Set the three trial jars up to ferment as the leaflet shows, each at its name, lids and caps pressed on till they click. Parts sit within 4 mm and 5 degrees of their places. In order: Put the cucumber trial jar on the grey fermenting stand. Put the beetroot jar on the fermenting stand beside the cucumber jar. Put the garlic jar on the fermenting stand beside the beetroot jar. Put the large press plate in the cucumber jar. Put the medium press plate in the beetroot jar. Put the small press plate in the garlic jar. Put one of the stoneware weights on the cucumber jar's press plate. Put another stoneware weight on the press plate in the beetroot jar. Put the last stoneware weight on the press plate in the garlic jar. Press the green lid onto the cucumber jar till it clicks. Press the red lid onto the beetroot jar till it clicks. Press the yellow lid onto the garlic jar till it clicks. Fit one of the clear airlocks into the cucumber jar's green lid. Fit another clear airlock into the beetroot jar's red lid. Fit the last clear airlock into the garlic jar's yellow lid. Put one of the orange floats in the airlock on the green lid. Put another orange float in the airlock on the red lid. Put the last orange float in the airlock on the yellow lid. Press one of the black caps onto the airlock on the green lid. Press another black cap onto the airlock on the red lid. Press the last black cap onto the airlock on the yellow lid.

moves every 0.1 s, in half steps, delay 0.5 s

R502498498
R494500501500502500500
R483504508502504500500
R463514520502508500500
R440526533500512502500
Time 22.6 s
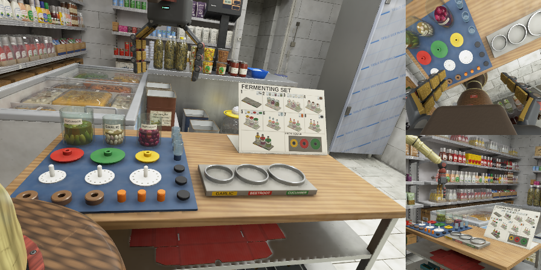C522 R481525396500600500597500477132e459404307

R422536545500516502500
R413538551500518500500
R409540552502518500500
R409538552502518502500
R408538550503520504500
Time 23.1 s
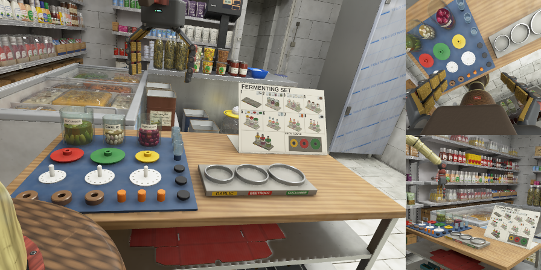C522 R474528400500600500596500472132e457406311

R411540552503520504500
R411540552502518502500
R409540554502518502500
R409540554502520502500
R409540552502520502500
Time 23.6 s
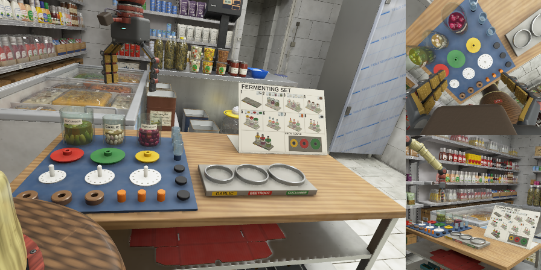C522 R452538413501600499590499457132e452411323

R409538552503518504500
R409538552503518504500
R413538551502518502500
R417536550502518502500
R426532544503516504500
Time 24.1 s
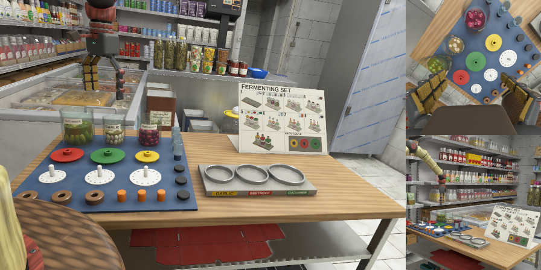C522 R425551429501600499580498440132e439424342

R440524535503514504500
R458514523502510502500
R474508514502506502500
R487502507
R496498501
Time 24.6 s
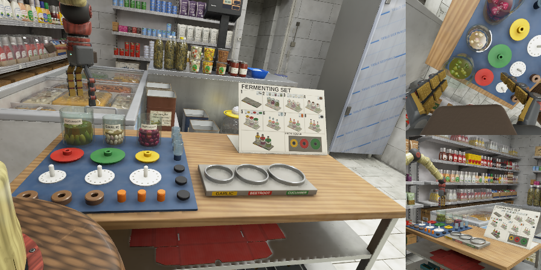C522 R404561442501600499570499428132e429436354

hold
hold
hold
hold
hold
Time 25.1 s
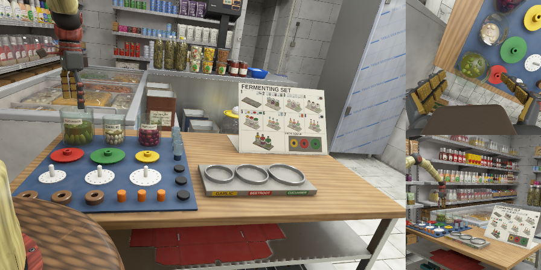C522 R395565447500600500565500424132e423443359

R503494495
hold
R504494497
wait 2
R502504498
R502512498
R502528498
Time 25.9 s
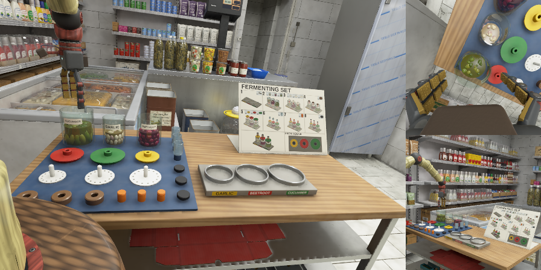C522 R396565447500600500565500424132e424443359

R502538500
R502540498
R502534498
R502522498
R502510498
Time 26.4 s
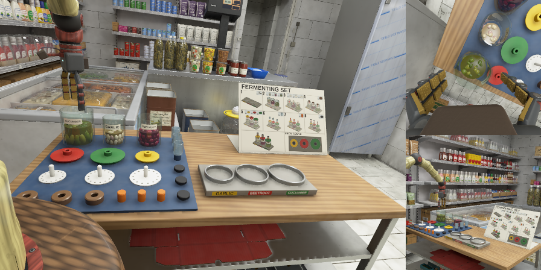C522 R396568447500600500565500424132e423445360

hold
R503498495
R501496496500500500464
R502496498
hold
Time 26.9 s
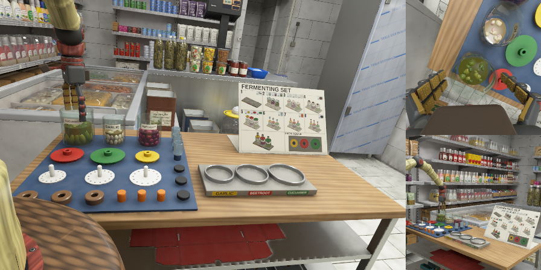C522 R396577448500600500565500424132e422449363

hold
hold
hold
hold
hold
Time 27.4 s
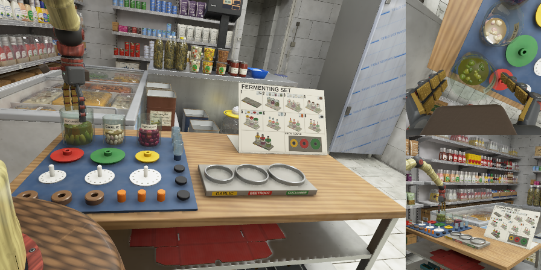C522 R396577448500600500565500424130e422450363

hold
hold
hold
hold
R501488496
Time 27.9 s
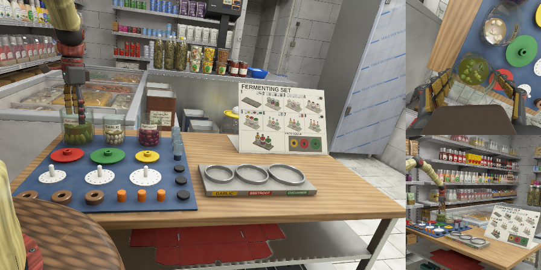C522 R396577448500600500565500424107e422450363

R501474496
R502450498
R504424499
R509396496
R515386493
R525382495
R537392492
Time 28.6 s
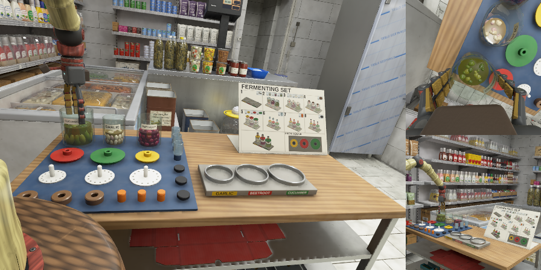C522 R396576447500600499565499424106e423448362

R551408491
R565430488
R581460485
R595480484
R605494482
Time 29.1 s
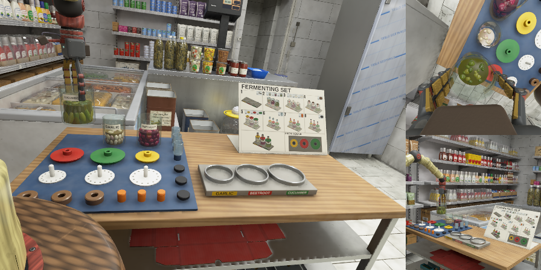C522 R399553447500600500565500424106e426437355

R610498481
R612498478
R612498478
R612496478
R612496480
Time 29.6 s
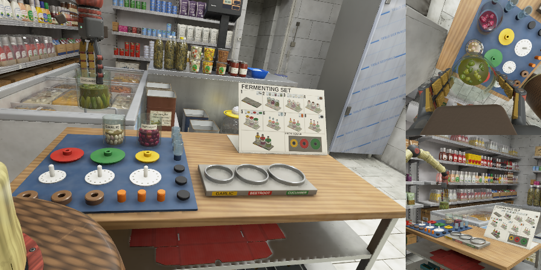C522 R419540444500600500565500424106e439427347

R612498480
R612500480
R612498478
R612498478
R612498478
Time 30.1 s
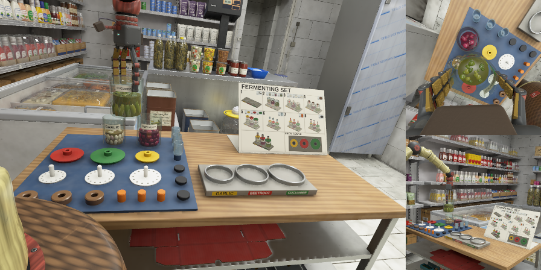C522 R446542439499600500565500424106e449424344

R612498478
R610498481
R610498481
R612500480
R612498478
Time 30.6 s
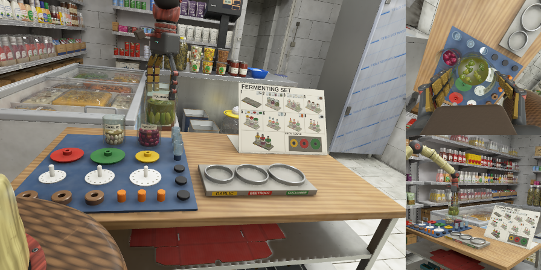C522 R478544434499600500565500424106e464424342

R612498478
R610498479
R610498481
R610498481
R610498481
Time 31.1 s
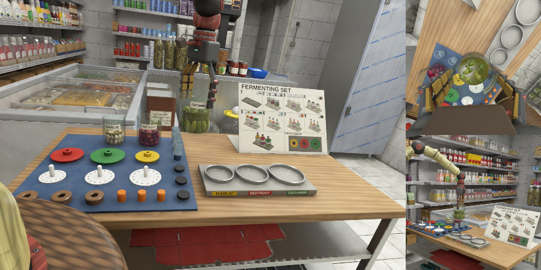C522 R508546429499600500565500424106e477426342

R608500479
R608500479
R608500479
R606506482
R603516482
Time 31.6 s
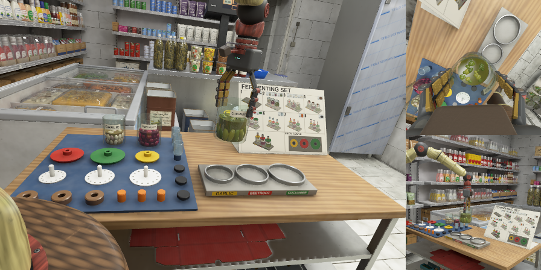C522 R538548424499600500565500424106e492432342

R592528483
R579538485
R553544491
R527542494
R507530496
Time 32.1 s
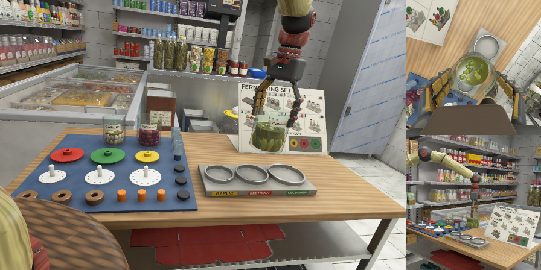C522 R567551419499600500565501424106e507443343

R499514496
R498500498
hold
hold
hold
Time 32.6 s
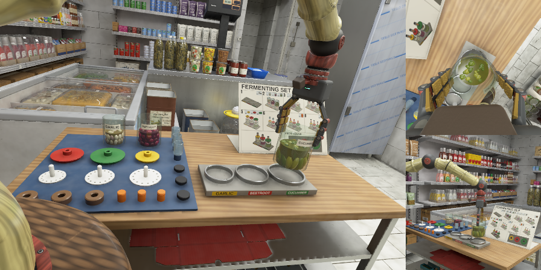C522 R584564417499600500565500424106e516454345

hold
hold
R493490497
R491488498
R491488498
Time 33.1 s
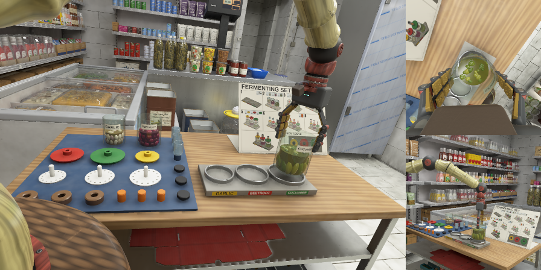C522 R584566417499600500565500424106e517455345

hold
hold
hold
R498500498
R496512499
R494520499
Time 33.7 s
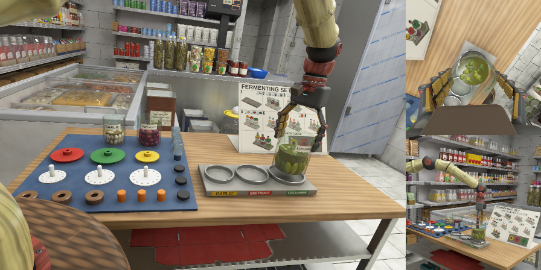C522 R583566417499600500565500424106e516454345

R496518499
R497514496
R497508496
hold
hold
R498498498502502500515
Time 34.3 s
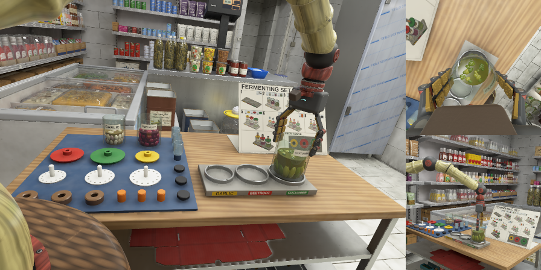C522 R583571417499600500565500424106e517457346

hold
R495498497500500500500
hold
hold
hold
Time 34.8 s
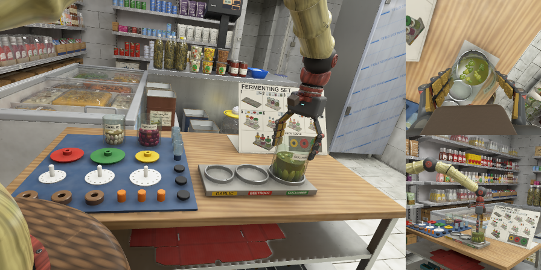C522 R583573417500600500565500424106e517458347

hold
hold
hold
R498496498
hold
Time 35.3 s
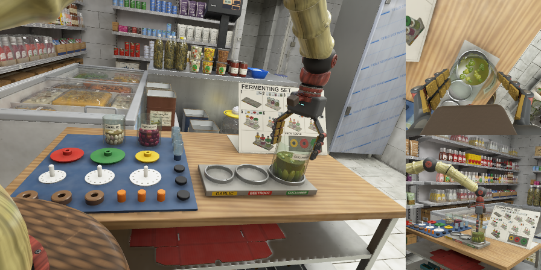C522 R582573417500600500565500424122e517458347

hold
R497484496
R497468496
R496448499
R492440500500500500494
R475442505
R453452512500500500500
R425466524
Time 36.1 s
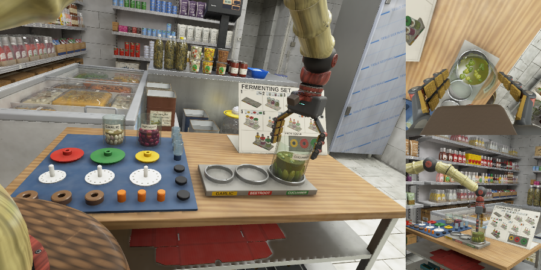C522 R583571417500600500565500424122e517457346

R402476531
R392488533
R393494535
R392500533
R392502533
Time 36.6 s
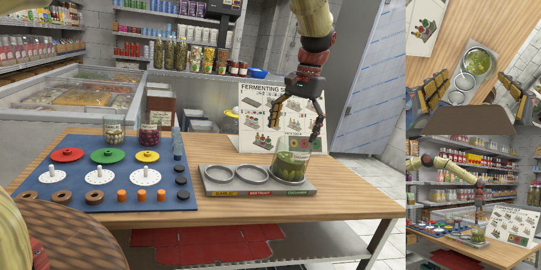C522 R574559420500600500565500424118e510448345

R392504533
R391504533
R391504535
R393504535
R392506533
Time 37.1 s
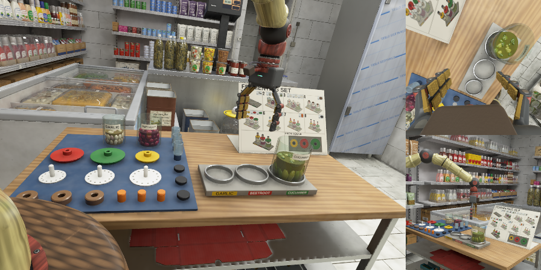C522 R549558428501600500565500424115e498442348

R392504533
R392504533
R394506532
R394508532
R395508534
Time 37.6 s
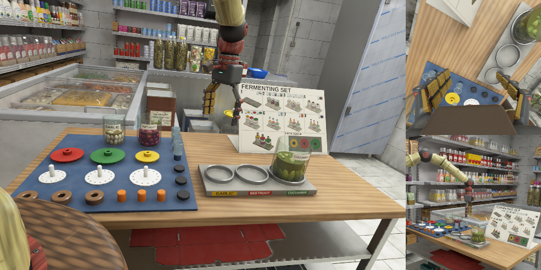C522 R517560439501600500565499424116e482440353

R395506534
R396508532
R402508529
R410508527
R425508524
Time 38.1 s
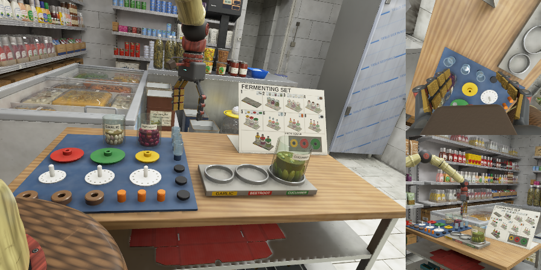C522 R489563449501600500565499424116e469441359

R443508518
R463508510
R480506504
hold
R500498498
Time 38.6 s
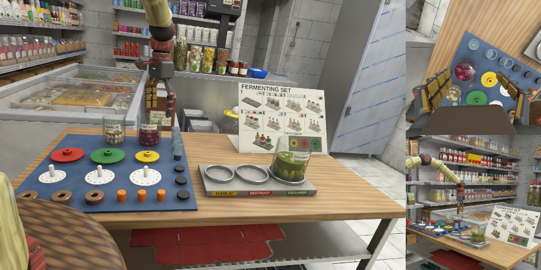C522 R464566458501600500565499424116e457446364

Re501504512
hold
hold
R501508494
R501520494
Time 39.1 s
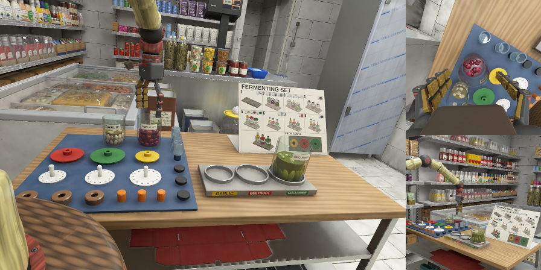C522 R458568459501600500565500424116e454448366

R501538494
R502544498
R502538498
R502520500
hold
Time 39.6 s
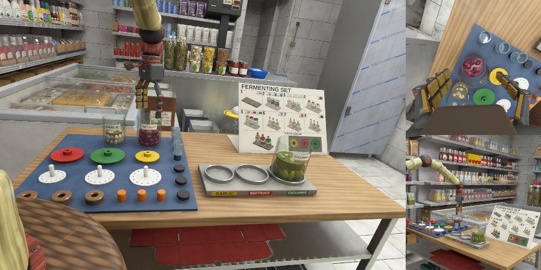C522 R458570459500600500565500424116e454448366

R501498494
hold
R501498496500500500466
hold
hold
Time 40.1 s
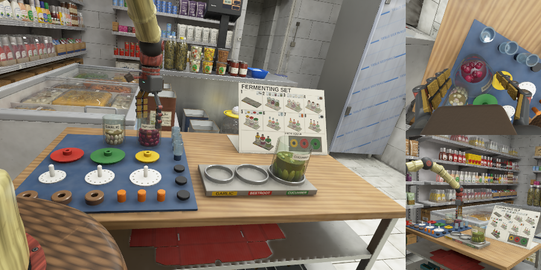C522 R458579459500600500565500424116e454453369

R502496498
hold
hold
hold
hold
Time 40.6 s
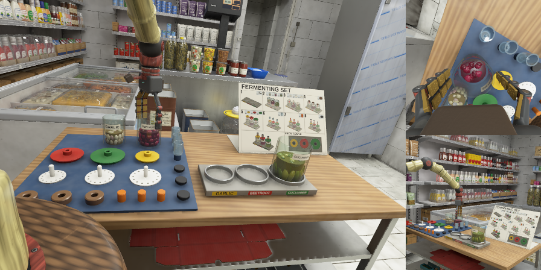C522 R458579459500600500565500424116e454453369

hold
hold
hold
hold
hold
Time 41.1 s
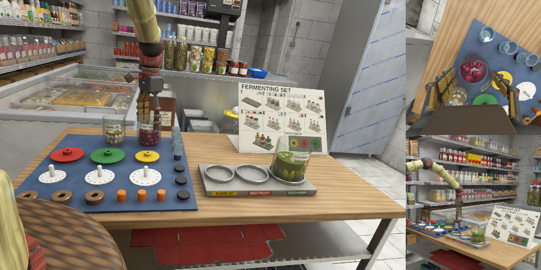C522 R458579459500600500565500424093e454453369

hold
R504498497
R505498497
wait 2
R505488497
R505476497
R507452496
R511430494
R523410485
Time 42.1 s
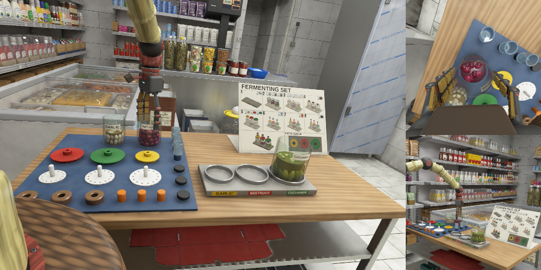C522 R458579459500600500565500424093e454453369

R542410475
R564422466
R583440458
R594460453
R600474450500500500500
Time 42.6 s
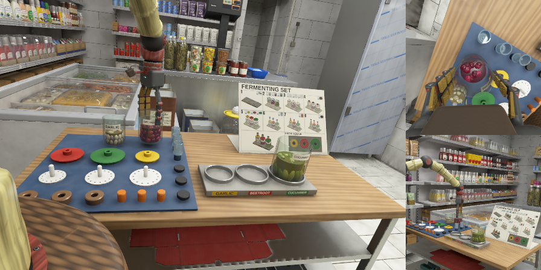C522 R460570458500600500565500424093e456446365

R601490448
R599498446
R599504448
R599508448
R599512448
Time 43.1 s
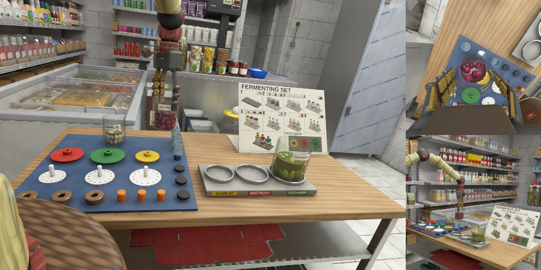C522 R480555448500600500565500424093e465435355

R599516448
R599516448
R597516447
R597514447
R596514449
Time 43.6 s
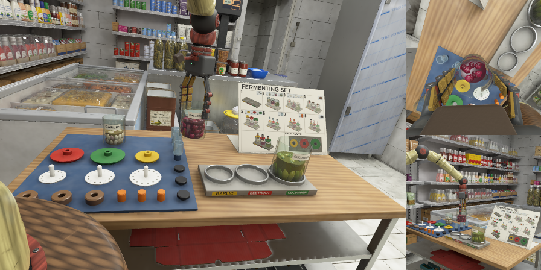C522 R506557435500600500565501424093e477433348

R592514452
R585514456
R570510463
R551506471
R532500479
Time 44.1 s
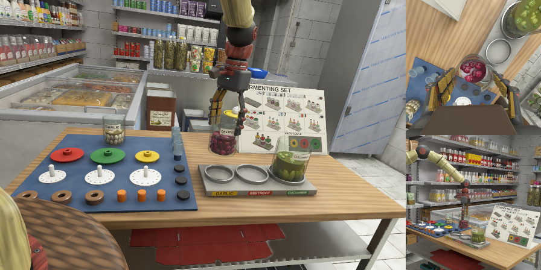C522 R532563422499600500565501424093e491435344

R518496486
R507494494
hold
hold
hold
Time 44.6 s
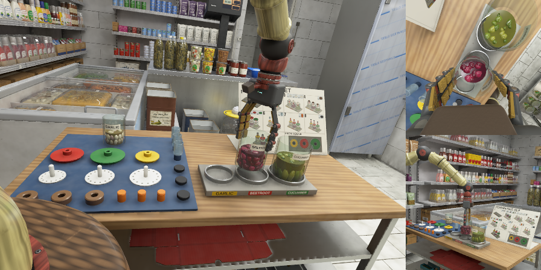C522 R550568413499600500565501424093e499438342

hold
hold
R494490499
hold
hold
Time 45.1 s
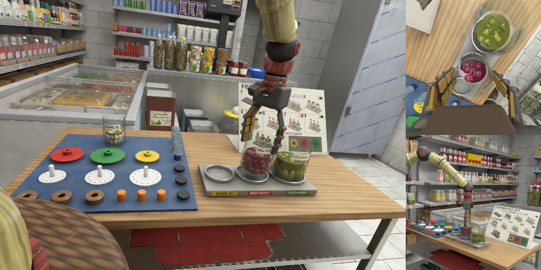C522 R553568411500600500565500424093e501439341

hold
R495502497
R493512495
R491520496
R496520499
R498516498
R498508498
R498500498
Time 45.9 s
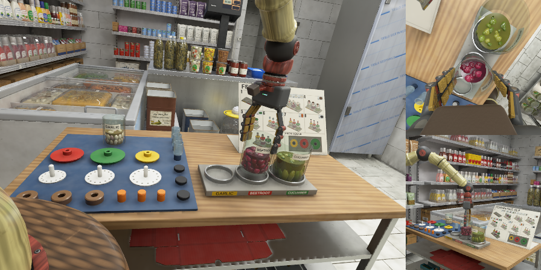C522 R553569411500600500565500424093e501439342

hold
hold
R498492498500500500500
hold
hold
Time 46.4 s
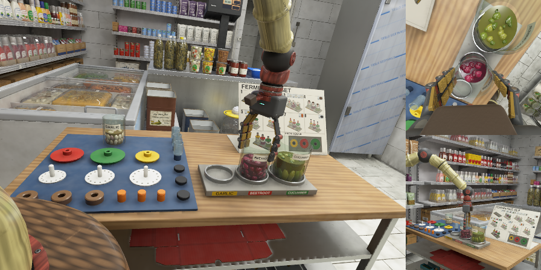C522 R552575411500600500565500424093e501442343

hold
R498496498500500500515
hold
hold
hold
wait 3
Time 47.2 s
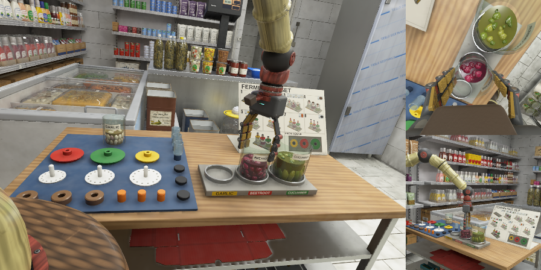C522 R552575411500600500565500424093e502442343

hold
R497486496
R497470496
R496450499502500500500
R491440498502500500494
R474440503500500500500
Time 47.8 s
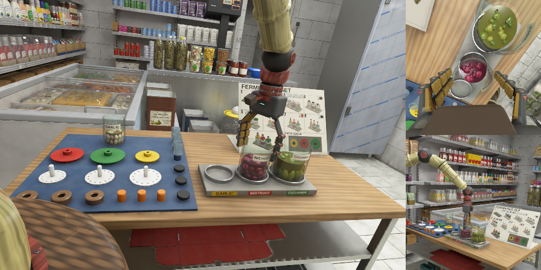C522 R552575411500600500565500424108e502442343

R453450512
R427466524
R404478530
R392488533
R391494533
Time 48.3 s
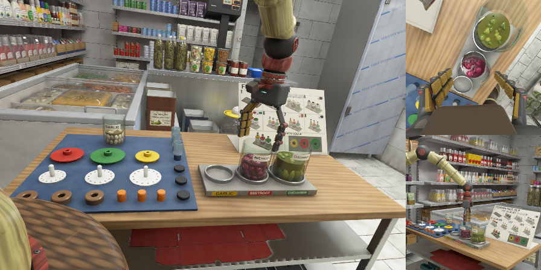C522 R550563411500600501565501424108e498435340

R390500531
R391502533
R391504533
R391506533
R392506533
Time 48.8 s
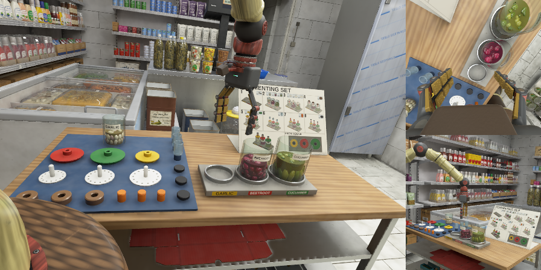C522 R526559420501600500565500424106e485430341

R392506533
R392506533
R392506533
R394506532
R394506533
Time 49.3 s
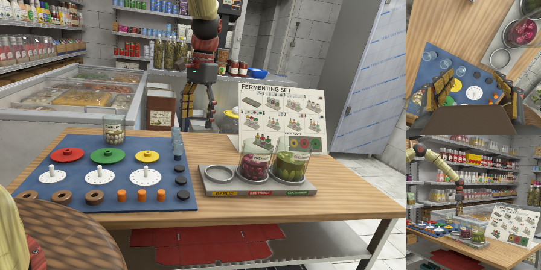C522 R497561429501600500565499424102e472430346

R394506533
R394506532
R394508532
R394508532
R400508531
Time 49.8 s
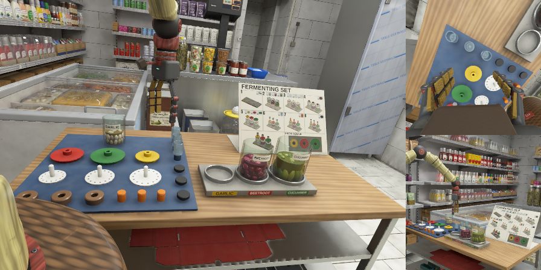C522 R469563439501600500565499424102e459433352

R408508530
R423510522
R440508517
R463506510
R480504504
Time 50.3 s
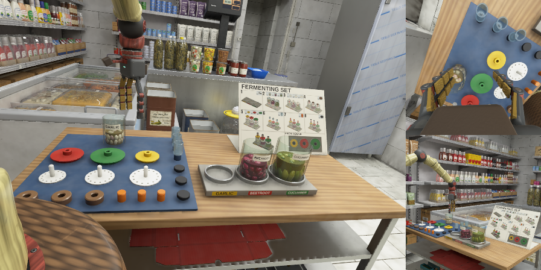C522 R440566448501600500565499424102e445440359

R494504499
hold
hold
hold
hold
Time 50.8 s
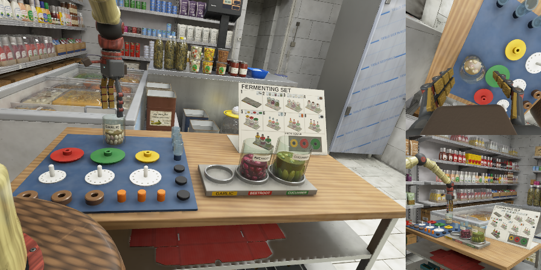C522 R426569453501600500565499424102e438445363

hold
R505496497
hold
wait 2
R502508498
R502522498
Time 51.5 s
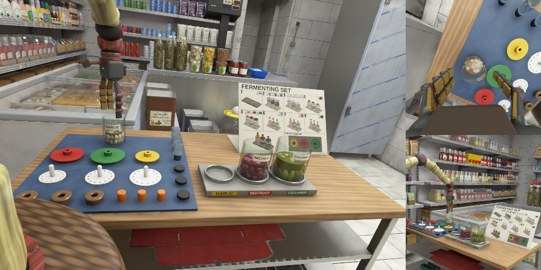C522 R426570453500600500565500424102e438445363

R504538497
R502544500
R502536498
R502520498
R503506495
hold
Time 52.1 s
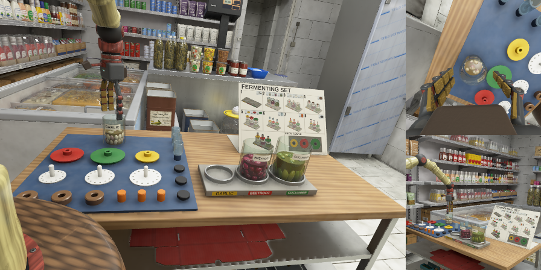C522 R426573453500600500565500424102e438448364

hold
R502496498500500500466
hold
hold
hold
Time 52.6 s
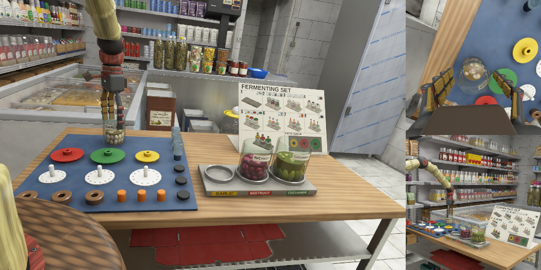C522 R426581453500600500565500424102e438451366

hold
hold
hold
hold
hold
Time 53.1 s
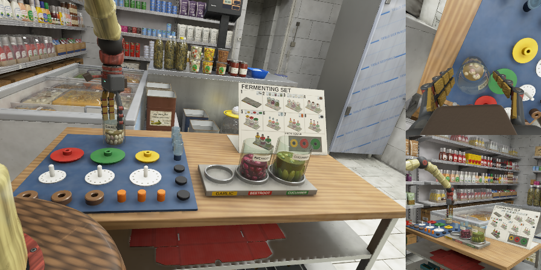C522 R427581453500600500565500424101e438451366

hold
hold
hold
R501488496
R503476495
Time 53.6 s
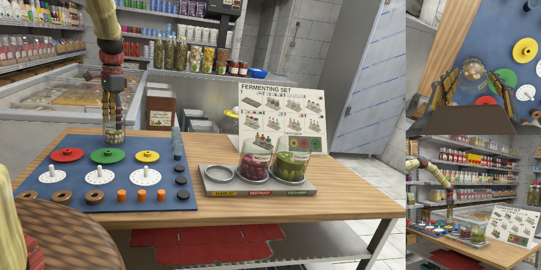C522 R426581453500600500565500424079e438451366

R509454494
R522434489
R546422478
R570426465
R587440457
R597454455
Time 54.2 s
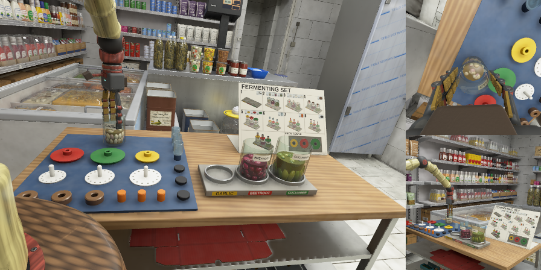C522 R427577453501600500565500424079e438449365

R601466454
R600472452
R602478450
R604480449
R606484449
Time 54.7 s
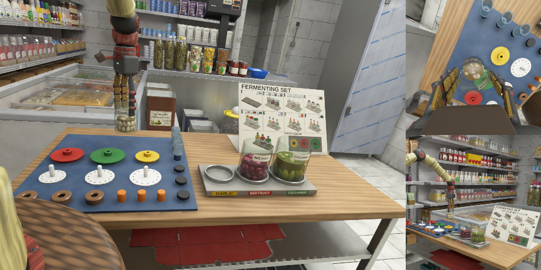C522 R445562444500600501565501424079e448435354

R606488449
R606490451
R604492451
R604496449
R604500449
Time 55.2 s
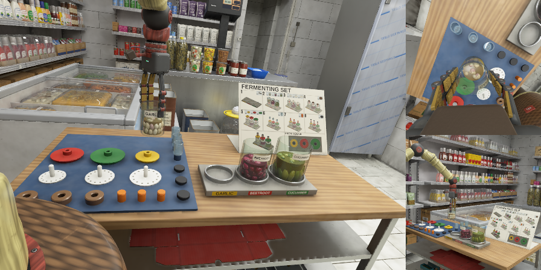C522 R472557432500600501565501424079e460427345

R604504449
R604510449
R596518453
R585526459
R565534468
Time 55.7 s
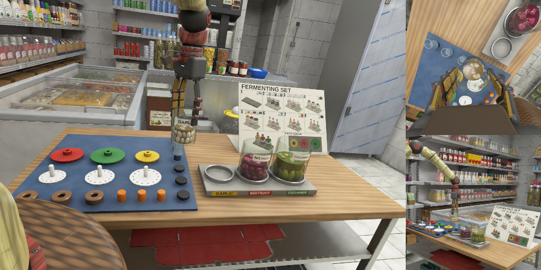C522 R500557419500600500565501424079e472425338

R543538479
R520530488
R505518495
R498504498
hold
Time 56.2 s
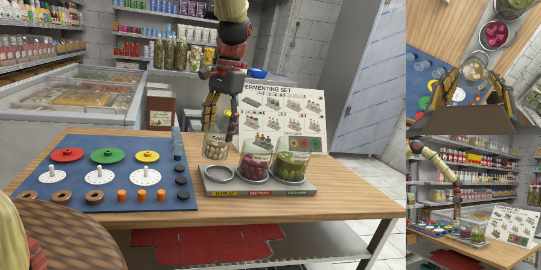C522 R523564408499600500565501424079e484427336

hold
hold
hold
hold
R496494499
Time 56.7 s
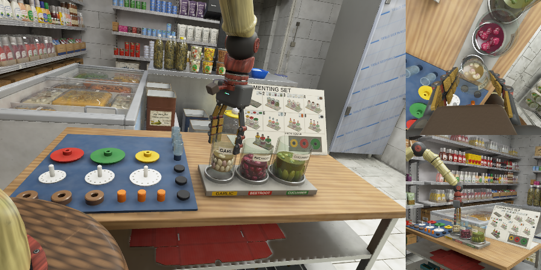C522 R526570406500600500565500424079e486430337

hold
R496496499
hold
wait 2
R497502496
R497514496
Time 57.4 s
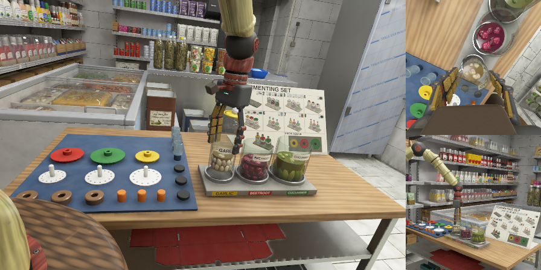C522 R526570407500600500565500424079e486430338

R497522496
R498522498
R498516498
R498508498
R500500498
hold
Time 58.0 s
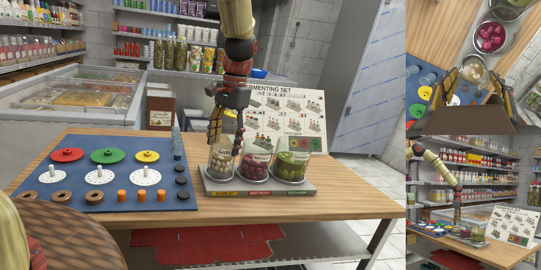C522 R525572406500600500565500424079e487432339

hold
R498498498500500500515
hold
hold
hold
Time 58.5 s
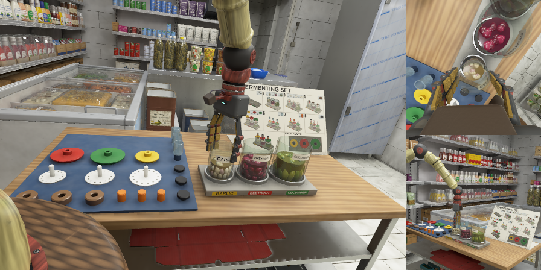C522 R525576406500600500565500424079e488434340

R500498498
hold
hold
hold
R498484498
R498470498
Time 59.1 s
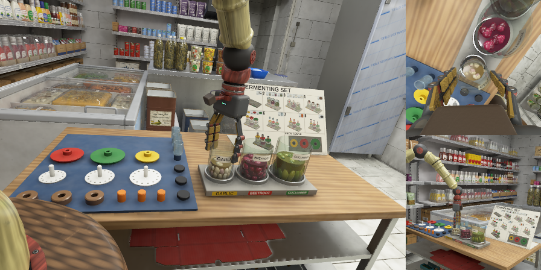C522 R525577407500600500565500424094e488434340

R498448498500498500500
R495434495500496500460
R485434495500490500460
R472446494500486500460
R451468492500482500500
R430488490500480500460
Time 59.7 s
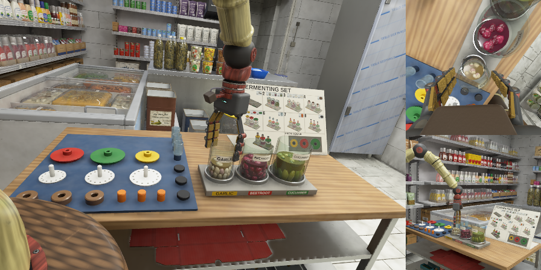C522 R525573407500600500565500424094e487431338

R412508488498476500460
R403522486498472500460
R401536484500472500462
R405542485500472502500
R407544485500470502500
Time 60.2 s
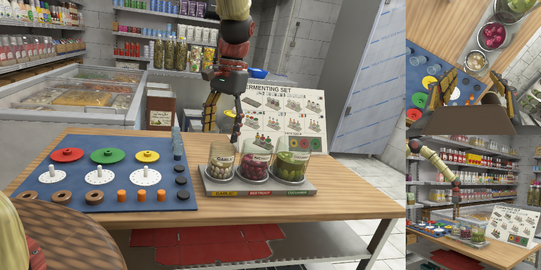C522 R518561405500600501574500432079e479423332

R409546484500470502500
R413544486500474502500
R424542487500476502500
R439536490500480502500
R455530491500484502500
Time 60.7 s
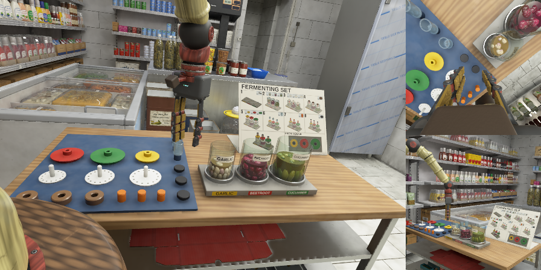C522 R493569402501600500588499453039e469423334

R474520493500490502500
R486514493500494502500
hold
R500500498
hold
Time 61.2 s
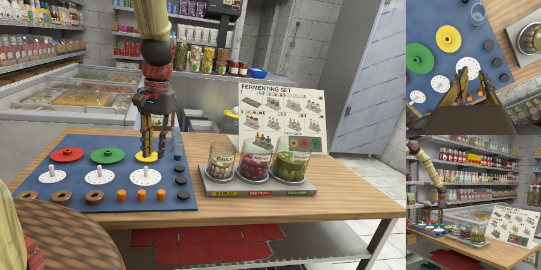C522 R472581400501600500596499473028e461427338

hold
R502496498
hold
R503496495
R505496495
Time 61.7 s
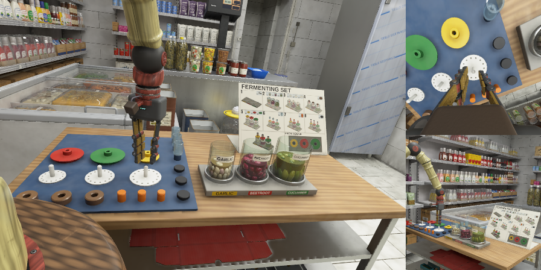C522 R469584399500600500597500477028e460428339

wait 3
R500506498
R498516498
R500526498
R502530498
R501526496
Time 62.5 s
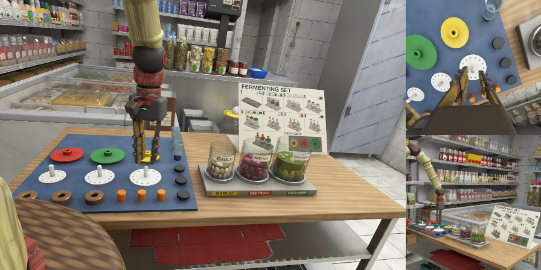C522 R470584399500600500597500477028e461428339

R501516496
R502504498
hold
hold
R502498498500498500472
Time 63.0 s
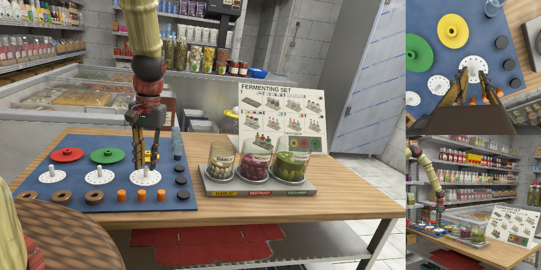C522 R469591399500600500597500477028e461432343

Re499500513
hold
R500496498
hold
R502496498
hold
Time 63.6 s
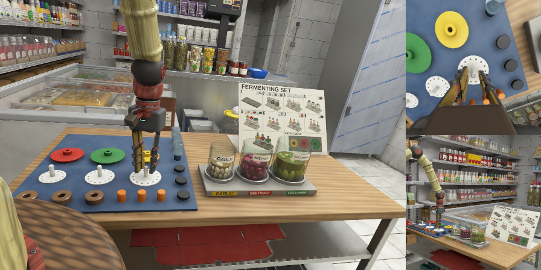C522 R469592399500600500598500478028e461433344

hold
hold
hold
R502484498
R502468498
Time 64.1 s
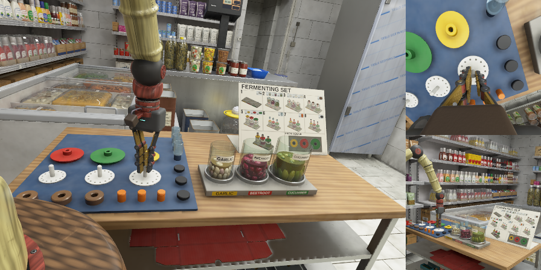C522 R469592399500600500598500478010e461433344

R506442499
R514420499
R529404502
R546402505
R565412509
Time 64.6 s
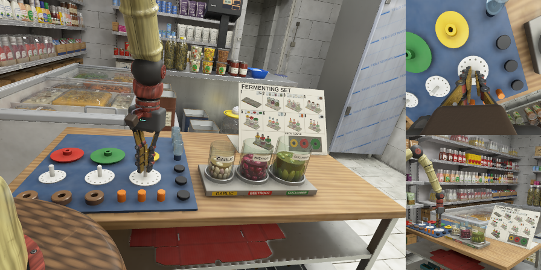C522 R469590399500600500598500478009e461431343

R582424511
R595442513
R603456515
R607472514
R610478516
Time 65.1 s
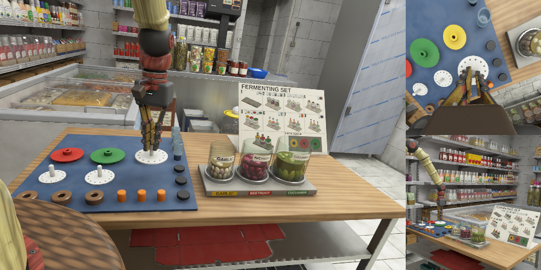C522 R476568400500600501598500478009e463420330

R610486516
R610486516
R609488514
R610488516
R610488516
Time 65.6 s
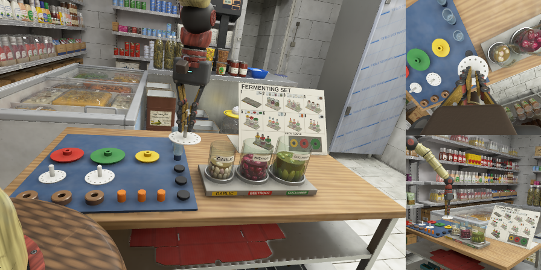C522 R502557404499600500598501478009e474420330

R608488516
R608488516
R605488515
R605488515
R605488515
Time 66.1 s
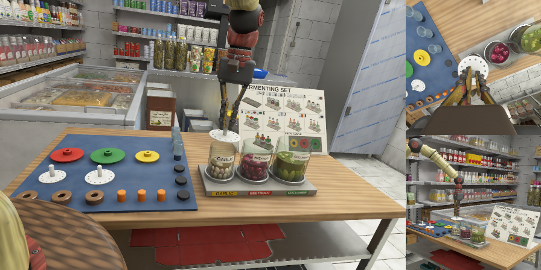C522 R528554408499600500598501478009e485425333

R599490516
R591494516
R574498511
R557500506
R536502505
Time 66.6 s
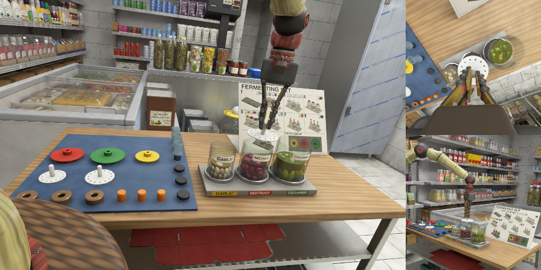C522 R560552413499600500598501478009e503438339

R518504500502500498500
R506500499
hold
hold
hold
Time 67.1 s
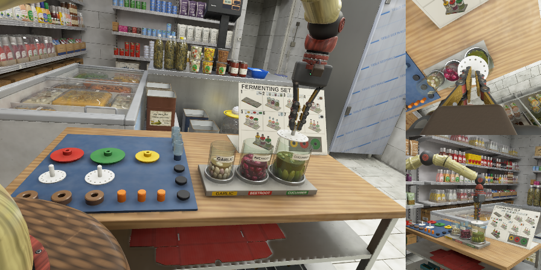C522 R581552417499600500598501478009e514449343

R498498498
hold
R496496499
R492496500
hold
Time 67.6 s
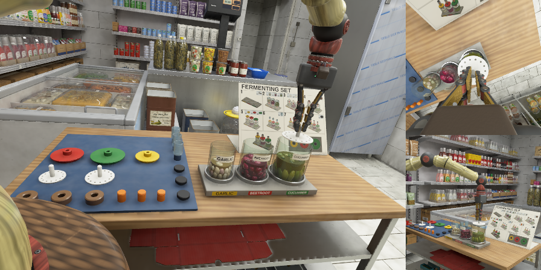C522 R583552417500600500598500478009e514450343

hold
hold
R500506498
R501516496
R499522496
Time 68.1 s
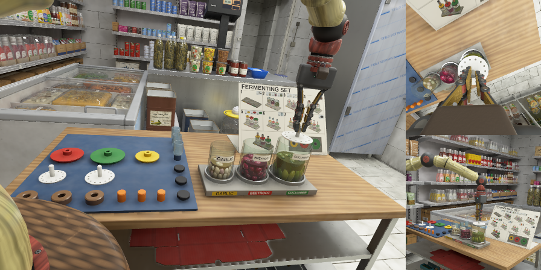C522 R583553417500600500598500478009e514450343

R498522498
R496532499
R495544497
R497546496
R498538498
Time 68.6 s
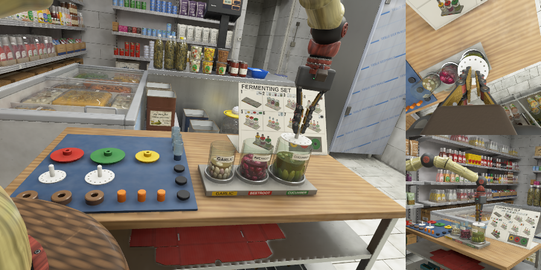C522 R583556417500600500598500478009e515451344

R498524498
R498512498
R497502496
hold
hold
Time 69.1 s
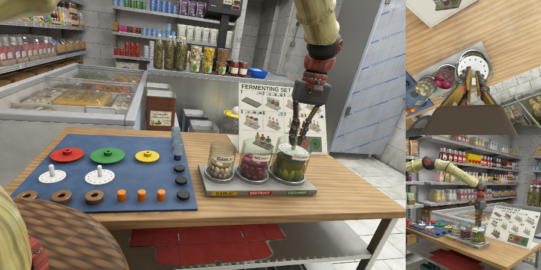C522 R583567417499600500598501478009e517456346

hold
R498498498500500500511
hold
hold
hold
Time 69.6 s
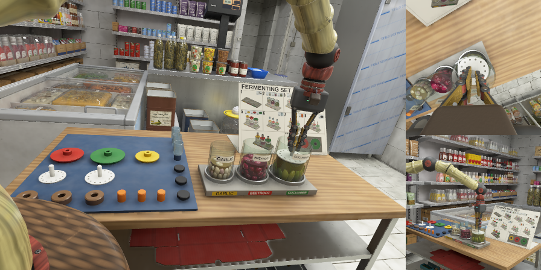C522 R583570417500600500598500478009e517457346

hold
hold
hold
hold
hold
hold
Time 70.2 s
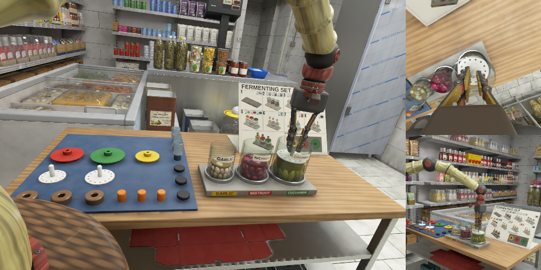C522 R583570417500600500598500478019e517457346

R498494498
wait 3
R495484497
R495468497500502498500
R495450497
R491438498500500500508
R476442495
R455452491
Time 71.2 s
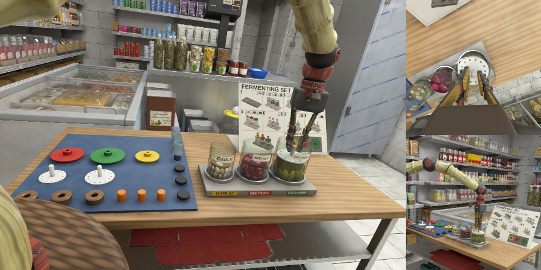C522 R583569417500600500598500478020e517457346

R426468487
R403478484
R392490480
R390496480
R392504480
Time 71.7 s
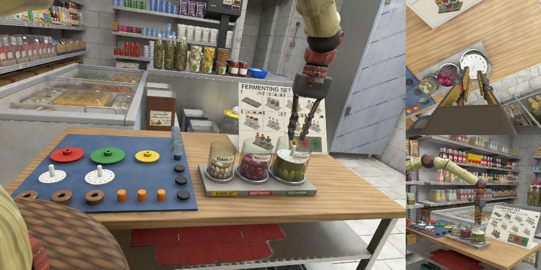C522 R581558417500600500597500477020e514450344

R392510480
R390512480
R390512480
R390514480
R392516480
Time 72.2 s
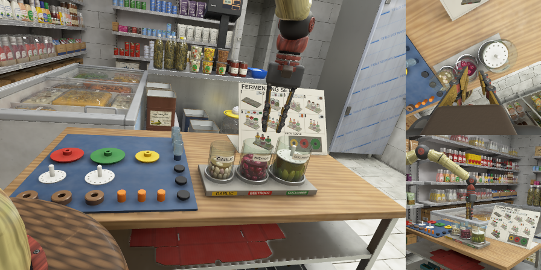C522 R554554412501600500597499478028e496433337

R392518482
R394518482
R393520480
R393520480
R393520480
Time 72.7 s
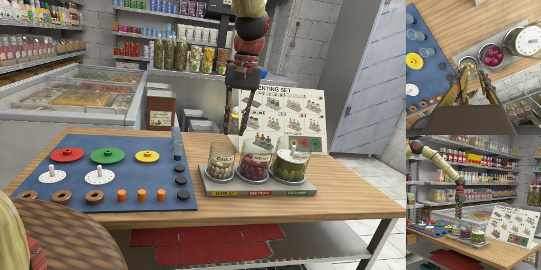C522 R526559408501600500597499477028e482425334

R393522480
R394522482
R394522482
R396522481
R395524479
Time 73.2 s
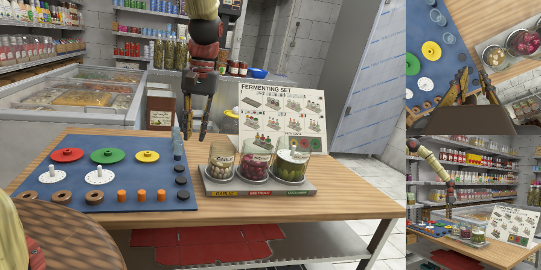C522 R497565403501600500597499477028e470422331

R396526481
R398526481
R404528481
R413528484
R430526486
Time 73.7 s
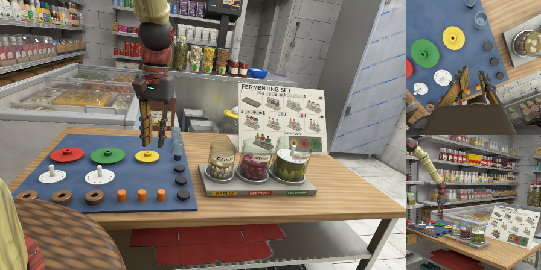C522 R469571398501600500597499477028e457422332

R447524489
R468520493
R485514495
hold
R502498498
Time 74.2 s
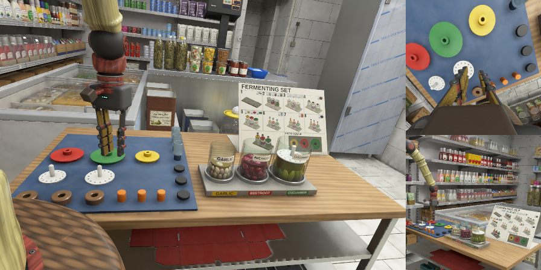C522 R443579394502600500597498478028e446424334

R502496498
hold
hold
hold
R504498497
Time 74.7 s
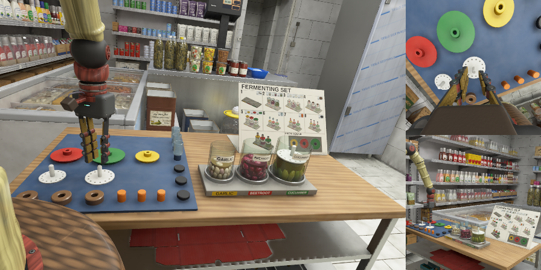C522 R437584393501600500597499477028e443426336

R505498497
hold
hold
R502496498
hold
R502500498
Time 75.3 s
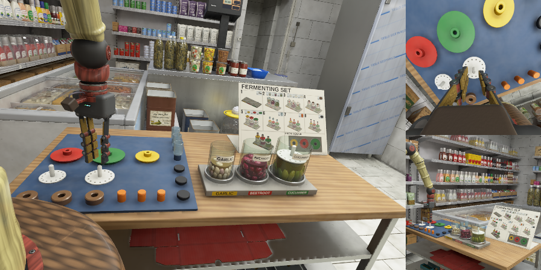C522 R437584393500600500597500478028e443426336

R504510497
R504520497
R502530498
R502528498
R502520498
R502508498
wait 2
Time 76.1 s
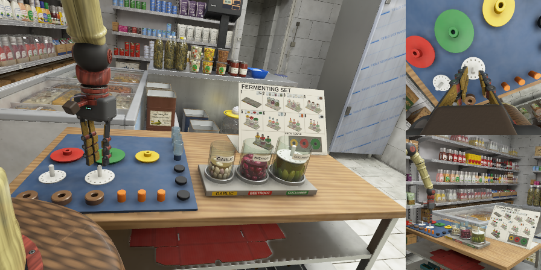C522 R438587393500600500597500478028e443429339

R502496498500500500472
hold
hold
hold
hold
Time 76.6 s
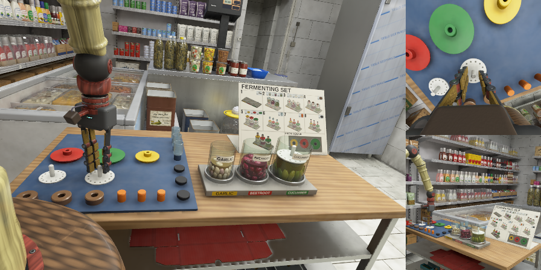C522 R438592393500600500597500477028e443431341

hold
hold
hold
hold
hold
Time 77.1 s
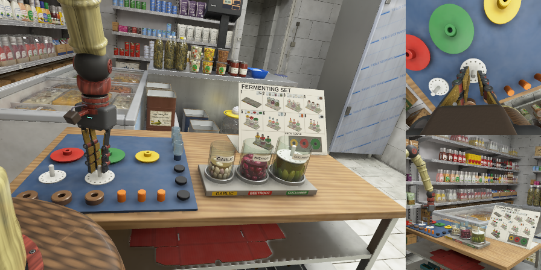C522 R438592393501600500597499477012e443431341

R504484497
R510470500
R533452503
R560440506
R584436511
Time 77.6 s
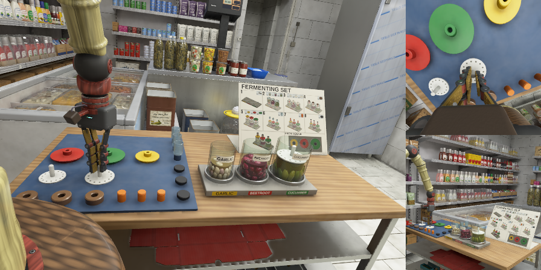C522 R438592393501600500597499477009e443431341

R597440514500500500500
R603446515
R605450515
R607452514
R607454514
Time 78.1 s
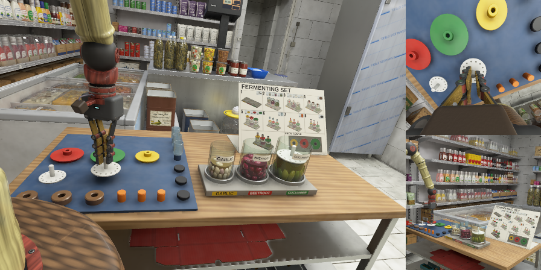C522 R444583394500600500597500478009e447426336

R607456514
R609458514
R610458516
R610458516
R610462516
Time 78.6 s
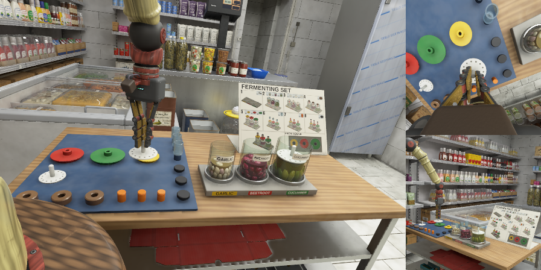C522 R473568399499600500597501478009e462420329

R612462515
R612466515
R610466516
R610472516
R610476516
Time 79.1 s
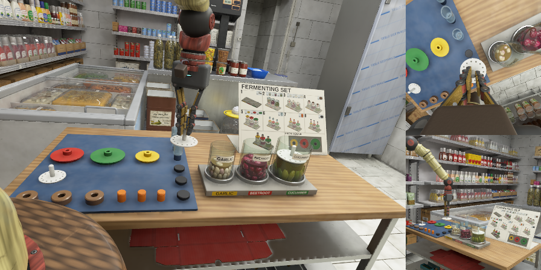C522 R502558403499600500597501478009e473420329

R605486515
R597496514
R576512511
R552524505
R525524503
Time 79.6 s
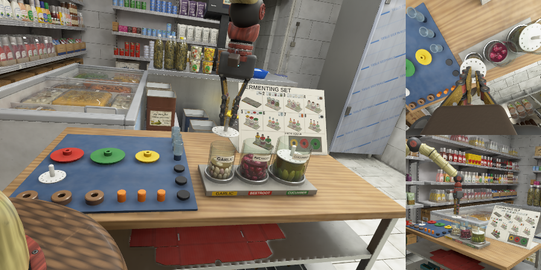C522 R531550408499600500597501478009e487425332

R506518501
hold
hold
R498496498
hold
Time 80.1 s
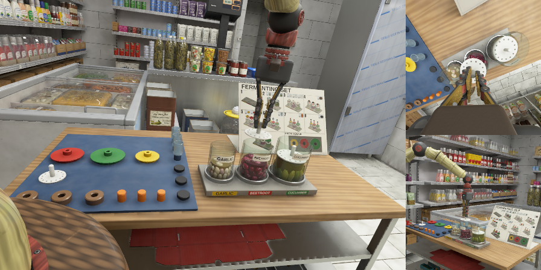C522 R552553411499600500597501478009e497433337

hold
hold
R494496499
hold
R494496499
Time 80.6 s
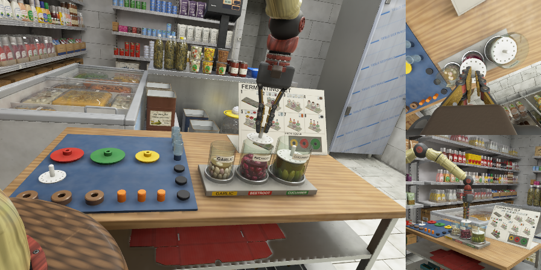C522 R553555411500600500597500478009e497433337

hold
hold
hold
R499506496
R500516498
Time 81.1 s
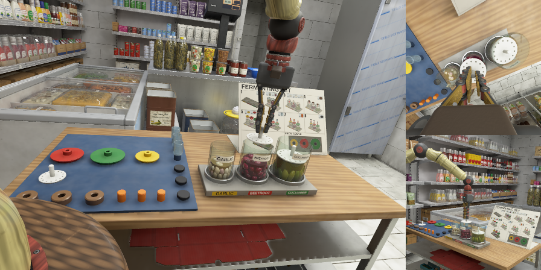C522 R552555411500600500597500478009e497433337

R500524498
R500526498
R497534496
R498542498
R498544498
R498538498
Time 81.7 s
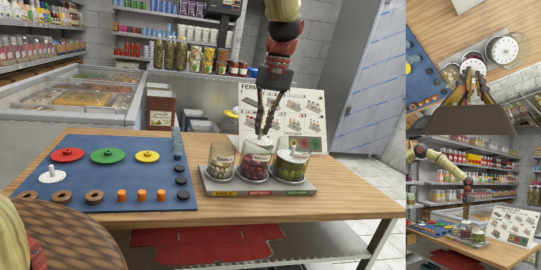C522 R552558411500600500597500478009e498435338

R498526498
R495514497
R498504498
R498498498
hold
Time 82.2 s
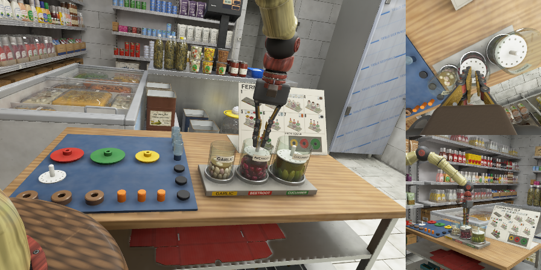C522 R553569411500600500597500478009e500440341

hold
R498496498500500500511
hold
hold
hold
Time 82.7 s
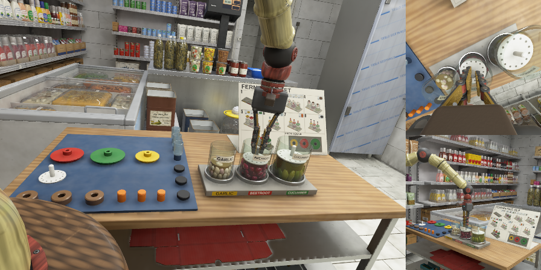C522 R553572411500600500597500478009e501441342

hold
hold
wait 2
R497484496
R497470496
R496452499
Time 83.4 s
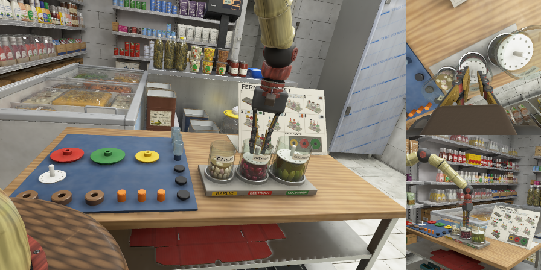C522 R553572411500600500597500478020e501441342

R491442498500500500508
R476442495
R457454491
R428468487
R407480485
R392492482
R390500480
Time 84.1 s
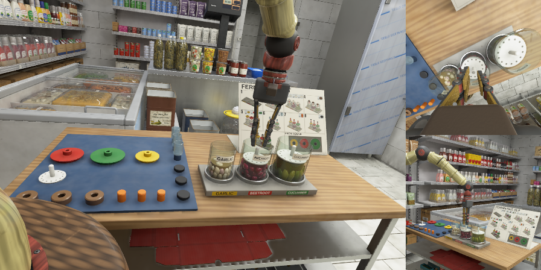C522 R552562411500600500597500478020e497435338

R392508480
R393512480
R393514480
R394516482
R394518482
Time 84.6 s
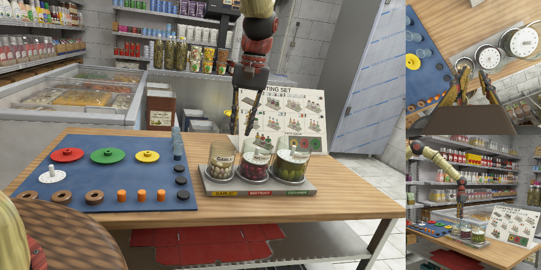C522 R530557408501600500597500478028e484426333

R393520480
R393520480
R393522480
R396522481
R396522481
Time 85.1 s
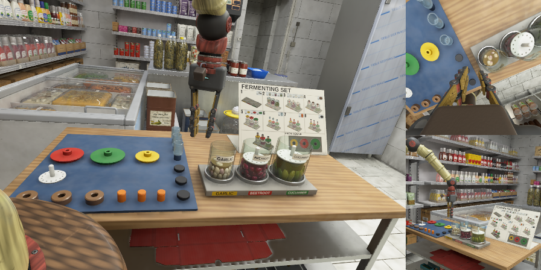C522 R502561403501600500597499478028e471421330

R396522481
R396522481
R398522481
R398522481
R396522481
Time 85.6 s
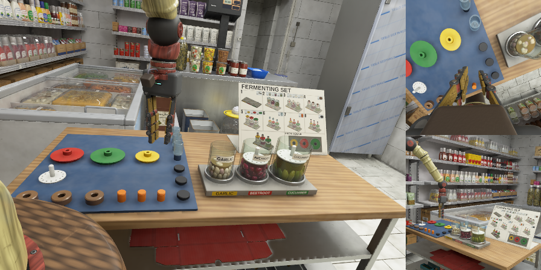C522 R473568398501600500597499478028e459420329

R395524479
R396522481
R398522481
R403520484
R410520482
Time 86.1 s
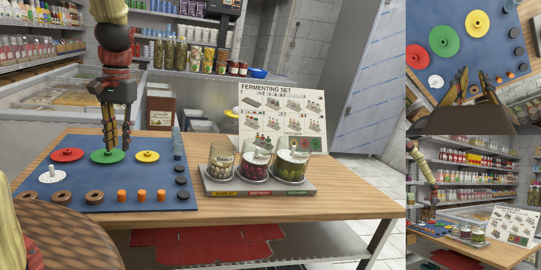C522 R445574394501600500597499478028e446422330

R425514485
R443510490
R462506494
R478504494
R491500496
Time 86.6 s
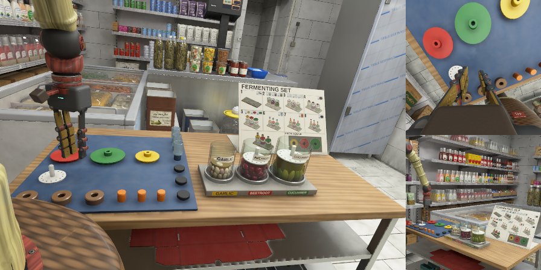C522 R418581389501600500597499478028e433425332

hold
hold
hold
hold
hold
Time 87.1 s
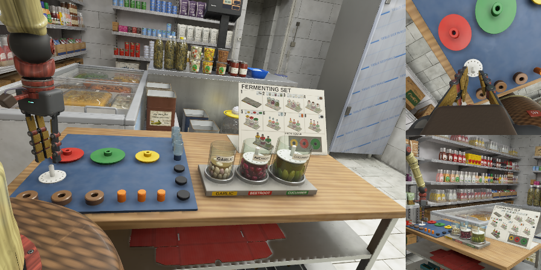C522 R406584387501600500597499478028e427427333

R505496497
hold
hold
hold
R502506500
R502514500
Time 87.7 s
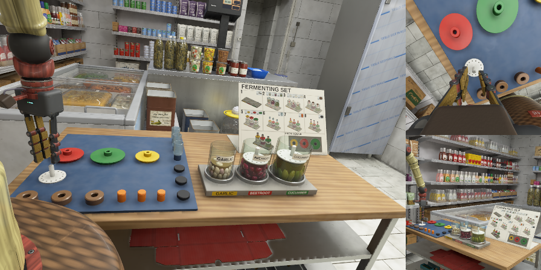C522 R406584387500600500597500478028e428427333

R502526498
R502530498
R502524498
R502512500
R502504498
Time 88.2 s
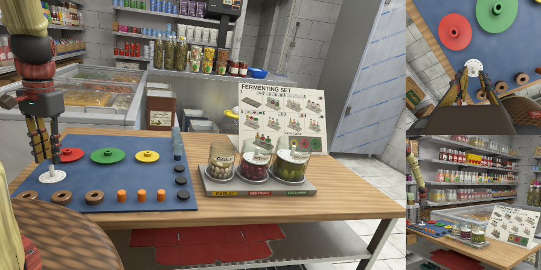C522 R407586387500600500597500478028e427428334

hold
hold
R501496496500500500472
hold
hold
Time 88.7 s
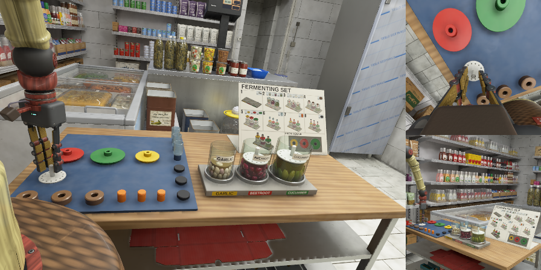C522 R407592388500600500597500478028e426432337

hold
hold
hold
hold
hold
hold
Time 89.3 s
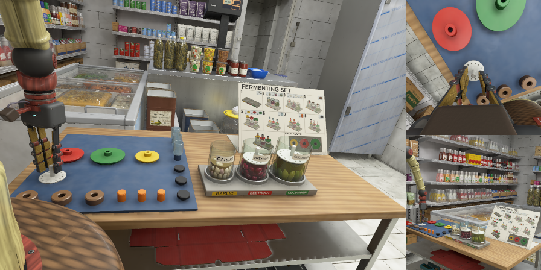C522 R407592387500600500597500478027e426432337

hold
hold
hold
R504486499
R512472499
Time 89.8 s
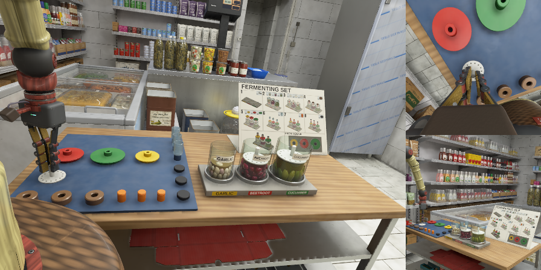C522 R407592387500600500597500478009e426432337

R535458503
R563452507
R588452512
R603456515
R608460516
R608462516
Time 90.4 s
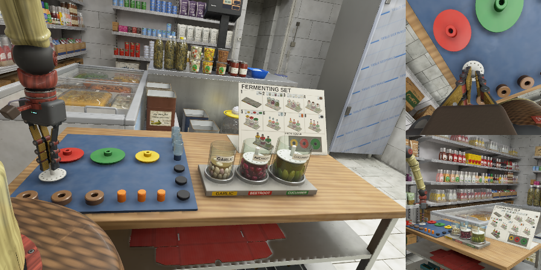C522 R408589388500600500597500478009e427430336

R609464514
R612466515
R612468515
R612468517
R612466515
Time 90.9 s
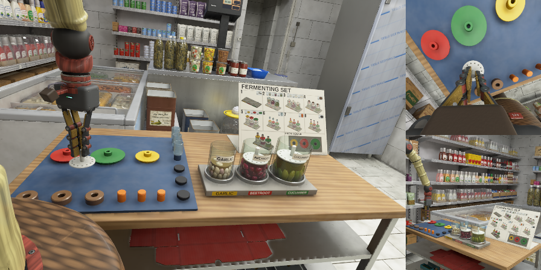C522 R433577392499600500597501478009e444422330

R612466515
R610466516
R610468516
R612466517
R612468515
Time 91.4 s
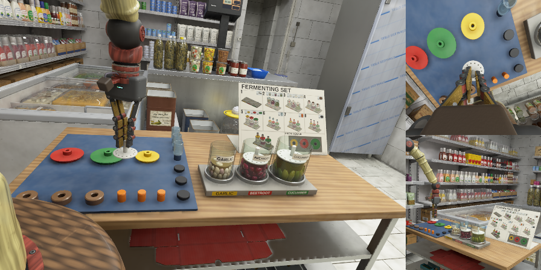C522 R462569396499600500597501478009e457419328

R612468515
R612470515
R608474516
R599480514
R582492511
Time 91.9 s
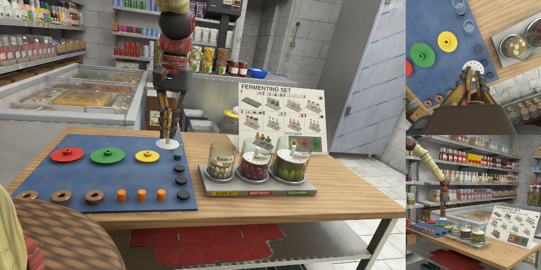C522 R490561401499600500597501478009e469419328

R565500509
R538508504
R516512501
hold
R498500498
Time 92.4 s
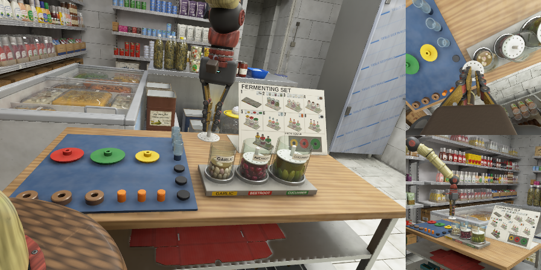C522 R518555405499600500597501478009e480423331

hold
hold
hold
Re504496511
hold
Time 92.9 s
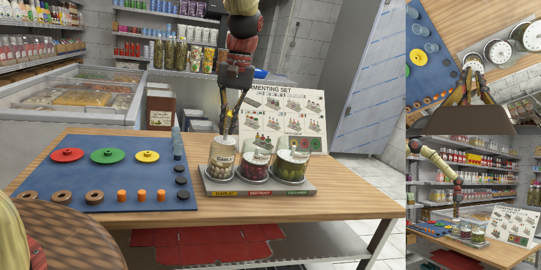C522 R526557406500600500597500478009e483425332

hold
R500508498
R500518498
R500524498
R498526498
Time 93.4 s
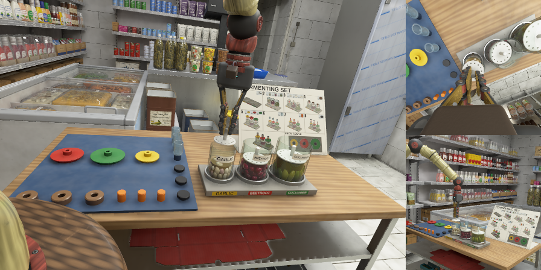C522 R525557406500600500597500478009e484425333

R498534498
R500542498
R500544498
R500540498
R498526498
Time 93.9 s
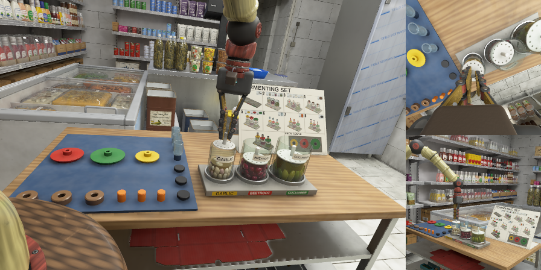C522 R526563406500600500597500478009e485427335

R498514498
R498504498
hold
hold
R500498498500500500511
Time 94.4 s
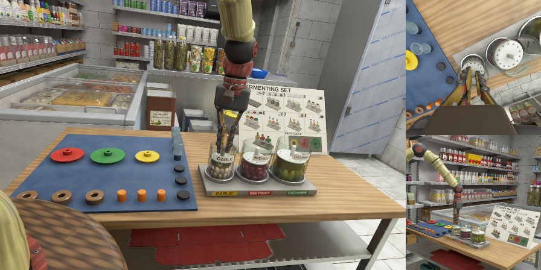C522 R526574406500600500597500478009e487432339

hold
hold
hold
hold
hold
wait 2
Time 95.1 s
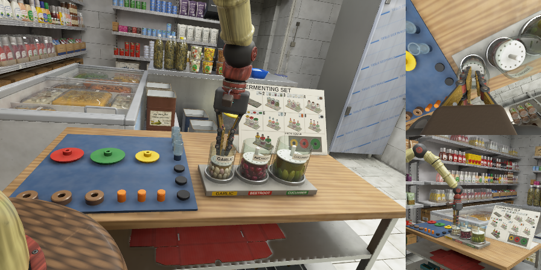C522 R526575406500600500597500478009e488433340

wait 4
R496496499
hold
hold
hold
R500484498
R500468498
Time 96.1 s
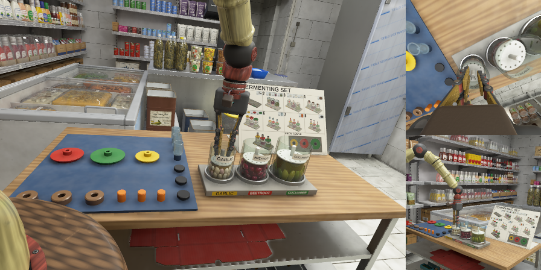C522 R526575406500600500597500478020e487433340

R497450496
R492442493500500500538
R479448488
R459464480500500500500
R434482469
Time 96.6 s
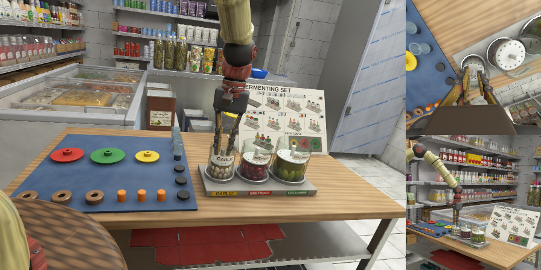C522 R525572407500600500597500478020e487431339

R413496457
R401512449
R400520452
R402526451
R404528453
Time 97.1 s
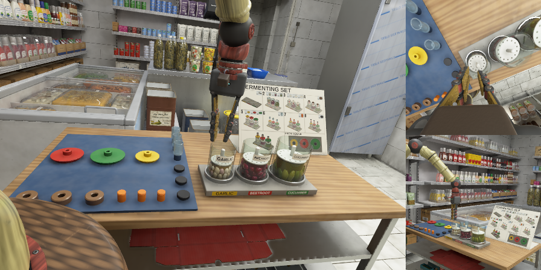C522 R517562403500600501597500478029e480423331

R404530451
R403530449
R403530449
R404532451
R404534453
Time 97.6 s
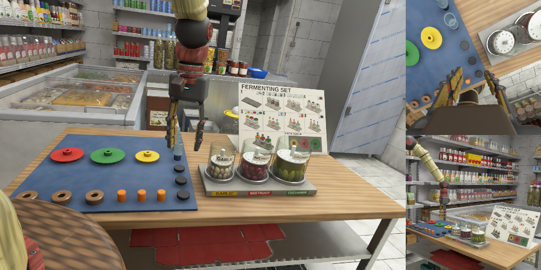C522 R494567392501600500597499478058e470419326

R406536452
R413536455
R420538458
R436536467
R451534473
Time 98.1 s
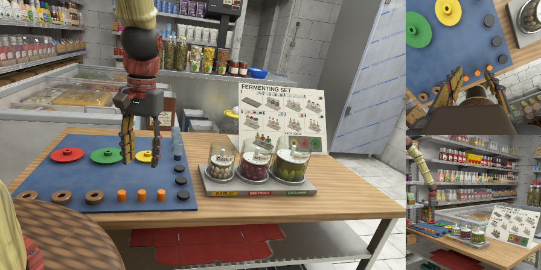C522 R465577378501600500597499478058e457418323

R472526485
R488518492
R497506496
hold
hold
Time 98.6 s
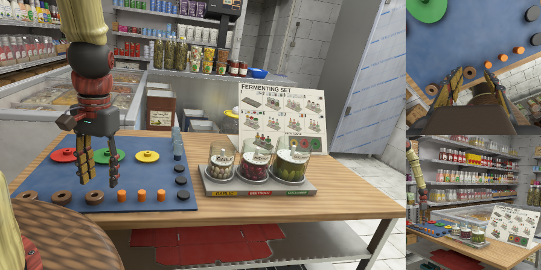C522 R446587368501600500597499478058e448422326

hold
hold
hold
R504498499
hold
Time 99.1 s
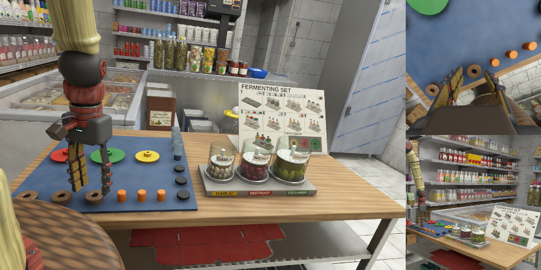C522 R444590367500600500597500478058e447423328

hold
hold
R504508497
R504518497
R504520497
R502514500
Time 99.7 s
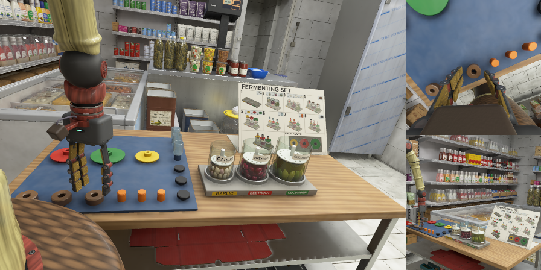C522 R444590368500600500597500478058e447423328

R502506498
hold
hold
R502496498500500500476
hold
hold
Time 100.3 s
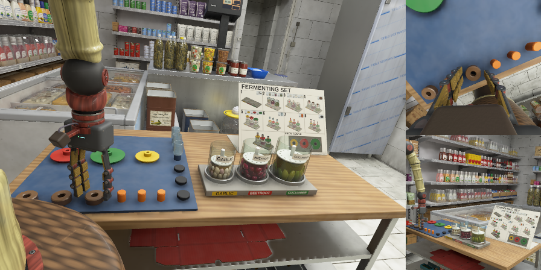C522 R445594368500600500597500478058e447427331

hold
hold
hold
hold
hold
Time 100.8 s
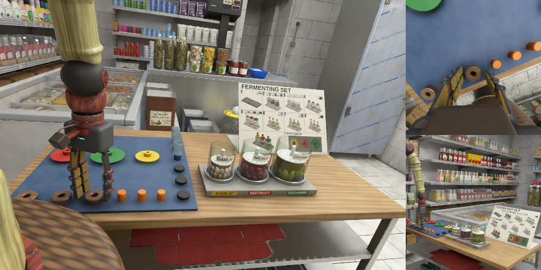C522 R445594367500600500597500478058e447427331

hold
hold
hold
hold
R502486500
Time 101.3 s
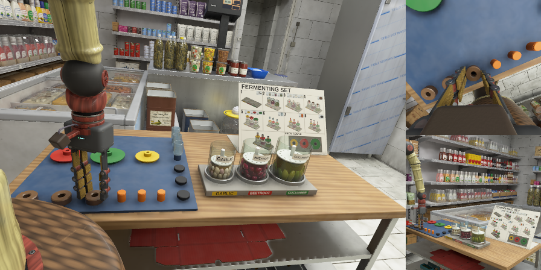C522 R445594367500600500597500478040e447426331

R504470499
R515444503
R532426508
R554420515
R574426523
R588436530
R595446533
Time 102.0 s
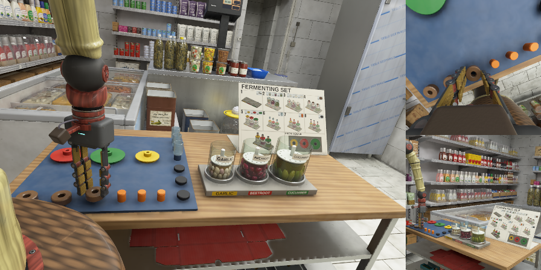C522 R446588368500600500597500478040e448423327

R599454534
R601460534
R603464533
R605468535
R605472535
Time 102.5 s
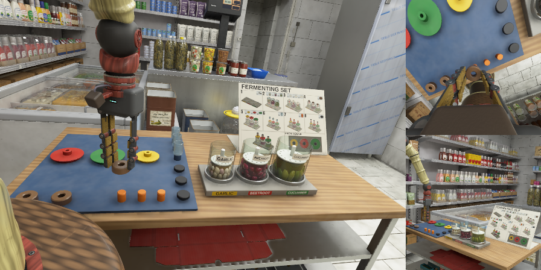C522 R465571375499600500597501478040e457415317

R605476535
R605478535
R607480535
R607482535
R606482537
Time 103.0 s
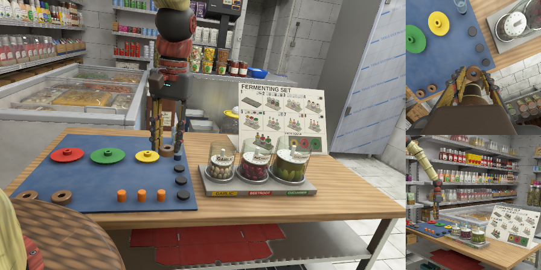C522 R489563383499600500597501478040e465414318

R605484535
R604484535
R604484535
R604484535
R604486535
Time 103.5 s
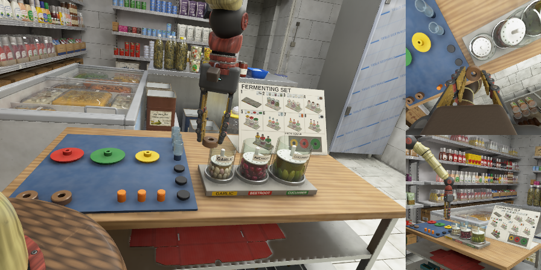C522 R519558394499600500597501478040e480420325

R602486536
R602488536
R601490534
R595492533
R588494530
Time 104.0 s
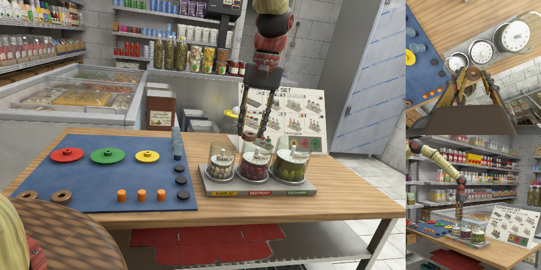C522 R545555403499600499597501478040e491426331

R573498526
R555504519
R531506512
R515506505
R504502501
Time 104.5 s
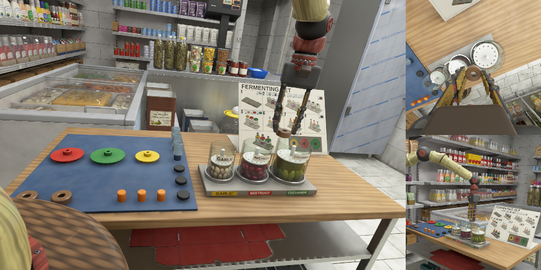C522 R574553413499600499597501478040e509443341

hold
hold
hold
hold
R495496497
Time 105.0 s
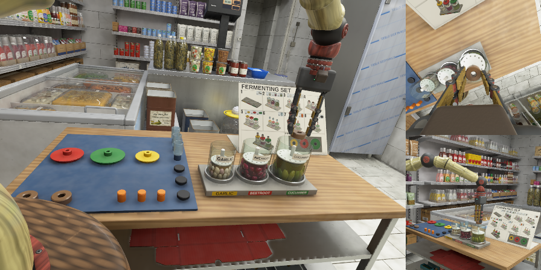C522 R583555417500600500597500478040e515451344

R493494497
hold
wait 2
R496508499
R496520501
R496530499
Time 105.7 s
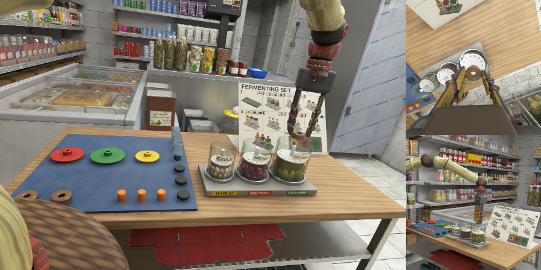C522 R583555417500600500597500478040e514450343

R498530498
R498530498
R498528498
R497532496
R497534496
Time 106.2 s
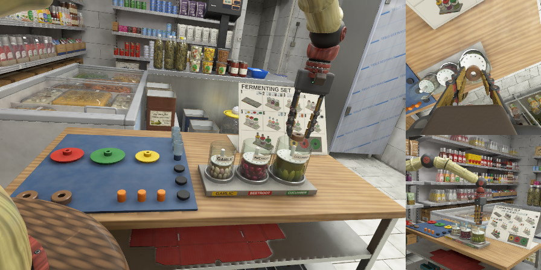C522 R583558417500600500597500478040e515453344

R498526498
R496514499
hold
hold
R498498498
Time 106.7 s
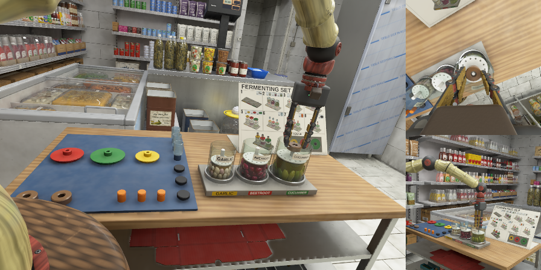C522 R583568417500600500597500478040e517457346

hold
R498498498500500500510
hold
hold
hold
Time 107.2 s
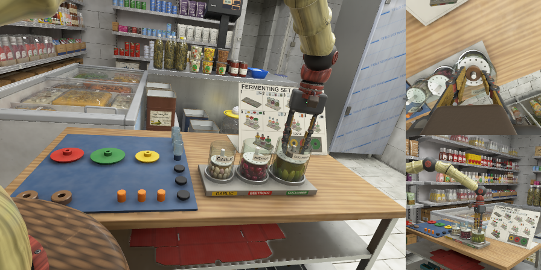C522 R583571417500600500597500478040e517458346

hold
hold
hold
hold
hold
hold
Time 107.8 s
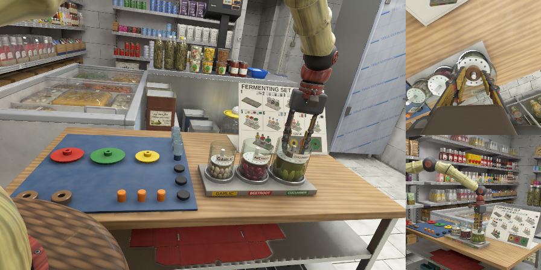C522 R583571417500600500597500478043e517458346

R498482498
R498466498
R497442496
R493426495500500500507
R480424492
R458438484
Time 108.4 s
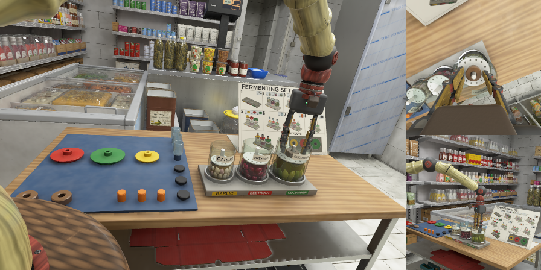C522 R583571417500600500597500478050e517458346

R430458476500500500500
R407472468
R394486463
R392498462
R390508462
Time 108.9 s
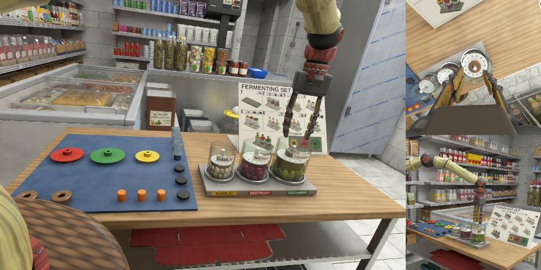C522 R579555416500600500597500478050e512447342

R392514463
R392518463
R392522462
R392524462
R392524462
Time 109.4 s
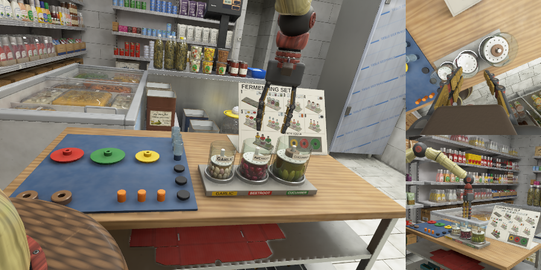C522 R552553407501600501597499478057e496430334

R392526463
R394528463
R394530463
R396528463
R396528463
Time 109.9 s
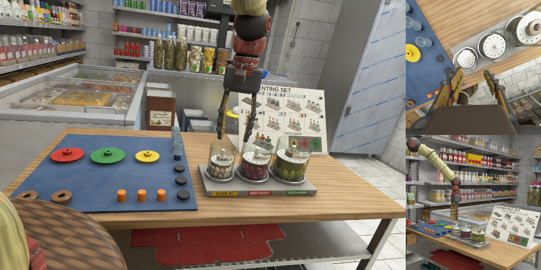C522 R524560397501600500597499478057e482422328

R396528463
R396530463
R396530463
R396530463
R396528465
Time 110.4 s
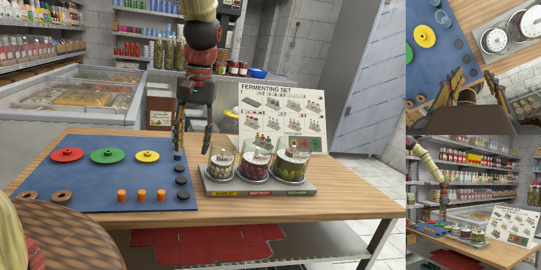C522 R496568388501600500597499478057e470419324

R396528465
R396530463
R396530461
R396530463
R401528466
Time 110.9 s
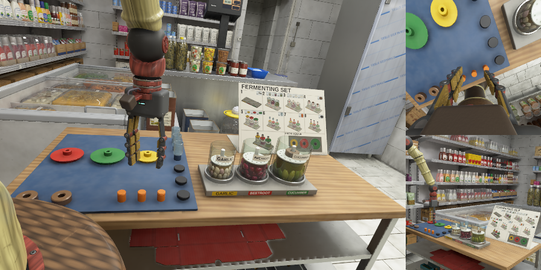C522 R468576379502600500597498478057e458419323

R407526468
R423520473
R440516478
R460510484
R476504491
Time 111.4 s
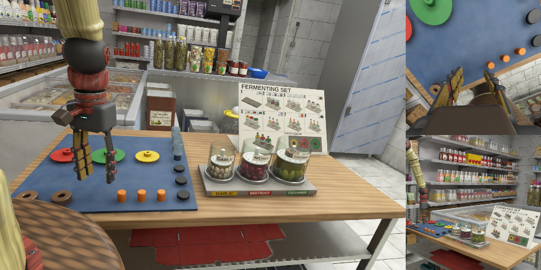C522 R441585369502600500597498478057e445421324

R489500496
hold
hold
hold
hold
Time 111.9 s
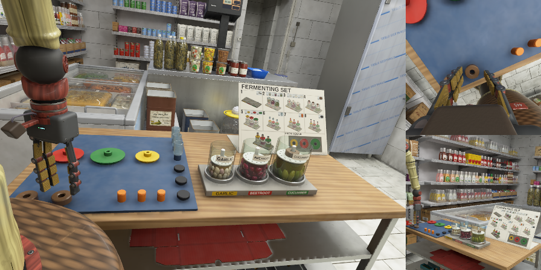C522 R426589364501600500597499478057e436424325

hold
R504496499
hold
R504498497
hold
hold
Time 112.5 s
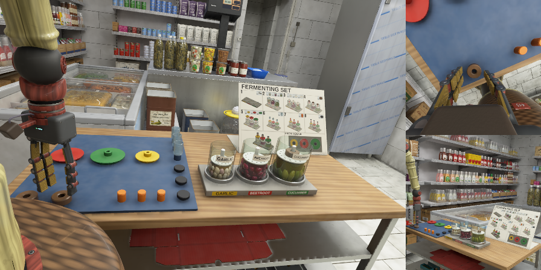C522 R426590364501600500597499478057e436424325

R502506498
R504516497
R504520497
R502516498
hold
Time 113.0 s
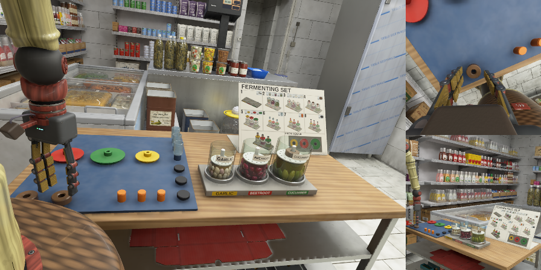C522 R426590364501600500597499478057e437424325

R501500496
hold
R502498498500500502476
hold
hold
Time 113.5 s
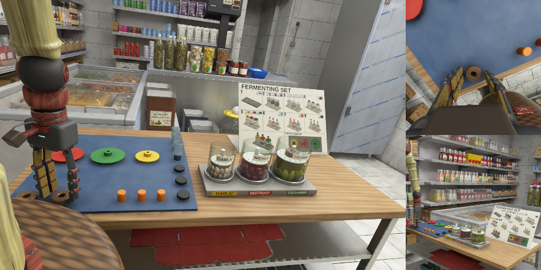C522 R426594364501600500597499478057e436427329

R502496498
hold
hold
hold
hold
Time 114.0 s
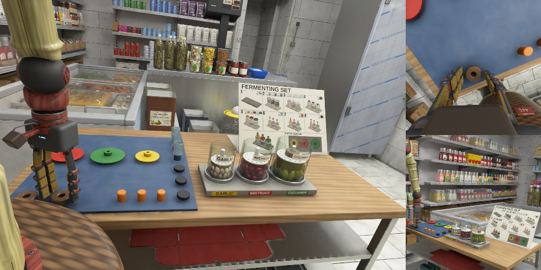C522 R426594364500600500597500478056e436427329

hold
hold
R504486499500500500504
R510472500
R530458508
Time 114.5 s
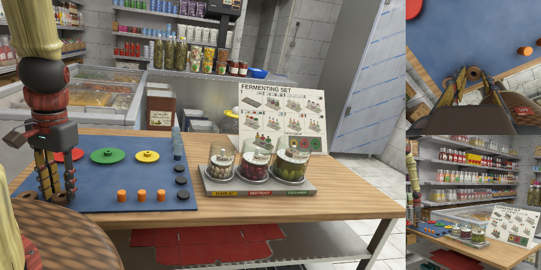C522 R426594364500600500597500478040e436427329

R552450516
R575446525
R588450530
R595454535
R597458535
R599462534
R599464534
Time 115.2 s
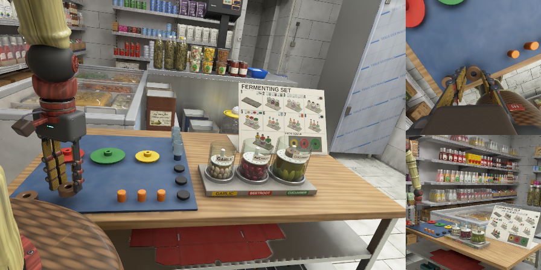C522 R434585367499600500598501478040e444420323

R599466534
R600466536
R601466534
R602466536
R602468536
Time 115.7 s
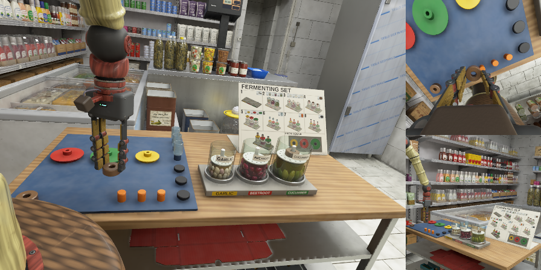C522 R459575376498600500597501478040e456417320

R602470536
R601472534
R602472536
R602472536
R600472536
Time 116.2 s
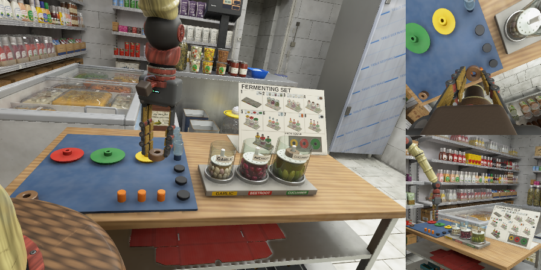C522 R485566386499600500597501478040e466417322

R599474534
R600474536
R599478534
R599480534
R595486533
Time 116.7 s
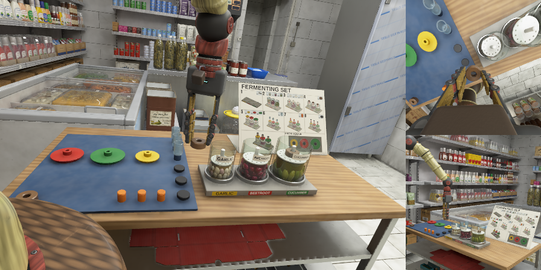C522 R511560396499600500597501478040e478420326

R586492531
R569502524
R549508518
R526512509
R511510502
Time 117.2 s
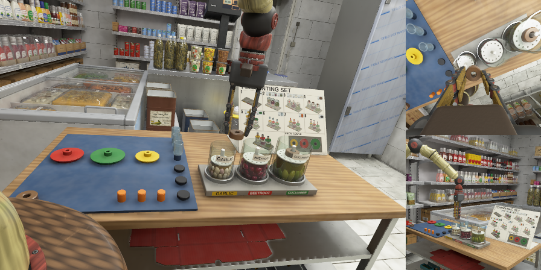C522 R538555405499600500597501478040e491428333

R500506500502500498500
hold
hold
hold
hold
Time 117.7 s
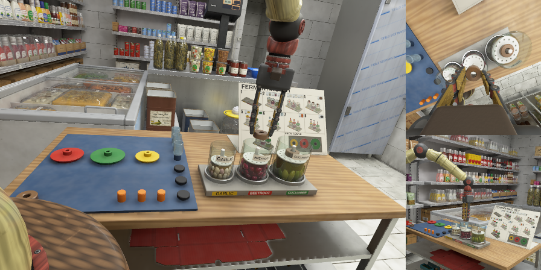C522 R553557411499600500597501478040e498435338

hold
R495496497
Re502498510
hold
R496496499
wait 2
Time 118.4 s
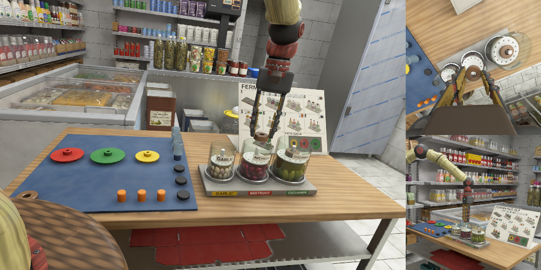C522 R553558411500600500597500478040e498435338

R498506498
R498518500
R498530500
R498532500
R495530497
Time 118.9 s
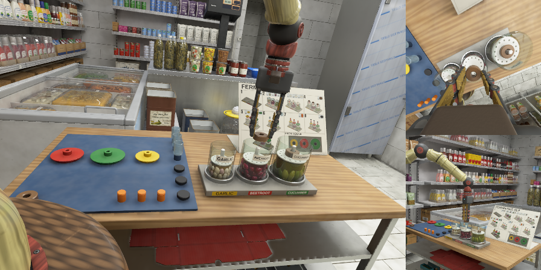C522 R553558411500600500597500478040e498434338

R495528497
R497532496
R498534498
R498526498
R498514498
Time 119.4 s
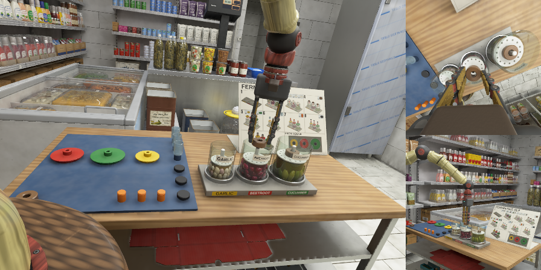C522 R553565411500600500597500478040e500438340

hold
hold
R498498498500500500510
R498498498500500500507
hold
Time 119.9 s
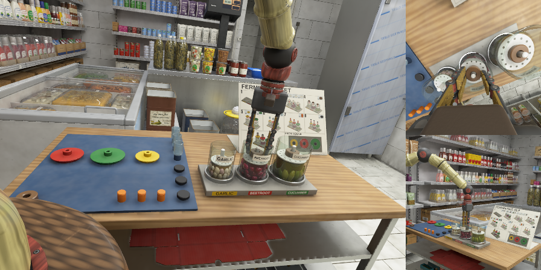C522 R553573411500600500597500478040e501442343

hold
hold
hold
hold
hold
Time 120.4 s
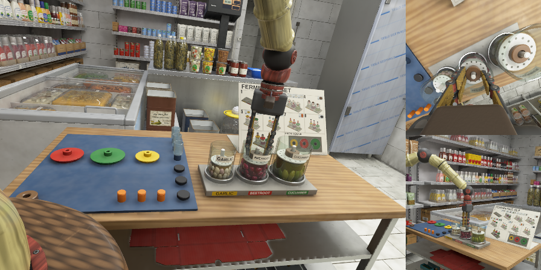C522 R552574411500600500597500478040e501442343

R496482499
R498466498
R498444498
R493432495500500498510
R480436492
R463450487
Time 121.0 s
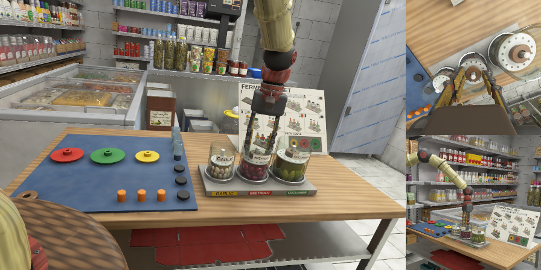C522 R553573411500600500597500478047e501442342

R436468477
R411482468
R394494463
R390502462
R391510460
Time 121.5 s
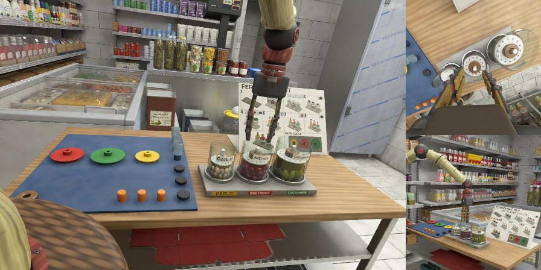C522 R549559410501600500597499478047e496433337

R394516461
R394518461
R394520461
R394522461
R394524461
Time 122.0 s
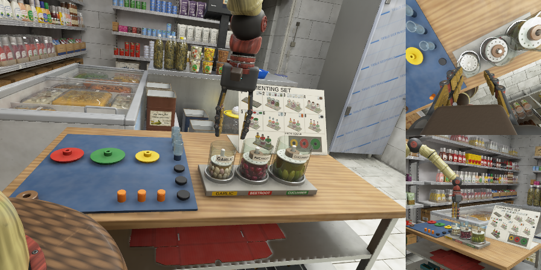C522 R523559401501600500597499478057e481423330

R394524461
R396524463
R396526461
R396528463501500504500
R396528463
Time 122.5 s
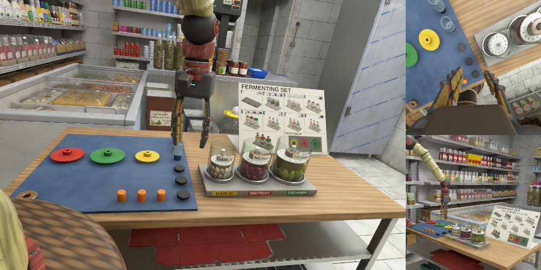C522 R494565391502600500597498478057e469418324

R396528463
R398526460
R398526460
R396526463
R396528461
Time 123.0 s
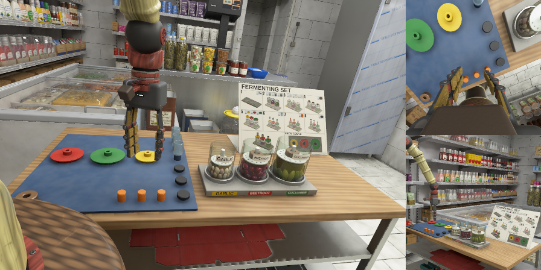C522 R466573382501600500597499478057e457417322

R396526463
R396528463
R400526464
R407524466
R422518469
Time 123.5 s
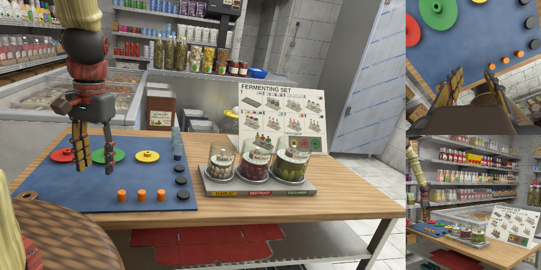C522 R441580373502600500597498478057e447418322

R440514476
R460508484
R476504491
R489500496
hold
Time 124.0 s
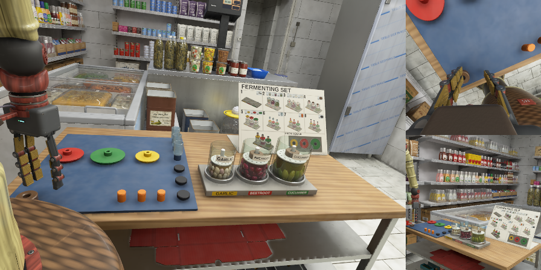C522 R414588363502600501597498478057e430423323

hold
hold
hold
hold
R504498499
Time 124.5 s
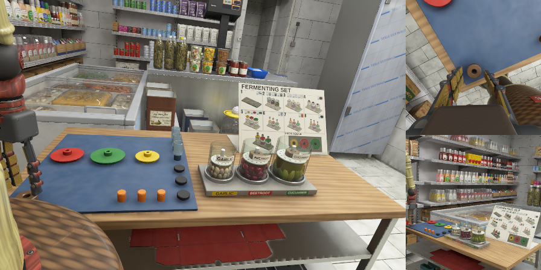C522 R407589361501600500597499478057e426424323

hold
hold
R502496498
hold
R501502496
R503512495
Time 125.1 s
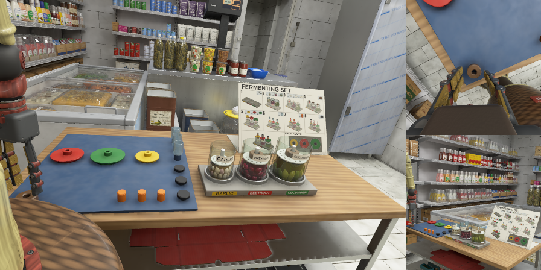C522 R408590361500600500597500478057e426424323

R503518495
R502518498
R502512498
R502504498
hold
hold
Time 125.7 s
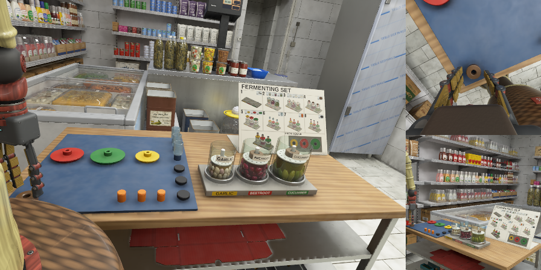C522 R408592361500600500597500478057e425426325

R502496498500500500476
hold
hold
hold
hold
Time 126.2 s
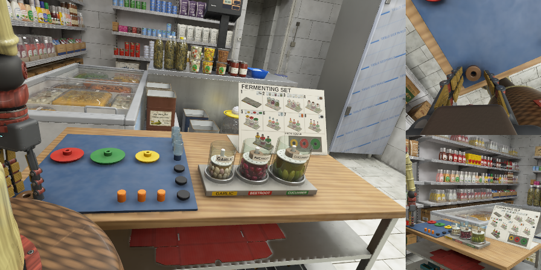C522 R408594361500600500597500478057e425427326

hold
hold
hold
hold
R502496500500500500504
hold
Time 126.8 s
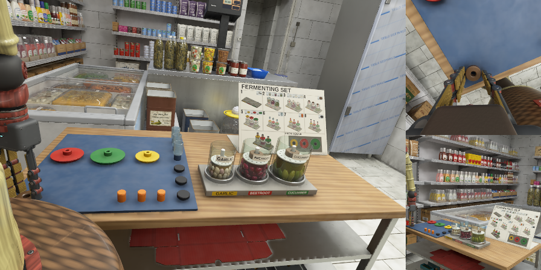C522 R408594361501600500597499478040e425427326

hold
hold
hold
hold
hold
R504486497
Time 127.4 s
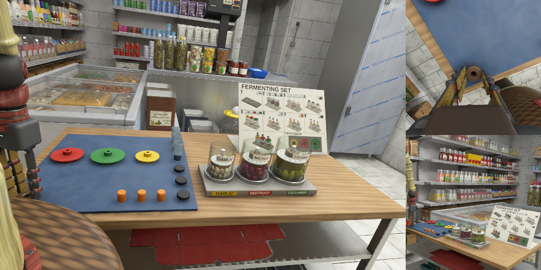C522 R408594361501600500597499478040e425427327

R508472500
R528458508
R555450517
R577448527
R591452532
R597458535
R598462537
R598464537
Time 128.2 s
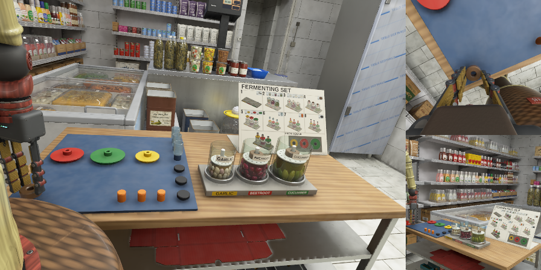C522 R414587363500600500598500478040e431422322

R600466536
R602468536
R602470536
R602470538
R602470538
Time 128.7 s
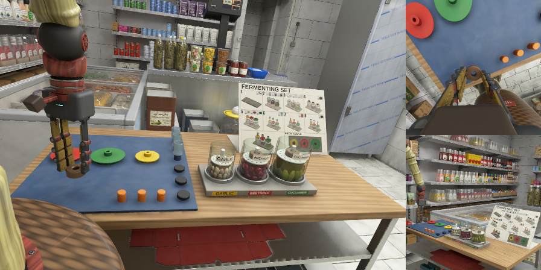C522 R438576373499600500597501478040e445417319

R602472538
R602474538
R604474535
R604474535
R604474537
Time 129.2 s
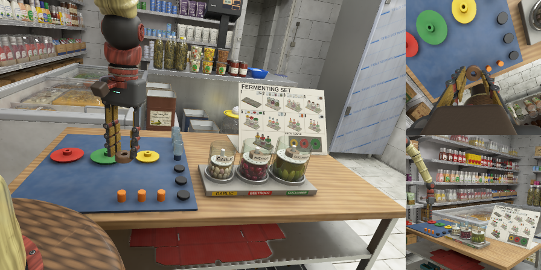C522 R464569383499600500597501478040e457416320

R602476538
R602478538
R602480538
R598482537
R589486532
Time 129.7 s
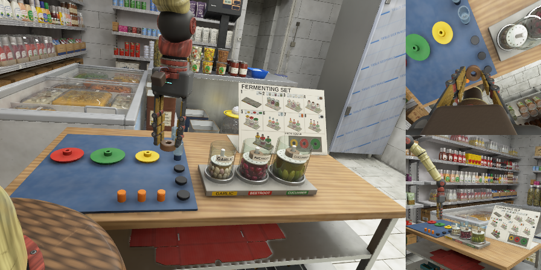C522 R491563393499600500597501478040e468417324

R573494526
R555500519
R533504511
R516506507
R504502501
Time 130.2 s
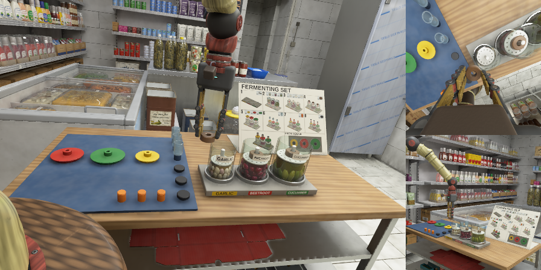C522 R517558403499600500597501478040e479422330

hold
hold
hold
hold
hold
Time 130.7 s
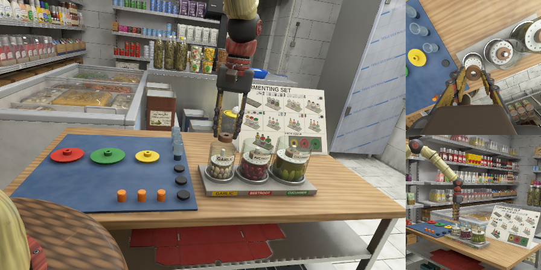C522 R526560406500600500597500478040e484426333

R498498498
R496498499
hold
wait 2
R500504498
R500514498
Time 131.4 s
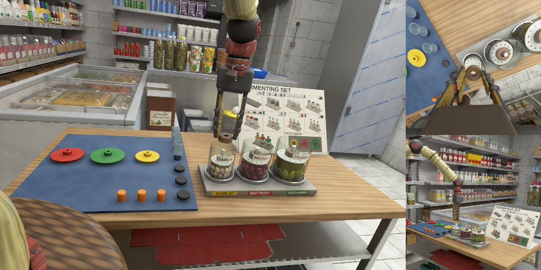C522 R525560406500600500597500478040e484426334

R500524498
R500526498
R497520496
R497510496
hold
hold
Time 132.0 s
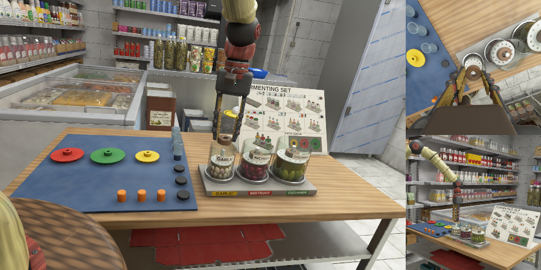C522 R525563406500600500597500478040e485428335

hold
R500498498500500500517
hold
hold
hold
hold
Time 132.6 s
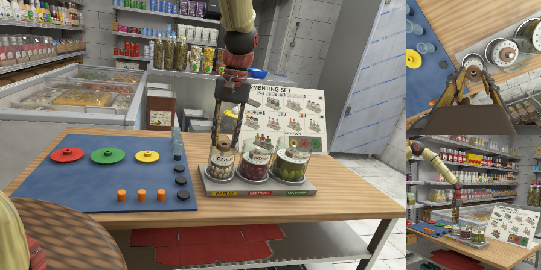C522 R525567406500600500597500478040e485429336

R498496498
hold
hold
hold
hold
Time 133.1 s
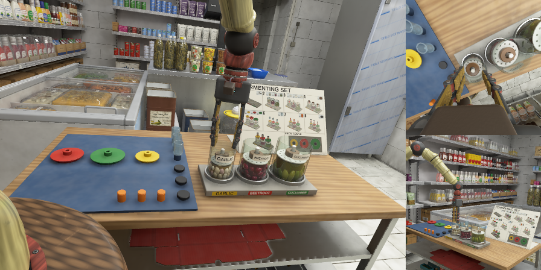C522 R525567406500600500597500478054e485429336

R496486499
R490474500500500500486
R468470503
R442476506
R415488512
R395498518
R387510518
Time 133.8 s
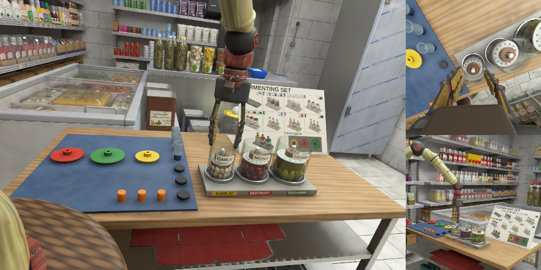C522 R525566406500600500597500478057e484428335

R387516518
R389518517
R391522517
R393524516
R393526516
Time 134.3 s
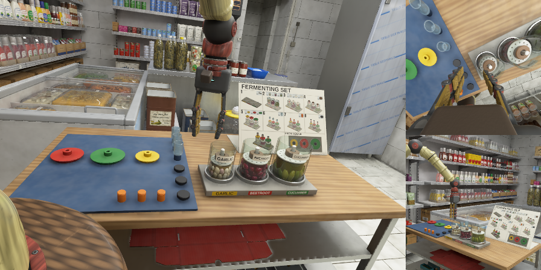C522 R505563410501600500597499478045e473425336

R393526516
R393528516
R393530516
R395532516
R401534515
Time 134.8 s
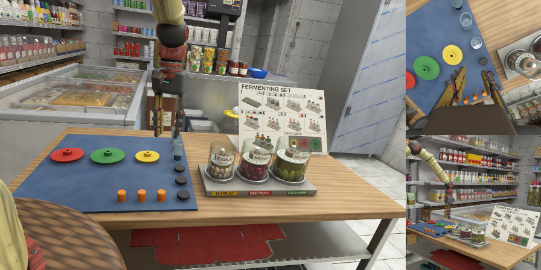C522 R476569415501600499597499478043e461427341

R411534515
R429532511
R446530507
R470524502
R486516501
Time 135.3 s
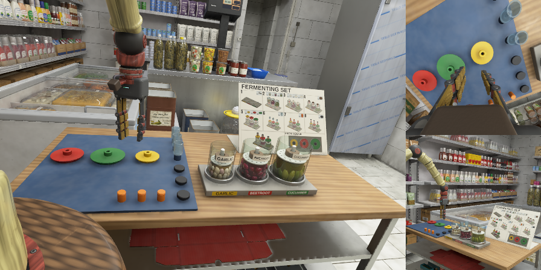C522 R447578420501600499597499478043e447433348

R498506498
R502500498
hold
hold
hold
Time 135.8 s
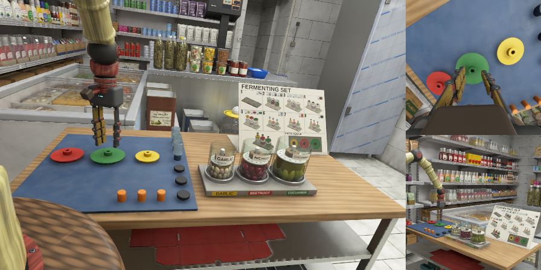C522 R432586423501600499597499478043e440439353

hold
Re499498513
R504496497
hold
R504496497
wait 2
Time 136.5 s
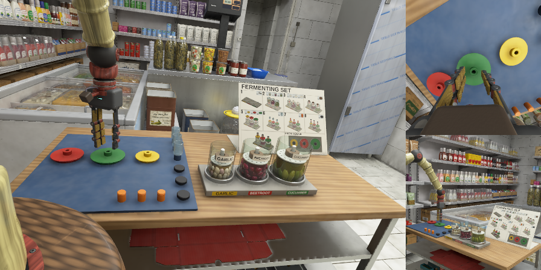C522 R432587423500600500597500478043e440439353

R501504496
R501514496
R501524496
R502528498
R502522498502500502500
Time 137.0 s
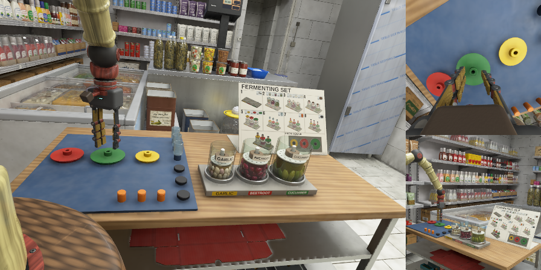C522 R432587423500600500597500478043e441438353

R502512498
R502504498
hold
hold
R502496498500500500470
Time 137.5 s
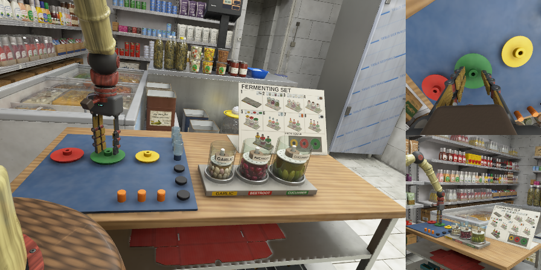C522 R432593423500600500597500478043e440442356

hold
hold
hold
hold
hold
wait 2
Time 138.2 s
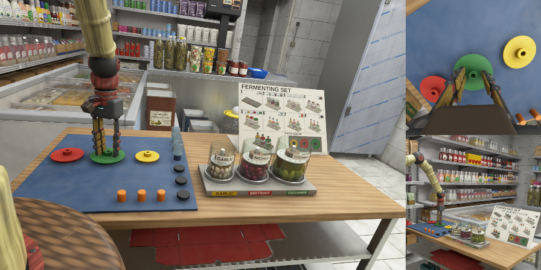C522 R432594423500600500597500478042e440443356

hold
hold
hold
hold
R502484498
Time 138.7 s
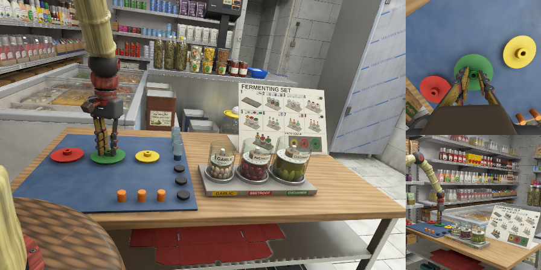C522 R432594423500600500597500478023e440443356

R505468497
R520446496
R540432496
R564426495
R585432496
R597440496
R601450495
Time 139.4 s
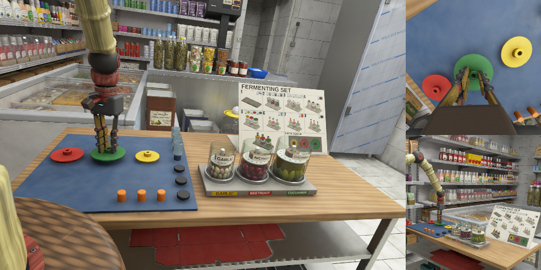C522 R434589422500600501597500478023e442439353

R603456495
R605460494
R607462494
R609466493
R609470493
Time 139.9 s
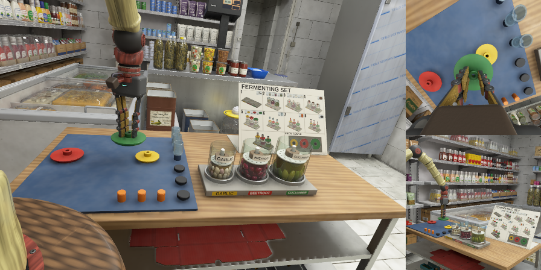C522 R455573422499600501597501478023e453429345

R609472493
R609472493
R609472495
R609476493
R609478493
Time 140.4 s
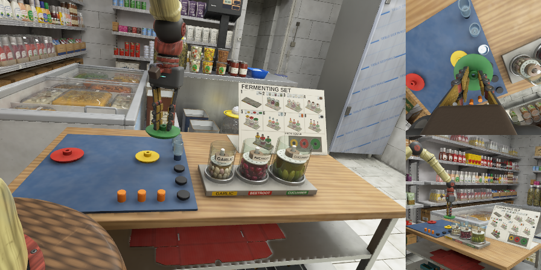C522 R483564421499600501597501478023e466426341

R609478493
R609476493
R609478493
R609478495
R607482494
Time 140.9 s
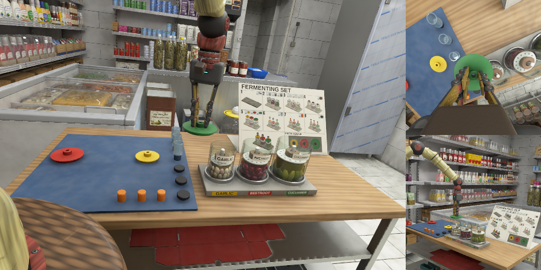C522 R512558419499600500597501478023e479428340

R607482494
R607484494
R607488494
R601494495
R593498495
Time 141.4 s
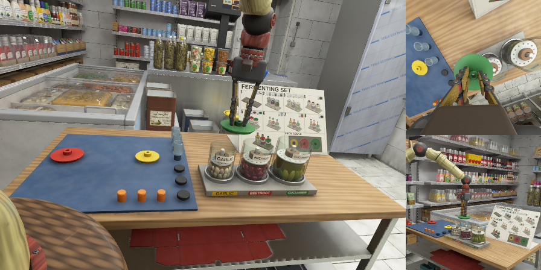C522 R541553418499600500597501478023e492432340

R573504495
R554510497
R530514498
R512512498
R500504498
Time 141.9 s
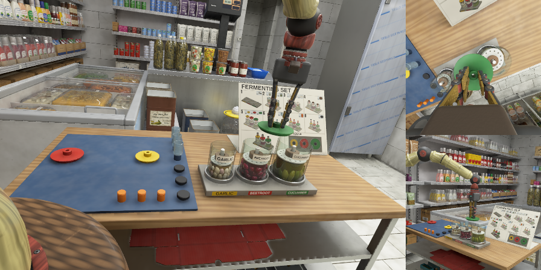C522 R569551417499600500597501478023e507442342

R498498498500500498500
hold
hold
hold
hold
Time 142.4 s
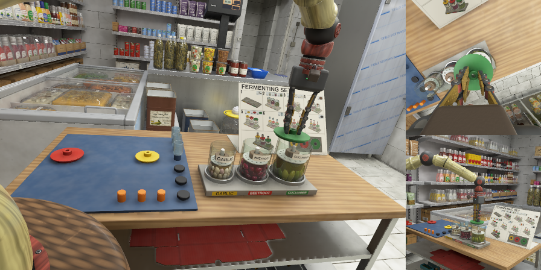C522 R578555417499600500597501478023e512447343

R493496497
R491496498
hold
hold
hold
R506496499
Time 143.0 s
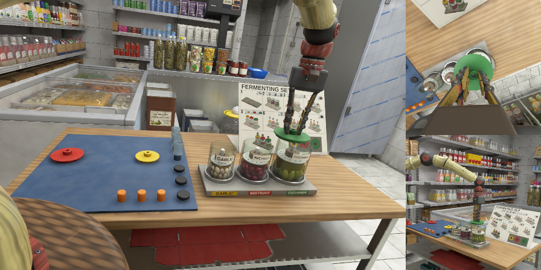C522 R578555417500600500597500478023e512448343

R514498499
R522504499
R524510499
R516512499
R504516497
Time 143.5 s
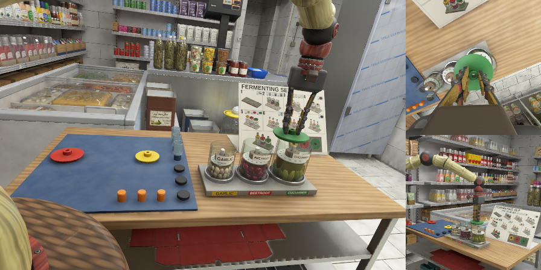C522 R577555417500600500597500478023e511447343

R498514498
R495512497
R497512496
R497514496
R495518495
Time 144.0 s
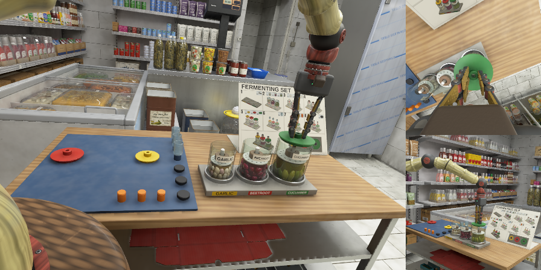C522 R583559417500600500597500478023e515452344

R495522495
R495522495
hold
hold
R495508495
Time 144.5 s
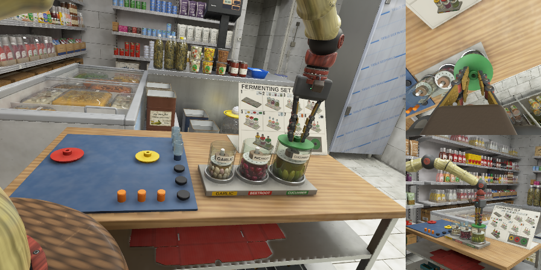C522 R583561417500600501597500478023e516453345

R495498497498500500514
R495496497
R495496497500500500500
hold
hold
hold
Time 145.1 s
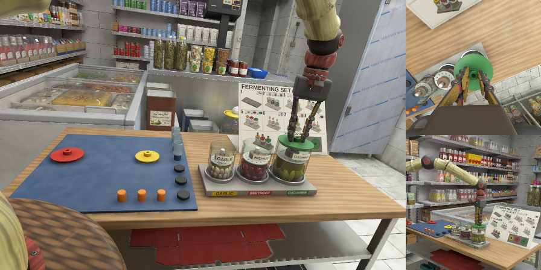C522 R583561417500600500597500478023e516454345

hold
hold
R497482496
R495470497
R489460498
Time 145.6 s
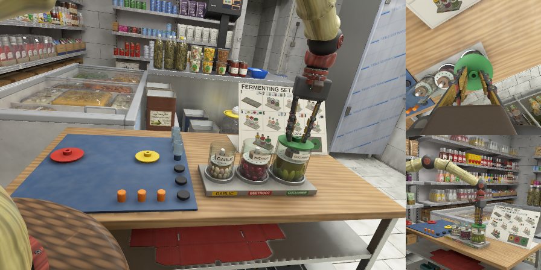C522 R583561417500600500597500477037e515453345

R477462499500500500506
R449470499
R420480498
R400490499
R389498497
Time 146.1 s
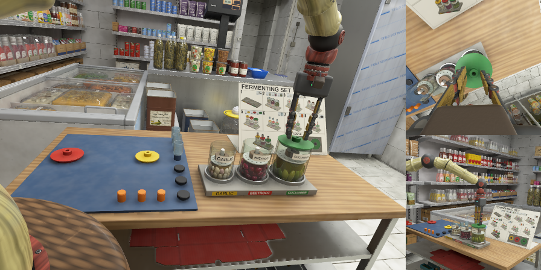C522 R582557417500600500597500477037e514451344

R385506498
R387510497
R389512497
R389514497
R387514499
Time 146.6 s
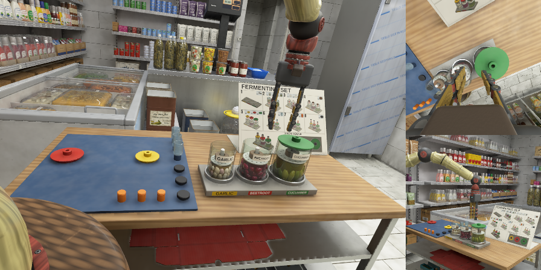C522 R562553417501600500597499477043e502439341

R387516497
R387516499
R387518497
R389518497
R389520497
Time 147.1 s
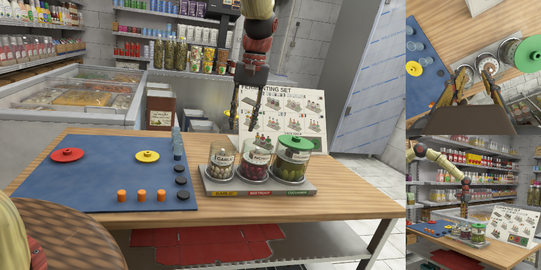C522 R532557417501600500597499477043e487431340

R391520498
R391518498
R391520496
R391518498
R391520496
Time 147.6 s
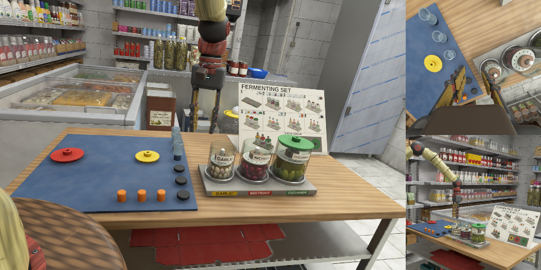C522 R505562417501600500597499477043e477428340

R391520496
R391520498
R393518498
R393520496
R393522496
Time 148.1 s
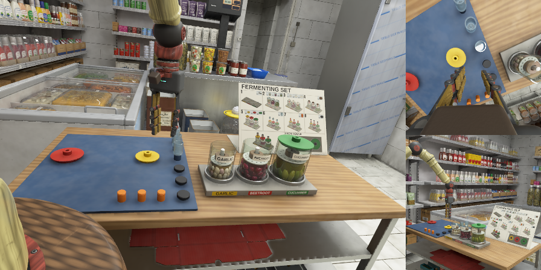C522 R473569417501600500597499477043e461427341

R393522498
R391520498
R391520496
R393522498
R400522499
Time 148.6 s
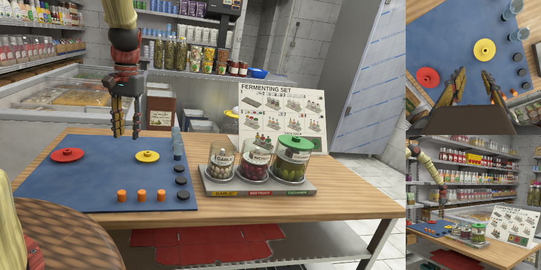C522 R444575417501600500597499477043e447430344

R407522497
R424518498
R440516498
R463510500
R481508498
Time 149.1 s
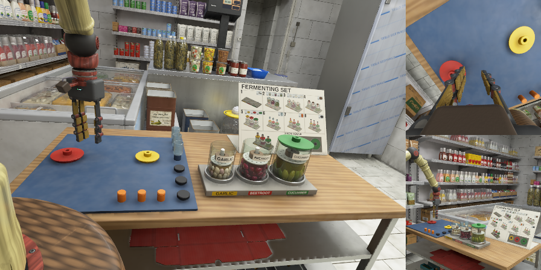C522 R418581417501600500597499477043e435434347

R491502498
Re495500513
hold
R504496497500500502500
hold
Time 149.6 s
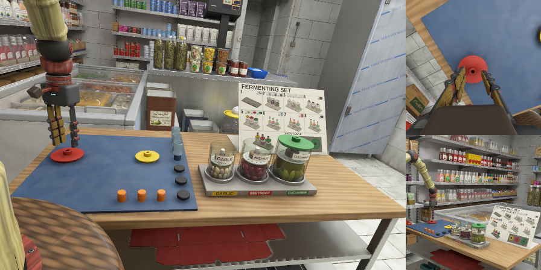C522 R401587417501600500597499477043e424440350

R502496498
hold
hold
R504496497
R505496497
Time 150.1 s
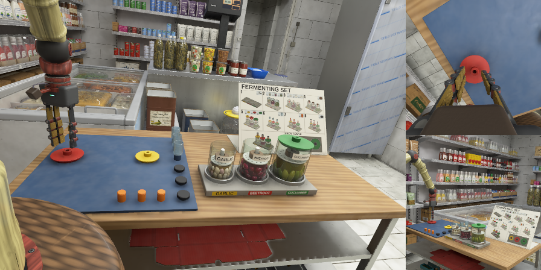C522 R401587417500600500597500478043e424439350

hold
hold
hold
R502504498
R504512497
R503522495
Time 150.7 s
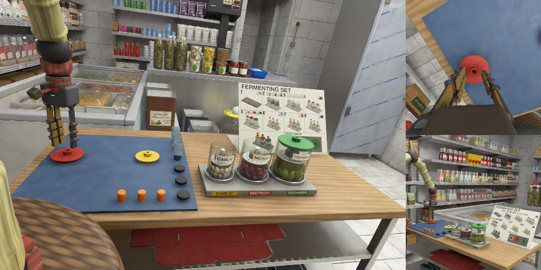C522 R401587417500600500597500478043e424439350

R504526497
R502524498
R502514498
hold
hold
R502496498500500500470
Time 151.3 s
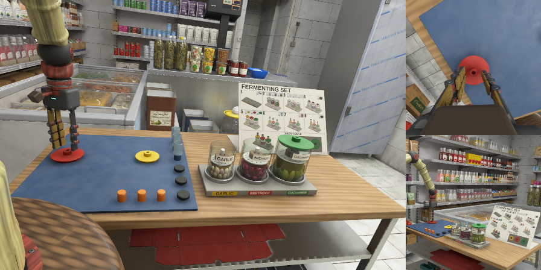C522 R401590417500600500597500478043e424441351

hold
hold
R502496498
hold
hold
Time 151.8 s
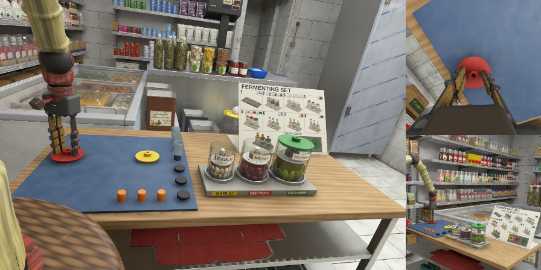C522 R401594417500600500597500478043e423443353

hold
hold
hold
hold
hold
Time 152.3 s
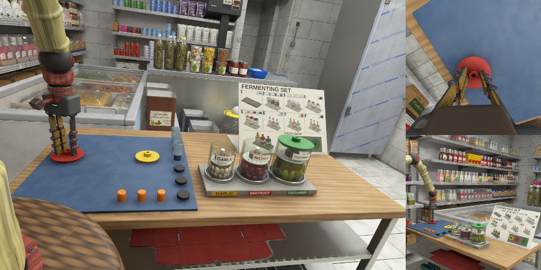C522 R401594417500600500597500478025e423443353

hold
R505484497
R512470498
R536454496
R564448495
R591446495
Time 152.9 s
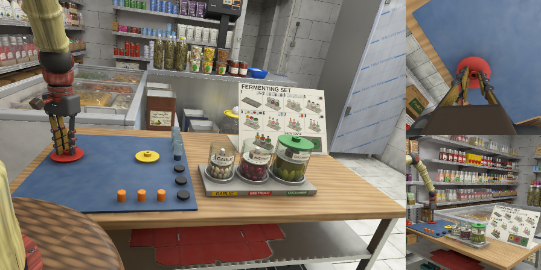C522 R401594417500600500597500478023e423443353

R603450493
R609456493
R609458495
R611462493
R611462495
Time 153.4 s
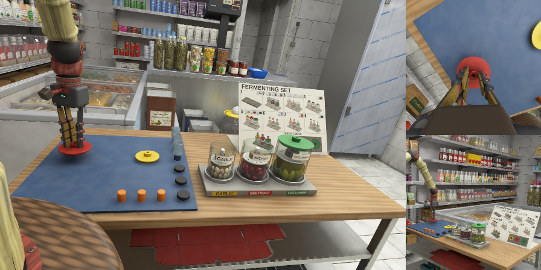C522 R414584417499600500597501477023e432435348

R613466493
R613466495
R613468495
R613466494
R613468494
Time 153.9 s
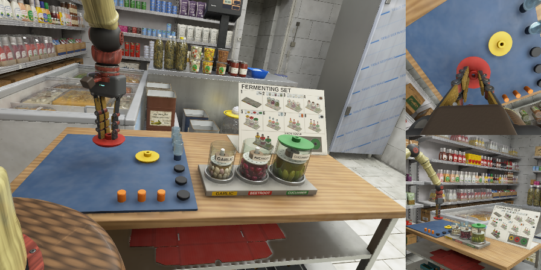C522 R442574415499600500597501478023e447428343

R613470494
R615472494
R615472494
R615472494
R615472494
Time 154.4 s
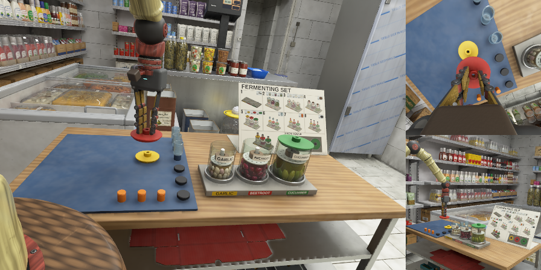C522 R472566414499600500597501477023e461424338

R615474494
R615476494
R613478493
R613480494
R609486495
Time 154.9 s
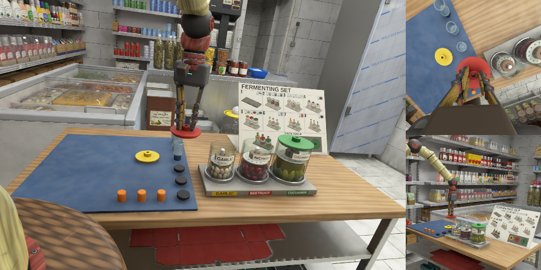C522 R502559413499600500597501478023e474424336

R603492495
R585500494
R562508495
R536514496
R514512499
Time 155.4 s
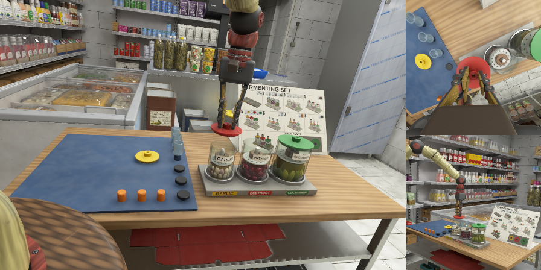C522 R532554412499600500597501478023e487428336

R502506498502500498500
hold
hold
R498496498
hold
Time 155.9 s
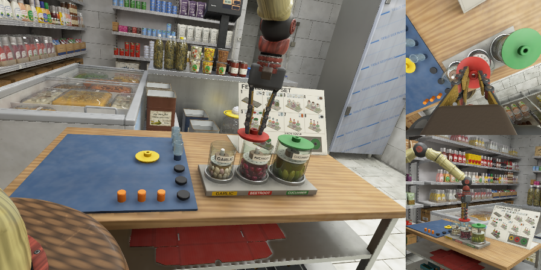C522 R547557411499600500597501477023e495433338

hold
R496496499
R494496499
hold
hold
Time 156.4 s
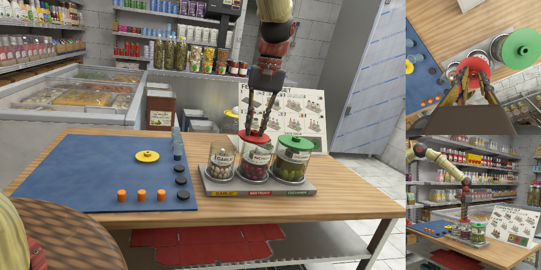C522 R547558411500600500597500477023e495433338

hold
R506496499
R516498499
R524502497
R526508497
R516514499
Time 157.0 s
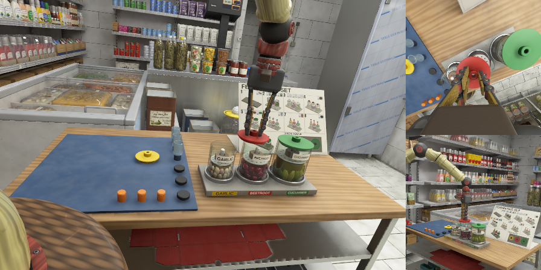C522 R547558411500600500597500477023e495433338

R504516499
R496516499
R495512497
R495512497
R497514495
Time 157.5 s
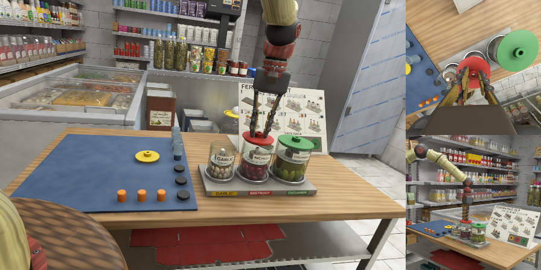C522 R552559411499600500597501477023e499436339

R495518495
R495520495
R495520495
hold
hold
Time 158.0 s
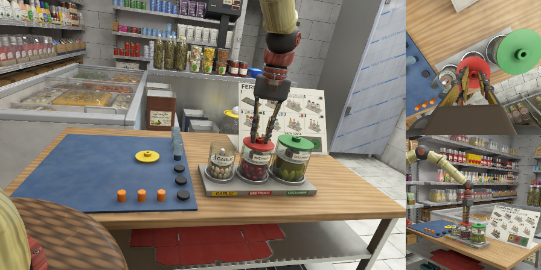C522 R552563411500600500597500477023e499437340

R495508495
R495498497498500500514
R495496497
hold
hold
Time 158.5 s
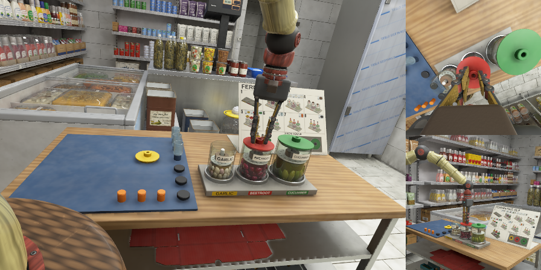C522 R552563412500600501597500477023e499438340

hold
hold
hold
hold
R498484498
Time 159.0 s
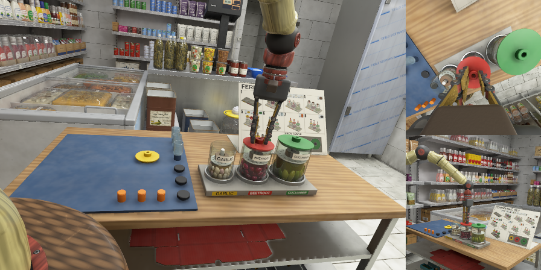C522 R552564411500600500597500477031e499437340

R498472498
R492460500
R480460500500500500506
R455468508
R429482511
R407498515
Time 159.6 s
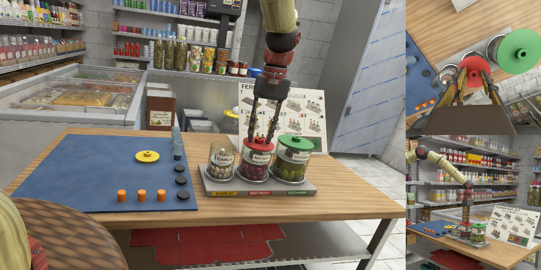C522 R552561412500600500597500477037e498436339

R395510518
R392518519
R394522518
R395524518
R397526518
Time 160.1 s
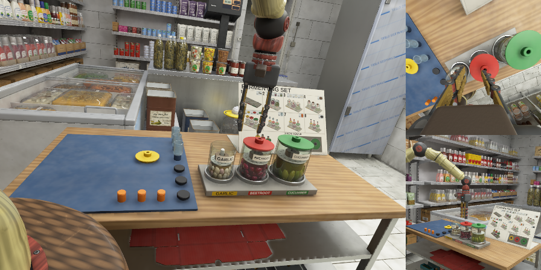C522 R539555414500600500597500477043e490430338

R397528518
R397532516
R397534516
R399534517
R401536517
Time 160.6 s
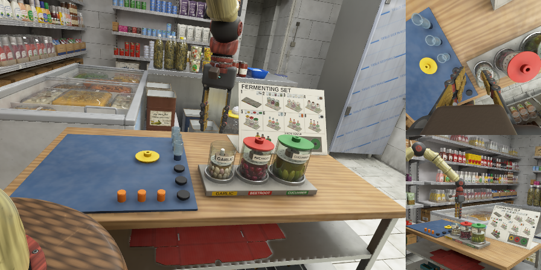C522 R511562420501600500597499477043e478429341

R403540516
R411544515
R423544514
R442544508
R460538506
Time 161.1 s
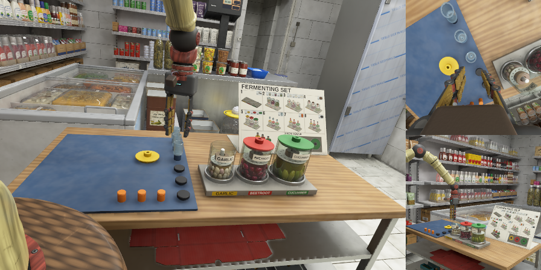C522 R484572425501600500597499477043e466433347

R480530500
R494518499
R500506498
hold
hold
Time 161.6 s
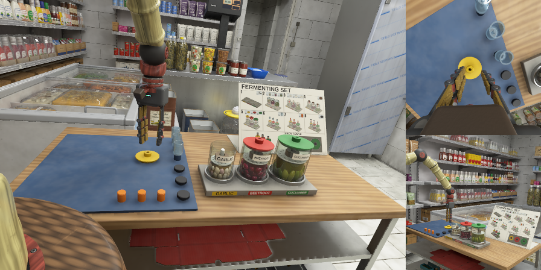C522 R465584428501600499597499477043e458440355

hold
hold
R504498497
R505496497
R505496497
hold
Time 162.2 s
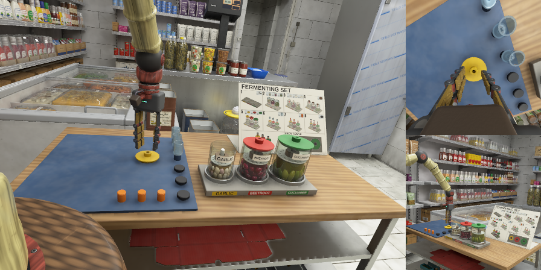C522 R464587428500600500597500477043e457441356

hold
R500504498
R499514496
R499524496
R502526498
R502520498
R502512498
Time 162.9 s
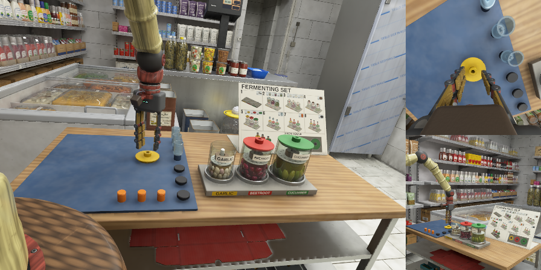C522 R464587428500600500597500477043e458441356

R501504496
R501500496
hold
R502496498502500500470
Re503504514
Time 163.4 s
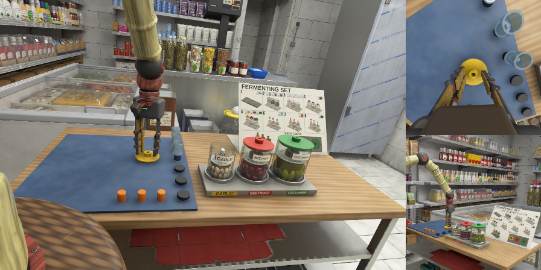C522 R464593428500600500597500477043e458445359

hold
hold
hold
hold
hold
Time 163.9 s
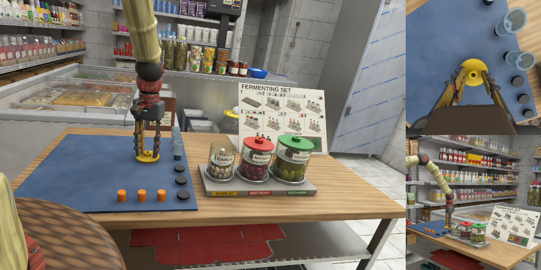C522 R464594428500600500597500477043e458445359

hold
hold
hold
R502484498
R504468497
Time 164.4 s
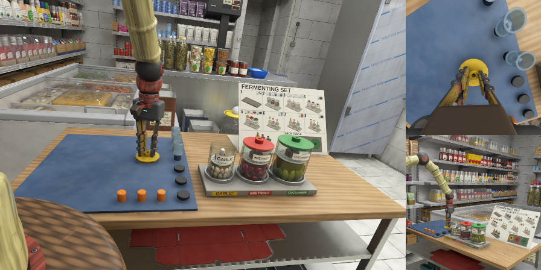C522 R464594428500600501597500477024e458445359

R511442494
R522424489
R543412483
R562414475498500500500
R578424471
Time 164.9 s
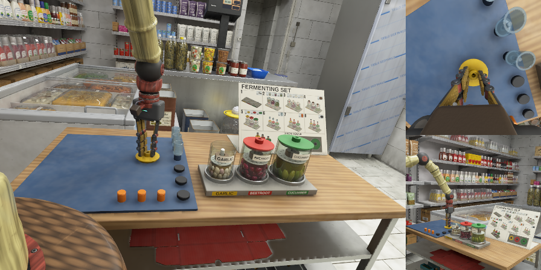C522 R464593428500600501597500477023e458443358

R588436469
R595450464
R598456463
R600460462
R600464462
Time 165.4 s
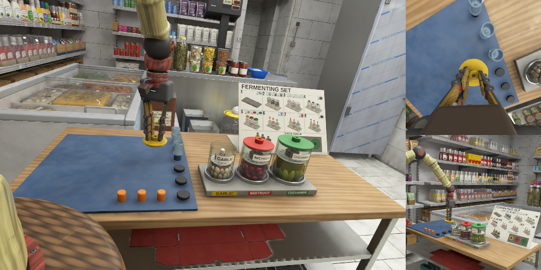C522 R474573424500600501597500477023e463430346

R597472463
R589478467
R576490472
R559500477
R534508485
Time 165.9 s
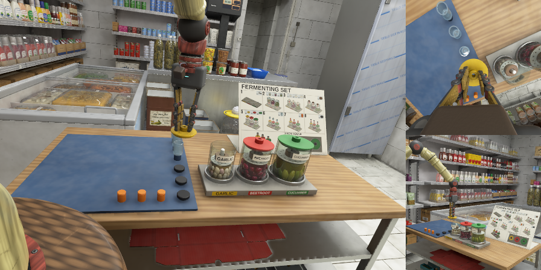C522 R499561416499600501597501477023e474425337

R515510493
R504506497
hold
hold
hold
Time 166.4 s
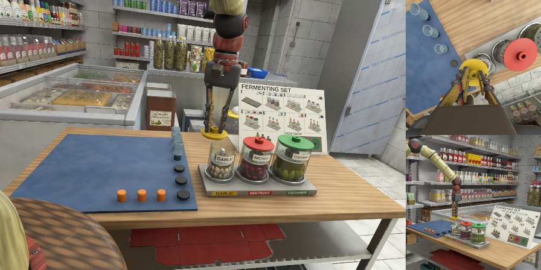C522 R519559408499600500597501477023e481425334

hold
hold
R496498499
hold
hold
hold
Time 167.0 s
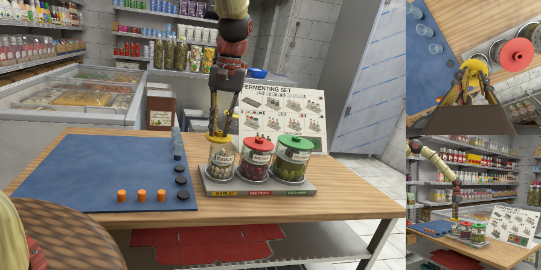C522 R520560408500600500597500477023e482425334

R507496494
R517498492
R524502489
R526508488
R517514492
R505518497
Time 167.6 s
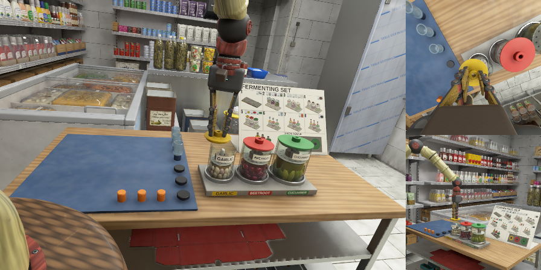C522 R520560408500600500597500477023e482425334

R500516498
R497512496
R497512496
R497514495
R497518495
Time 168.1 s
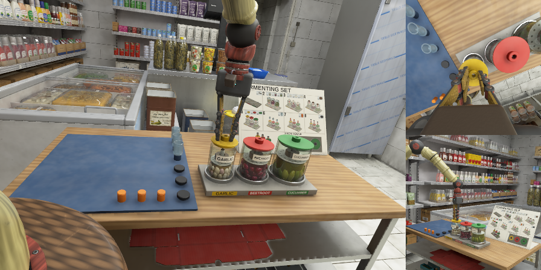C522 R525564406500600500597500477023e485427335

R497520495
R497520495
hold
hold
R497508495
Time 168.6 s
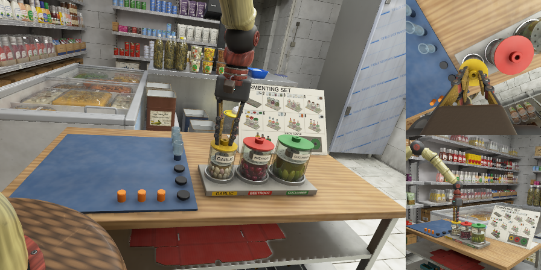C522 R525566406500600501597500477023e485429336

R497498496498500500514
R497496496
hold
hold
hold
hold
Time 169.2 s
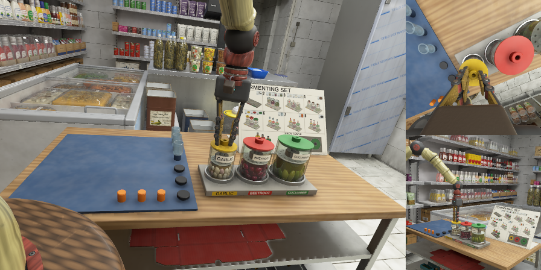C522 R525566406500600501597500477023e486429336

R500496498
hold
hold
hold
R498484498
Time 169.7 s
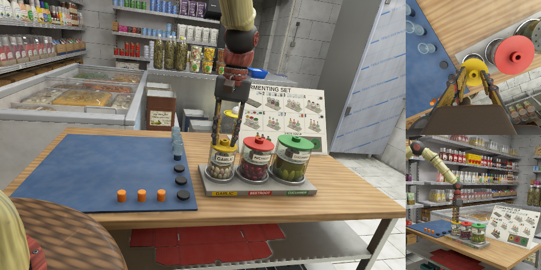C522 R525566406500600500597500477037e485428336

R498470498
R494456501
R485454507500500500516
R468466521
R448486535
R431508549
R421522560
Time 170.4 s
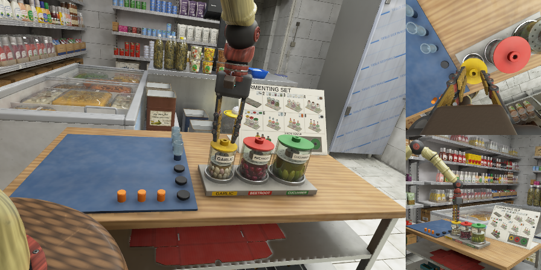C522 R525561407500600500597500477037e484426334

R417534560
R418540558
R425544553
R434544545
R450542535
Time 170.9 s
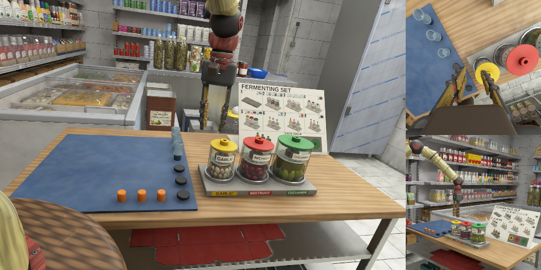C522 R513559415500600500597500477043e479426337

R466538524
R482528512
R495518503
R500506500
hold
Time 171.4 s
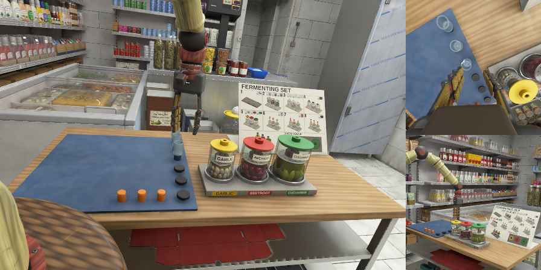C522 R492572431501600499597499477053e471436351

hold
hold
hold
R503498495
hold
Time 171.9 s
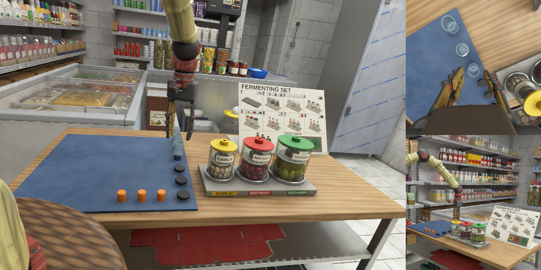C522 R490576433500600500597500477053e470439354

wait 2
R502506500
R502518500
R502532498
R500538498
R500530498
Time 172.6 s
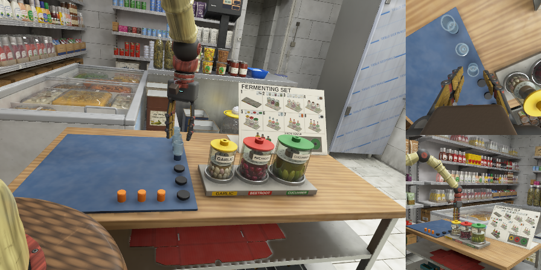C522 R490577433500600500597500477053e470439354

R502516498
R502504498
hold
hold
R502496498500500500473
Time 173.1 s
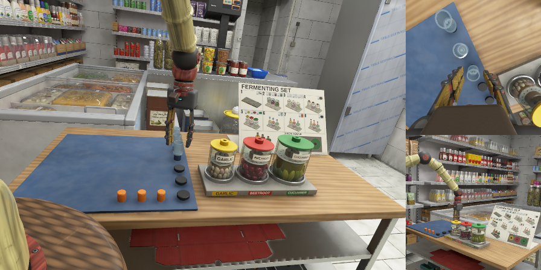C522 R490585433500600500597500477053e471444357

hold
hold
hold
hold
hold
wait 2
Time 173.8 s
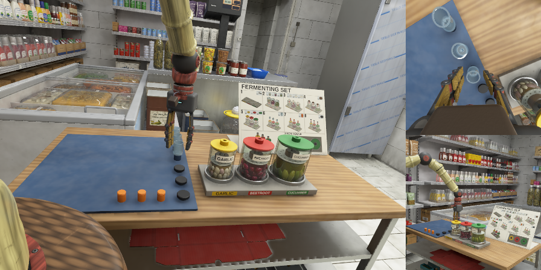C522 R490586433500600500597500477053e471445358

hold
hold
R501484496500500502504
R501468496
R507442496
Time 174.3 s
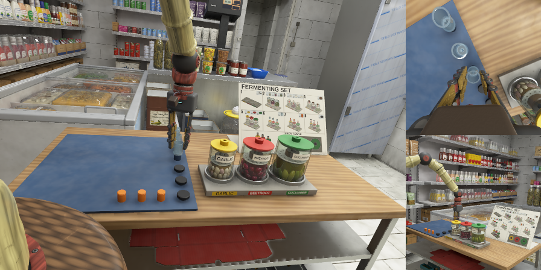C522 R490586433500600500597500477034e471445358

R515422495
R539410492
R561414487
R581424485500500500500
R593434484
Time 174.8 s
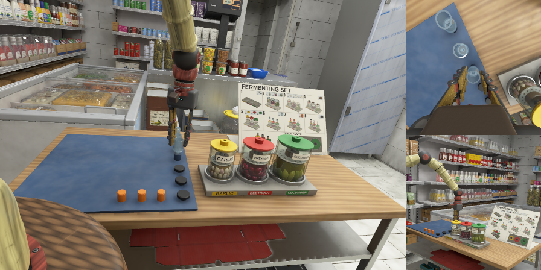C522 R490580433500600500597500477033e471441355

R600446481
R602454479
R604458478
R606462480
R608464481
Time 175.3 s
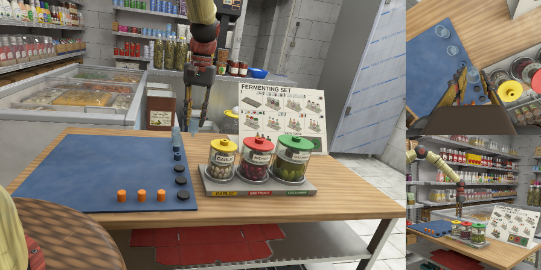C522 R507559430499600501597501478033e477432346

R606468480
R606472478
R606472480
R606474480
R606474480
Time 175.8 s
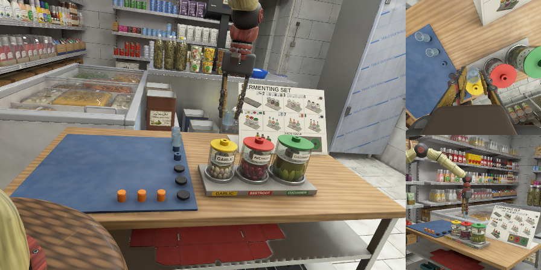C522 R534549426499600501597501478033e489432343

R602480479
R592484483
R576492484
R559498488
R535504493
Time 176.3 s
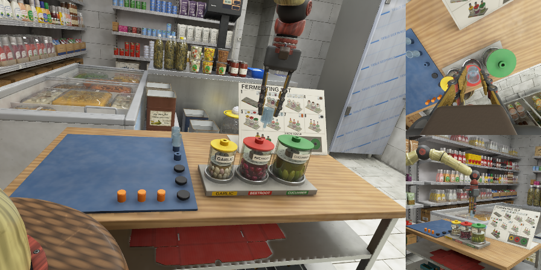C522 R560543421499600500597501478033e500437342

R515508495
hold
hold
hold
hold
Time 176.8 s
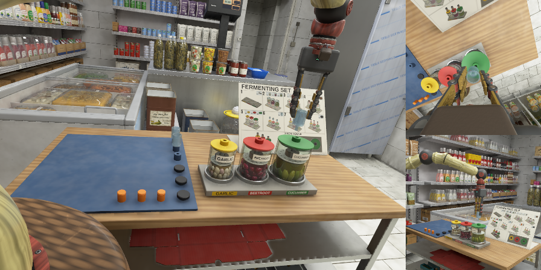C522 R583542417499600500597501477033e513446342

hold
hold
R496496499
R494496499
hold
hold
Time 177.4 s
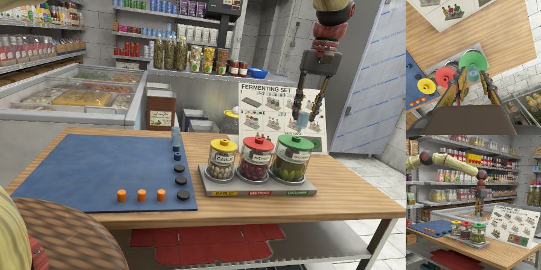C522 R583543417500600500597500477033e513447342

hold
R497504496
R497512496
R497518496
R498518498500500498500
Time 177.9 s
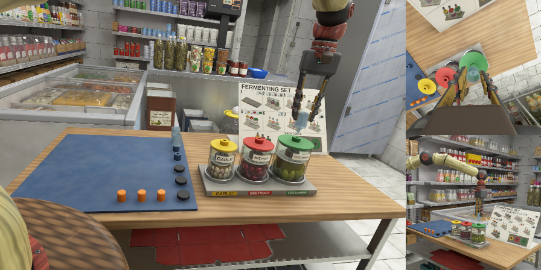C522 R583543417500600500597500477033e513447342

R498520498
R496522499
R496518499
R498510498
R497502496
hold
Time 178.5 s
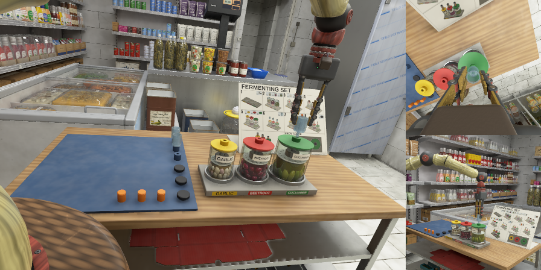C522 R583548417500600500597500478033e514449343

hold
hold
R496496499500500500513
hold
hold
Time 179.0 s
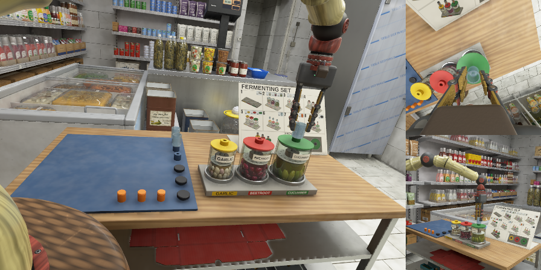C522 R583552417500600500597500477033e514450343

hold
hold
hold
hold
hold
R497484496
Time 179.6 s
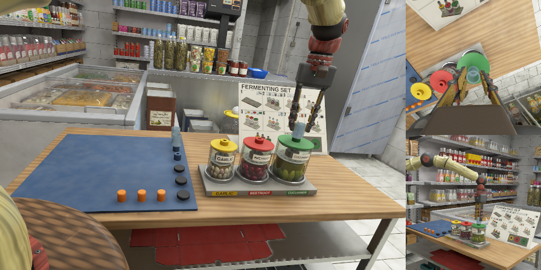C522 R583552417500600500597500477041e514450343

R497468496
R494450499
R488442501500500500507
R469448509
R448466515
R421490525
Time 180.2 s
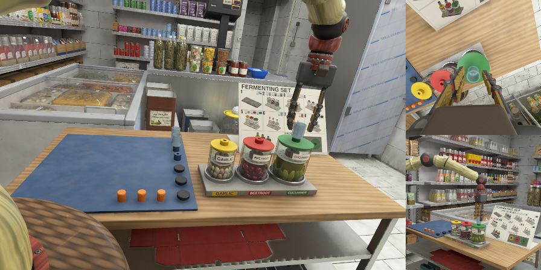C522 R583549417500600500597500477047e514449343

R404506530
R394520532
R394528532
R398532532
R400536529
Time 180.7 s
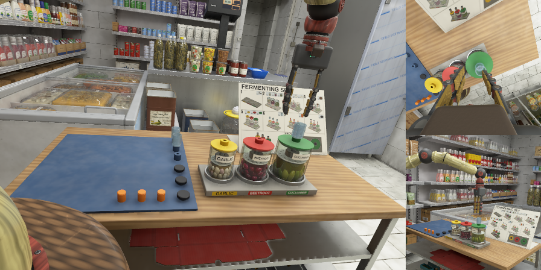C522 R573540421500600500597500477047e507442342

R400538529
R400540531
R400540531
R400542529
R402544529
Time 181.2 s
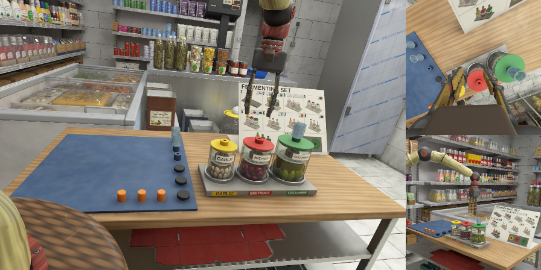C522 R546548430501600500597499477054e494438346

R402542531
R402544531
R404542530
R408540528
R416536526
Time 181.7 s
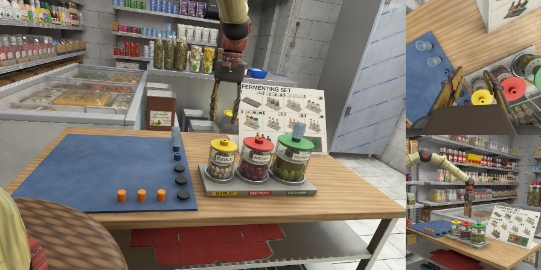C522 R520560439501600500597499477054e483440353

R431530521
R446522515
R465516507
R480508504
R492500502
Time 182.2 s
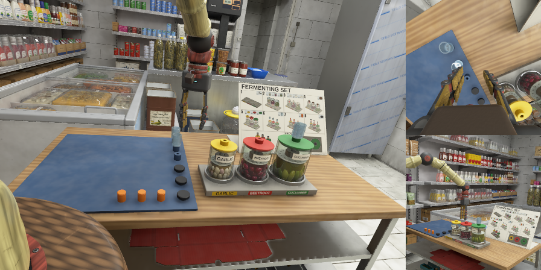C522 R495572447501600499597499477054e472446360

hold
hold
hold
hold
hold
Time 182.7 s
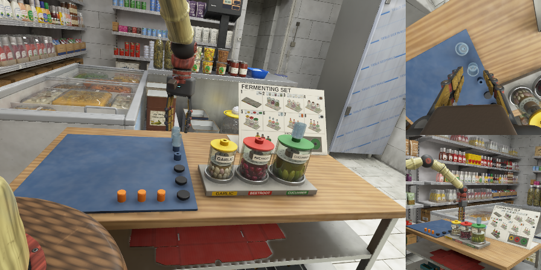C522 R486577450501600500597499477054e468449363

R503496495
R505496495
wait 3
R500506500
R500518502
R500532500
R502538498
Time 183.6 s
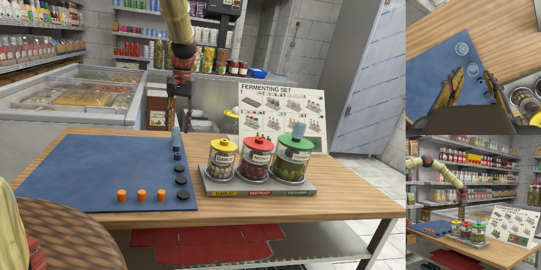C522 R487577450500600500597500478054e469449363

R502532498
R502518498
hold
R501498496
hold
R502498498500500502473
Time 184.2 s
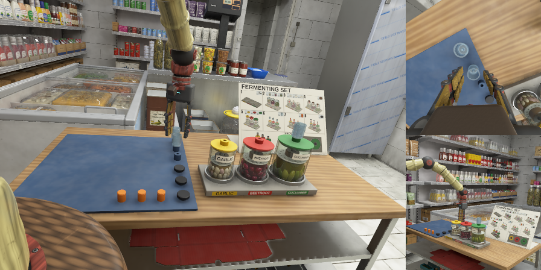C522 R487584450500600499597500477054e469454366

Re502506512
hold
hold
hold
hold
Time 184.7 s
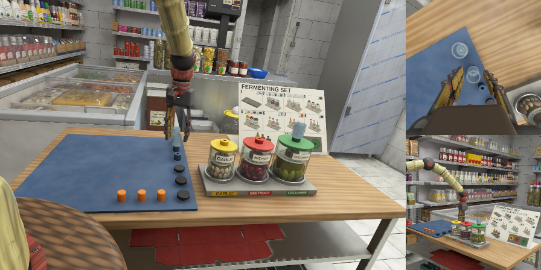C522 R487586450500600500597500478054e469455366

hold
hold
hold
hold
hold
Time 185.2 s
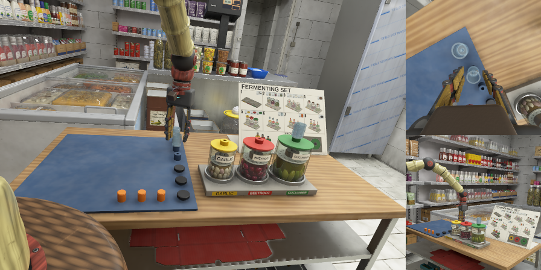C522 R487586451500600500597500478043e469454367

R502496498500500500504
hold
hold
hold
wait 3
R501484496
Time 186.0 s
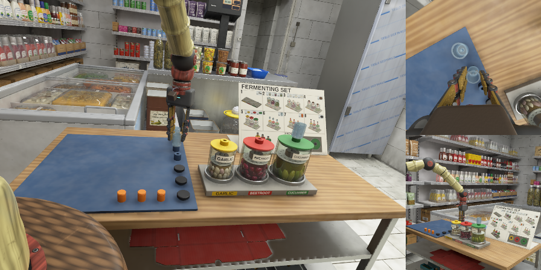C522 R487586451500600500597500478033e469454367

R501470496
R505452495
R512442489
R532432479
R555430468
R572434456
R580442452
R581448450
R583452450
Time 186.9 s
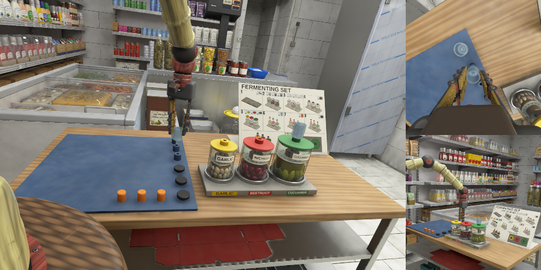C522 R487578450500600500597500478033e469449363

R585454447
R585456447
R585458447500500498500
R585460447
R587460447
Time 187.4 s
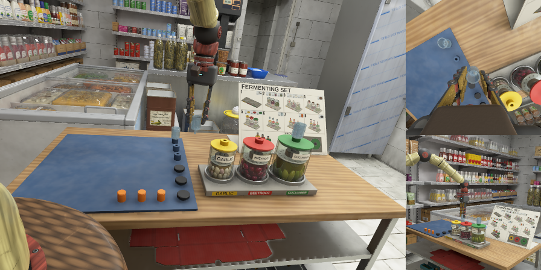C522 R507561438499600500597501477033e479436351

R585462447
R581466450
R574474456
R560484463
R545494470
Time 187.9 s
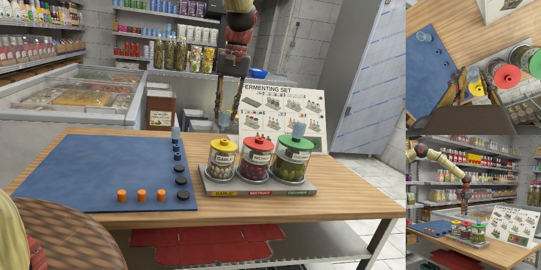C522 R530550425499600501597501478033e487431341

R526502480
R512506489
R501504496
hold
hold
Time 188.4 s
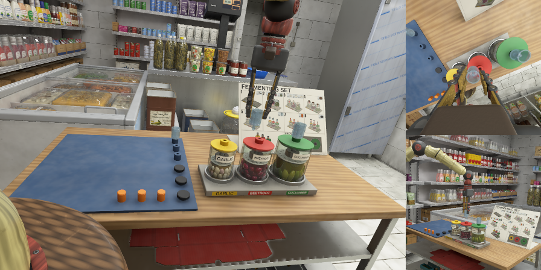C522 R550545413499600501597501478033e495429335

hold
hold
R496496499
R494496499
hold
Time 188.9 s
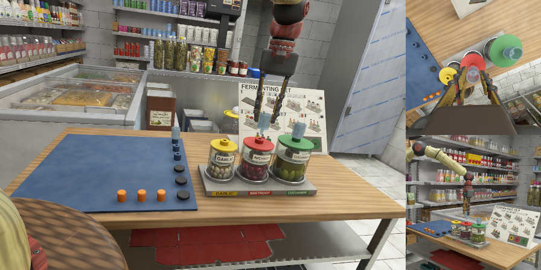C522 R553546411500600500597500478033e496430335

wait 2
R497504496
R497512496
R497520496
R498520498
R498522498
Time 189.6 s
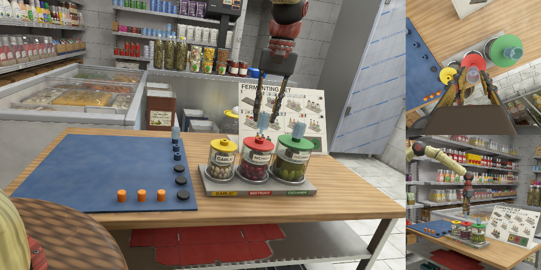C522 R552546412500600500597500478033e496430335

R498522498
R497518496
R495510497
R496502499
R498498498
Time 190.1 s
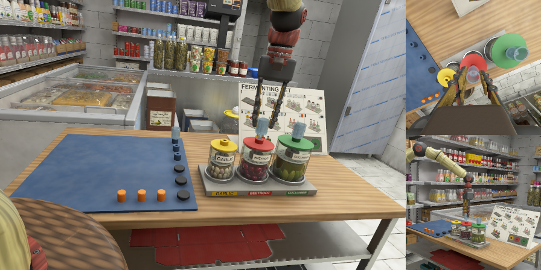C522 R552551411500600500597500478033e497432337

hold
hold
R498498498500500500513
hold
hold
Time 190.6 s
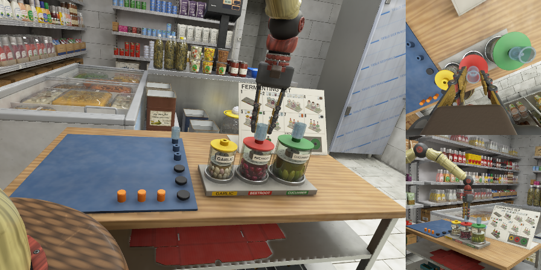C522 R552555411500600500597500478033e497433337

hold
hold
hold
hold
hold
R498484498
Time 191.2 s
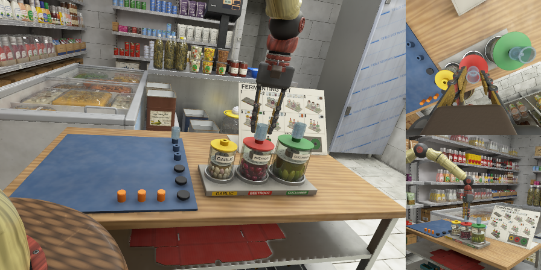C522 R552555411499600500597501478041e497433338

R498468498
R496452499
R490446502500500498507
R475454516
R458470531500500500500
R437494548
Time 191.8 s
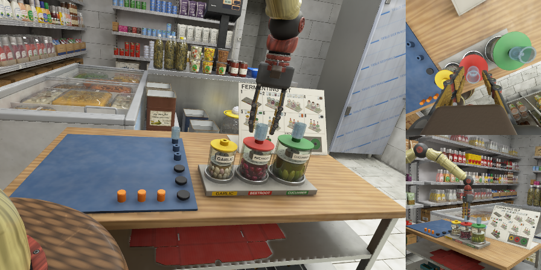C522 R552553411500600500597500478047e497432337

R423510561
R414520565
R414526565
R415532563
R417534562
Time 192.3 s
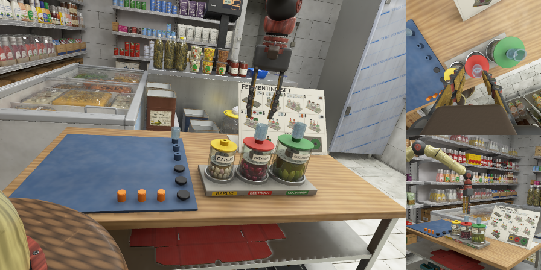C522 R548544415500600500597500478047e493429336

R417534562
R417534562
R417536562
R417538562
R419540562
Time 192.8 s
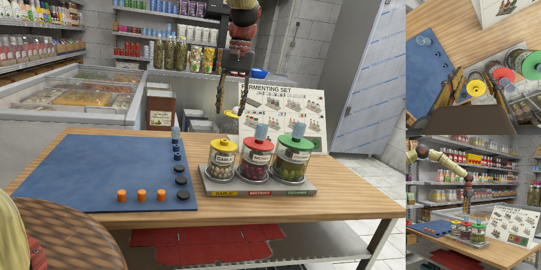C522 R525551434501600499597499477054e483436349

R421540562
R426542558
R433542553
R447540540
R461532529
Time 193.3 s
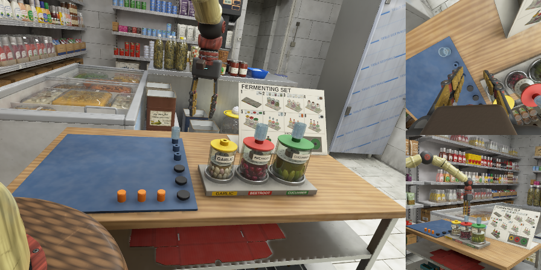C522 R503562451501600499597499477054e474447362

R481522514
R491516506
hold
hold
hold
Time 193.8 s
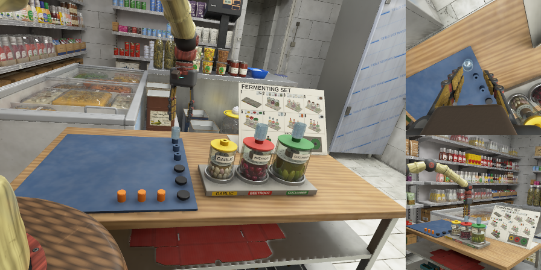C522 R485573466501600499597499478054e467460372

hold
hold
hold
R504498497
R505498495
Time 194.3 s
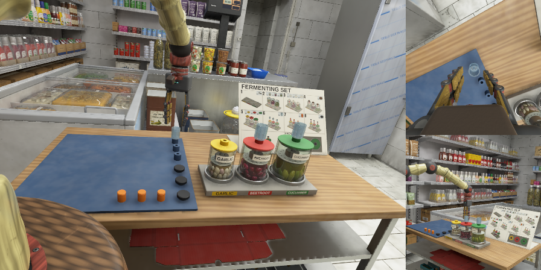C522 R483577468500600500597500478054e467462373

R505496495
hold
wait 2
R502508498
R502518500
R502532498
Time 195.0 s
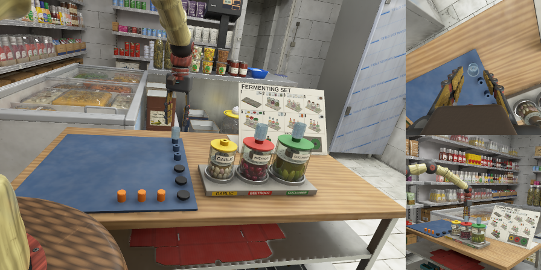C522 R483577467500600500597500478054e467461373

R500536500
R499530496
R501518496
hold
hold
R502496498
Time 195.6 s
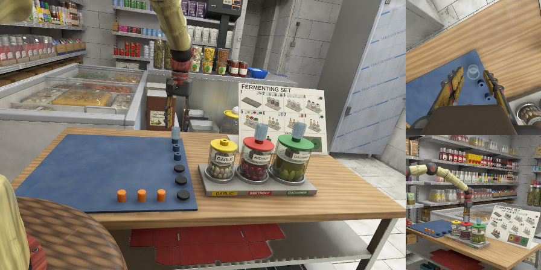C522 R483582468500600500597500478054e467464374

R502498498500500500473
hold
hold
hold
hold
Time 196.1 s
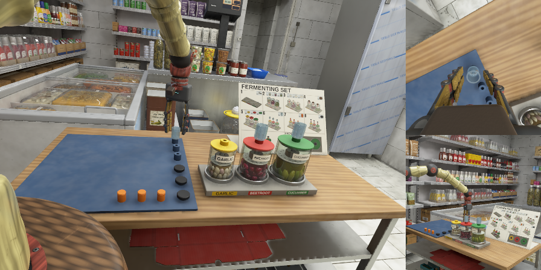C522 R483586468500600500597500478054e467467375

hold
hold
hold
hold
hold
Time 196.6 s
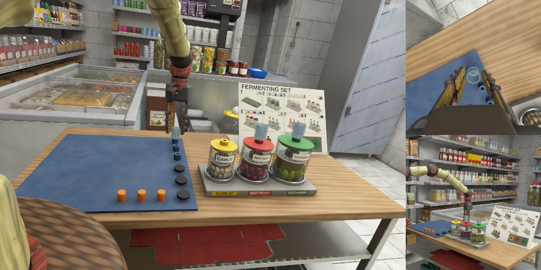C522 R483586468500600500597500478036e467467375

R501482496500500502504
R501466496
R504440491
R510426481
R525416462
R541420440
R554430425
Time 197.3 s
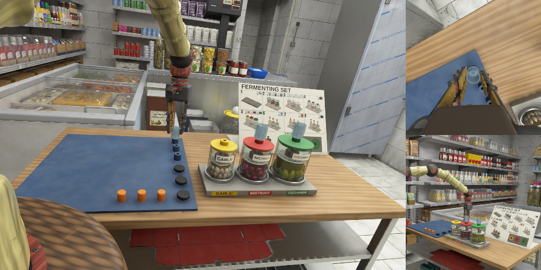C522 R483585468500600500597500478033e467465374

R560442416
R561452411
R563460411
R565464409
R566468406498500498500
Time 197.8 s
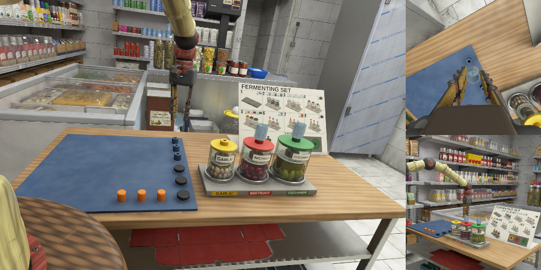C522 R488568461500600501597500478033e469451366

R566466406
R564468405
R561470410
R558472416
R549480430
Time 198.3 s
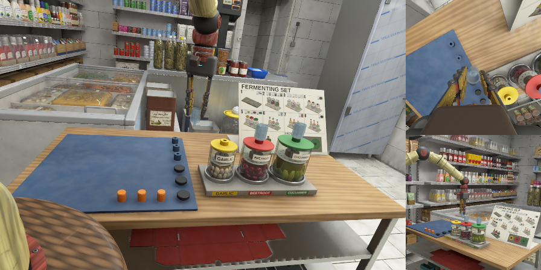C522 R504556438499600501597501478033e475434350

R537490445
R525502464
R514506479
R504504491
hold
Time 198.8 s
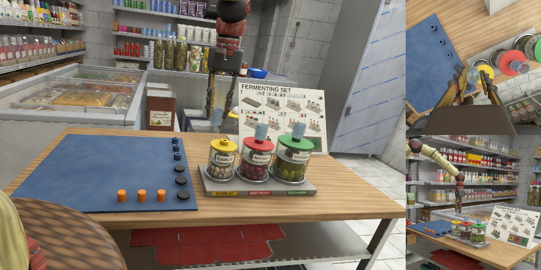C522 R521547413500600501597501478033e480422331

hold
hold
hold
R498496498
R496496499
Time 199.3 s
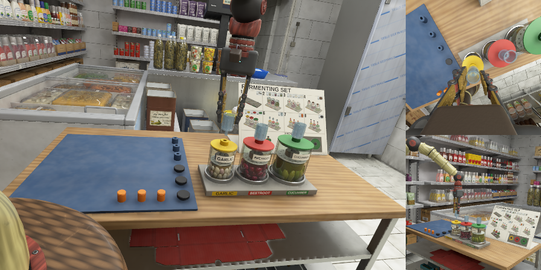C522 R526548407500600500597500478033e482422329

hold
hold
hold
R500506498
R500516498
R498522498
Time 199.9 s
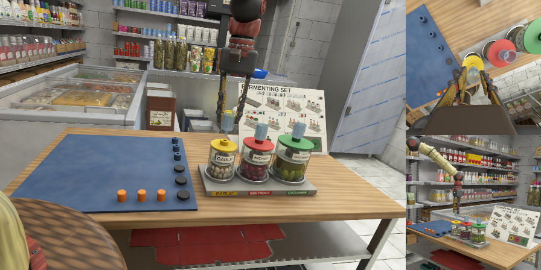C522 R526548407500600500597500478033e482421329

R498520498
R497522496
R499524496
R500520498
R500512498
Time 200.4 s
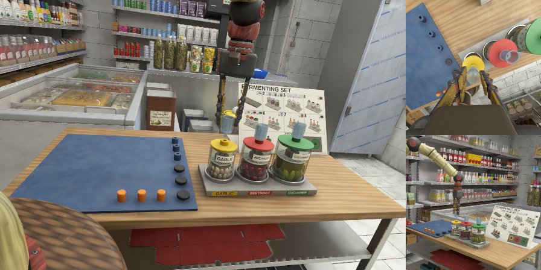C522 R526551407500600500597500478033e482423331

hold
hold
R500496498
hold
hold
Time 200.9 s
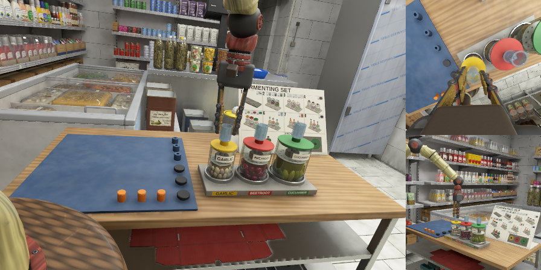C522 R526557407500600500597500478033e483425333

hold
R498496498500500500513
hold
hold
hold
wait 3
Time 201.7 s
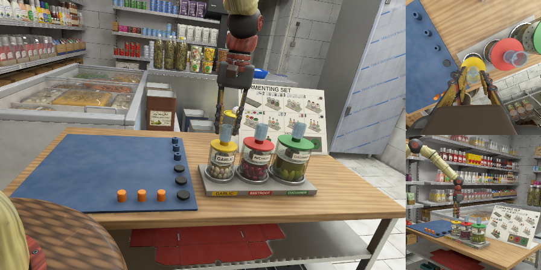C522 R525557407500600500597500478033e483425333

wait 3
R499486496
R499472496
R497450496
R492438493500498500488
R481446486500496500500
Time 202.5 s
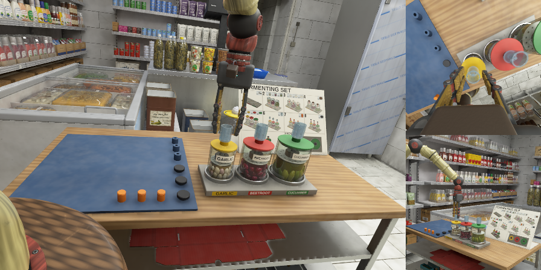C522 R525557407500600500597500478047e483425333

R468468474500496500500
R451500461500496500500
R439524452500494500500
R431546443498492500500
R428556442498492500500
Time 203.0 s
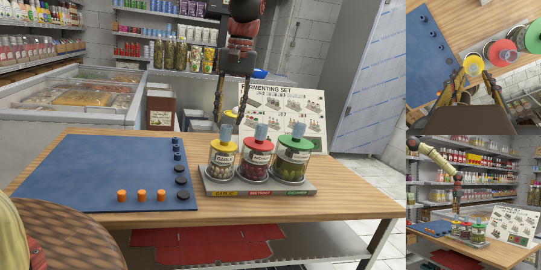C522 R524546405500600500598500479047e480420327

R428564442500492500500
R431568445500492502500
R435572446500494502500
R438574448500494502500
R443574451500492500500
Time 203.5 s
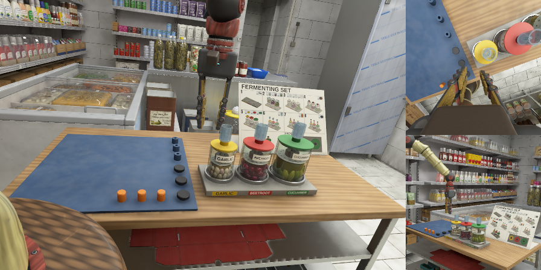C522 R508554393501600500599499485035e473416321

R451572459500492500500
R465564469500494502500
R477554478500496502500
R489536488
R496522493500498500500
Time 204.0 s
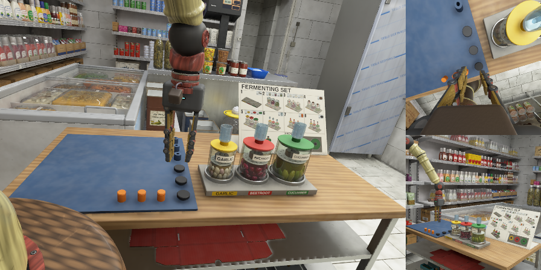C522 R491574380501600500600499491035e469419322

R500506498
hold
hold
hold
R502498498
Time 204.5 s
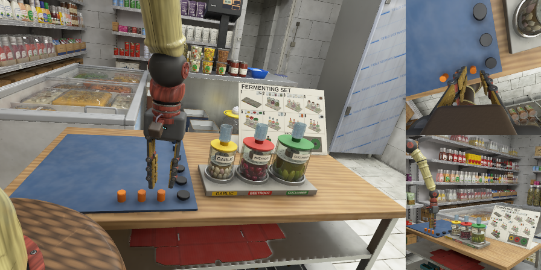C522 R485587375500600500600500495035e469425328

hold
R502498498
R504498497
hold
R502498498
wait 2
R498508498
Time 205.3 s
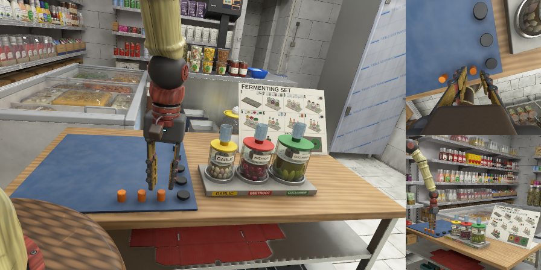C522 R485587375500600500600500495035e469425329

R496520499
R498524498
R500518498
hold
R502500498
hold
R500498498500500500479
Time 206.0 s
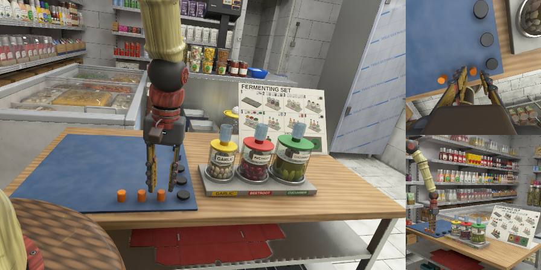C522 R485590375500600500600500495035e470428332

hold
hold
hold
R502496498
hold
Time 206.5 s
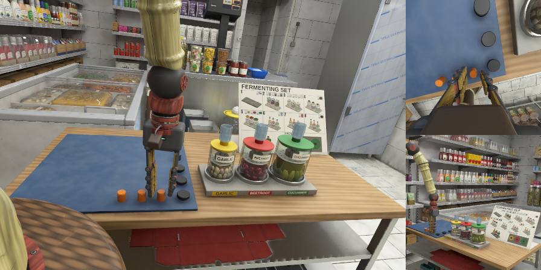C522 R485592375500600500600500495035e470428332

hold
hold
hold
hold
R502486498
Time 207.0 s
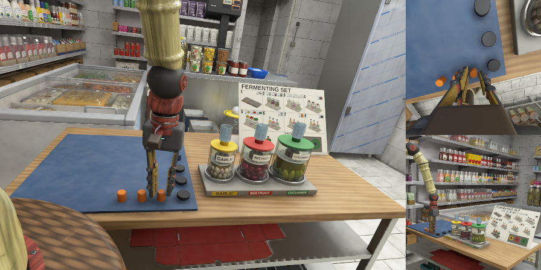C522 R485592375500600500600500495020e470428332

R502470500
R506444501500502502500
R515424503500504502500
R528410508500504500500
R544406515500504500500
R558410524498504500500
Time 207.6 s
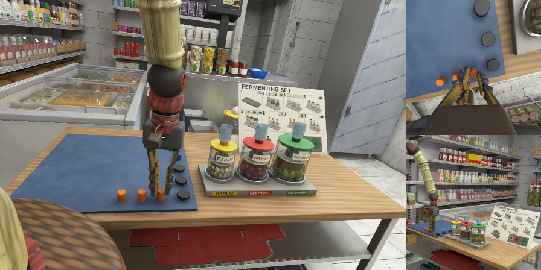C522 R485590375500600500600500495019e470427330

R569418528498504500500
R578426533498504498500
R583434534500504498500
R587442535500506498500
R589448534
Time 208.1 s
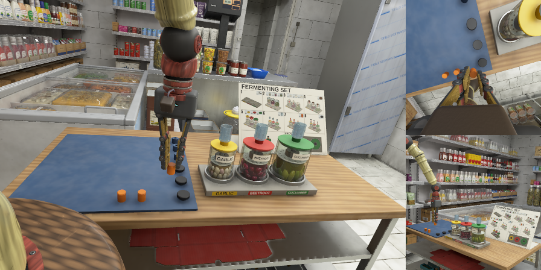C522 R492570378500600501600500492019e468418320

R591452536500504500500
R592456538500504500500
R594462539502504498500
R594466539502504498500
R594466539502504498500
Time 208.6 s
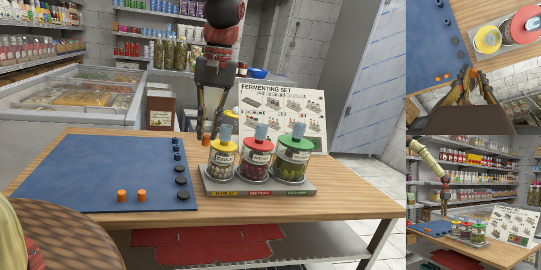C522 R515552388500600500599500488019e475415318

R594466537500504498500
R594468537500504498500
R594472539502504498500
R594474539502504498500
R592476540502504498500
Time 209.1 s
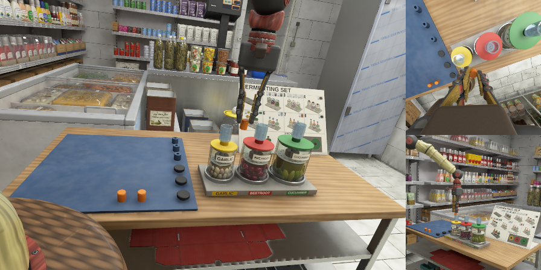C522 R541542399499600500599501484019e487421325

R588482539502504498500
R581490534502504498500
R565502527502504498500
R547510521
R525514511
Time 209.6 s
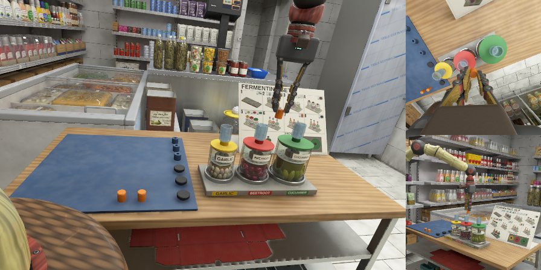C522 R567535410499600499598501481019e502432334

R509512502
R498506498
R495500497500502500500
hold
hold
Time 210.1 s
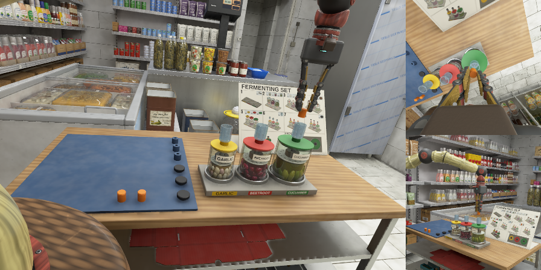C522 R583537417499600500598500478019e512445341

hold
hold
R495494497
R493494497
R493494497
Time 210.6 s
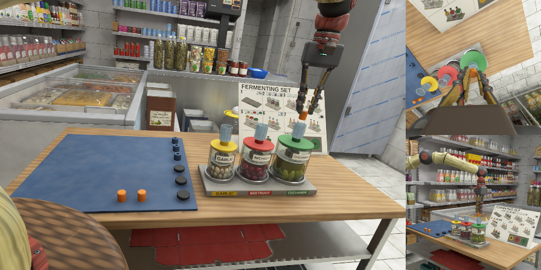C522 R583538417500600500597500477019e513446341

hold
hold
R496498499
R497504496
R497512496
R497518496
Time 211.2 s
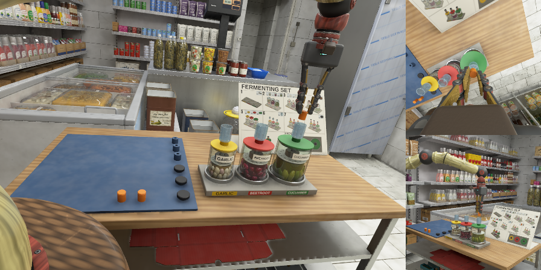C522 R583538417500600500597500477019e512445341

R497520496
R497520496
R498518498
R498514498
R498508498
R498502498
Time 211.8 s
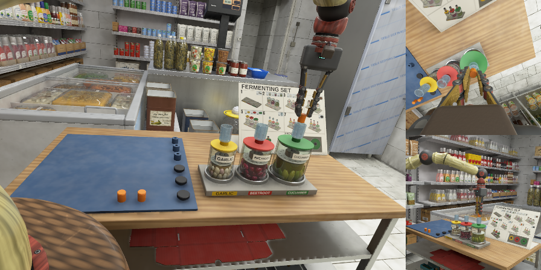C522 R583542417500600500597500477019e513446342

hold
R495496497
hold
R497496496500500500510
R498496498500500500509
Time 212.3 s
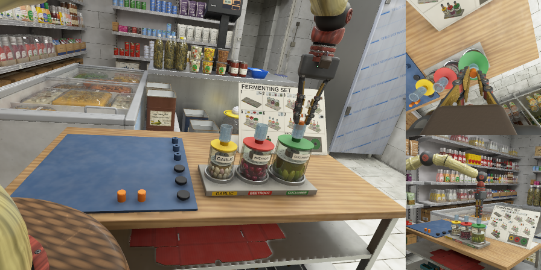C522 R583546417500600500597500477019e513448342

hold
hold
hold
hold
hold
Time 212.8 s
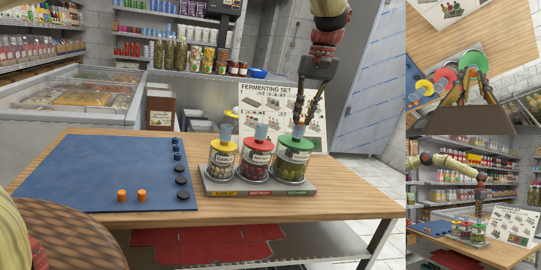C522 R583547417500600500597500477019e513448342

hold
hold
R495484495
R488474492500498500507
R466468485
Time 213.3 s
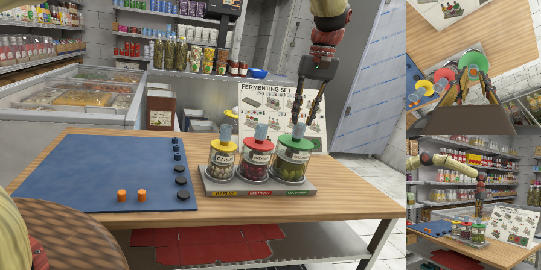C522 R583547417500600500597500477028e513448342

R440472476500498500500
R415478467500496498500
R398488460500496500500
R390498456500496500500
R392504455500496500500
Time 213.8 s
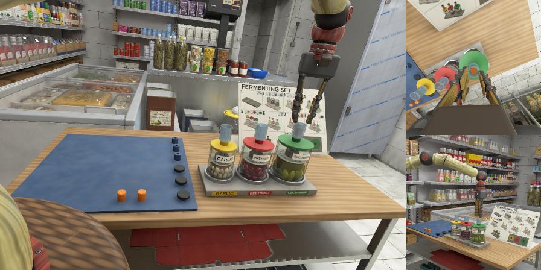C522 R581544416500600500598500478028e511444341

R394508455498496502500
R392512455498496502500
R392514455498496502500
R392514455498496502500
R393514457500496502500
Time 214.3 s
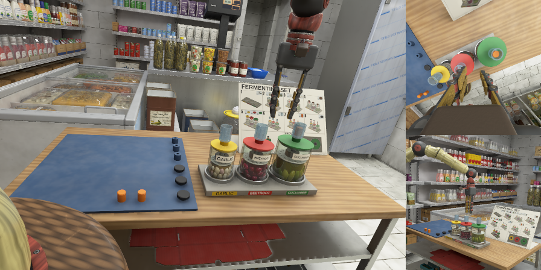C522 R557541407501600501598499481035e494426330

R393518457500496502500
R395520457498496502500
R397524456498496502500
R397530456500496502500
R399536458500496502500
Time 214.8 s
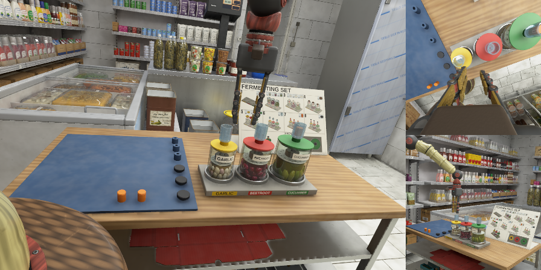C522 R530545395501600500599499485035e480417320

R401542457498496502500
R406550461498496502500
R413562463500494502500
R422570467
R437578472500496502500
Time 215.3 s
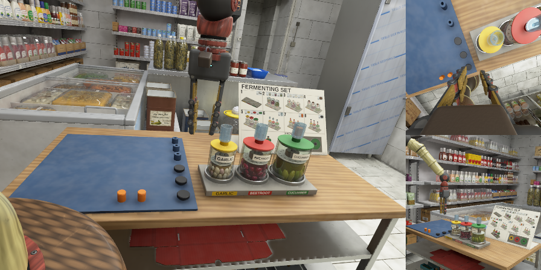C522 R504552386501600501599499488035e470413314

R452584477500496502500
R470578484
R486562491500498502500
R497540496
R501526496
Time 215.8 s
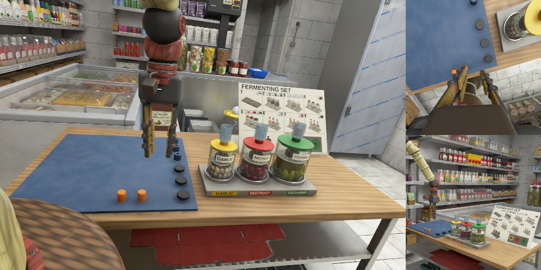C522 R478569375501600500600499492035e461416316

R502510498
hold
hold
R502496498500498500500
hold
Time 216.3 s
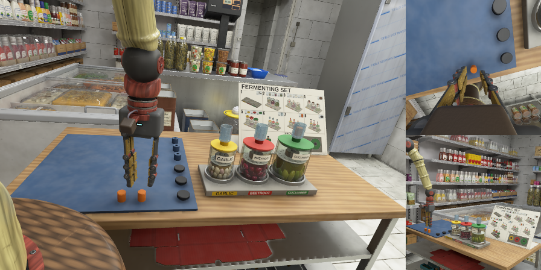C522 R472586373500600500600500494035e462423326

R502500500
R502510500
R502520500
R502522498
R502518498
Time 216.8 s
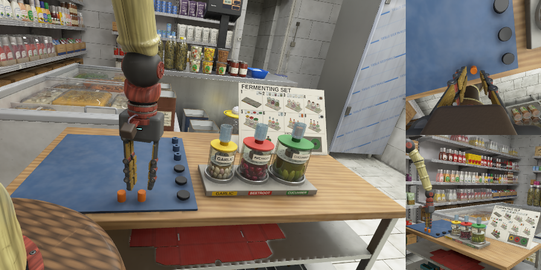C522 R472587372500600500600500495035e462424327

R502508498
hold
hold
R502496498500500500479
R502498498
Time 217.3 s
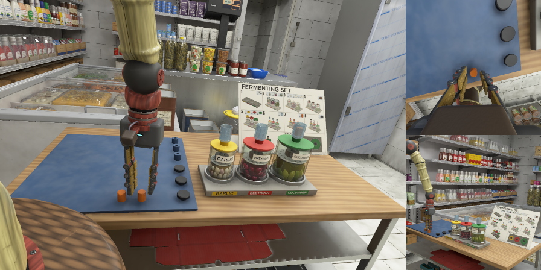C522 R473592373500600500600500495035e463427331

hold
hold
hold
hold
hold
hold
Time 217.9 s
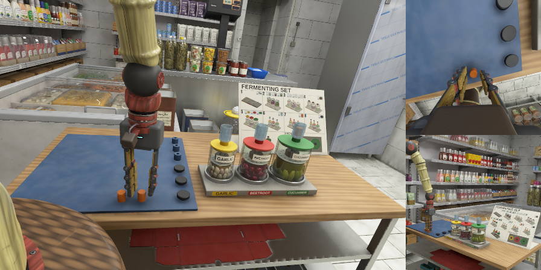C522 R473592373500600500600500495035e463427331

hold
hold
hold
hold
R504498497
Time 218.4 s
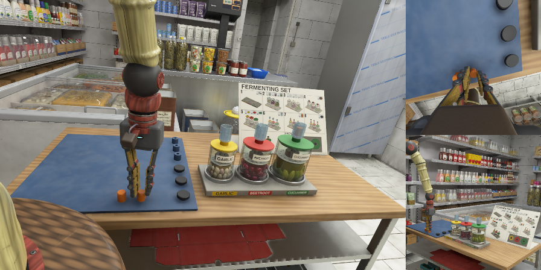C522 R473592373500600500600500495019e463427331

R506498499
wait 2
R502498498
hold
R502488498
R502472498500502500500
R506446501
R513422501500504500500
R526404509
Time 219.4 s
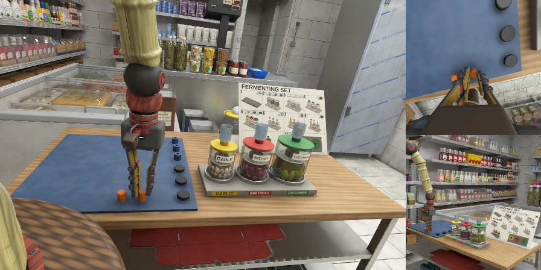C522 R473592373500600500600500495019e463427331

R540398516500504500500
R556404525498506500500
R568412531498506500500
R577422537498506500500
R584430540
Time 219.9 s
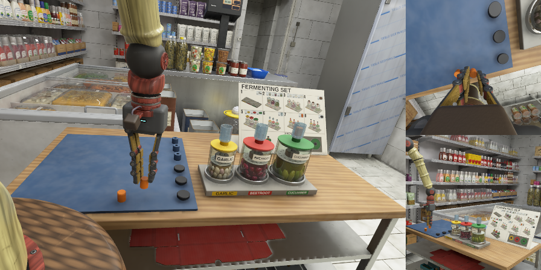C522 R476577374501600501600500493019e462419320

R590438540500504498500
R593446542500506498500
R595452543500506498500
R597458545500504498500
R597460545502504500500
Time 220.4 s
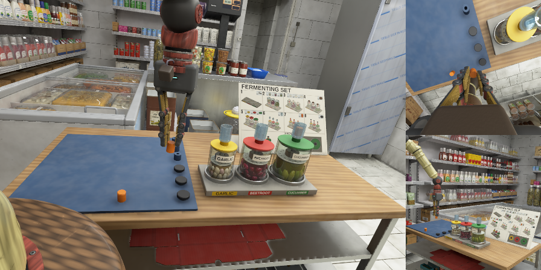C522 R493555383499600500599501489019e466413313

R597464545502506500500
R597466545502506498500
R597470545502504498500
R595476543500504498500
R588482541500504498500
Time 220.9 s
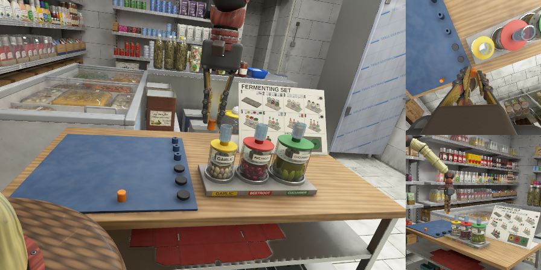C522 R519543395499600500599501484019e476415319

R575496535502504498500
R557508527502504498500
R532514514
R511514506
R500508500
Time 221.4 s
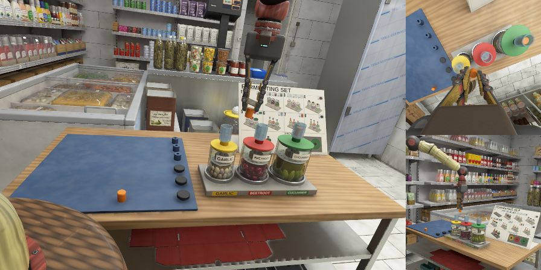C522 R544537407499600499598501480019e489423329

hold
hold
hold
hold
hold
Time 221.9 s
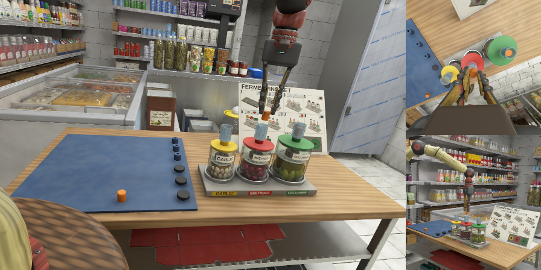C522 R553540411500600500598500478019e495429334

R496496499
R492496500
hold
hold
hold
R497504495
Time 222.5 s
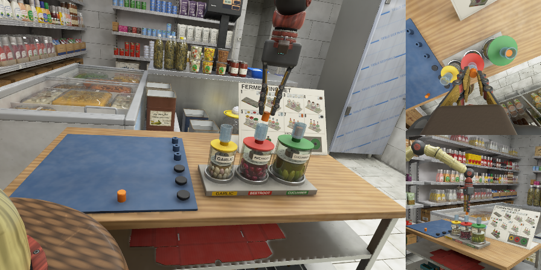C522 R553541411500600500598500478019e495429334

R497512495502502500500
R495516495
R495518497
R497520496
R498522498
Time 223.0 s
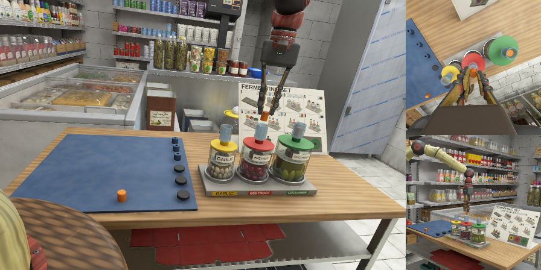C522 R553541411500600500598500478019e495429334

R498516498
R498510498
hold
hold
hold
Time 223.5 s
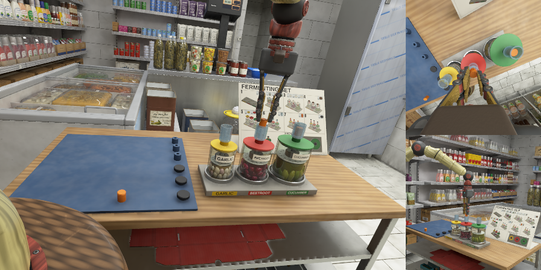C522 R552547411500600500597500477019e496431335

R498496498500500500510
R498496498500500500509
hold
hold
hold
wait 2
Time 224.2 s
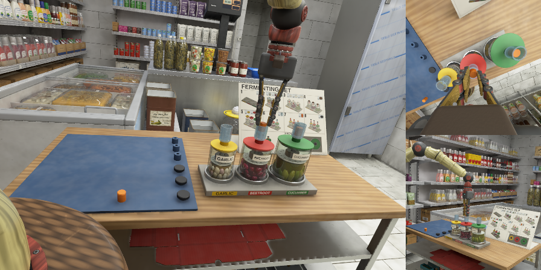C522 R553549411500600500597500477019e496431335

hold
hold
hold
R495486497
R491474494500500500507
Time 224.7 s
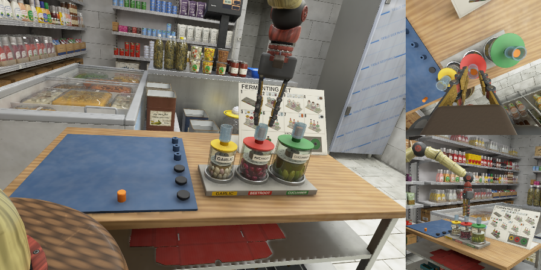C522 R552549411500600500597500477028e496431335

R475468487
R455470479
R430482470
R412496461
R403508457
R403516455
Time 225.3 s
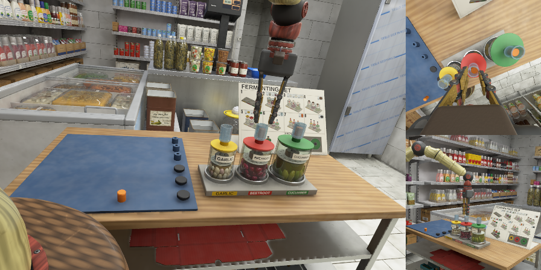C522 R551545410500600500597500477028e494429333

R403522457
R403526457
R403528457
R403528455
R405528455
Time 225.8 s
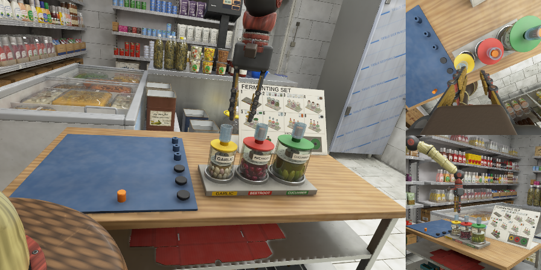C522 R529545401501600501597500477035e481419324

R405528457
R407532456
R407536456
R409540458
R411544457
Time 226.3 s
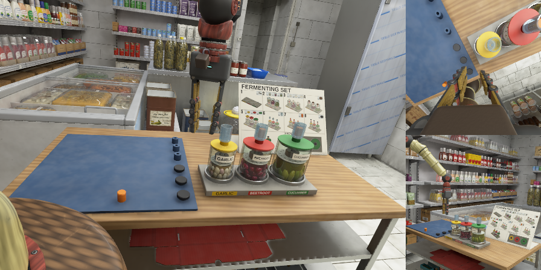C522 R503554389501600501597499477035e470415317

R416550460
R420556462
R432562467
R445566473
R463562481
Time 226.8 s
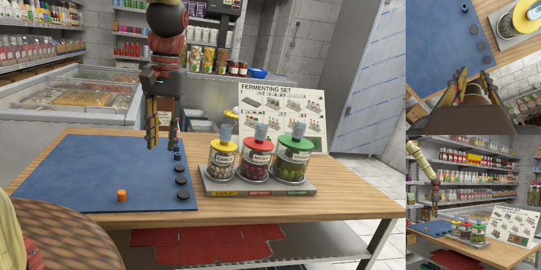C522 R478564379501600500597499477035e461414314

R479552488
R492536493
R499522494
hold
R502500498
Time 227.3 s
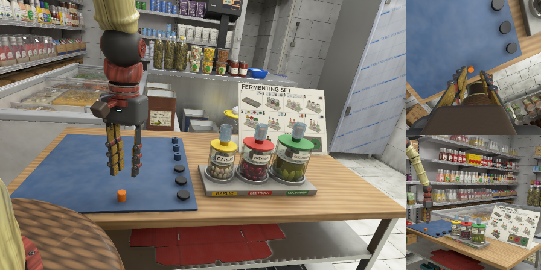C522 R461581371501600500597499477035e456420321

hold
hold
hold
hold
hold
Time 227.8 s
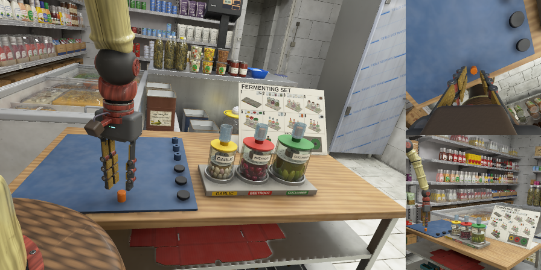C522 R460587370500600500597500477035e456423325

R506498499
hold
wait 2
R499508496
R499518496
R499522496
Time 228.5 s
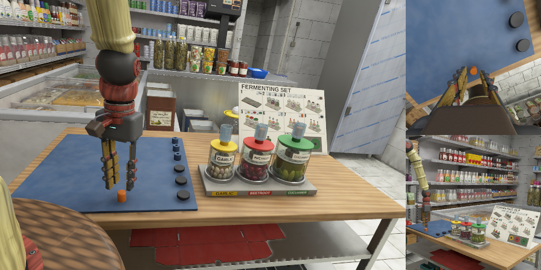C522 R461587371500600500597500477035e456423326

R502516498
R501508496
R502500498
hold
R502498498500500500479
R502498498
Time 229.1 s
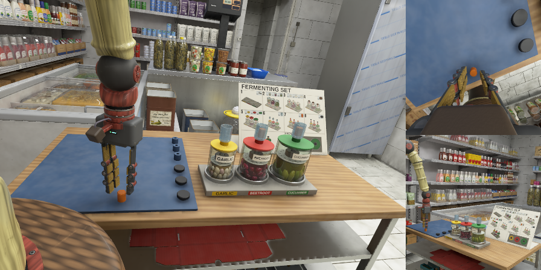C522 R460591371500600500597500477035e456426329

hold
hold
hold
hold
hold
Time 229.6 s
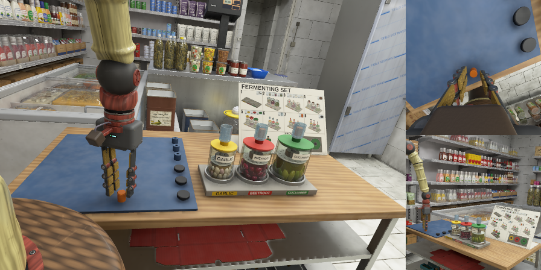C522 R460592370500600500597500477035e456426330

hold
hold
hold
R502486498
R504470499
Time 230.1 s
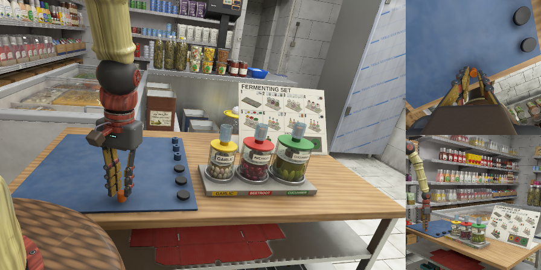C522 R460592370500600500597500477019e456426330

R513448505
R527432511
R546422523
R560422530
R569426537
R576432539
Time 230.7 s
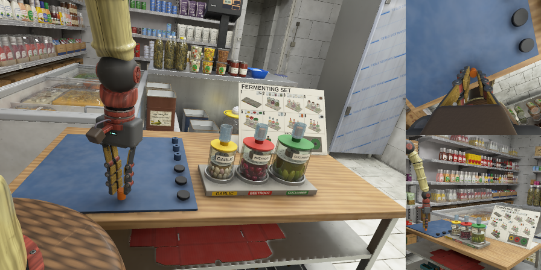C522 R461588371500600500597500477019e456423325

R578436541
R580440542
R583442544
R585446543
R583448544
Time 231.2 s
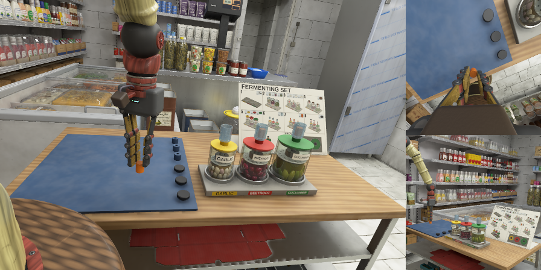C522 R472571377499600500597501477019e460416317

R582448542
R583448544
R582450542
R576458541
R569466537
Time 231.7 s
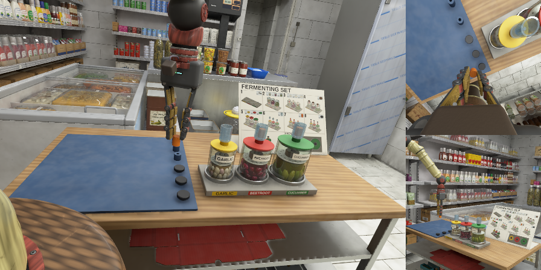C522 R496555390499600500597501477019e468415318

R557480529
R544490523
R525502513
R511506506
hold
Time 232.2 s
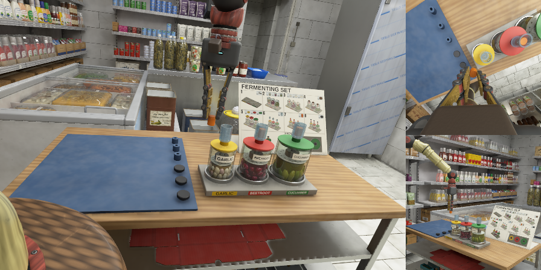C522 R517543402499600500597501477019e477417324

hold
hold
R498498498
hold
R496500499
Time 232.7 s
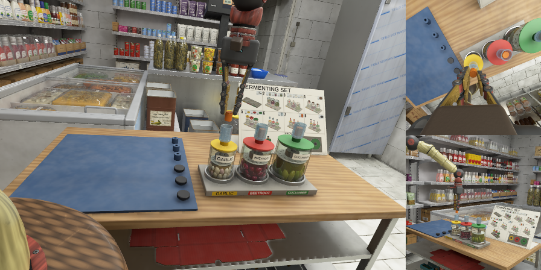C522 R526543407500600500597500477019e480420327

hold
hold
hold
R499504496
R499512494
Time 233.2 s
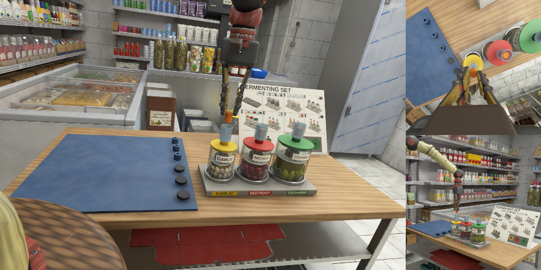C522 R525543407500600500597500477019e480420327

R497518495
R497520496
R498522498
R500522498
R500516498
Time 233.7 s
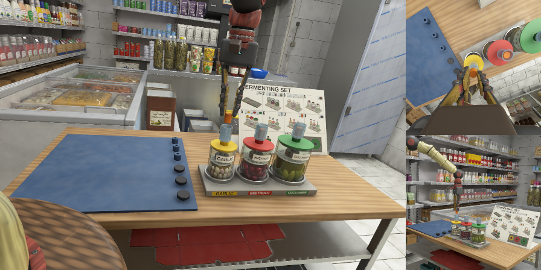C522 R525544406500600500597500477019e481420328

R500508498
hold
hold
hold
hold
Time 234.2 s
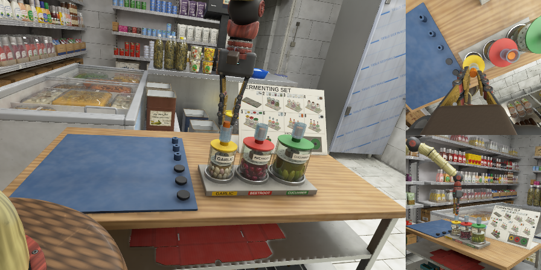C522 R525551406500600500597500477019e482423330

R500498498
hold
R499496496
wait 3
R498496498500500500510
R498496498500498500509
hold
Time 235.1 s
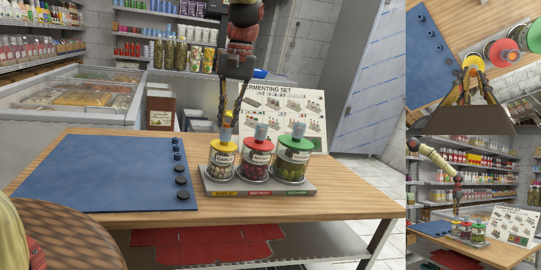C522 R525551406500600500597500477019e482423330

R500498498500500500500
hold
hold
hold
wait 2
R497484496
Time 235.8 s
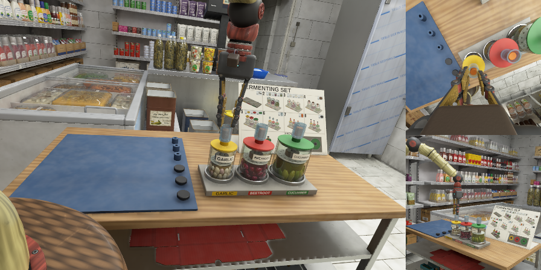C522 R525551406500600500598500478028e482423330

R495472497500500500523
R484464493
R469466488
R447480481
R429500472
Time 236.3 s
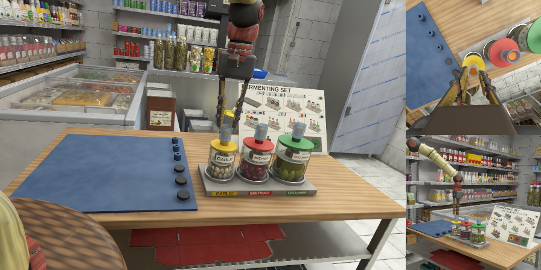C522 R525551406500600500598500478028e482423330

R420524470
R425542473500500500500
R438566476
R451584480
R464596485
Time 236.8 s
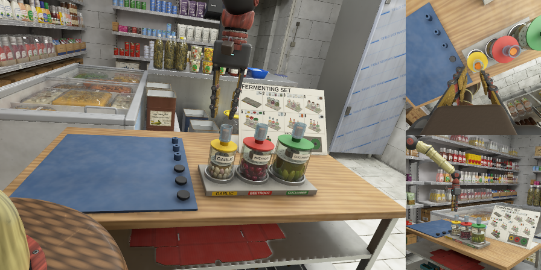C522 R519545404500600500598500478038e477418325

R475600489
R486596491
R491588494
R495572495
R497556496
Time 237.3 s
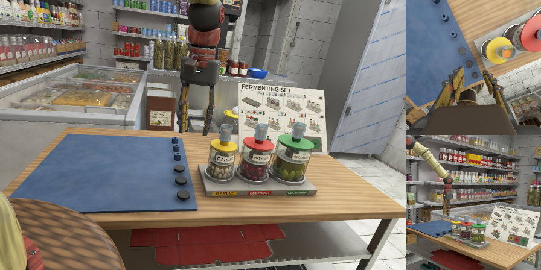C522 R501559398501600500597499478051e471419325

R500536498
R502522498
R502508498
hold
R500496498
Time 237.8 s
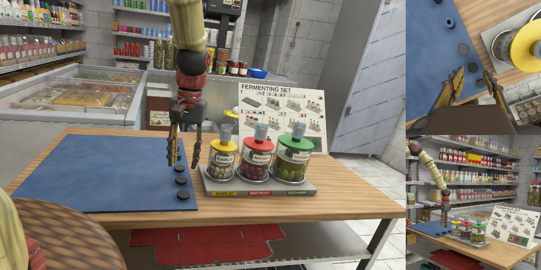C522 R497585396500600499598500478051e475432339

hold
R500498498
R500502498
R498510498
R498518498
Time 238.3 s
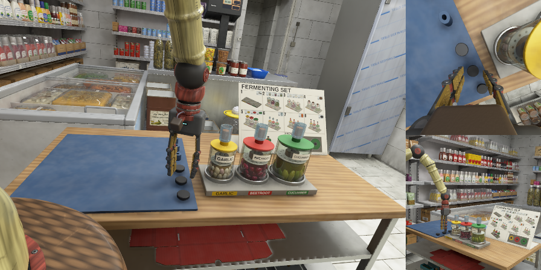C522 R497590396500600500598500478051e475434340

R500522500
R502518498
R502510498
hold
hold
R500496498500500500472
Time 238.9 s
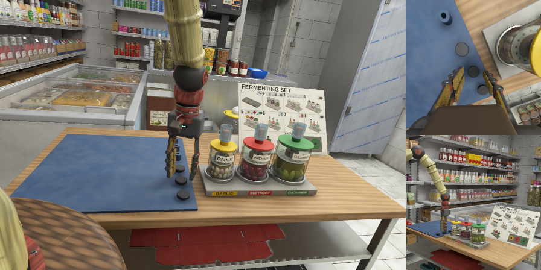C522 R496593396500600500598500478051e476436342

hold
R500498498
hold
hold
hold
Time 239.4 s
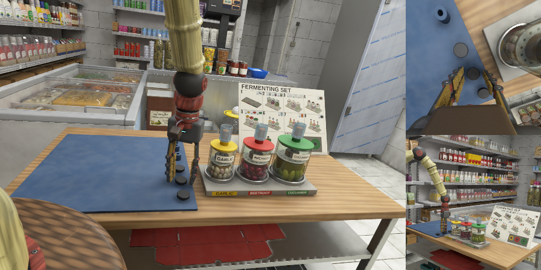C522 R496595396500600500598500478051e476437343

hold
hold
hold
hold
R500482498
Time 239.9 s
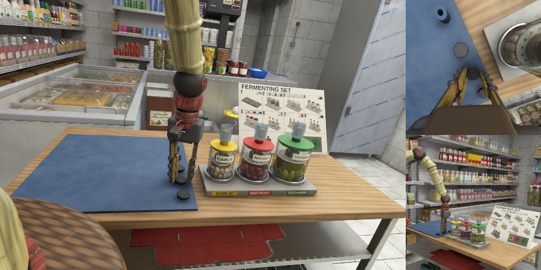C522 R496595396500600500598500478034e476437343

R500464498
R502436500
R505416497
R510396500
R516388501
R526386505
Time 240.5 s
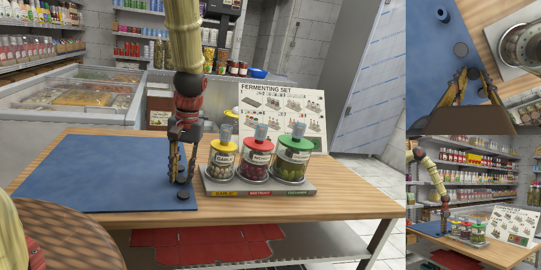C522 R496593396500600500598500478033e475435341

R534388507
R545392509
R558398512
R573412515
R584422519
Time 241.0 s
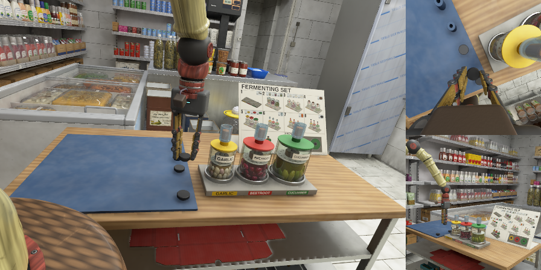C522 R498572396500600501598500478033e472424331

R596440521
R605456523
R609476524
R612488525
R611496524
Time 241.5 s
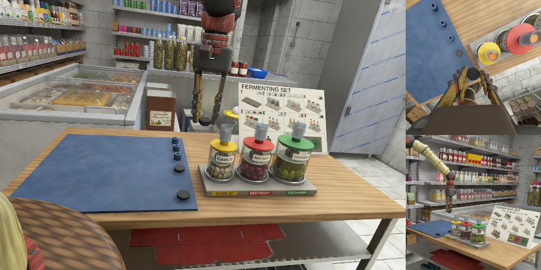C522 R513544400500600500598500478033e475416322

R609500524
R609502524
R610504526
R603506525
R595508523
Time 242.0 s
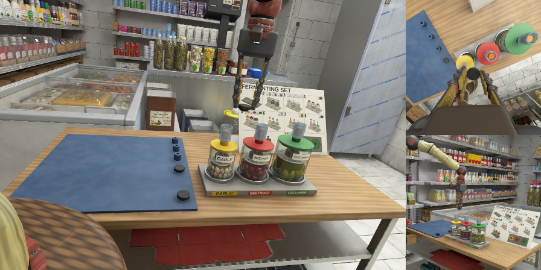C522 R541536407499600499598501478033e489424329

R579506518
R560506512
R536506507
R519506504
hold
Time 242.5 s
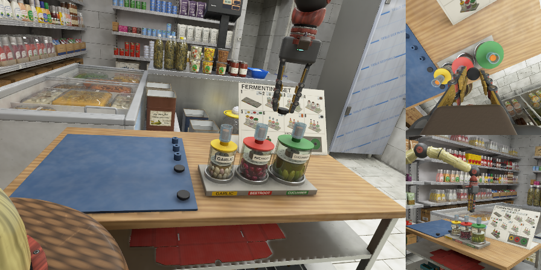C522 R570538414499600499597501478033e506439339

hold
hold
R498498498
R498500498
R498508498
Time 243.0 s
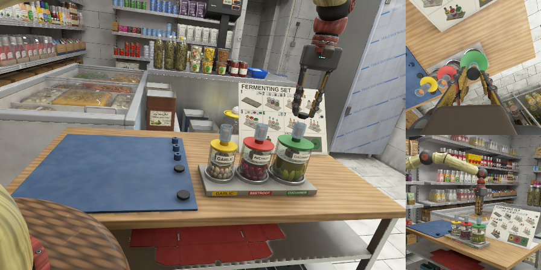C522 R583541417500600500597500478033e513447342

R497518496
R497522496
R497518496
R495516497
R495514497
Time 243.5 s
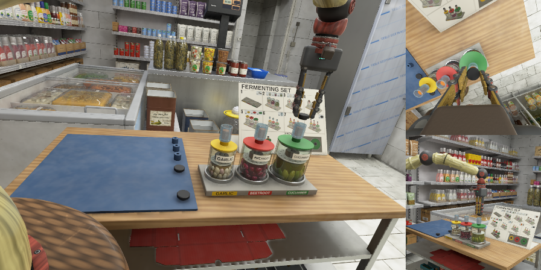C522 R583541417500600500597500478033e513447342

R493518495
R493522495
hold
hold
R493510497
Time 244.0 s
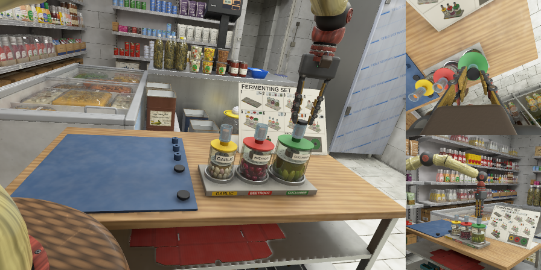C522 R583546417500600500597500478033e513448342

R493500497
R493498497
R493498497500500502514
hold
hold
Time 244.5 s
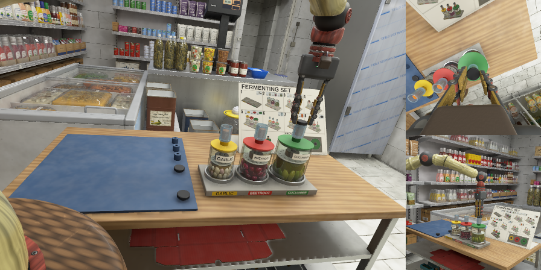C522 R583546417501600500597499478033e513449343

hold
hold
hold
hold
hold
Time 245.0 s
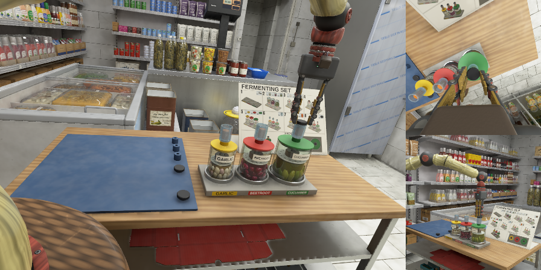C522 R583546417500600500597500478034e513448342

hold
hold
R496494499
hold
hold
R495496497
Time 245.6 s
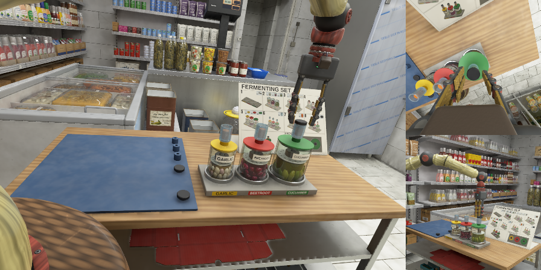C522 R583546417500600500597500478048e513448342

hold
hold
R498496498
R500496498500500498476
hold
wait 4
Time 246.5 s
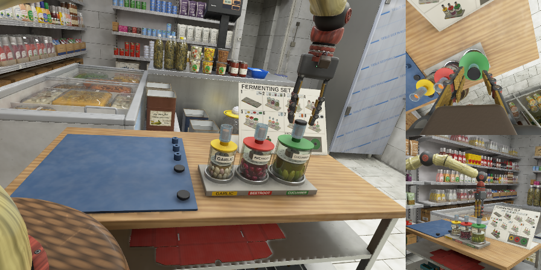C522 R582546417500600500597500478048e513448342

hold
hold
hold
hold
R496494499
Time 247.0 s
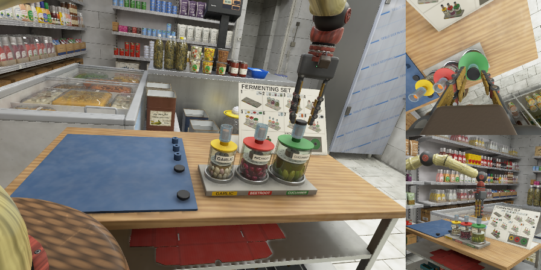C522 R583546417500600500597500478035e513448342

hold
hold
hold
hold
R498494498502500500514
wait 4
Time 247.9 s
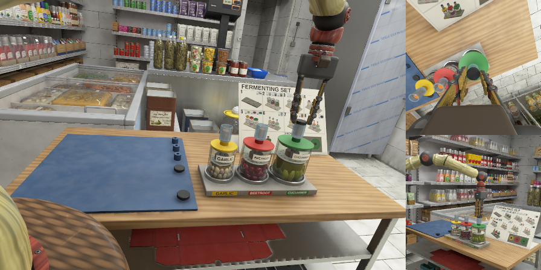C522 R583546417501600500597499478034e513448342

hold
hold
hold
hold
hold
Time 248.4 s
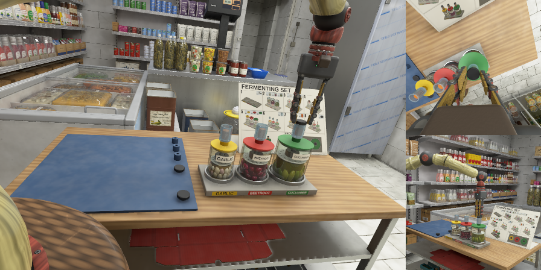C522 R583546418501600500597499478041e513448342

R497498496
R497498496500500502476
hold
R498496498
hold
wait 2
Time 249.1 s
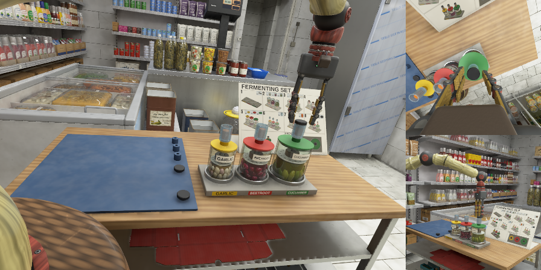C522 R583546417500600500597500478048e513448342

hold
hold
hold
hold
hold
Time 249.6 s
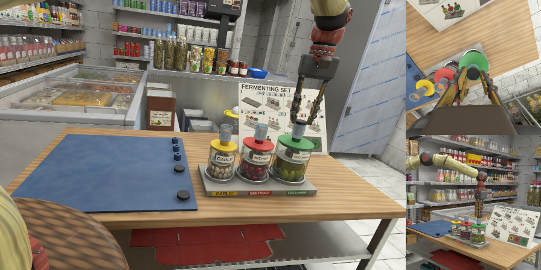C522 R583546417500600500597501478034e513448342

R495494497
hold
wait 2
R498494498500500500514
hold
hold
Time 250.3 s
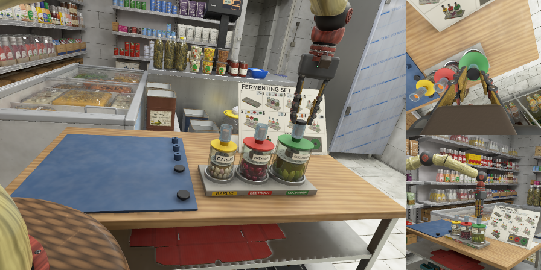C522 R583546417500600500597500478033e513448342

hold
hold
hold
hold
hold
R497484496
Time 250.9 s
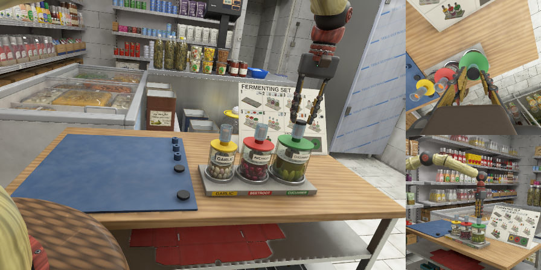C522 R583546417500600500597500478042e513448342

R495470497500500498504
R489448496
R477434497
R460434496
R440450496
R417472495
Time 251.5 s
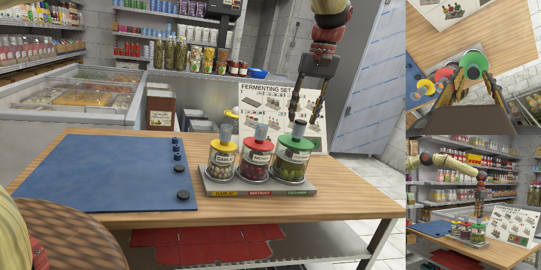C522 R583543417500600500597500478048e513447342

R401490494
R392506494
R392518494
R394526494
R394530494
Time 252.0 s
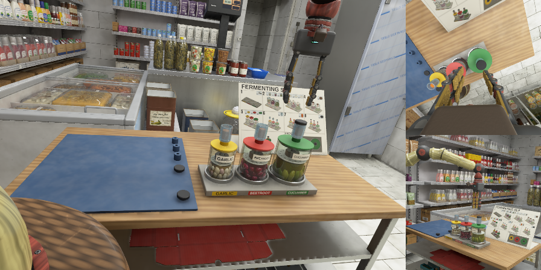C522 R571530417501600500597499478052e503435338

R394530494
R394530492
R394530492
R396530493
R399530495
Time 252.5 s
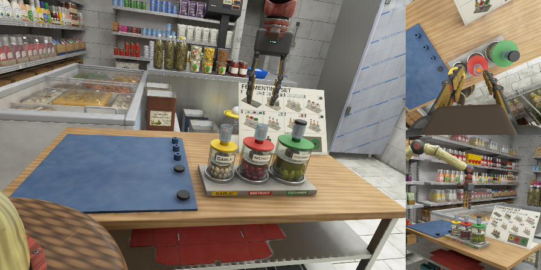C522 R543536416501600500597499478052e489426334

R403528494
R415530493
R429534494
R444556495
R454578495
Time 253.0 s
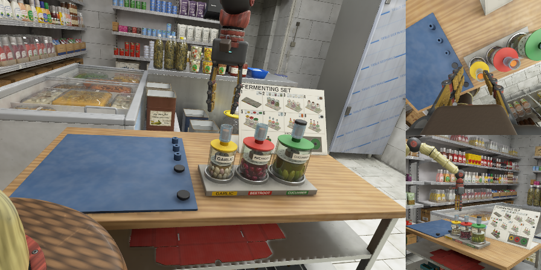C522 R518544415501600500597499478052e479422332

R466596495
R477600497500500502500
R487598497
R493588497
R497572496
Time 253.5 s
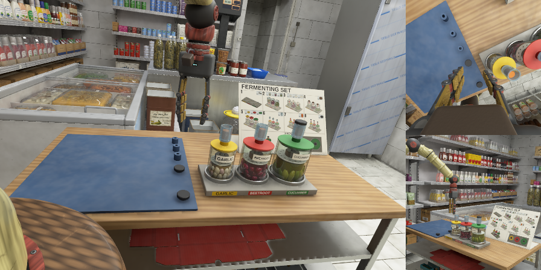C522 R498557414501600500597499478052e471423333

R499554496
R502536498
R502522498
R502510498
hold
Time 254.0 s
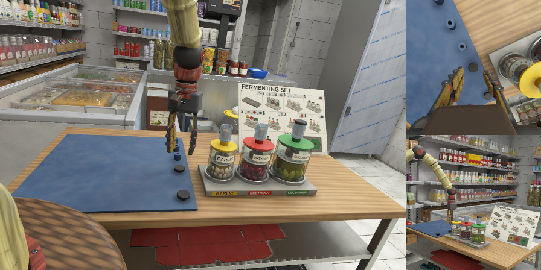C522 R493582414500600499597499478052e472434345

hold
hold
hold
hold
R504496499
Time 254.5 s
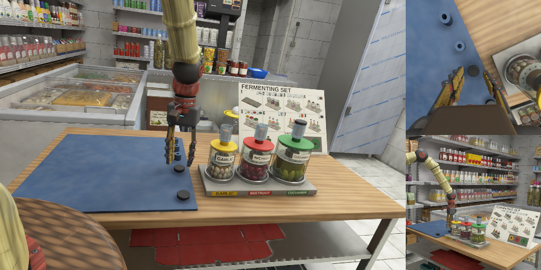C522 R493590413500600500597500478052e473440349

hold
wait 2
R500510498
R497520496
R497524496
R500518498
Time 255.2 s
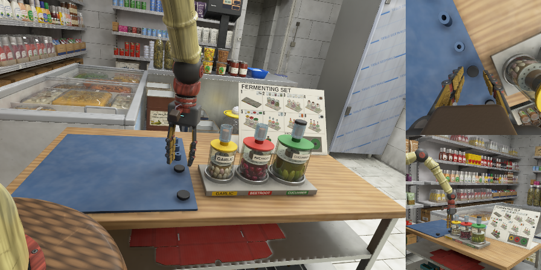C522 R494590414500600500597500478052e473440349

R502510498
hold
hold
R499496496500500500472
hold
hold
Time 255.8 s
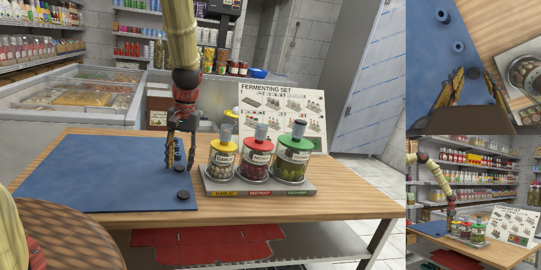C522 R493595413500600500597500478052e474443351

hold
hold
R502496498
hold
hold
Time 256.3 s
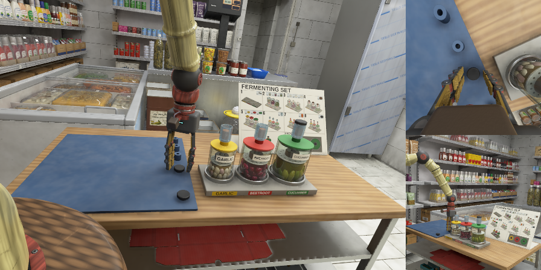C522 R493595413500600500597500478048e474443351

hold
hold
R500484498
R502470498
R502446498
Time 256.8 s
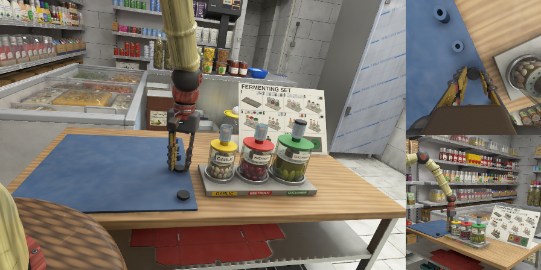C522 R493595413500600500597500478034e474443351

R503426495
R510404498
R516396497
R524396497
R533396499
R542402497
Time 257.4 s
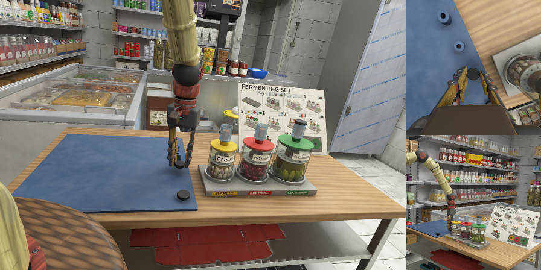C522 R493588413500600500597500478033e473437346

R554406497
R571420495
R583432497
R595452494
R603466495
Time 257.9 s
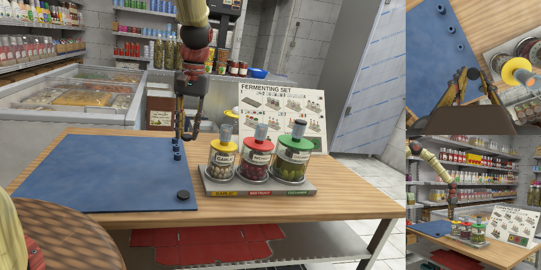C522 R499562413500600500597500478033e472424335

R605478494
R605486494
R599490493
R589492494
R571496495
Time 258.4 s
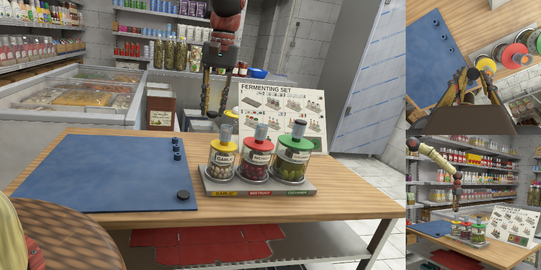C522 R520544412500600500597500478033e480422331

R554498497
R532502497
R518504496
hold
hold
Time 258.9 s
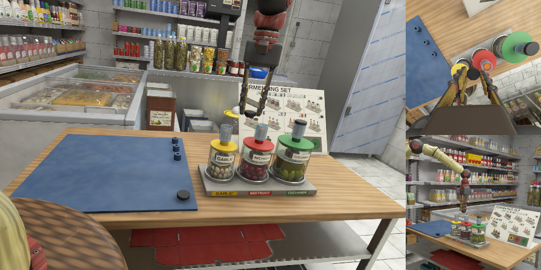C522 R546542411499600500597501478033e492428333

hold
hold
hold
R496498499
R494496499
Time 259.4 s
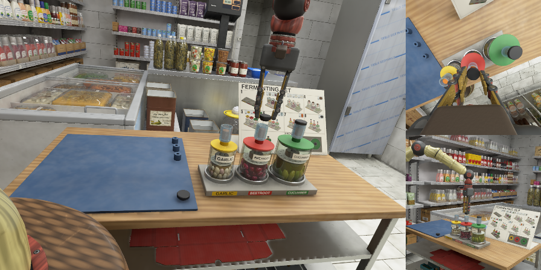C522 R553543411500600500597500478033e495430334

R494496499
hold
hold
R500508498
R500518498502500500500
R497522496
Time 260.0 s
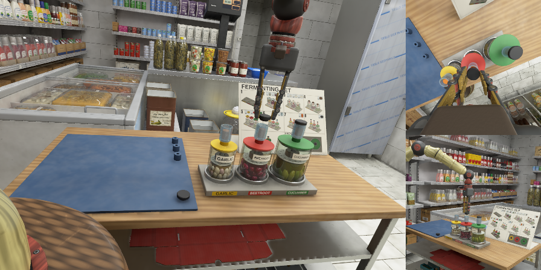C522 R552543411500600500597500478033e495430334

R497516496
R495514497
R495514497
R495516495
R495520495
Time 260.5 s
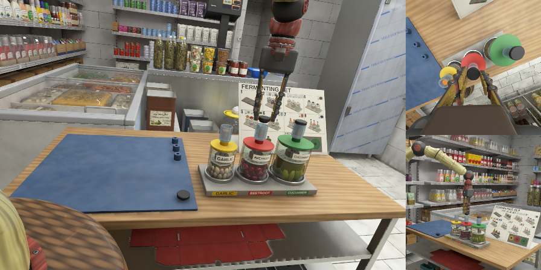C522 R552546411500600500597500478033e495431335

R495522495
hold
hold
R495508497
R496498499
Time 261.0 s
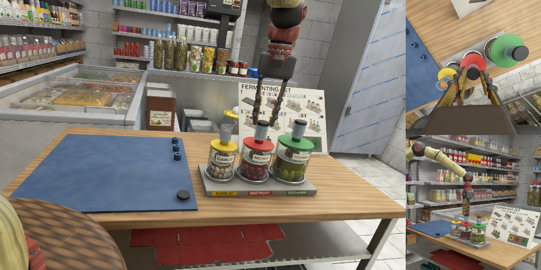C522 R552548411501600501597499478033e496431335

hold
R495496497500500502514
hold
hold
hold
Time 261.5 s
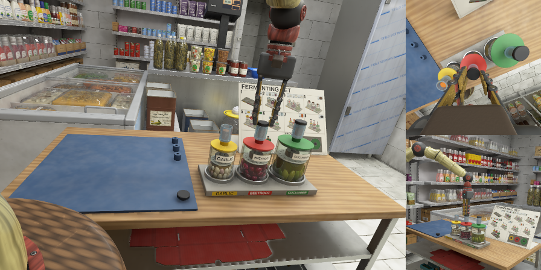C522 R552549411501600500597500478033e496432336

hold
hold
hold
hold
R498484498
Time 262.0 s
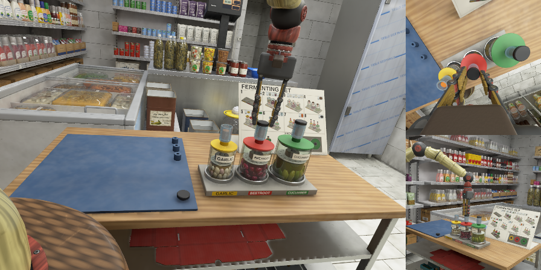C522 R552549411500600500597500478042e496431335

R495472497500500498504
R488462492
R474464485
R453474473
R434490459
R419508448
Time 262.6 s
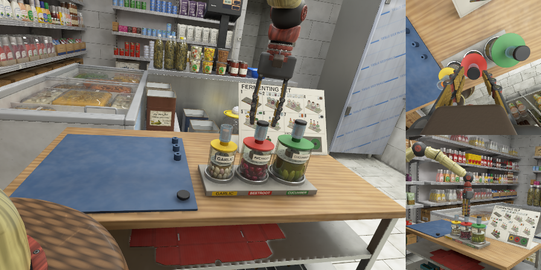C522 R552548411499600500597501478048e495431335

R413520445
R411528445
R411534445
R413542447
R417548448
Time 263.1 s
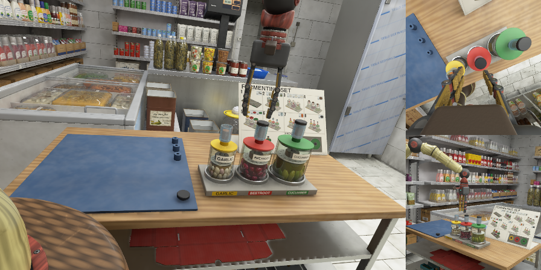C522 R541542405501600500597499478052e486422326

R425558453
R431570455
R443582461
R453588469
R466588476e514534546
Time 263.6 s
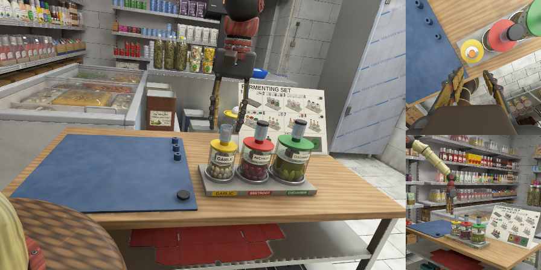C522 R518552391501600500597499478052e475416319

R478584484e519540549
R487572488e520540545
R492558491e514536538
R497536496e514524528
R499520496
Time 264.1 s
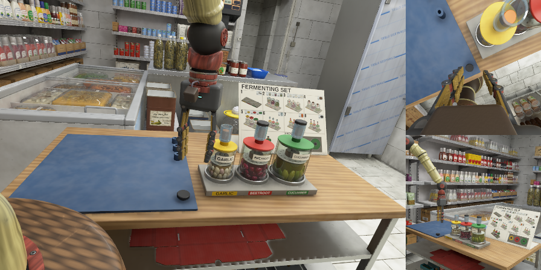C522 R503570381501600500597499477052e473420322

R502508498
hold
hold
hold
hold
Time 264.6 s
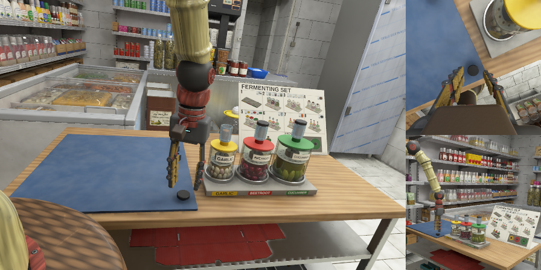C522 R500589379500600500597500478052e477429332

hold
R502496498
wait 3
R498504498
R498510498
R498518498
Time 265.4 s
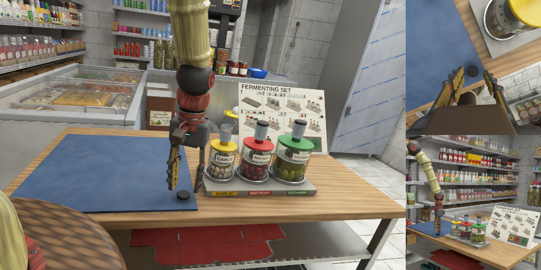C522 R500590379500600500597500478052e478429332

R498520498
R499518496
R500510498
hold
R500498498
R500498498500500500472
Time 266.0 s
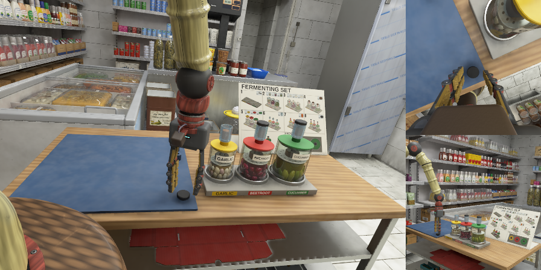C522 R500593379500600500597500478052e478432335

hold
hold
hold
hold
hold
hold
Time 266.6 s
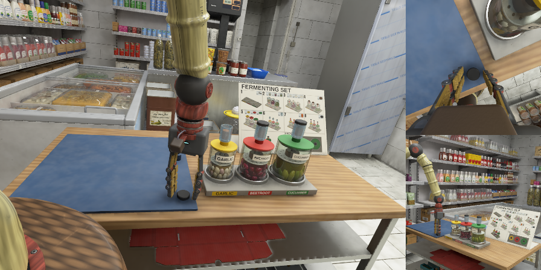C522 R499595379500600500597500478052e479433336

hold
hold
hold
R500484498
R500468498
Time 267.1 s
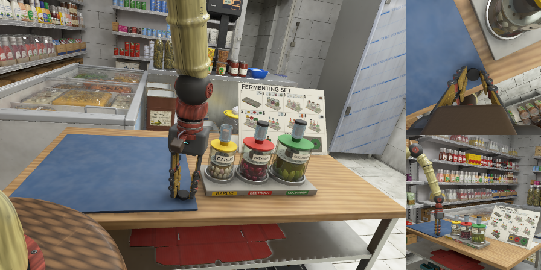C522 R499595379500600500597500478034e479433336

R502442500
R502422500
R507402505
R510394510
R518392517
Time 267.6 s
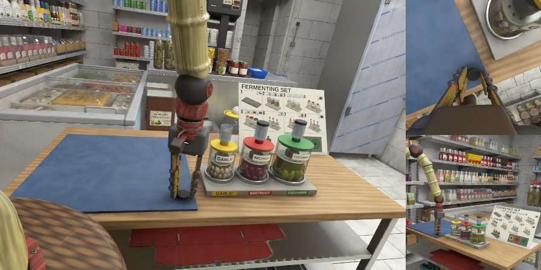C522 R499594379500600500597500478033e478431334

R523396524
R534402534
R544410546
R555426556
R561440565
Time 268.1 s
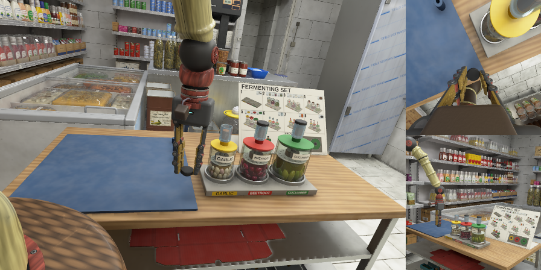C522 R501571381501600500597499478033e472418321

R563456564
R558468559
R547484547502500500500
R534496536
R520508518
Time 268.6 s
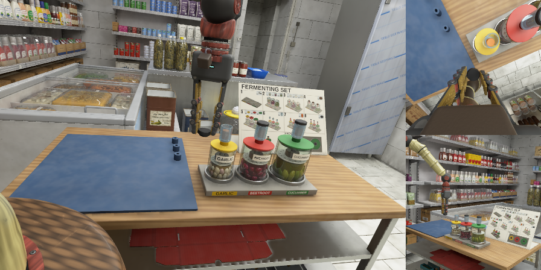C522 R512549392500600500597500478033e474415320

R508510507
R500506500
R498500498
hold
hold
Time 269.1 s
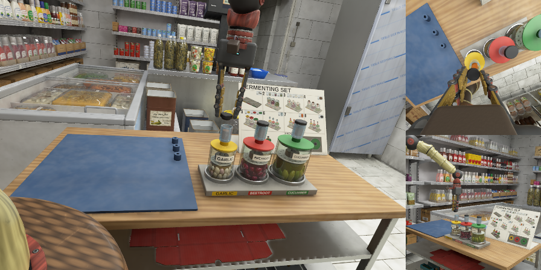C522 R525544406499600500597500478033e481420328

R500508500
R500520500
R498524498
R498518498
R497514496
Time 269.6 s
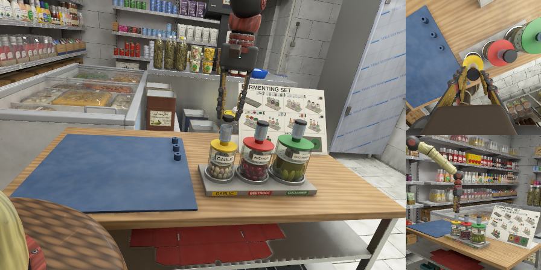C522 R526546407500600500597500478033e481421328

R497514495
R497518495
R497522495
hold
hold
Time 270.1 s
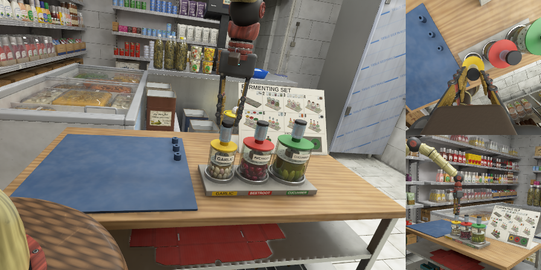C522 R526551407500600500597500478033e482423330

R497510496
R499500496498500502514
R499498496
hold
hold
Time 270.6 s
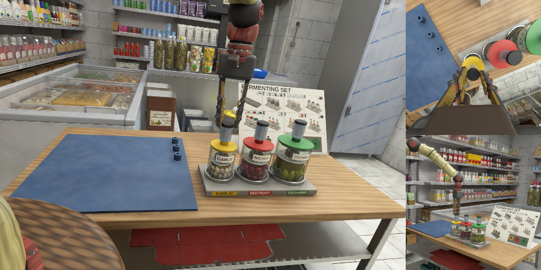C522 R526551407501600501597499478033e482423331

hold
hold
hold
hold
R498494498
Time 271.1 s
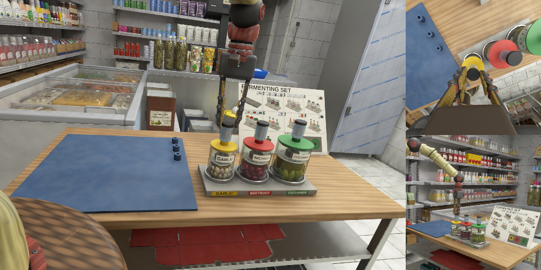C522 R526551407500600500597500478037e482423331

R498492498502500500476
hold
hold
hold
hold
hold
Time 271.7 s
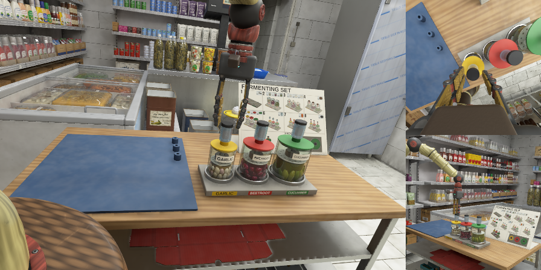C522 R526551407500600500597500478048e482423330

hold
hold
hold
hold
R498494498
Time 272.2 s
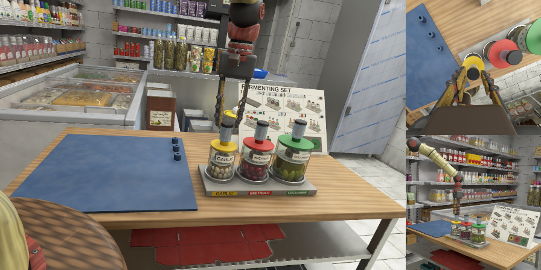C522 R526551407500600501597500478034e482423330

hold
R498494498
hold
hold
R500496498500500500514
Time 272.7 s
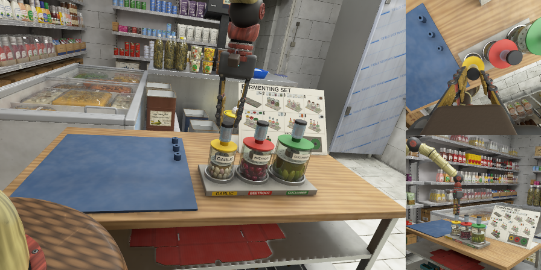C522 R526551407500600501597500478033e482422330

hold
hold
hold
hold
hold
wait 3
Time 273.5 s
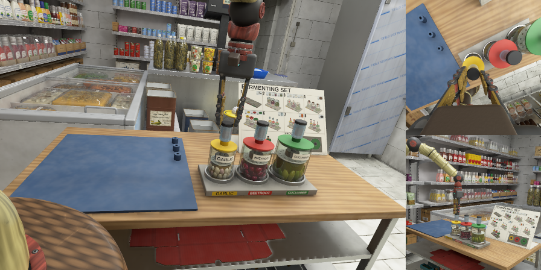C522 R526550407500600500597500478039e482422330

hold
hold
R498498498
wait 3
R497498495
R497498495500500500476
hold
hold
R500498498
hold
hold
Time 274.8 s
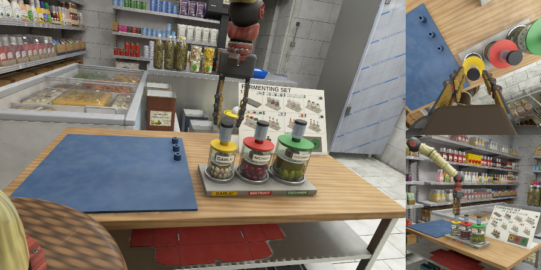C522 R525551407500600500597500478048e482422330

hold
hold
hold
hold
R498494498
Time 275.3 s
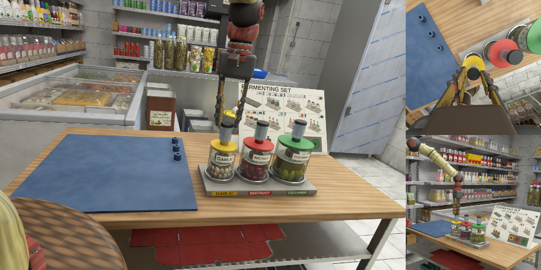C522 R525551407500600500597500478034e482422330

hold
R500494500
hold
hold
R497496496500500500514
hold
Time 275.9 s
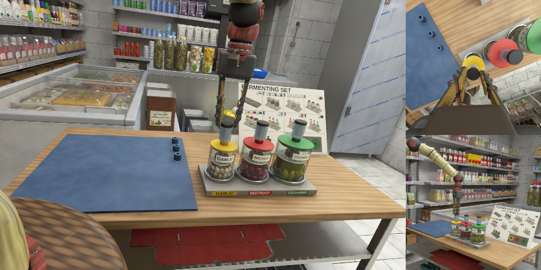C522 R525551407500600500597500478033e482422330

hold
hold
hold
hold
hold
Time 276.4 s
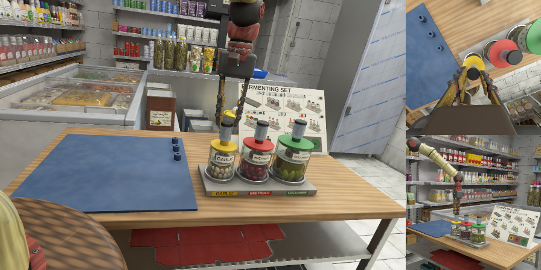C522 R525550407500600500597500478033e482422330

hold
hold
hold
R500486498
R499472496
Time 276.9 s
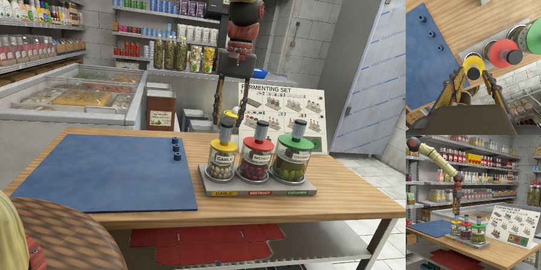C522 R525550407500600500597500478048e482422330

R498448488
R493432475500500500540
R489426459500500500540
R487432448500500500540
R487446448498500500540
R489458455498500500540
R493472469498500500540
R496482482498500500540
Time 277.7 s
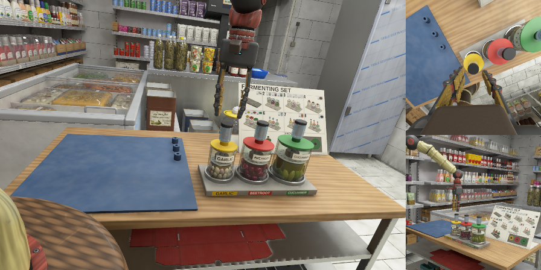C522 R524539404500600501597500478048e478416322

R498490490498500500540
R499496496500500500540
R497498496500500500538
R497498496
hold
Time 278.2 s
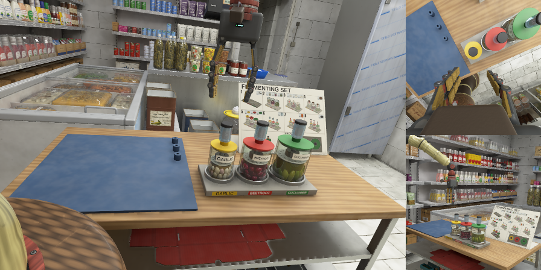C522 R522528393500600500597500478081e473410312

R500496498
hold
hold
hold
hold
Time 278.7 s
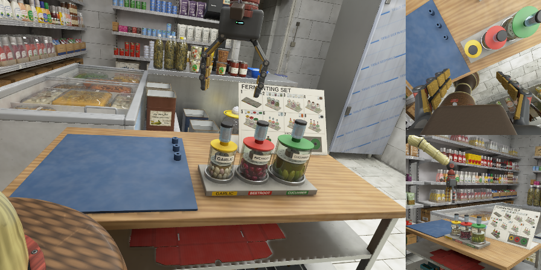C522 R522528392500600500597500478125e473410312

hold
hold
hold
hold
hold
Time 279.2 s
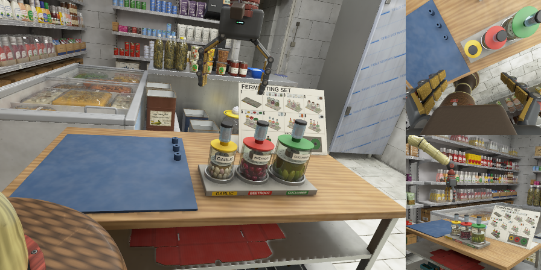C522 R522528392500600500597500478132e473410312

hold
hold
hold
hold
hold
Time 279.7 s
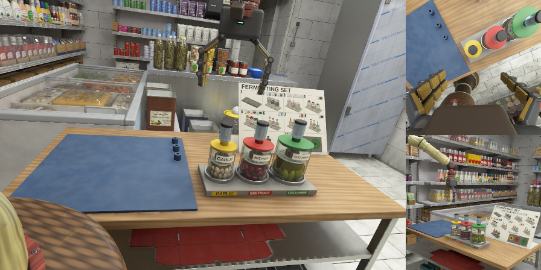C522 R522528392500600500597500478132e473410312

done
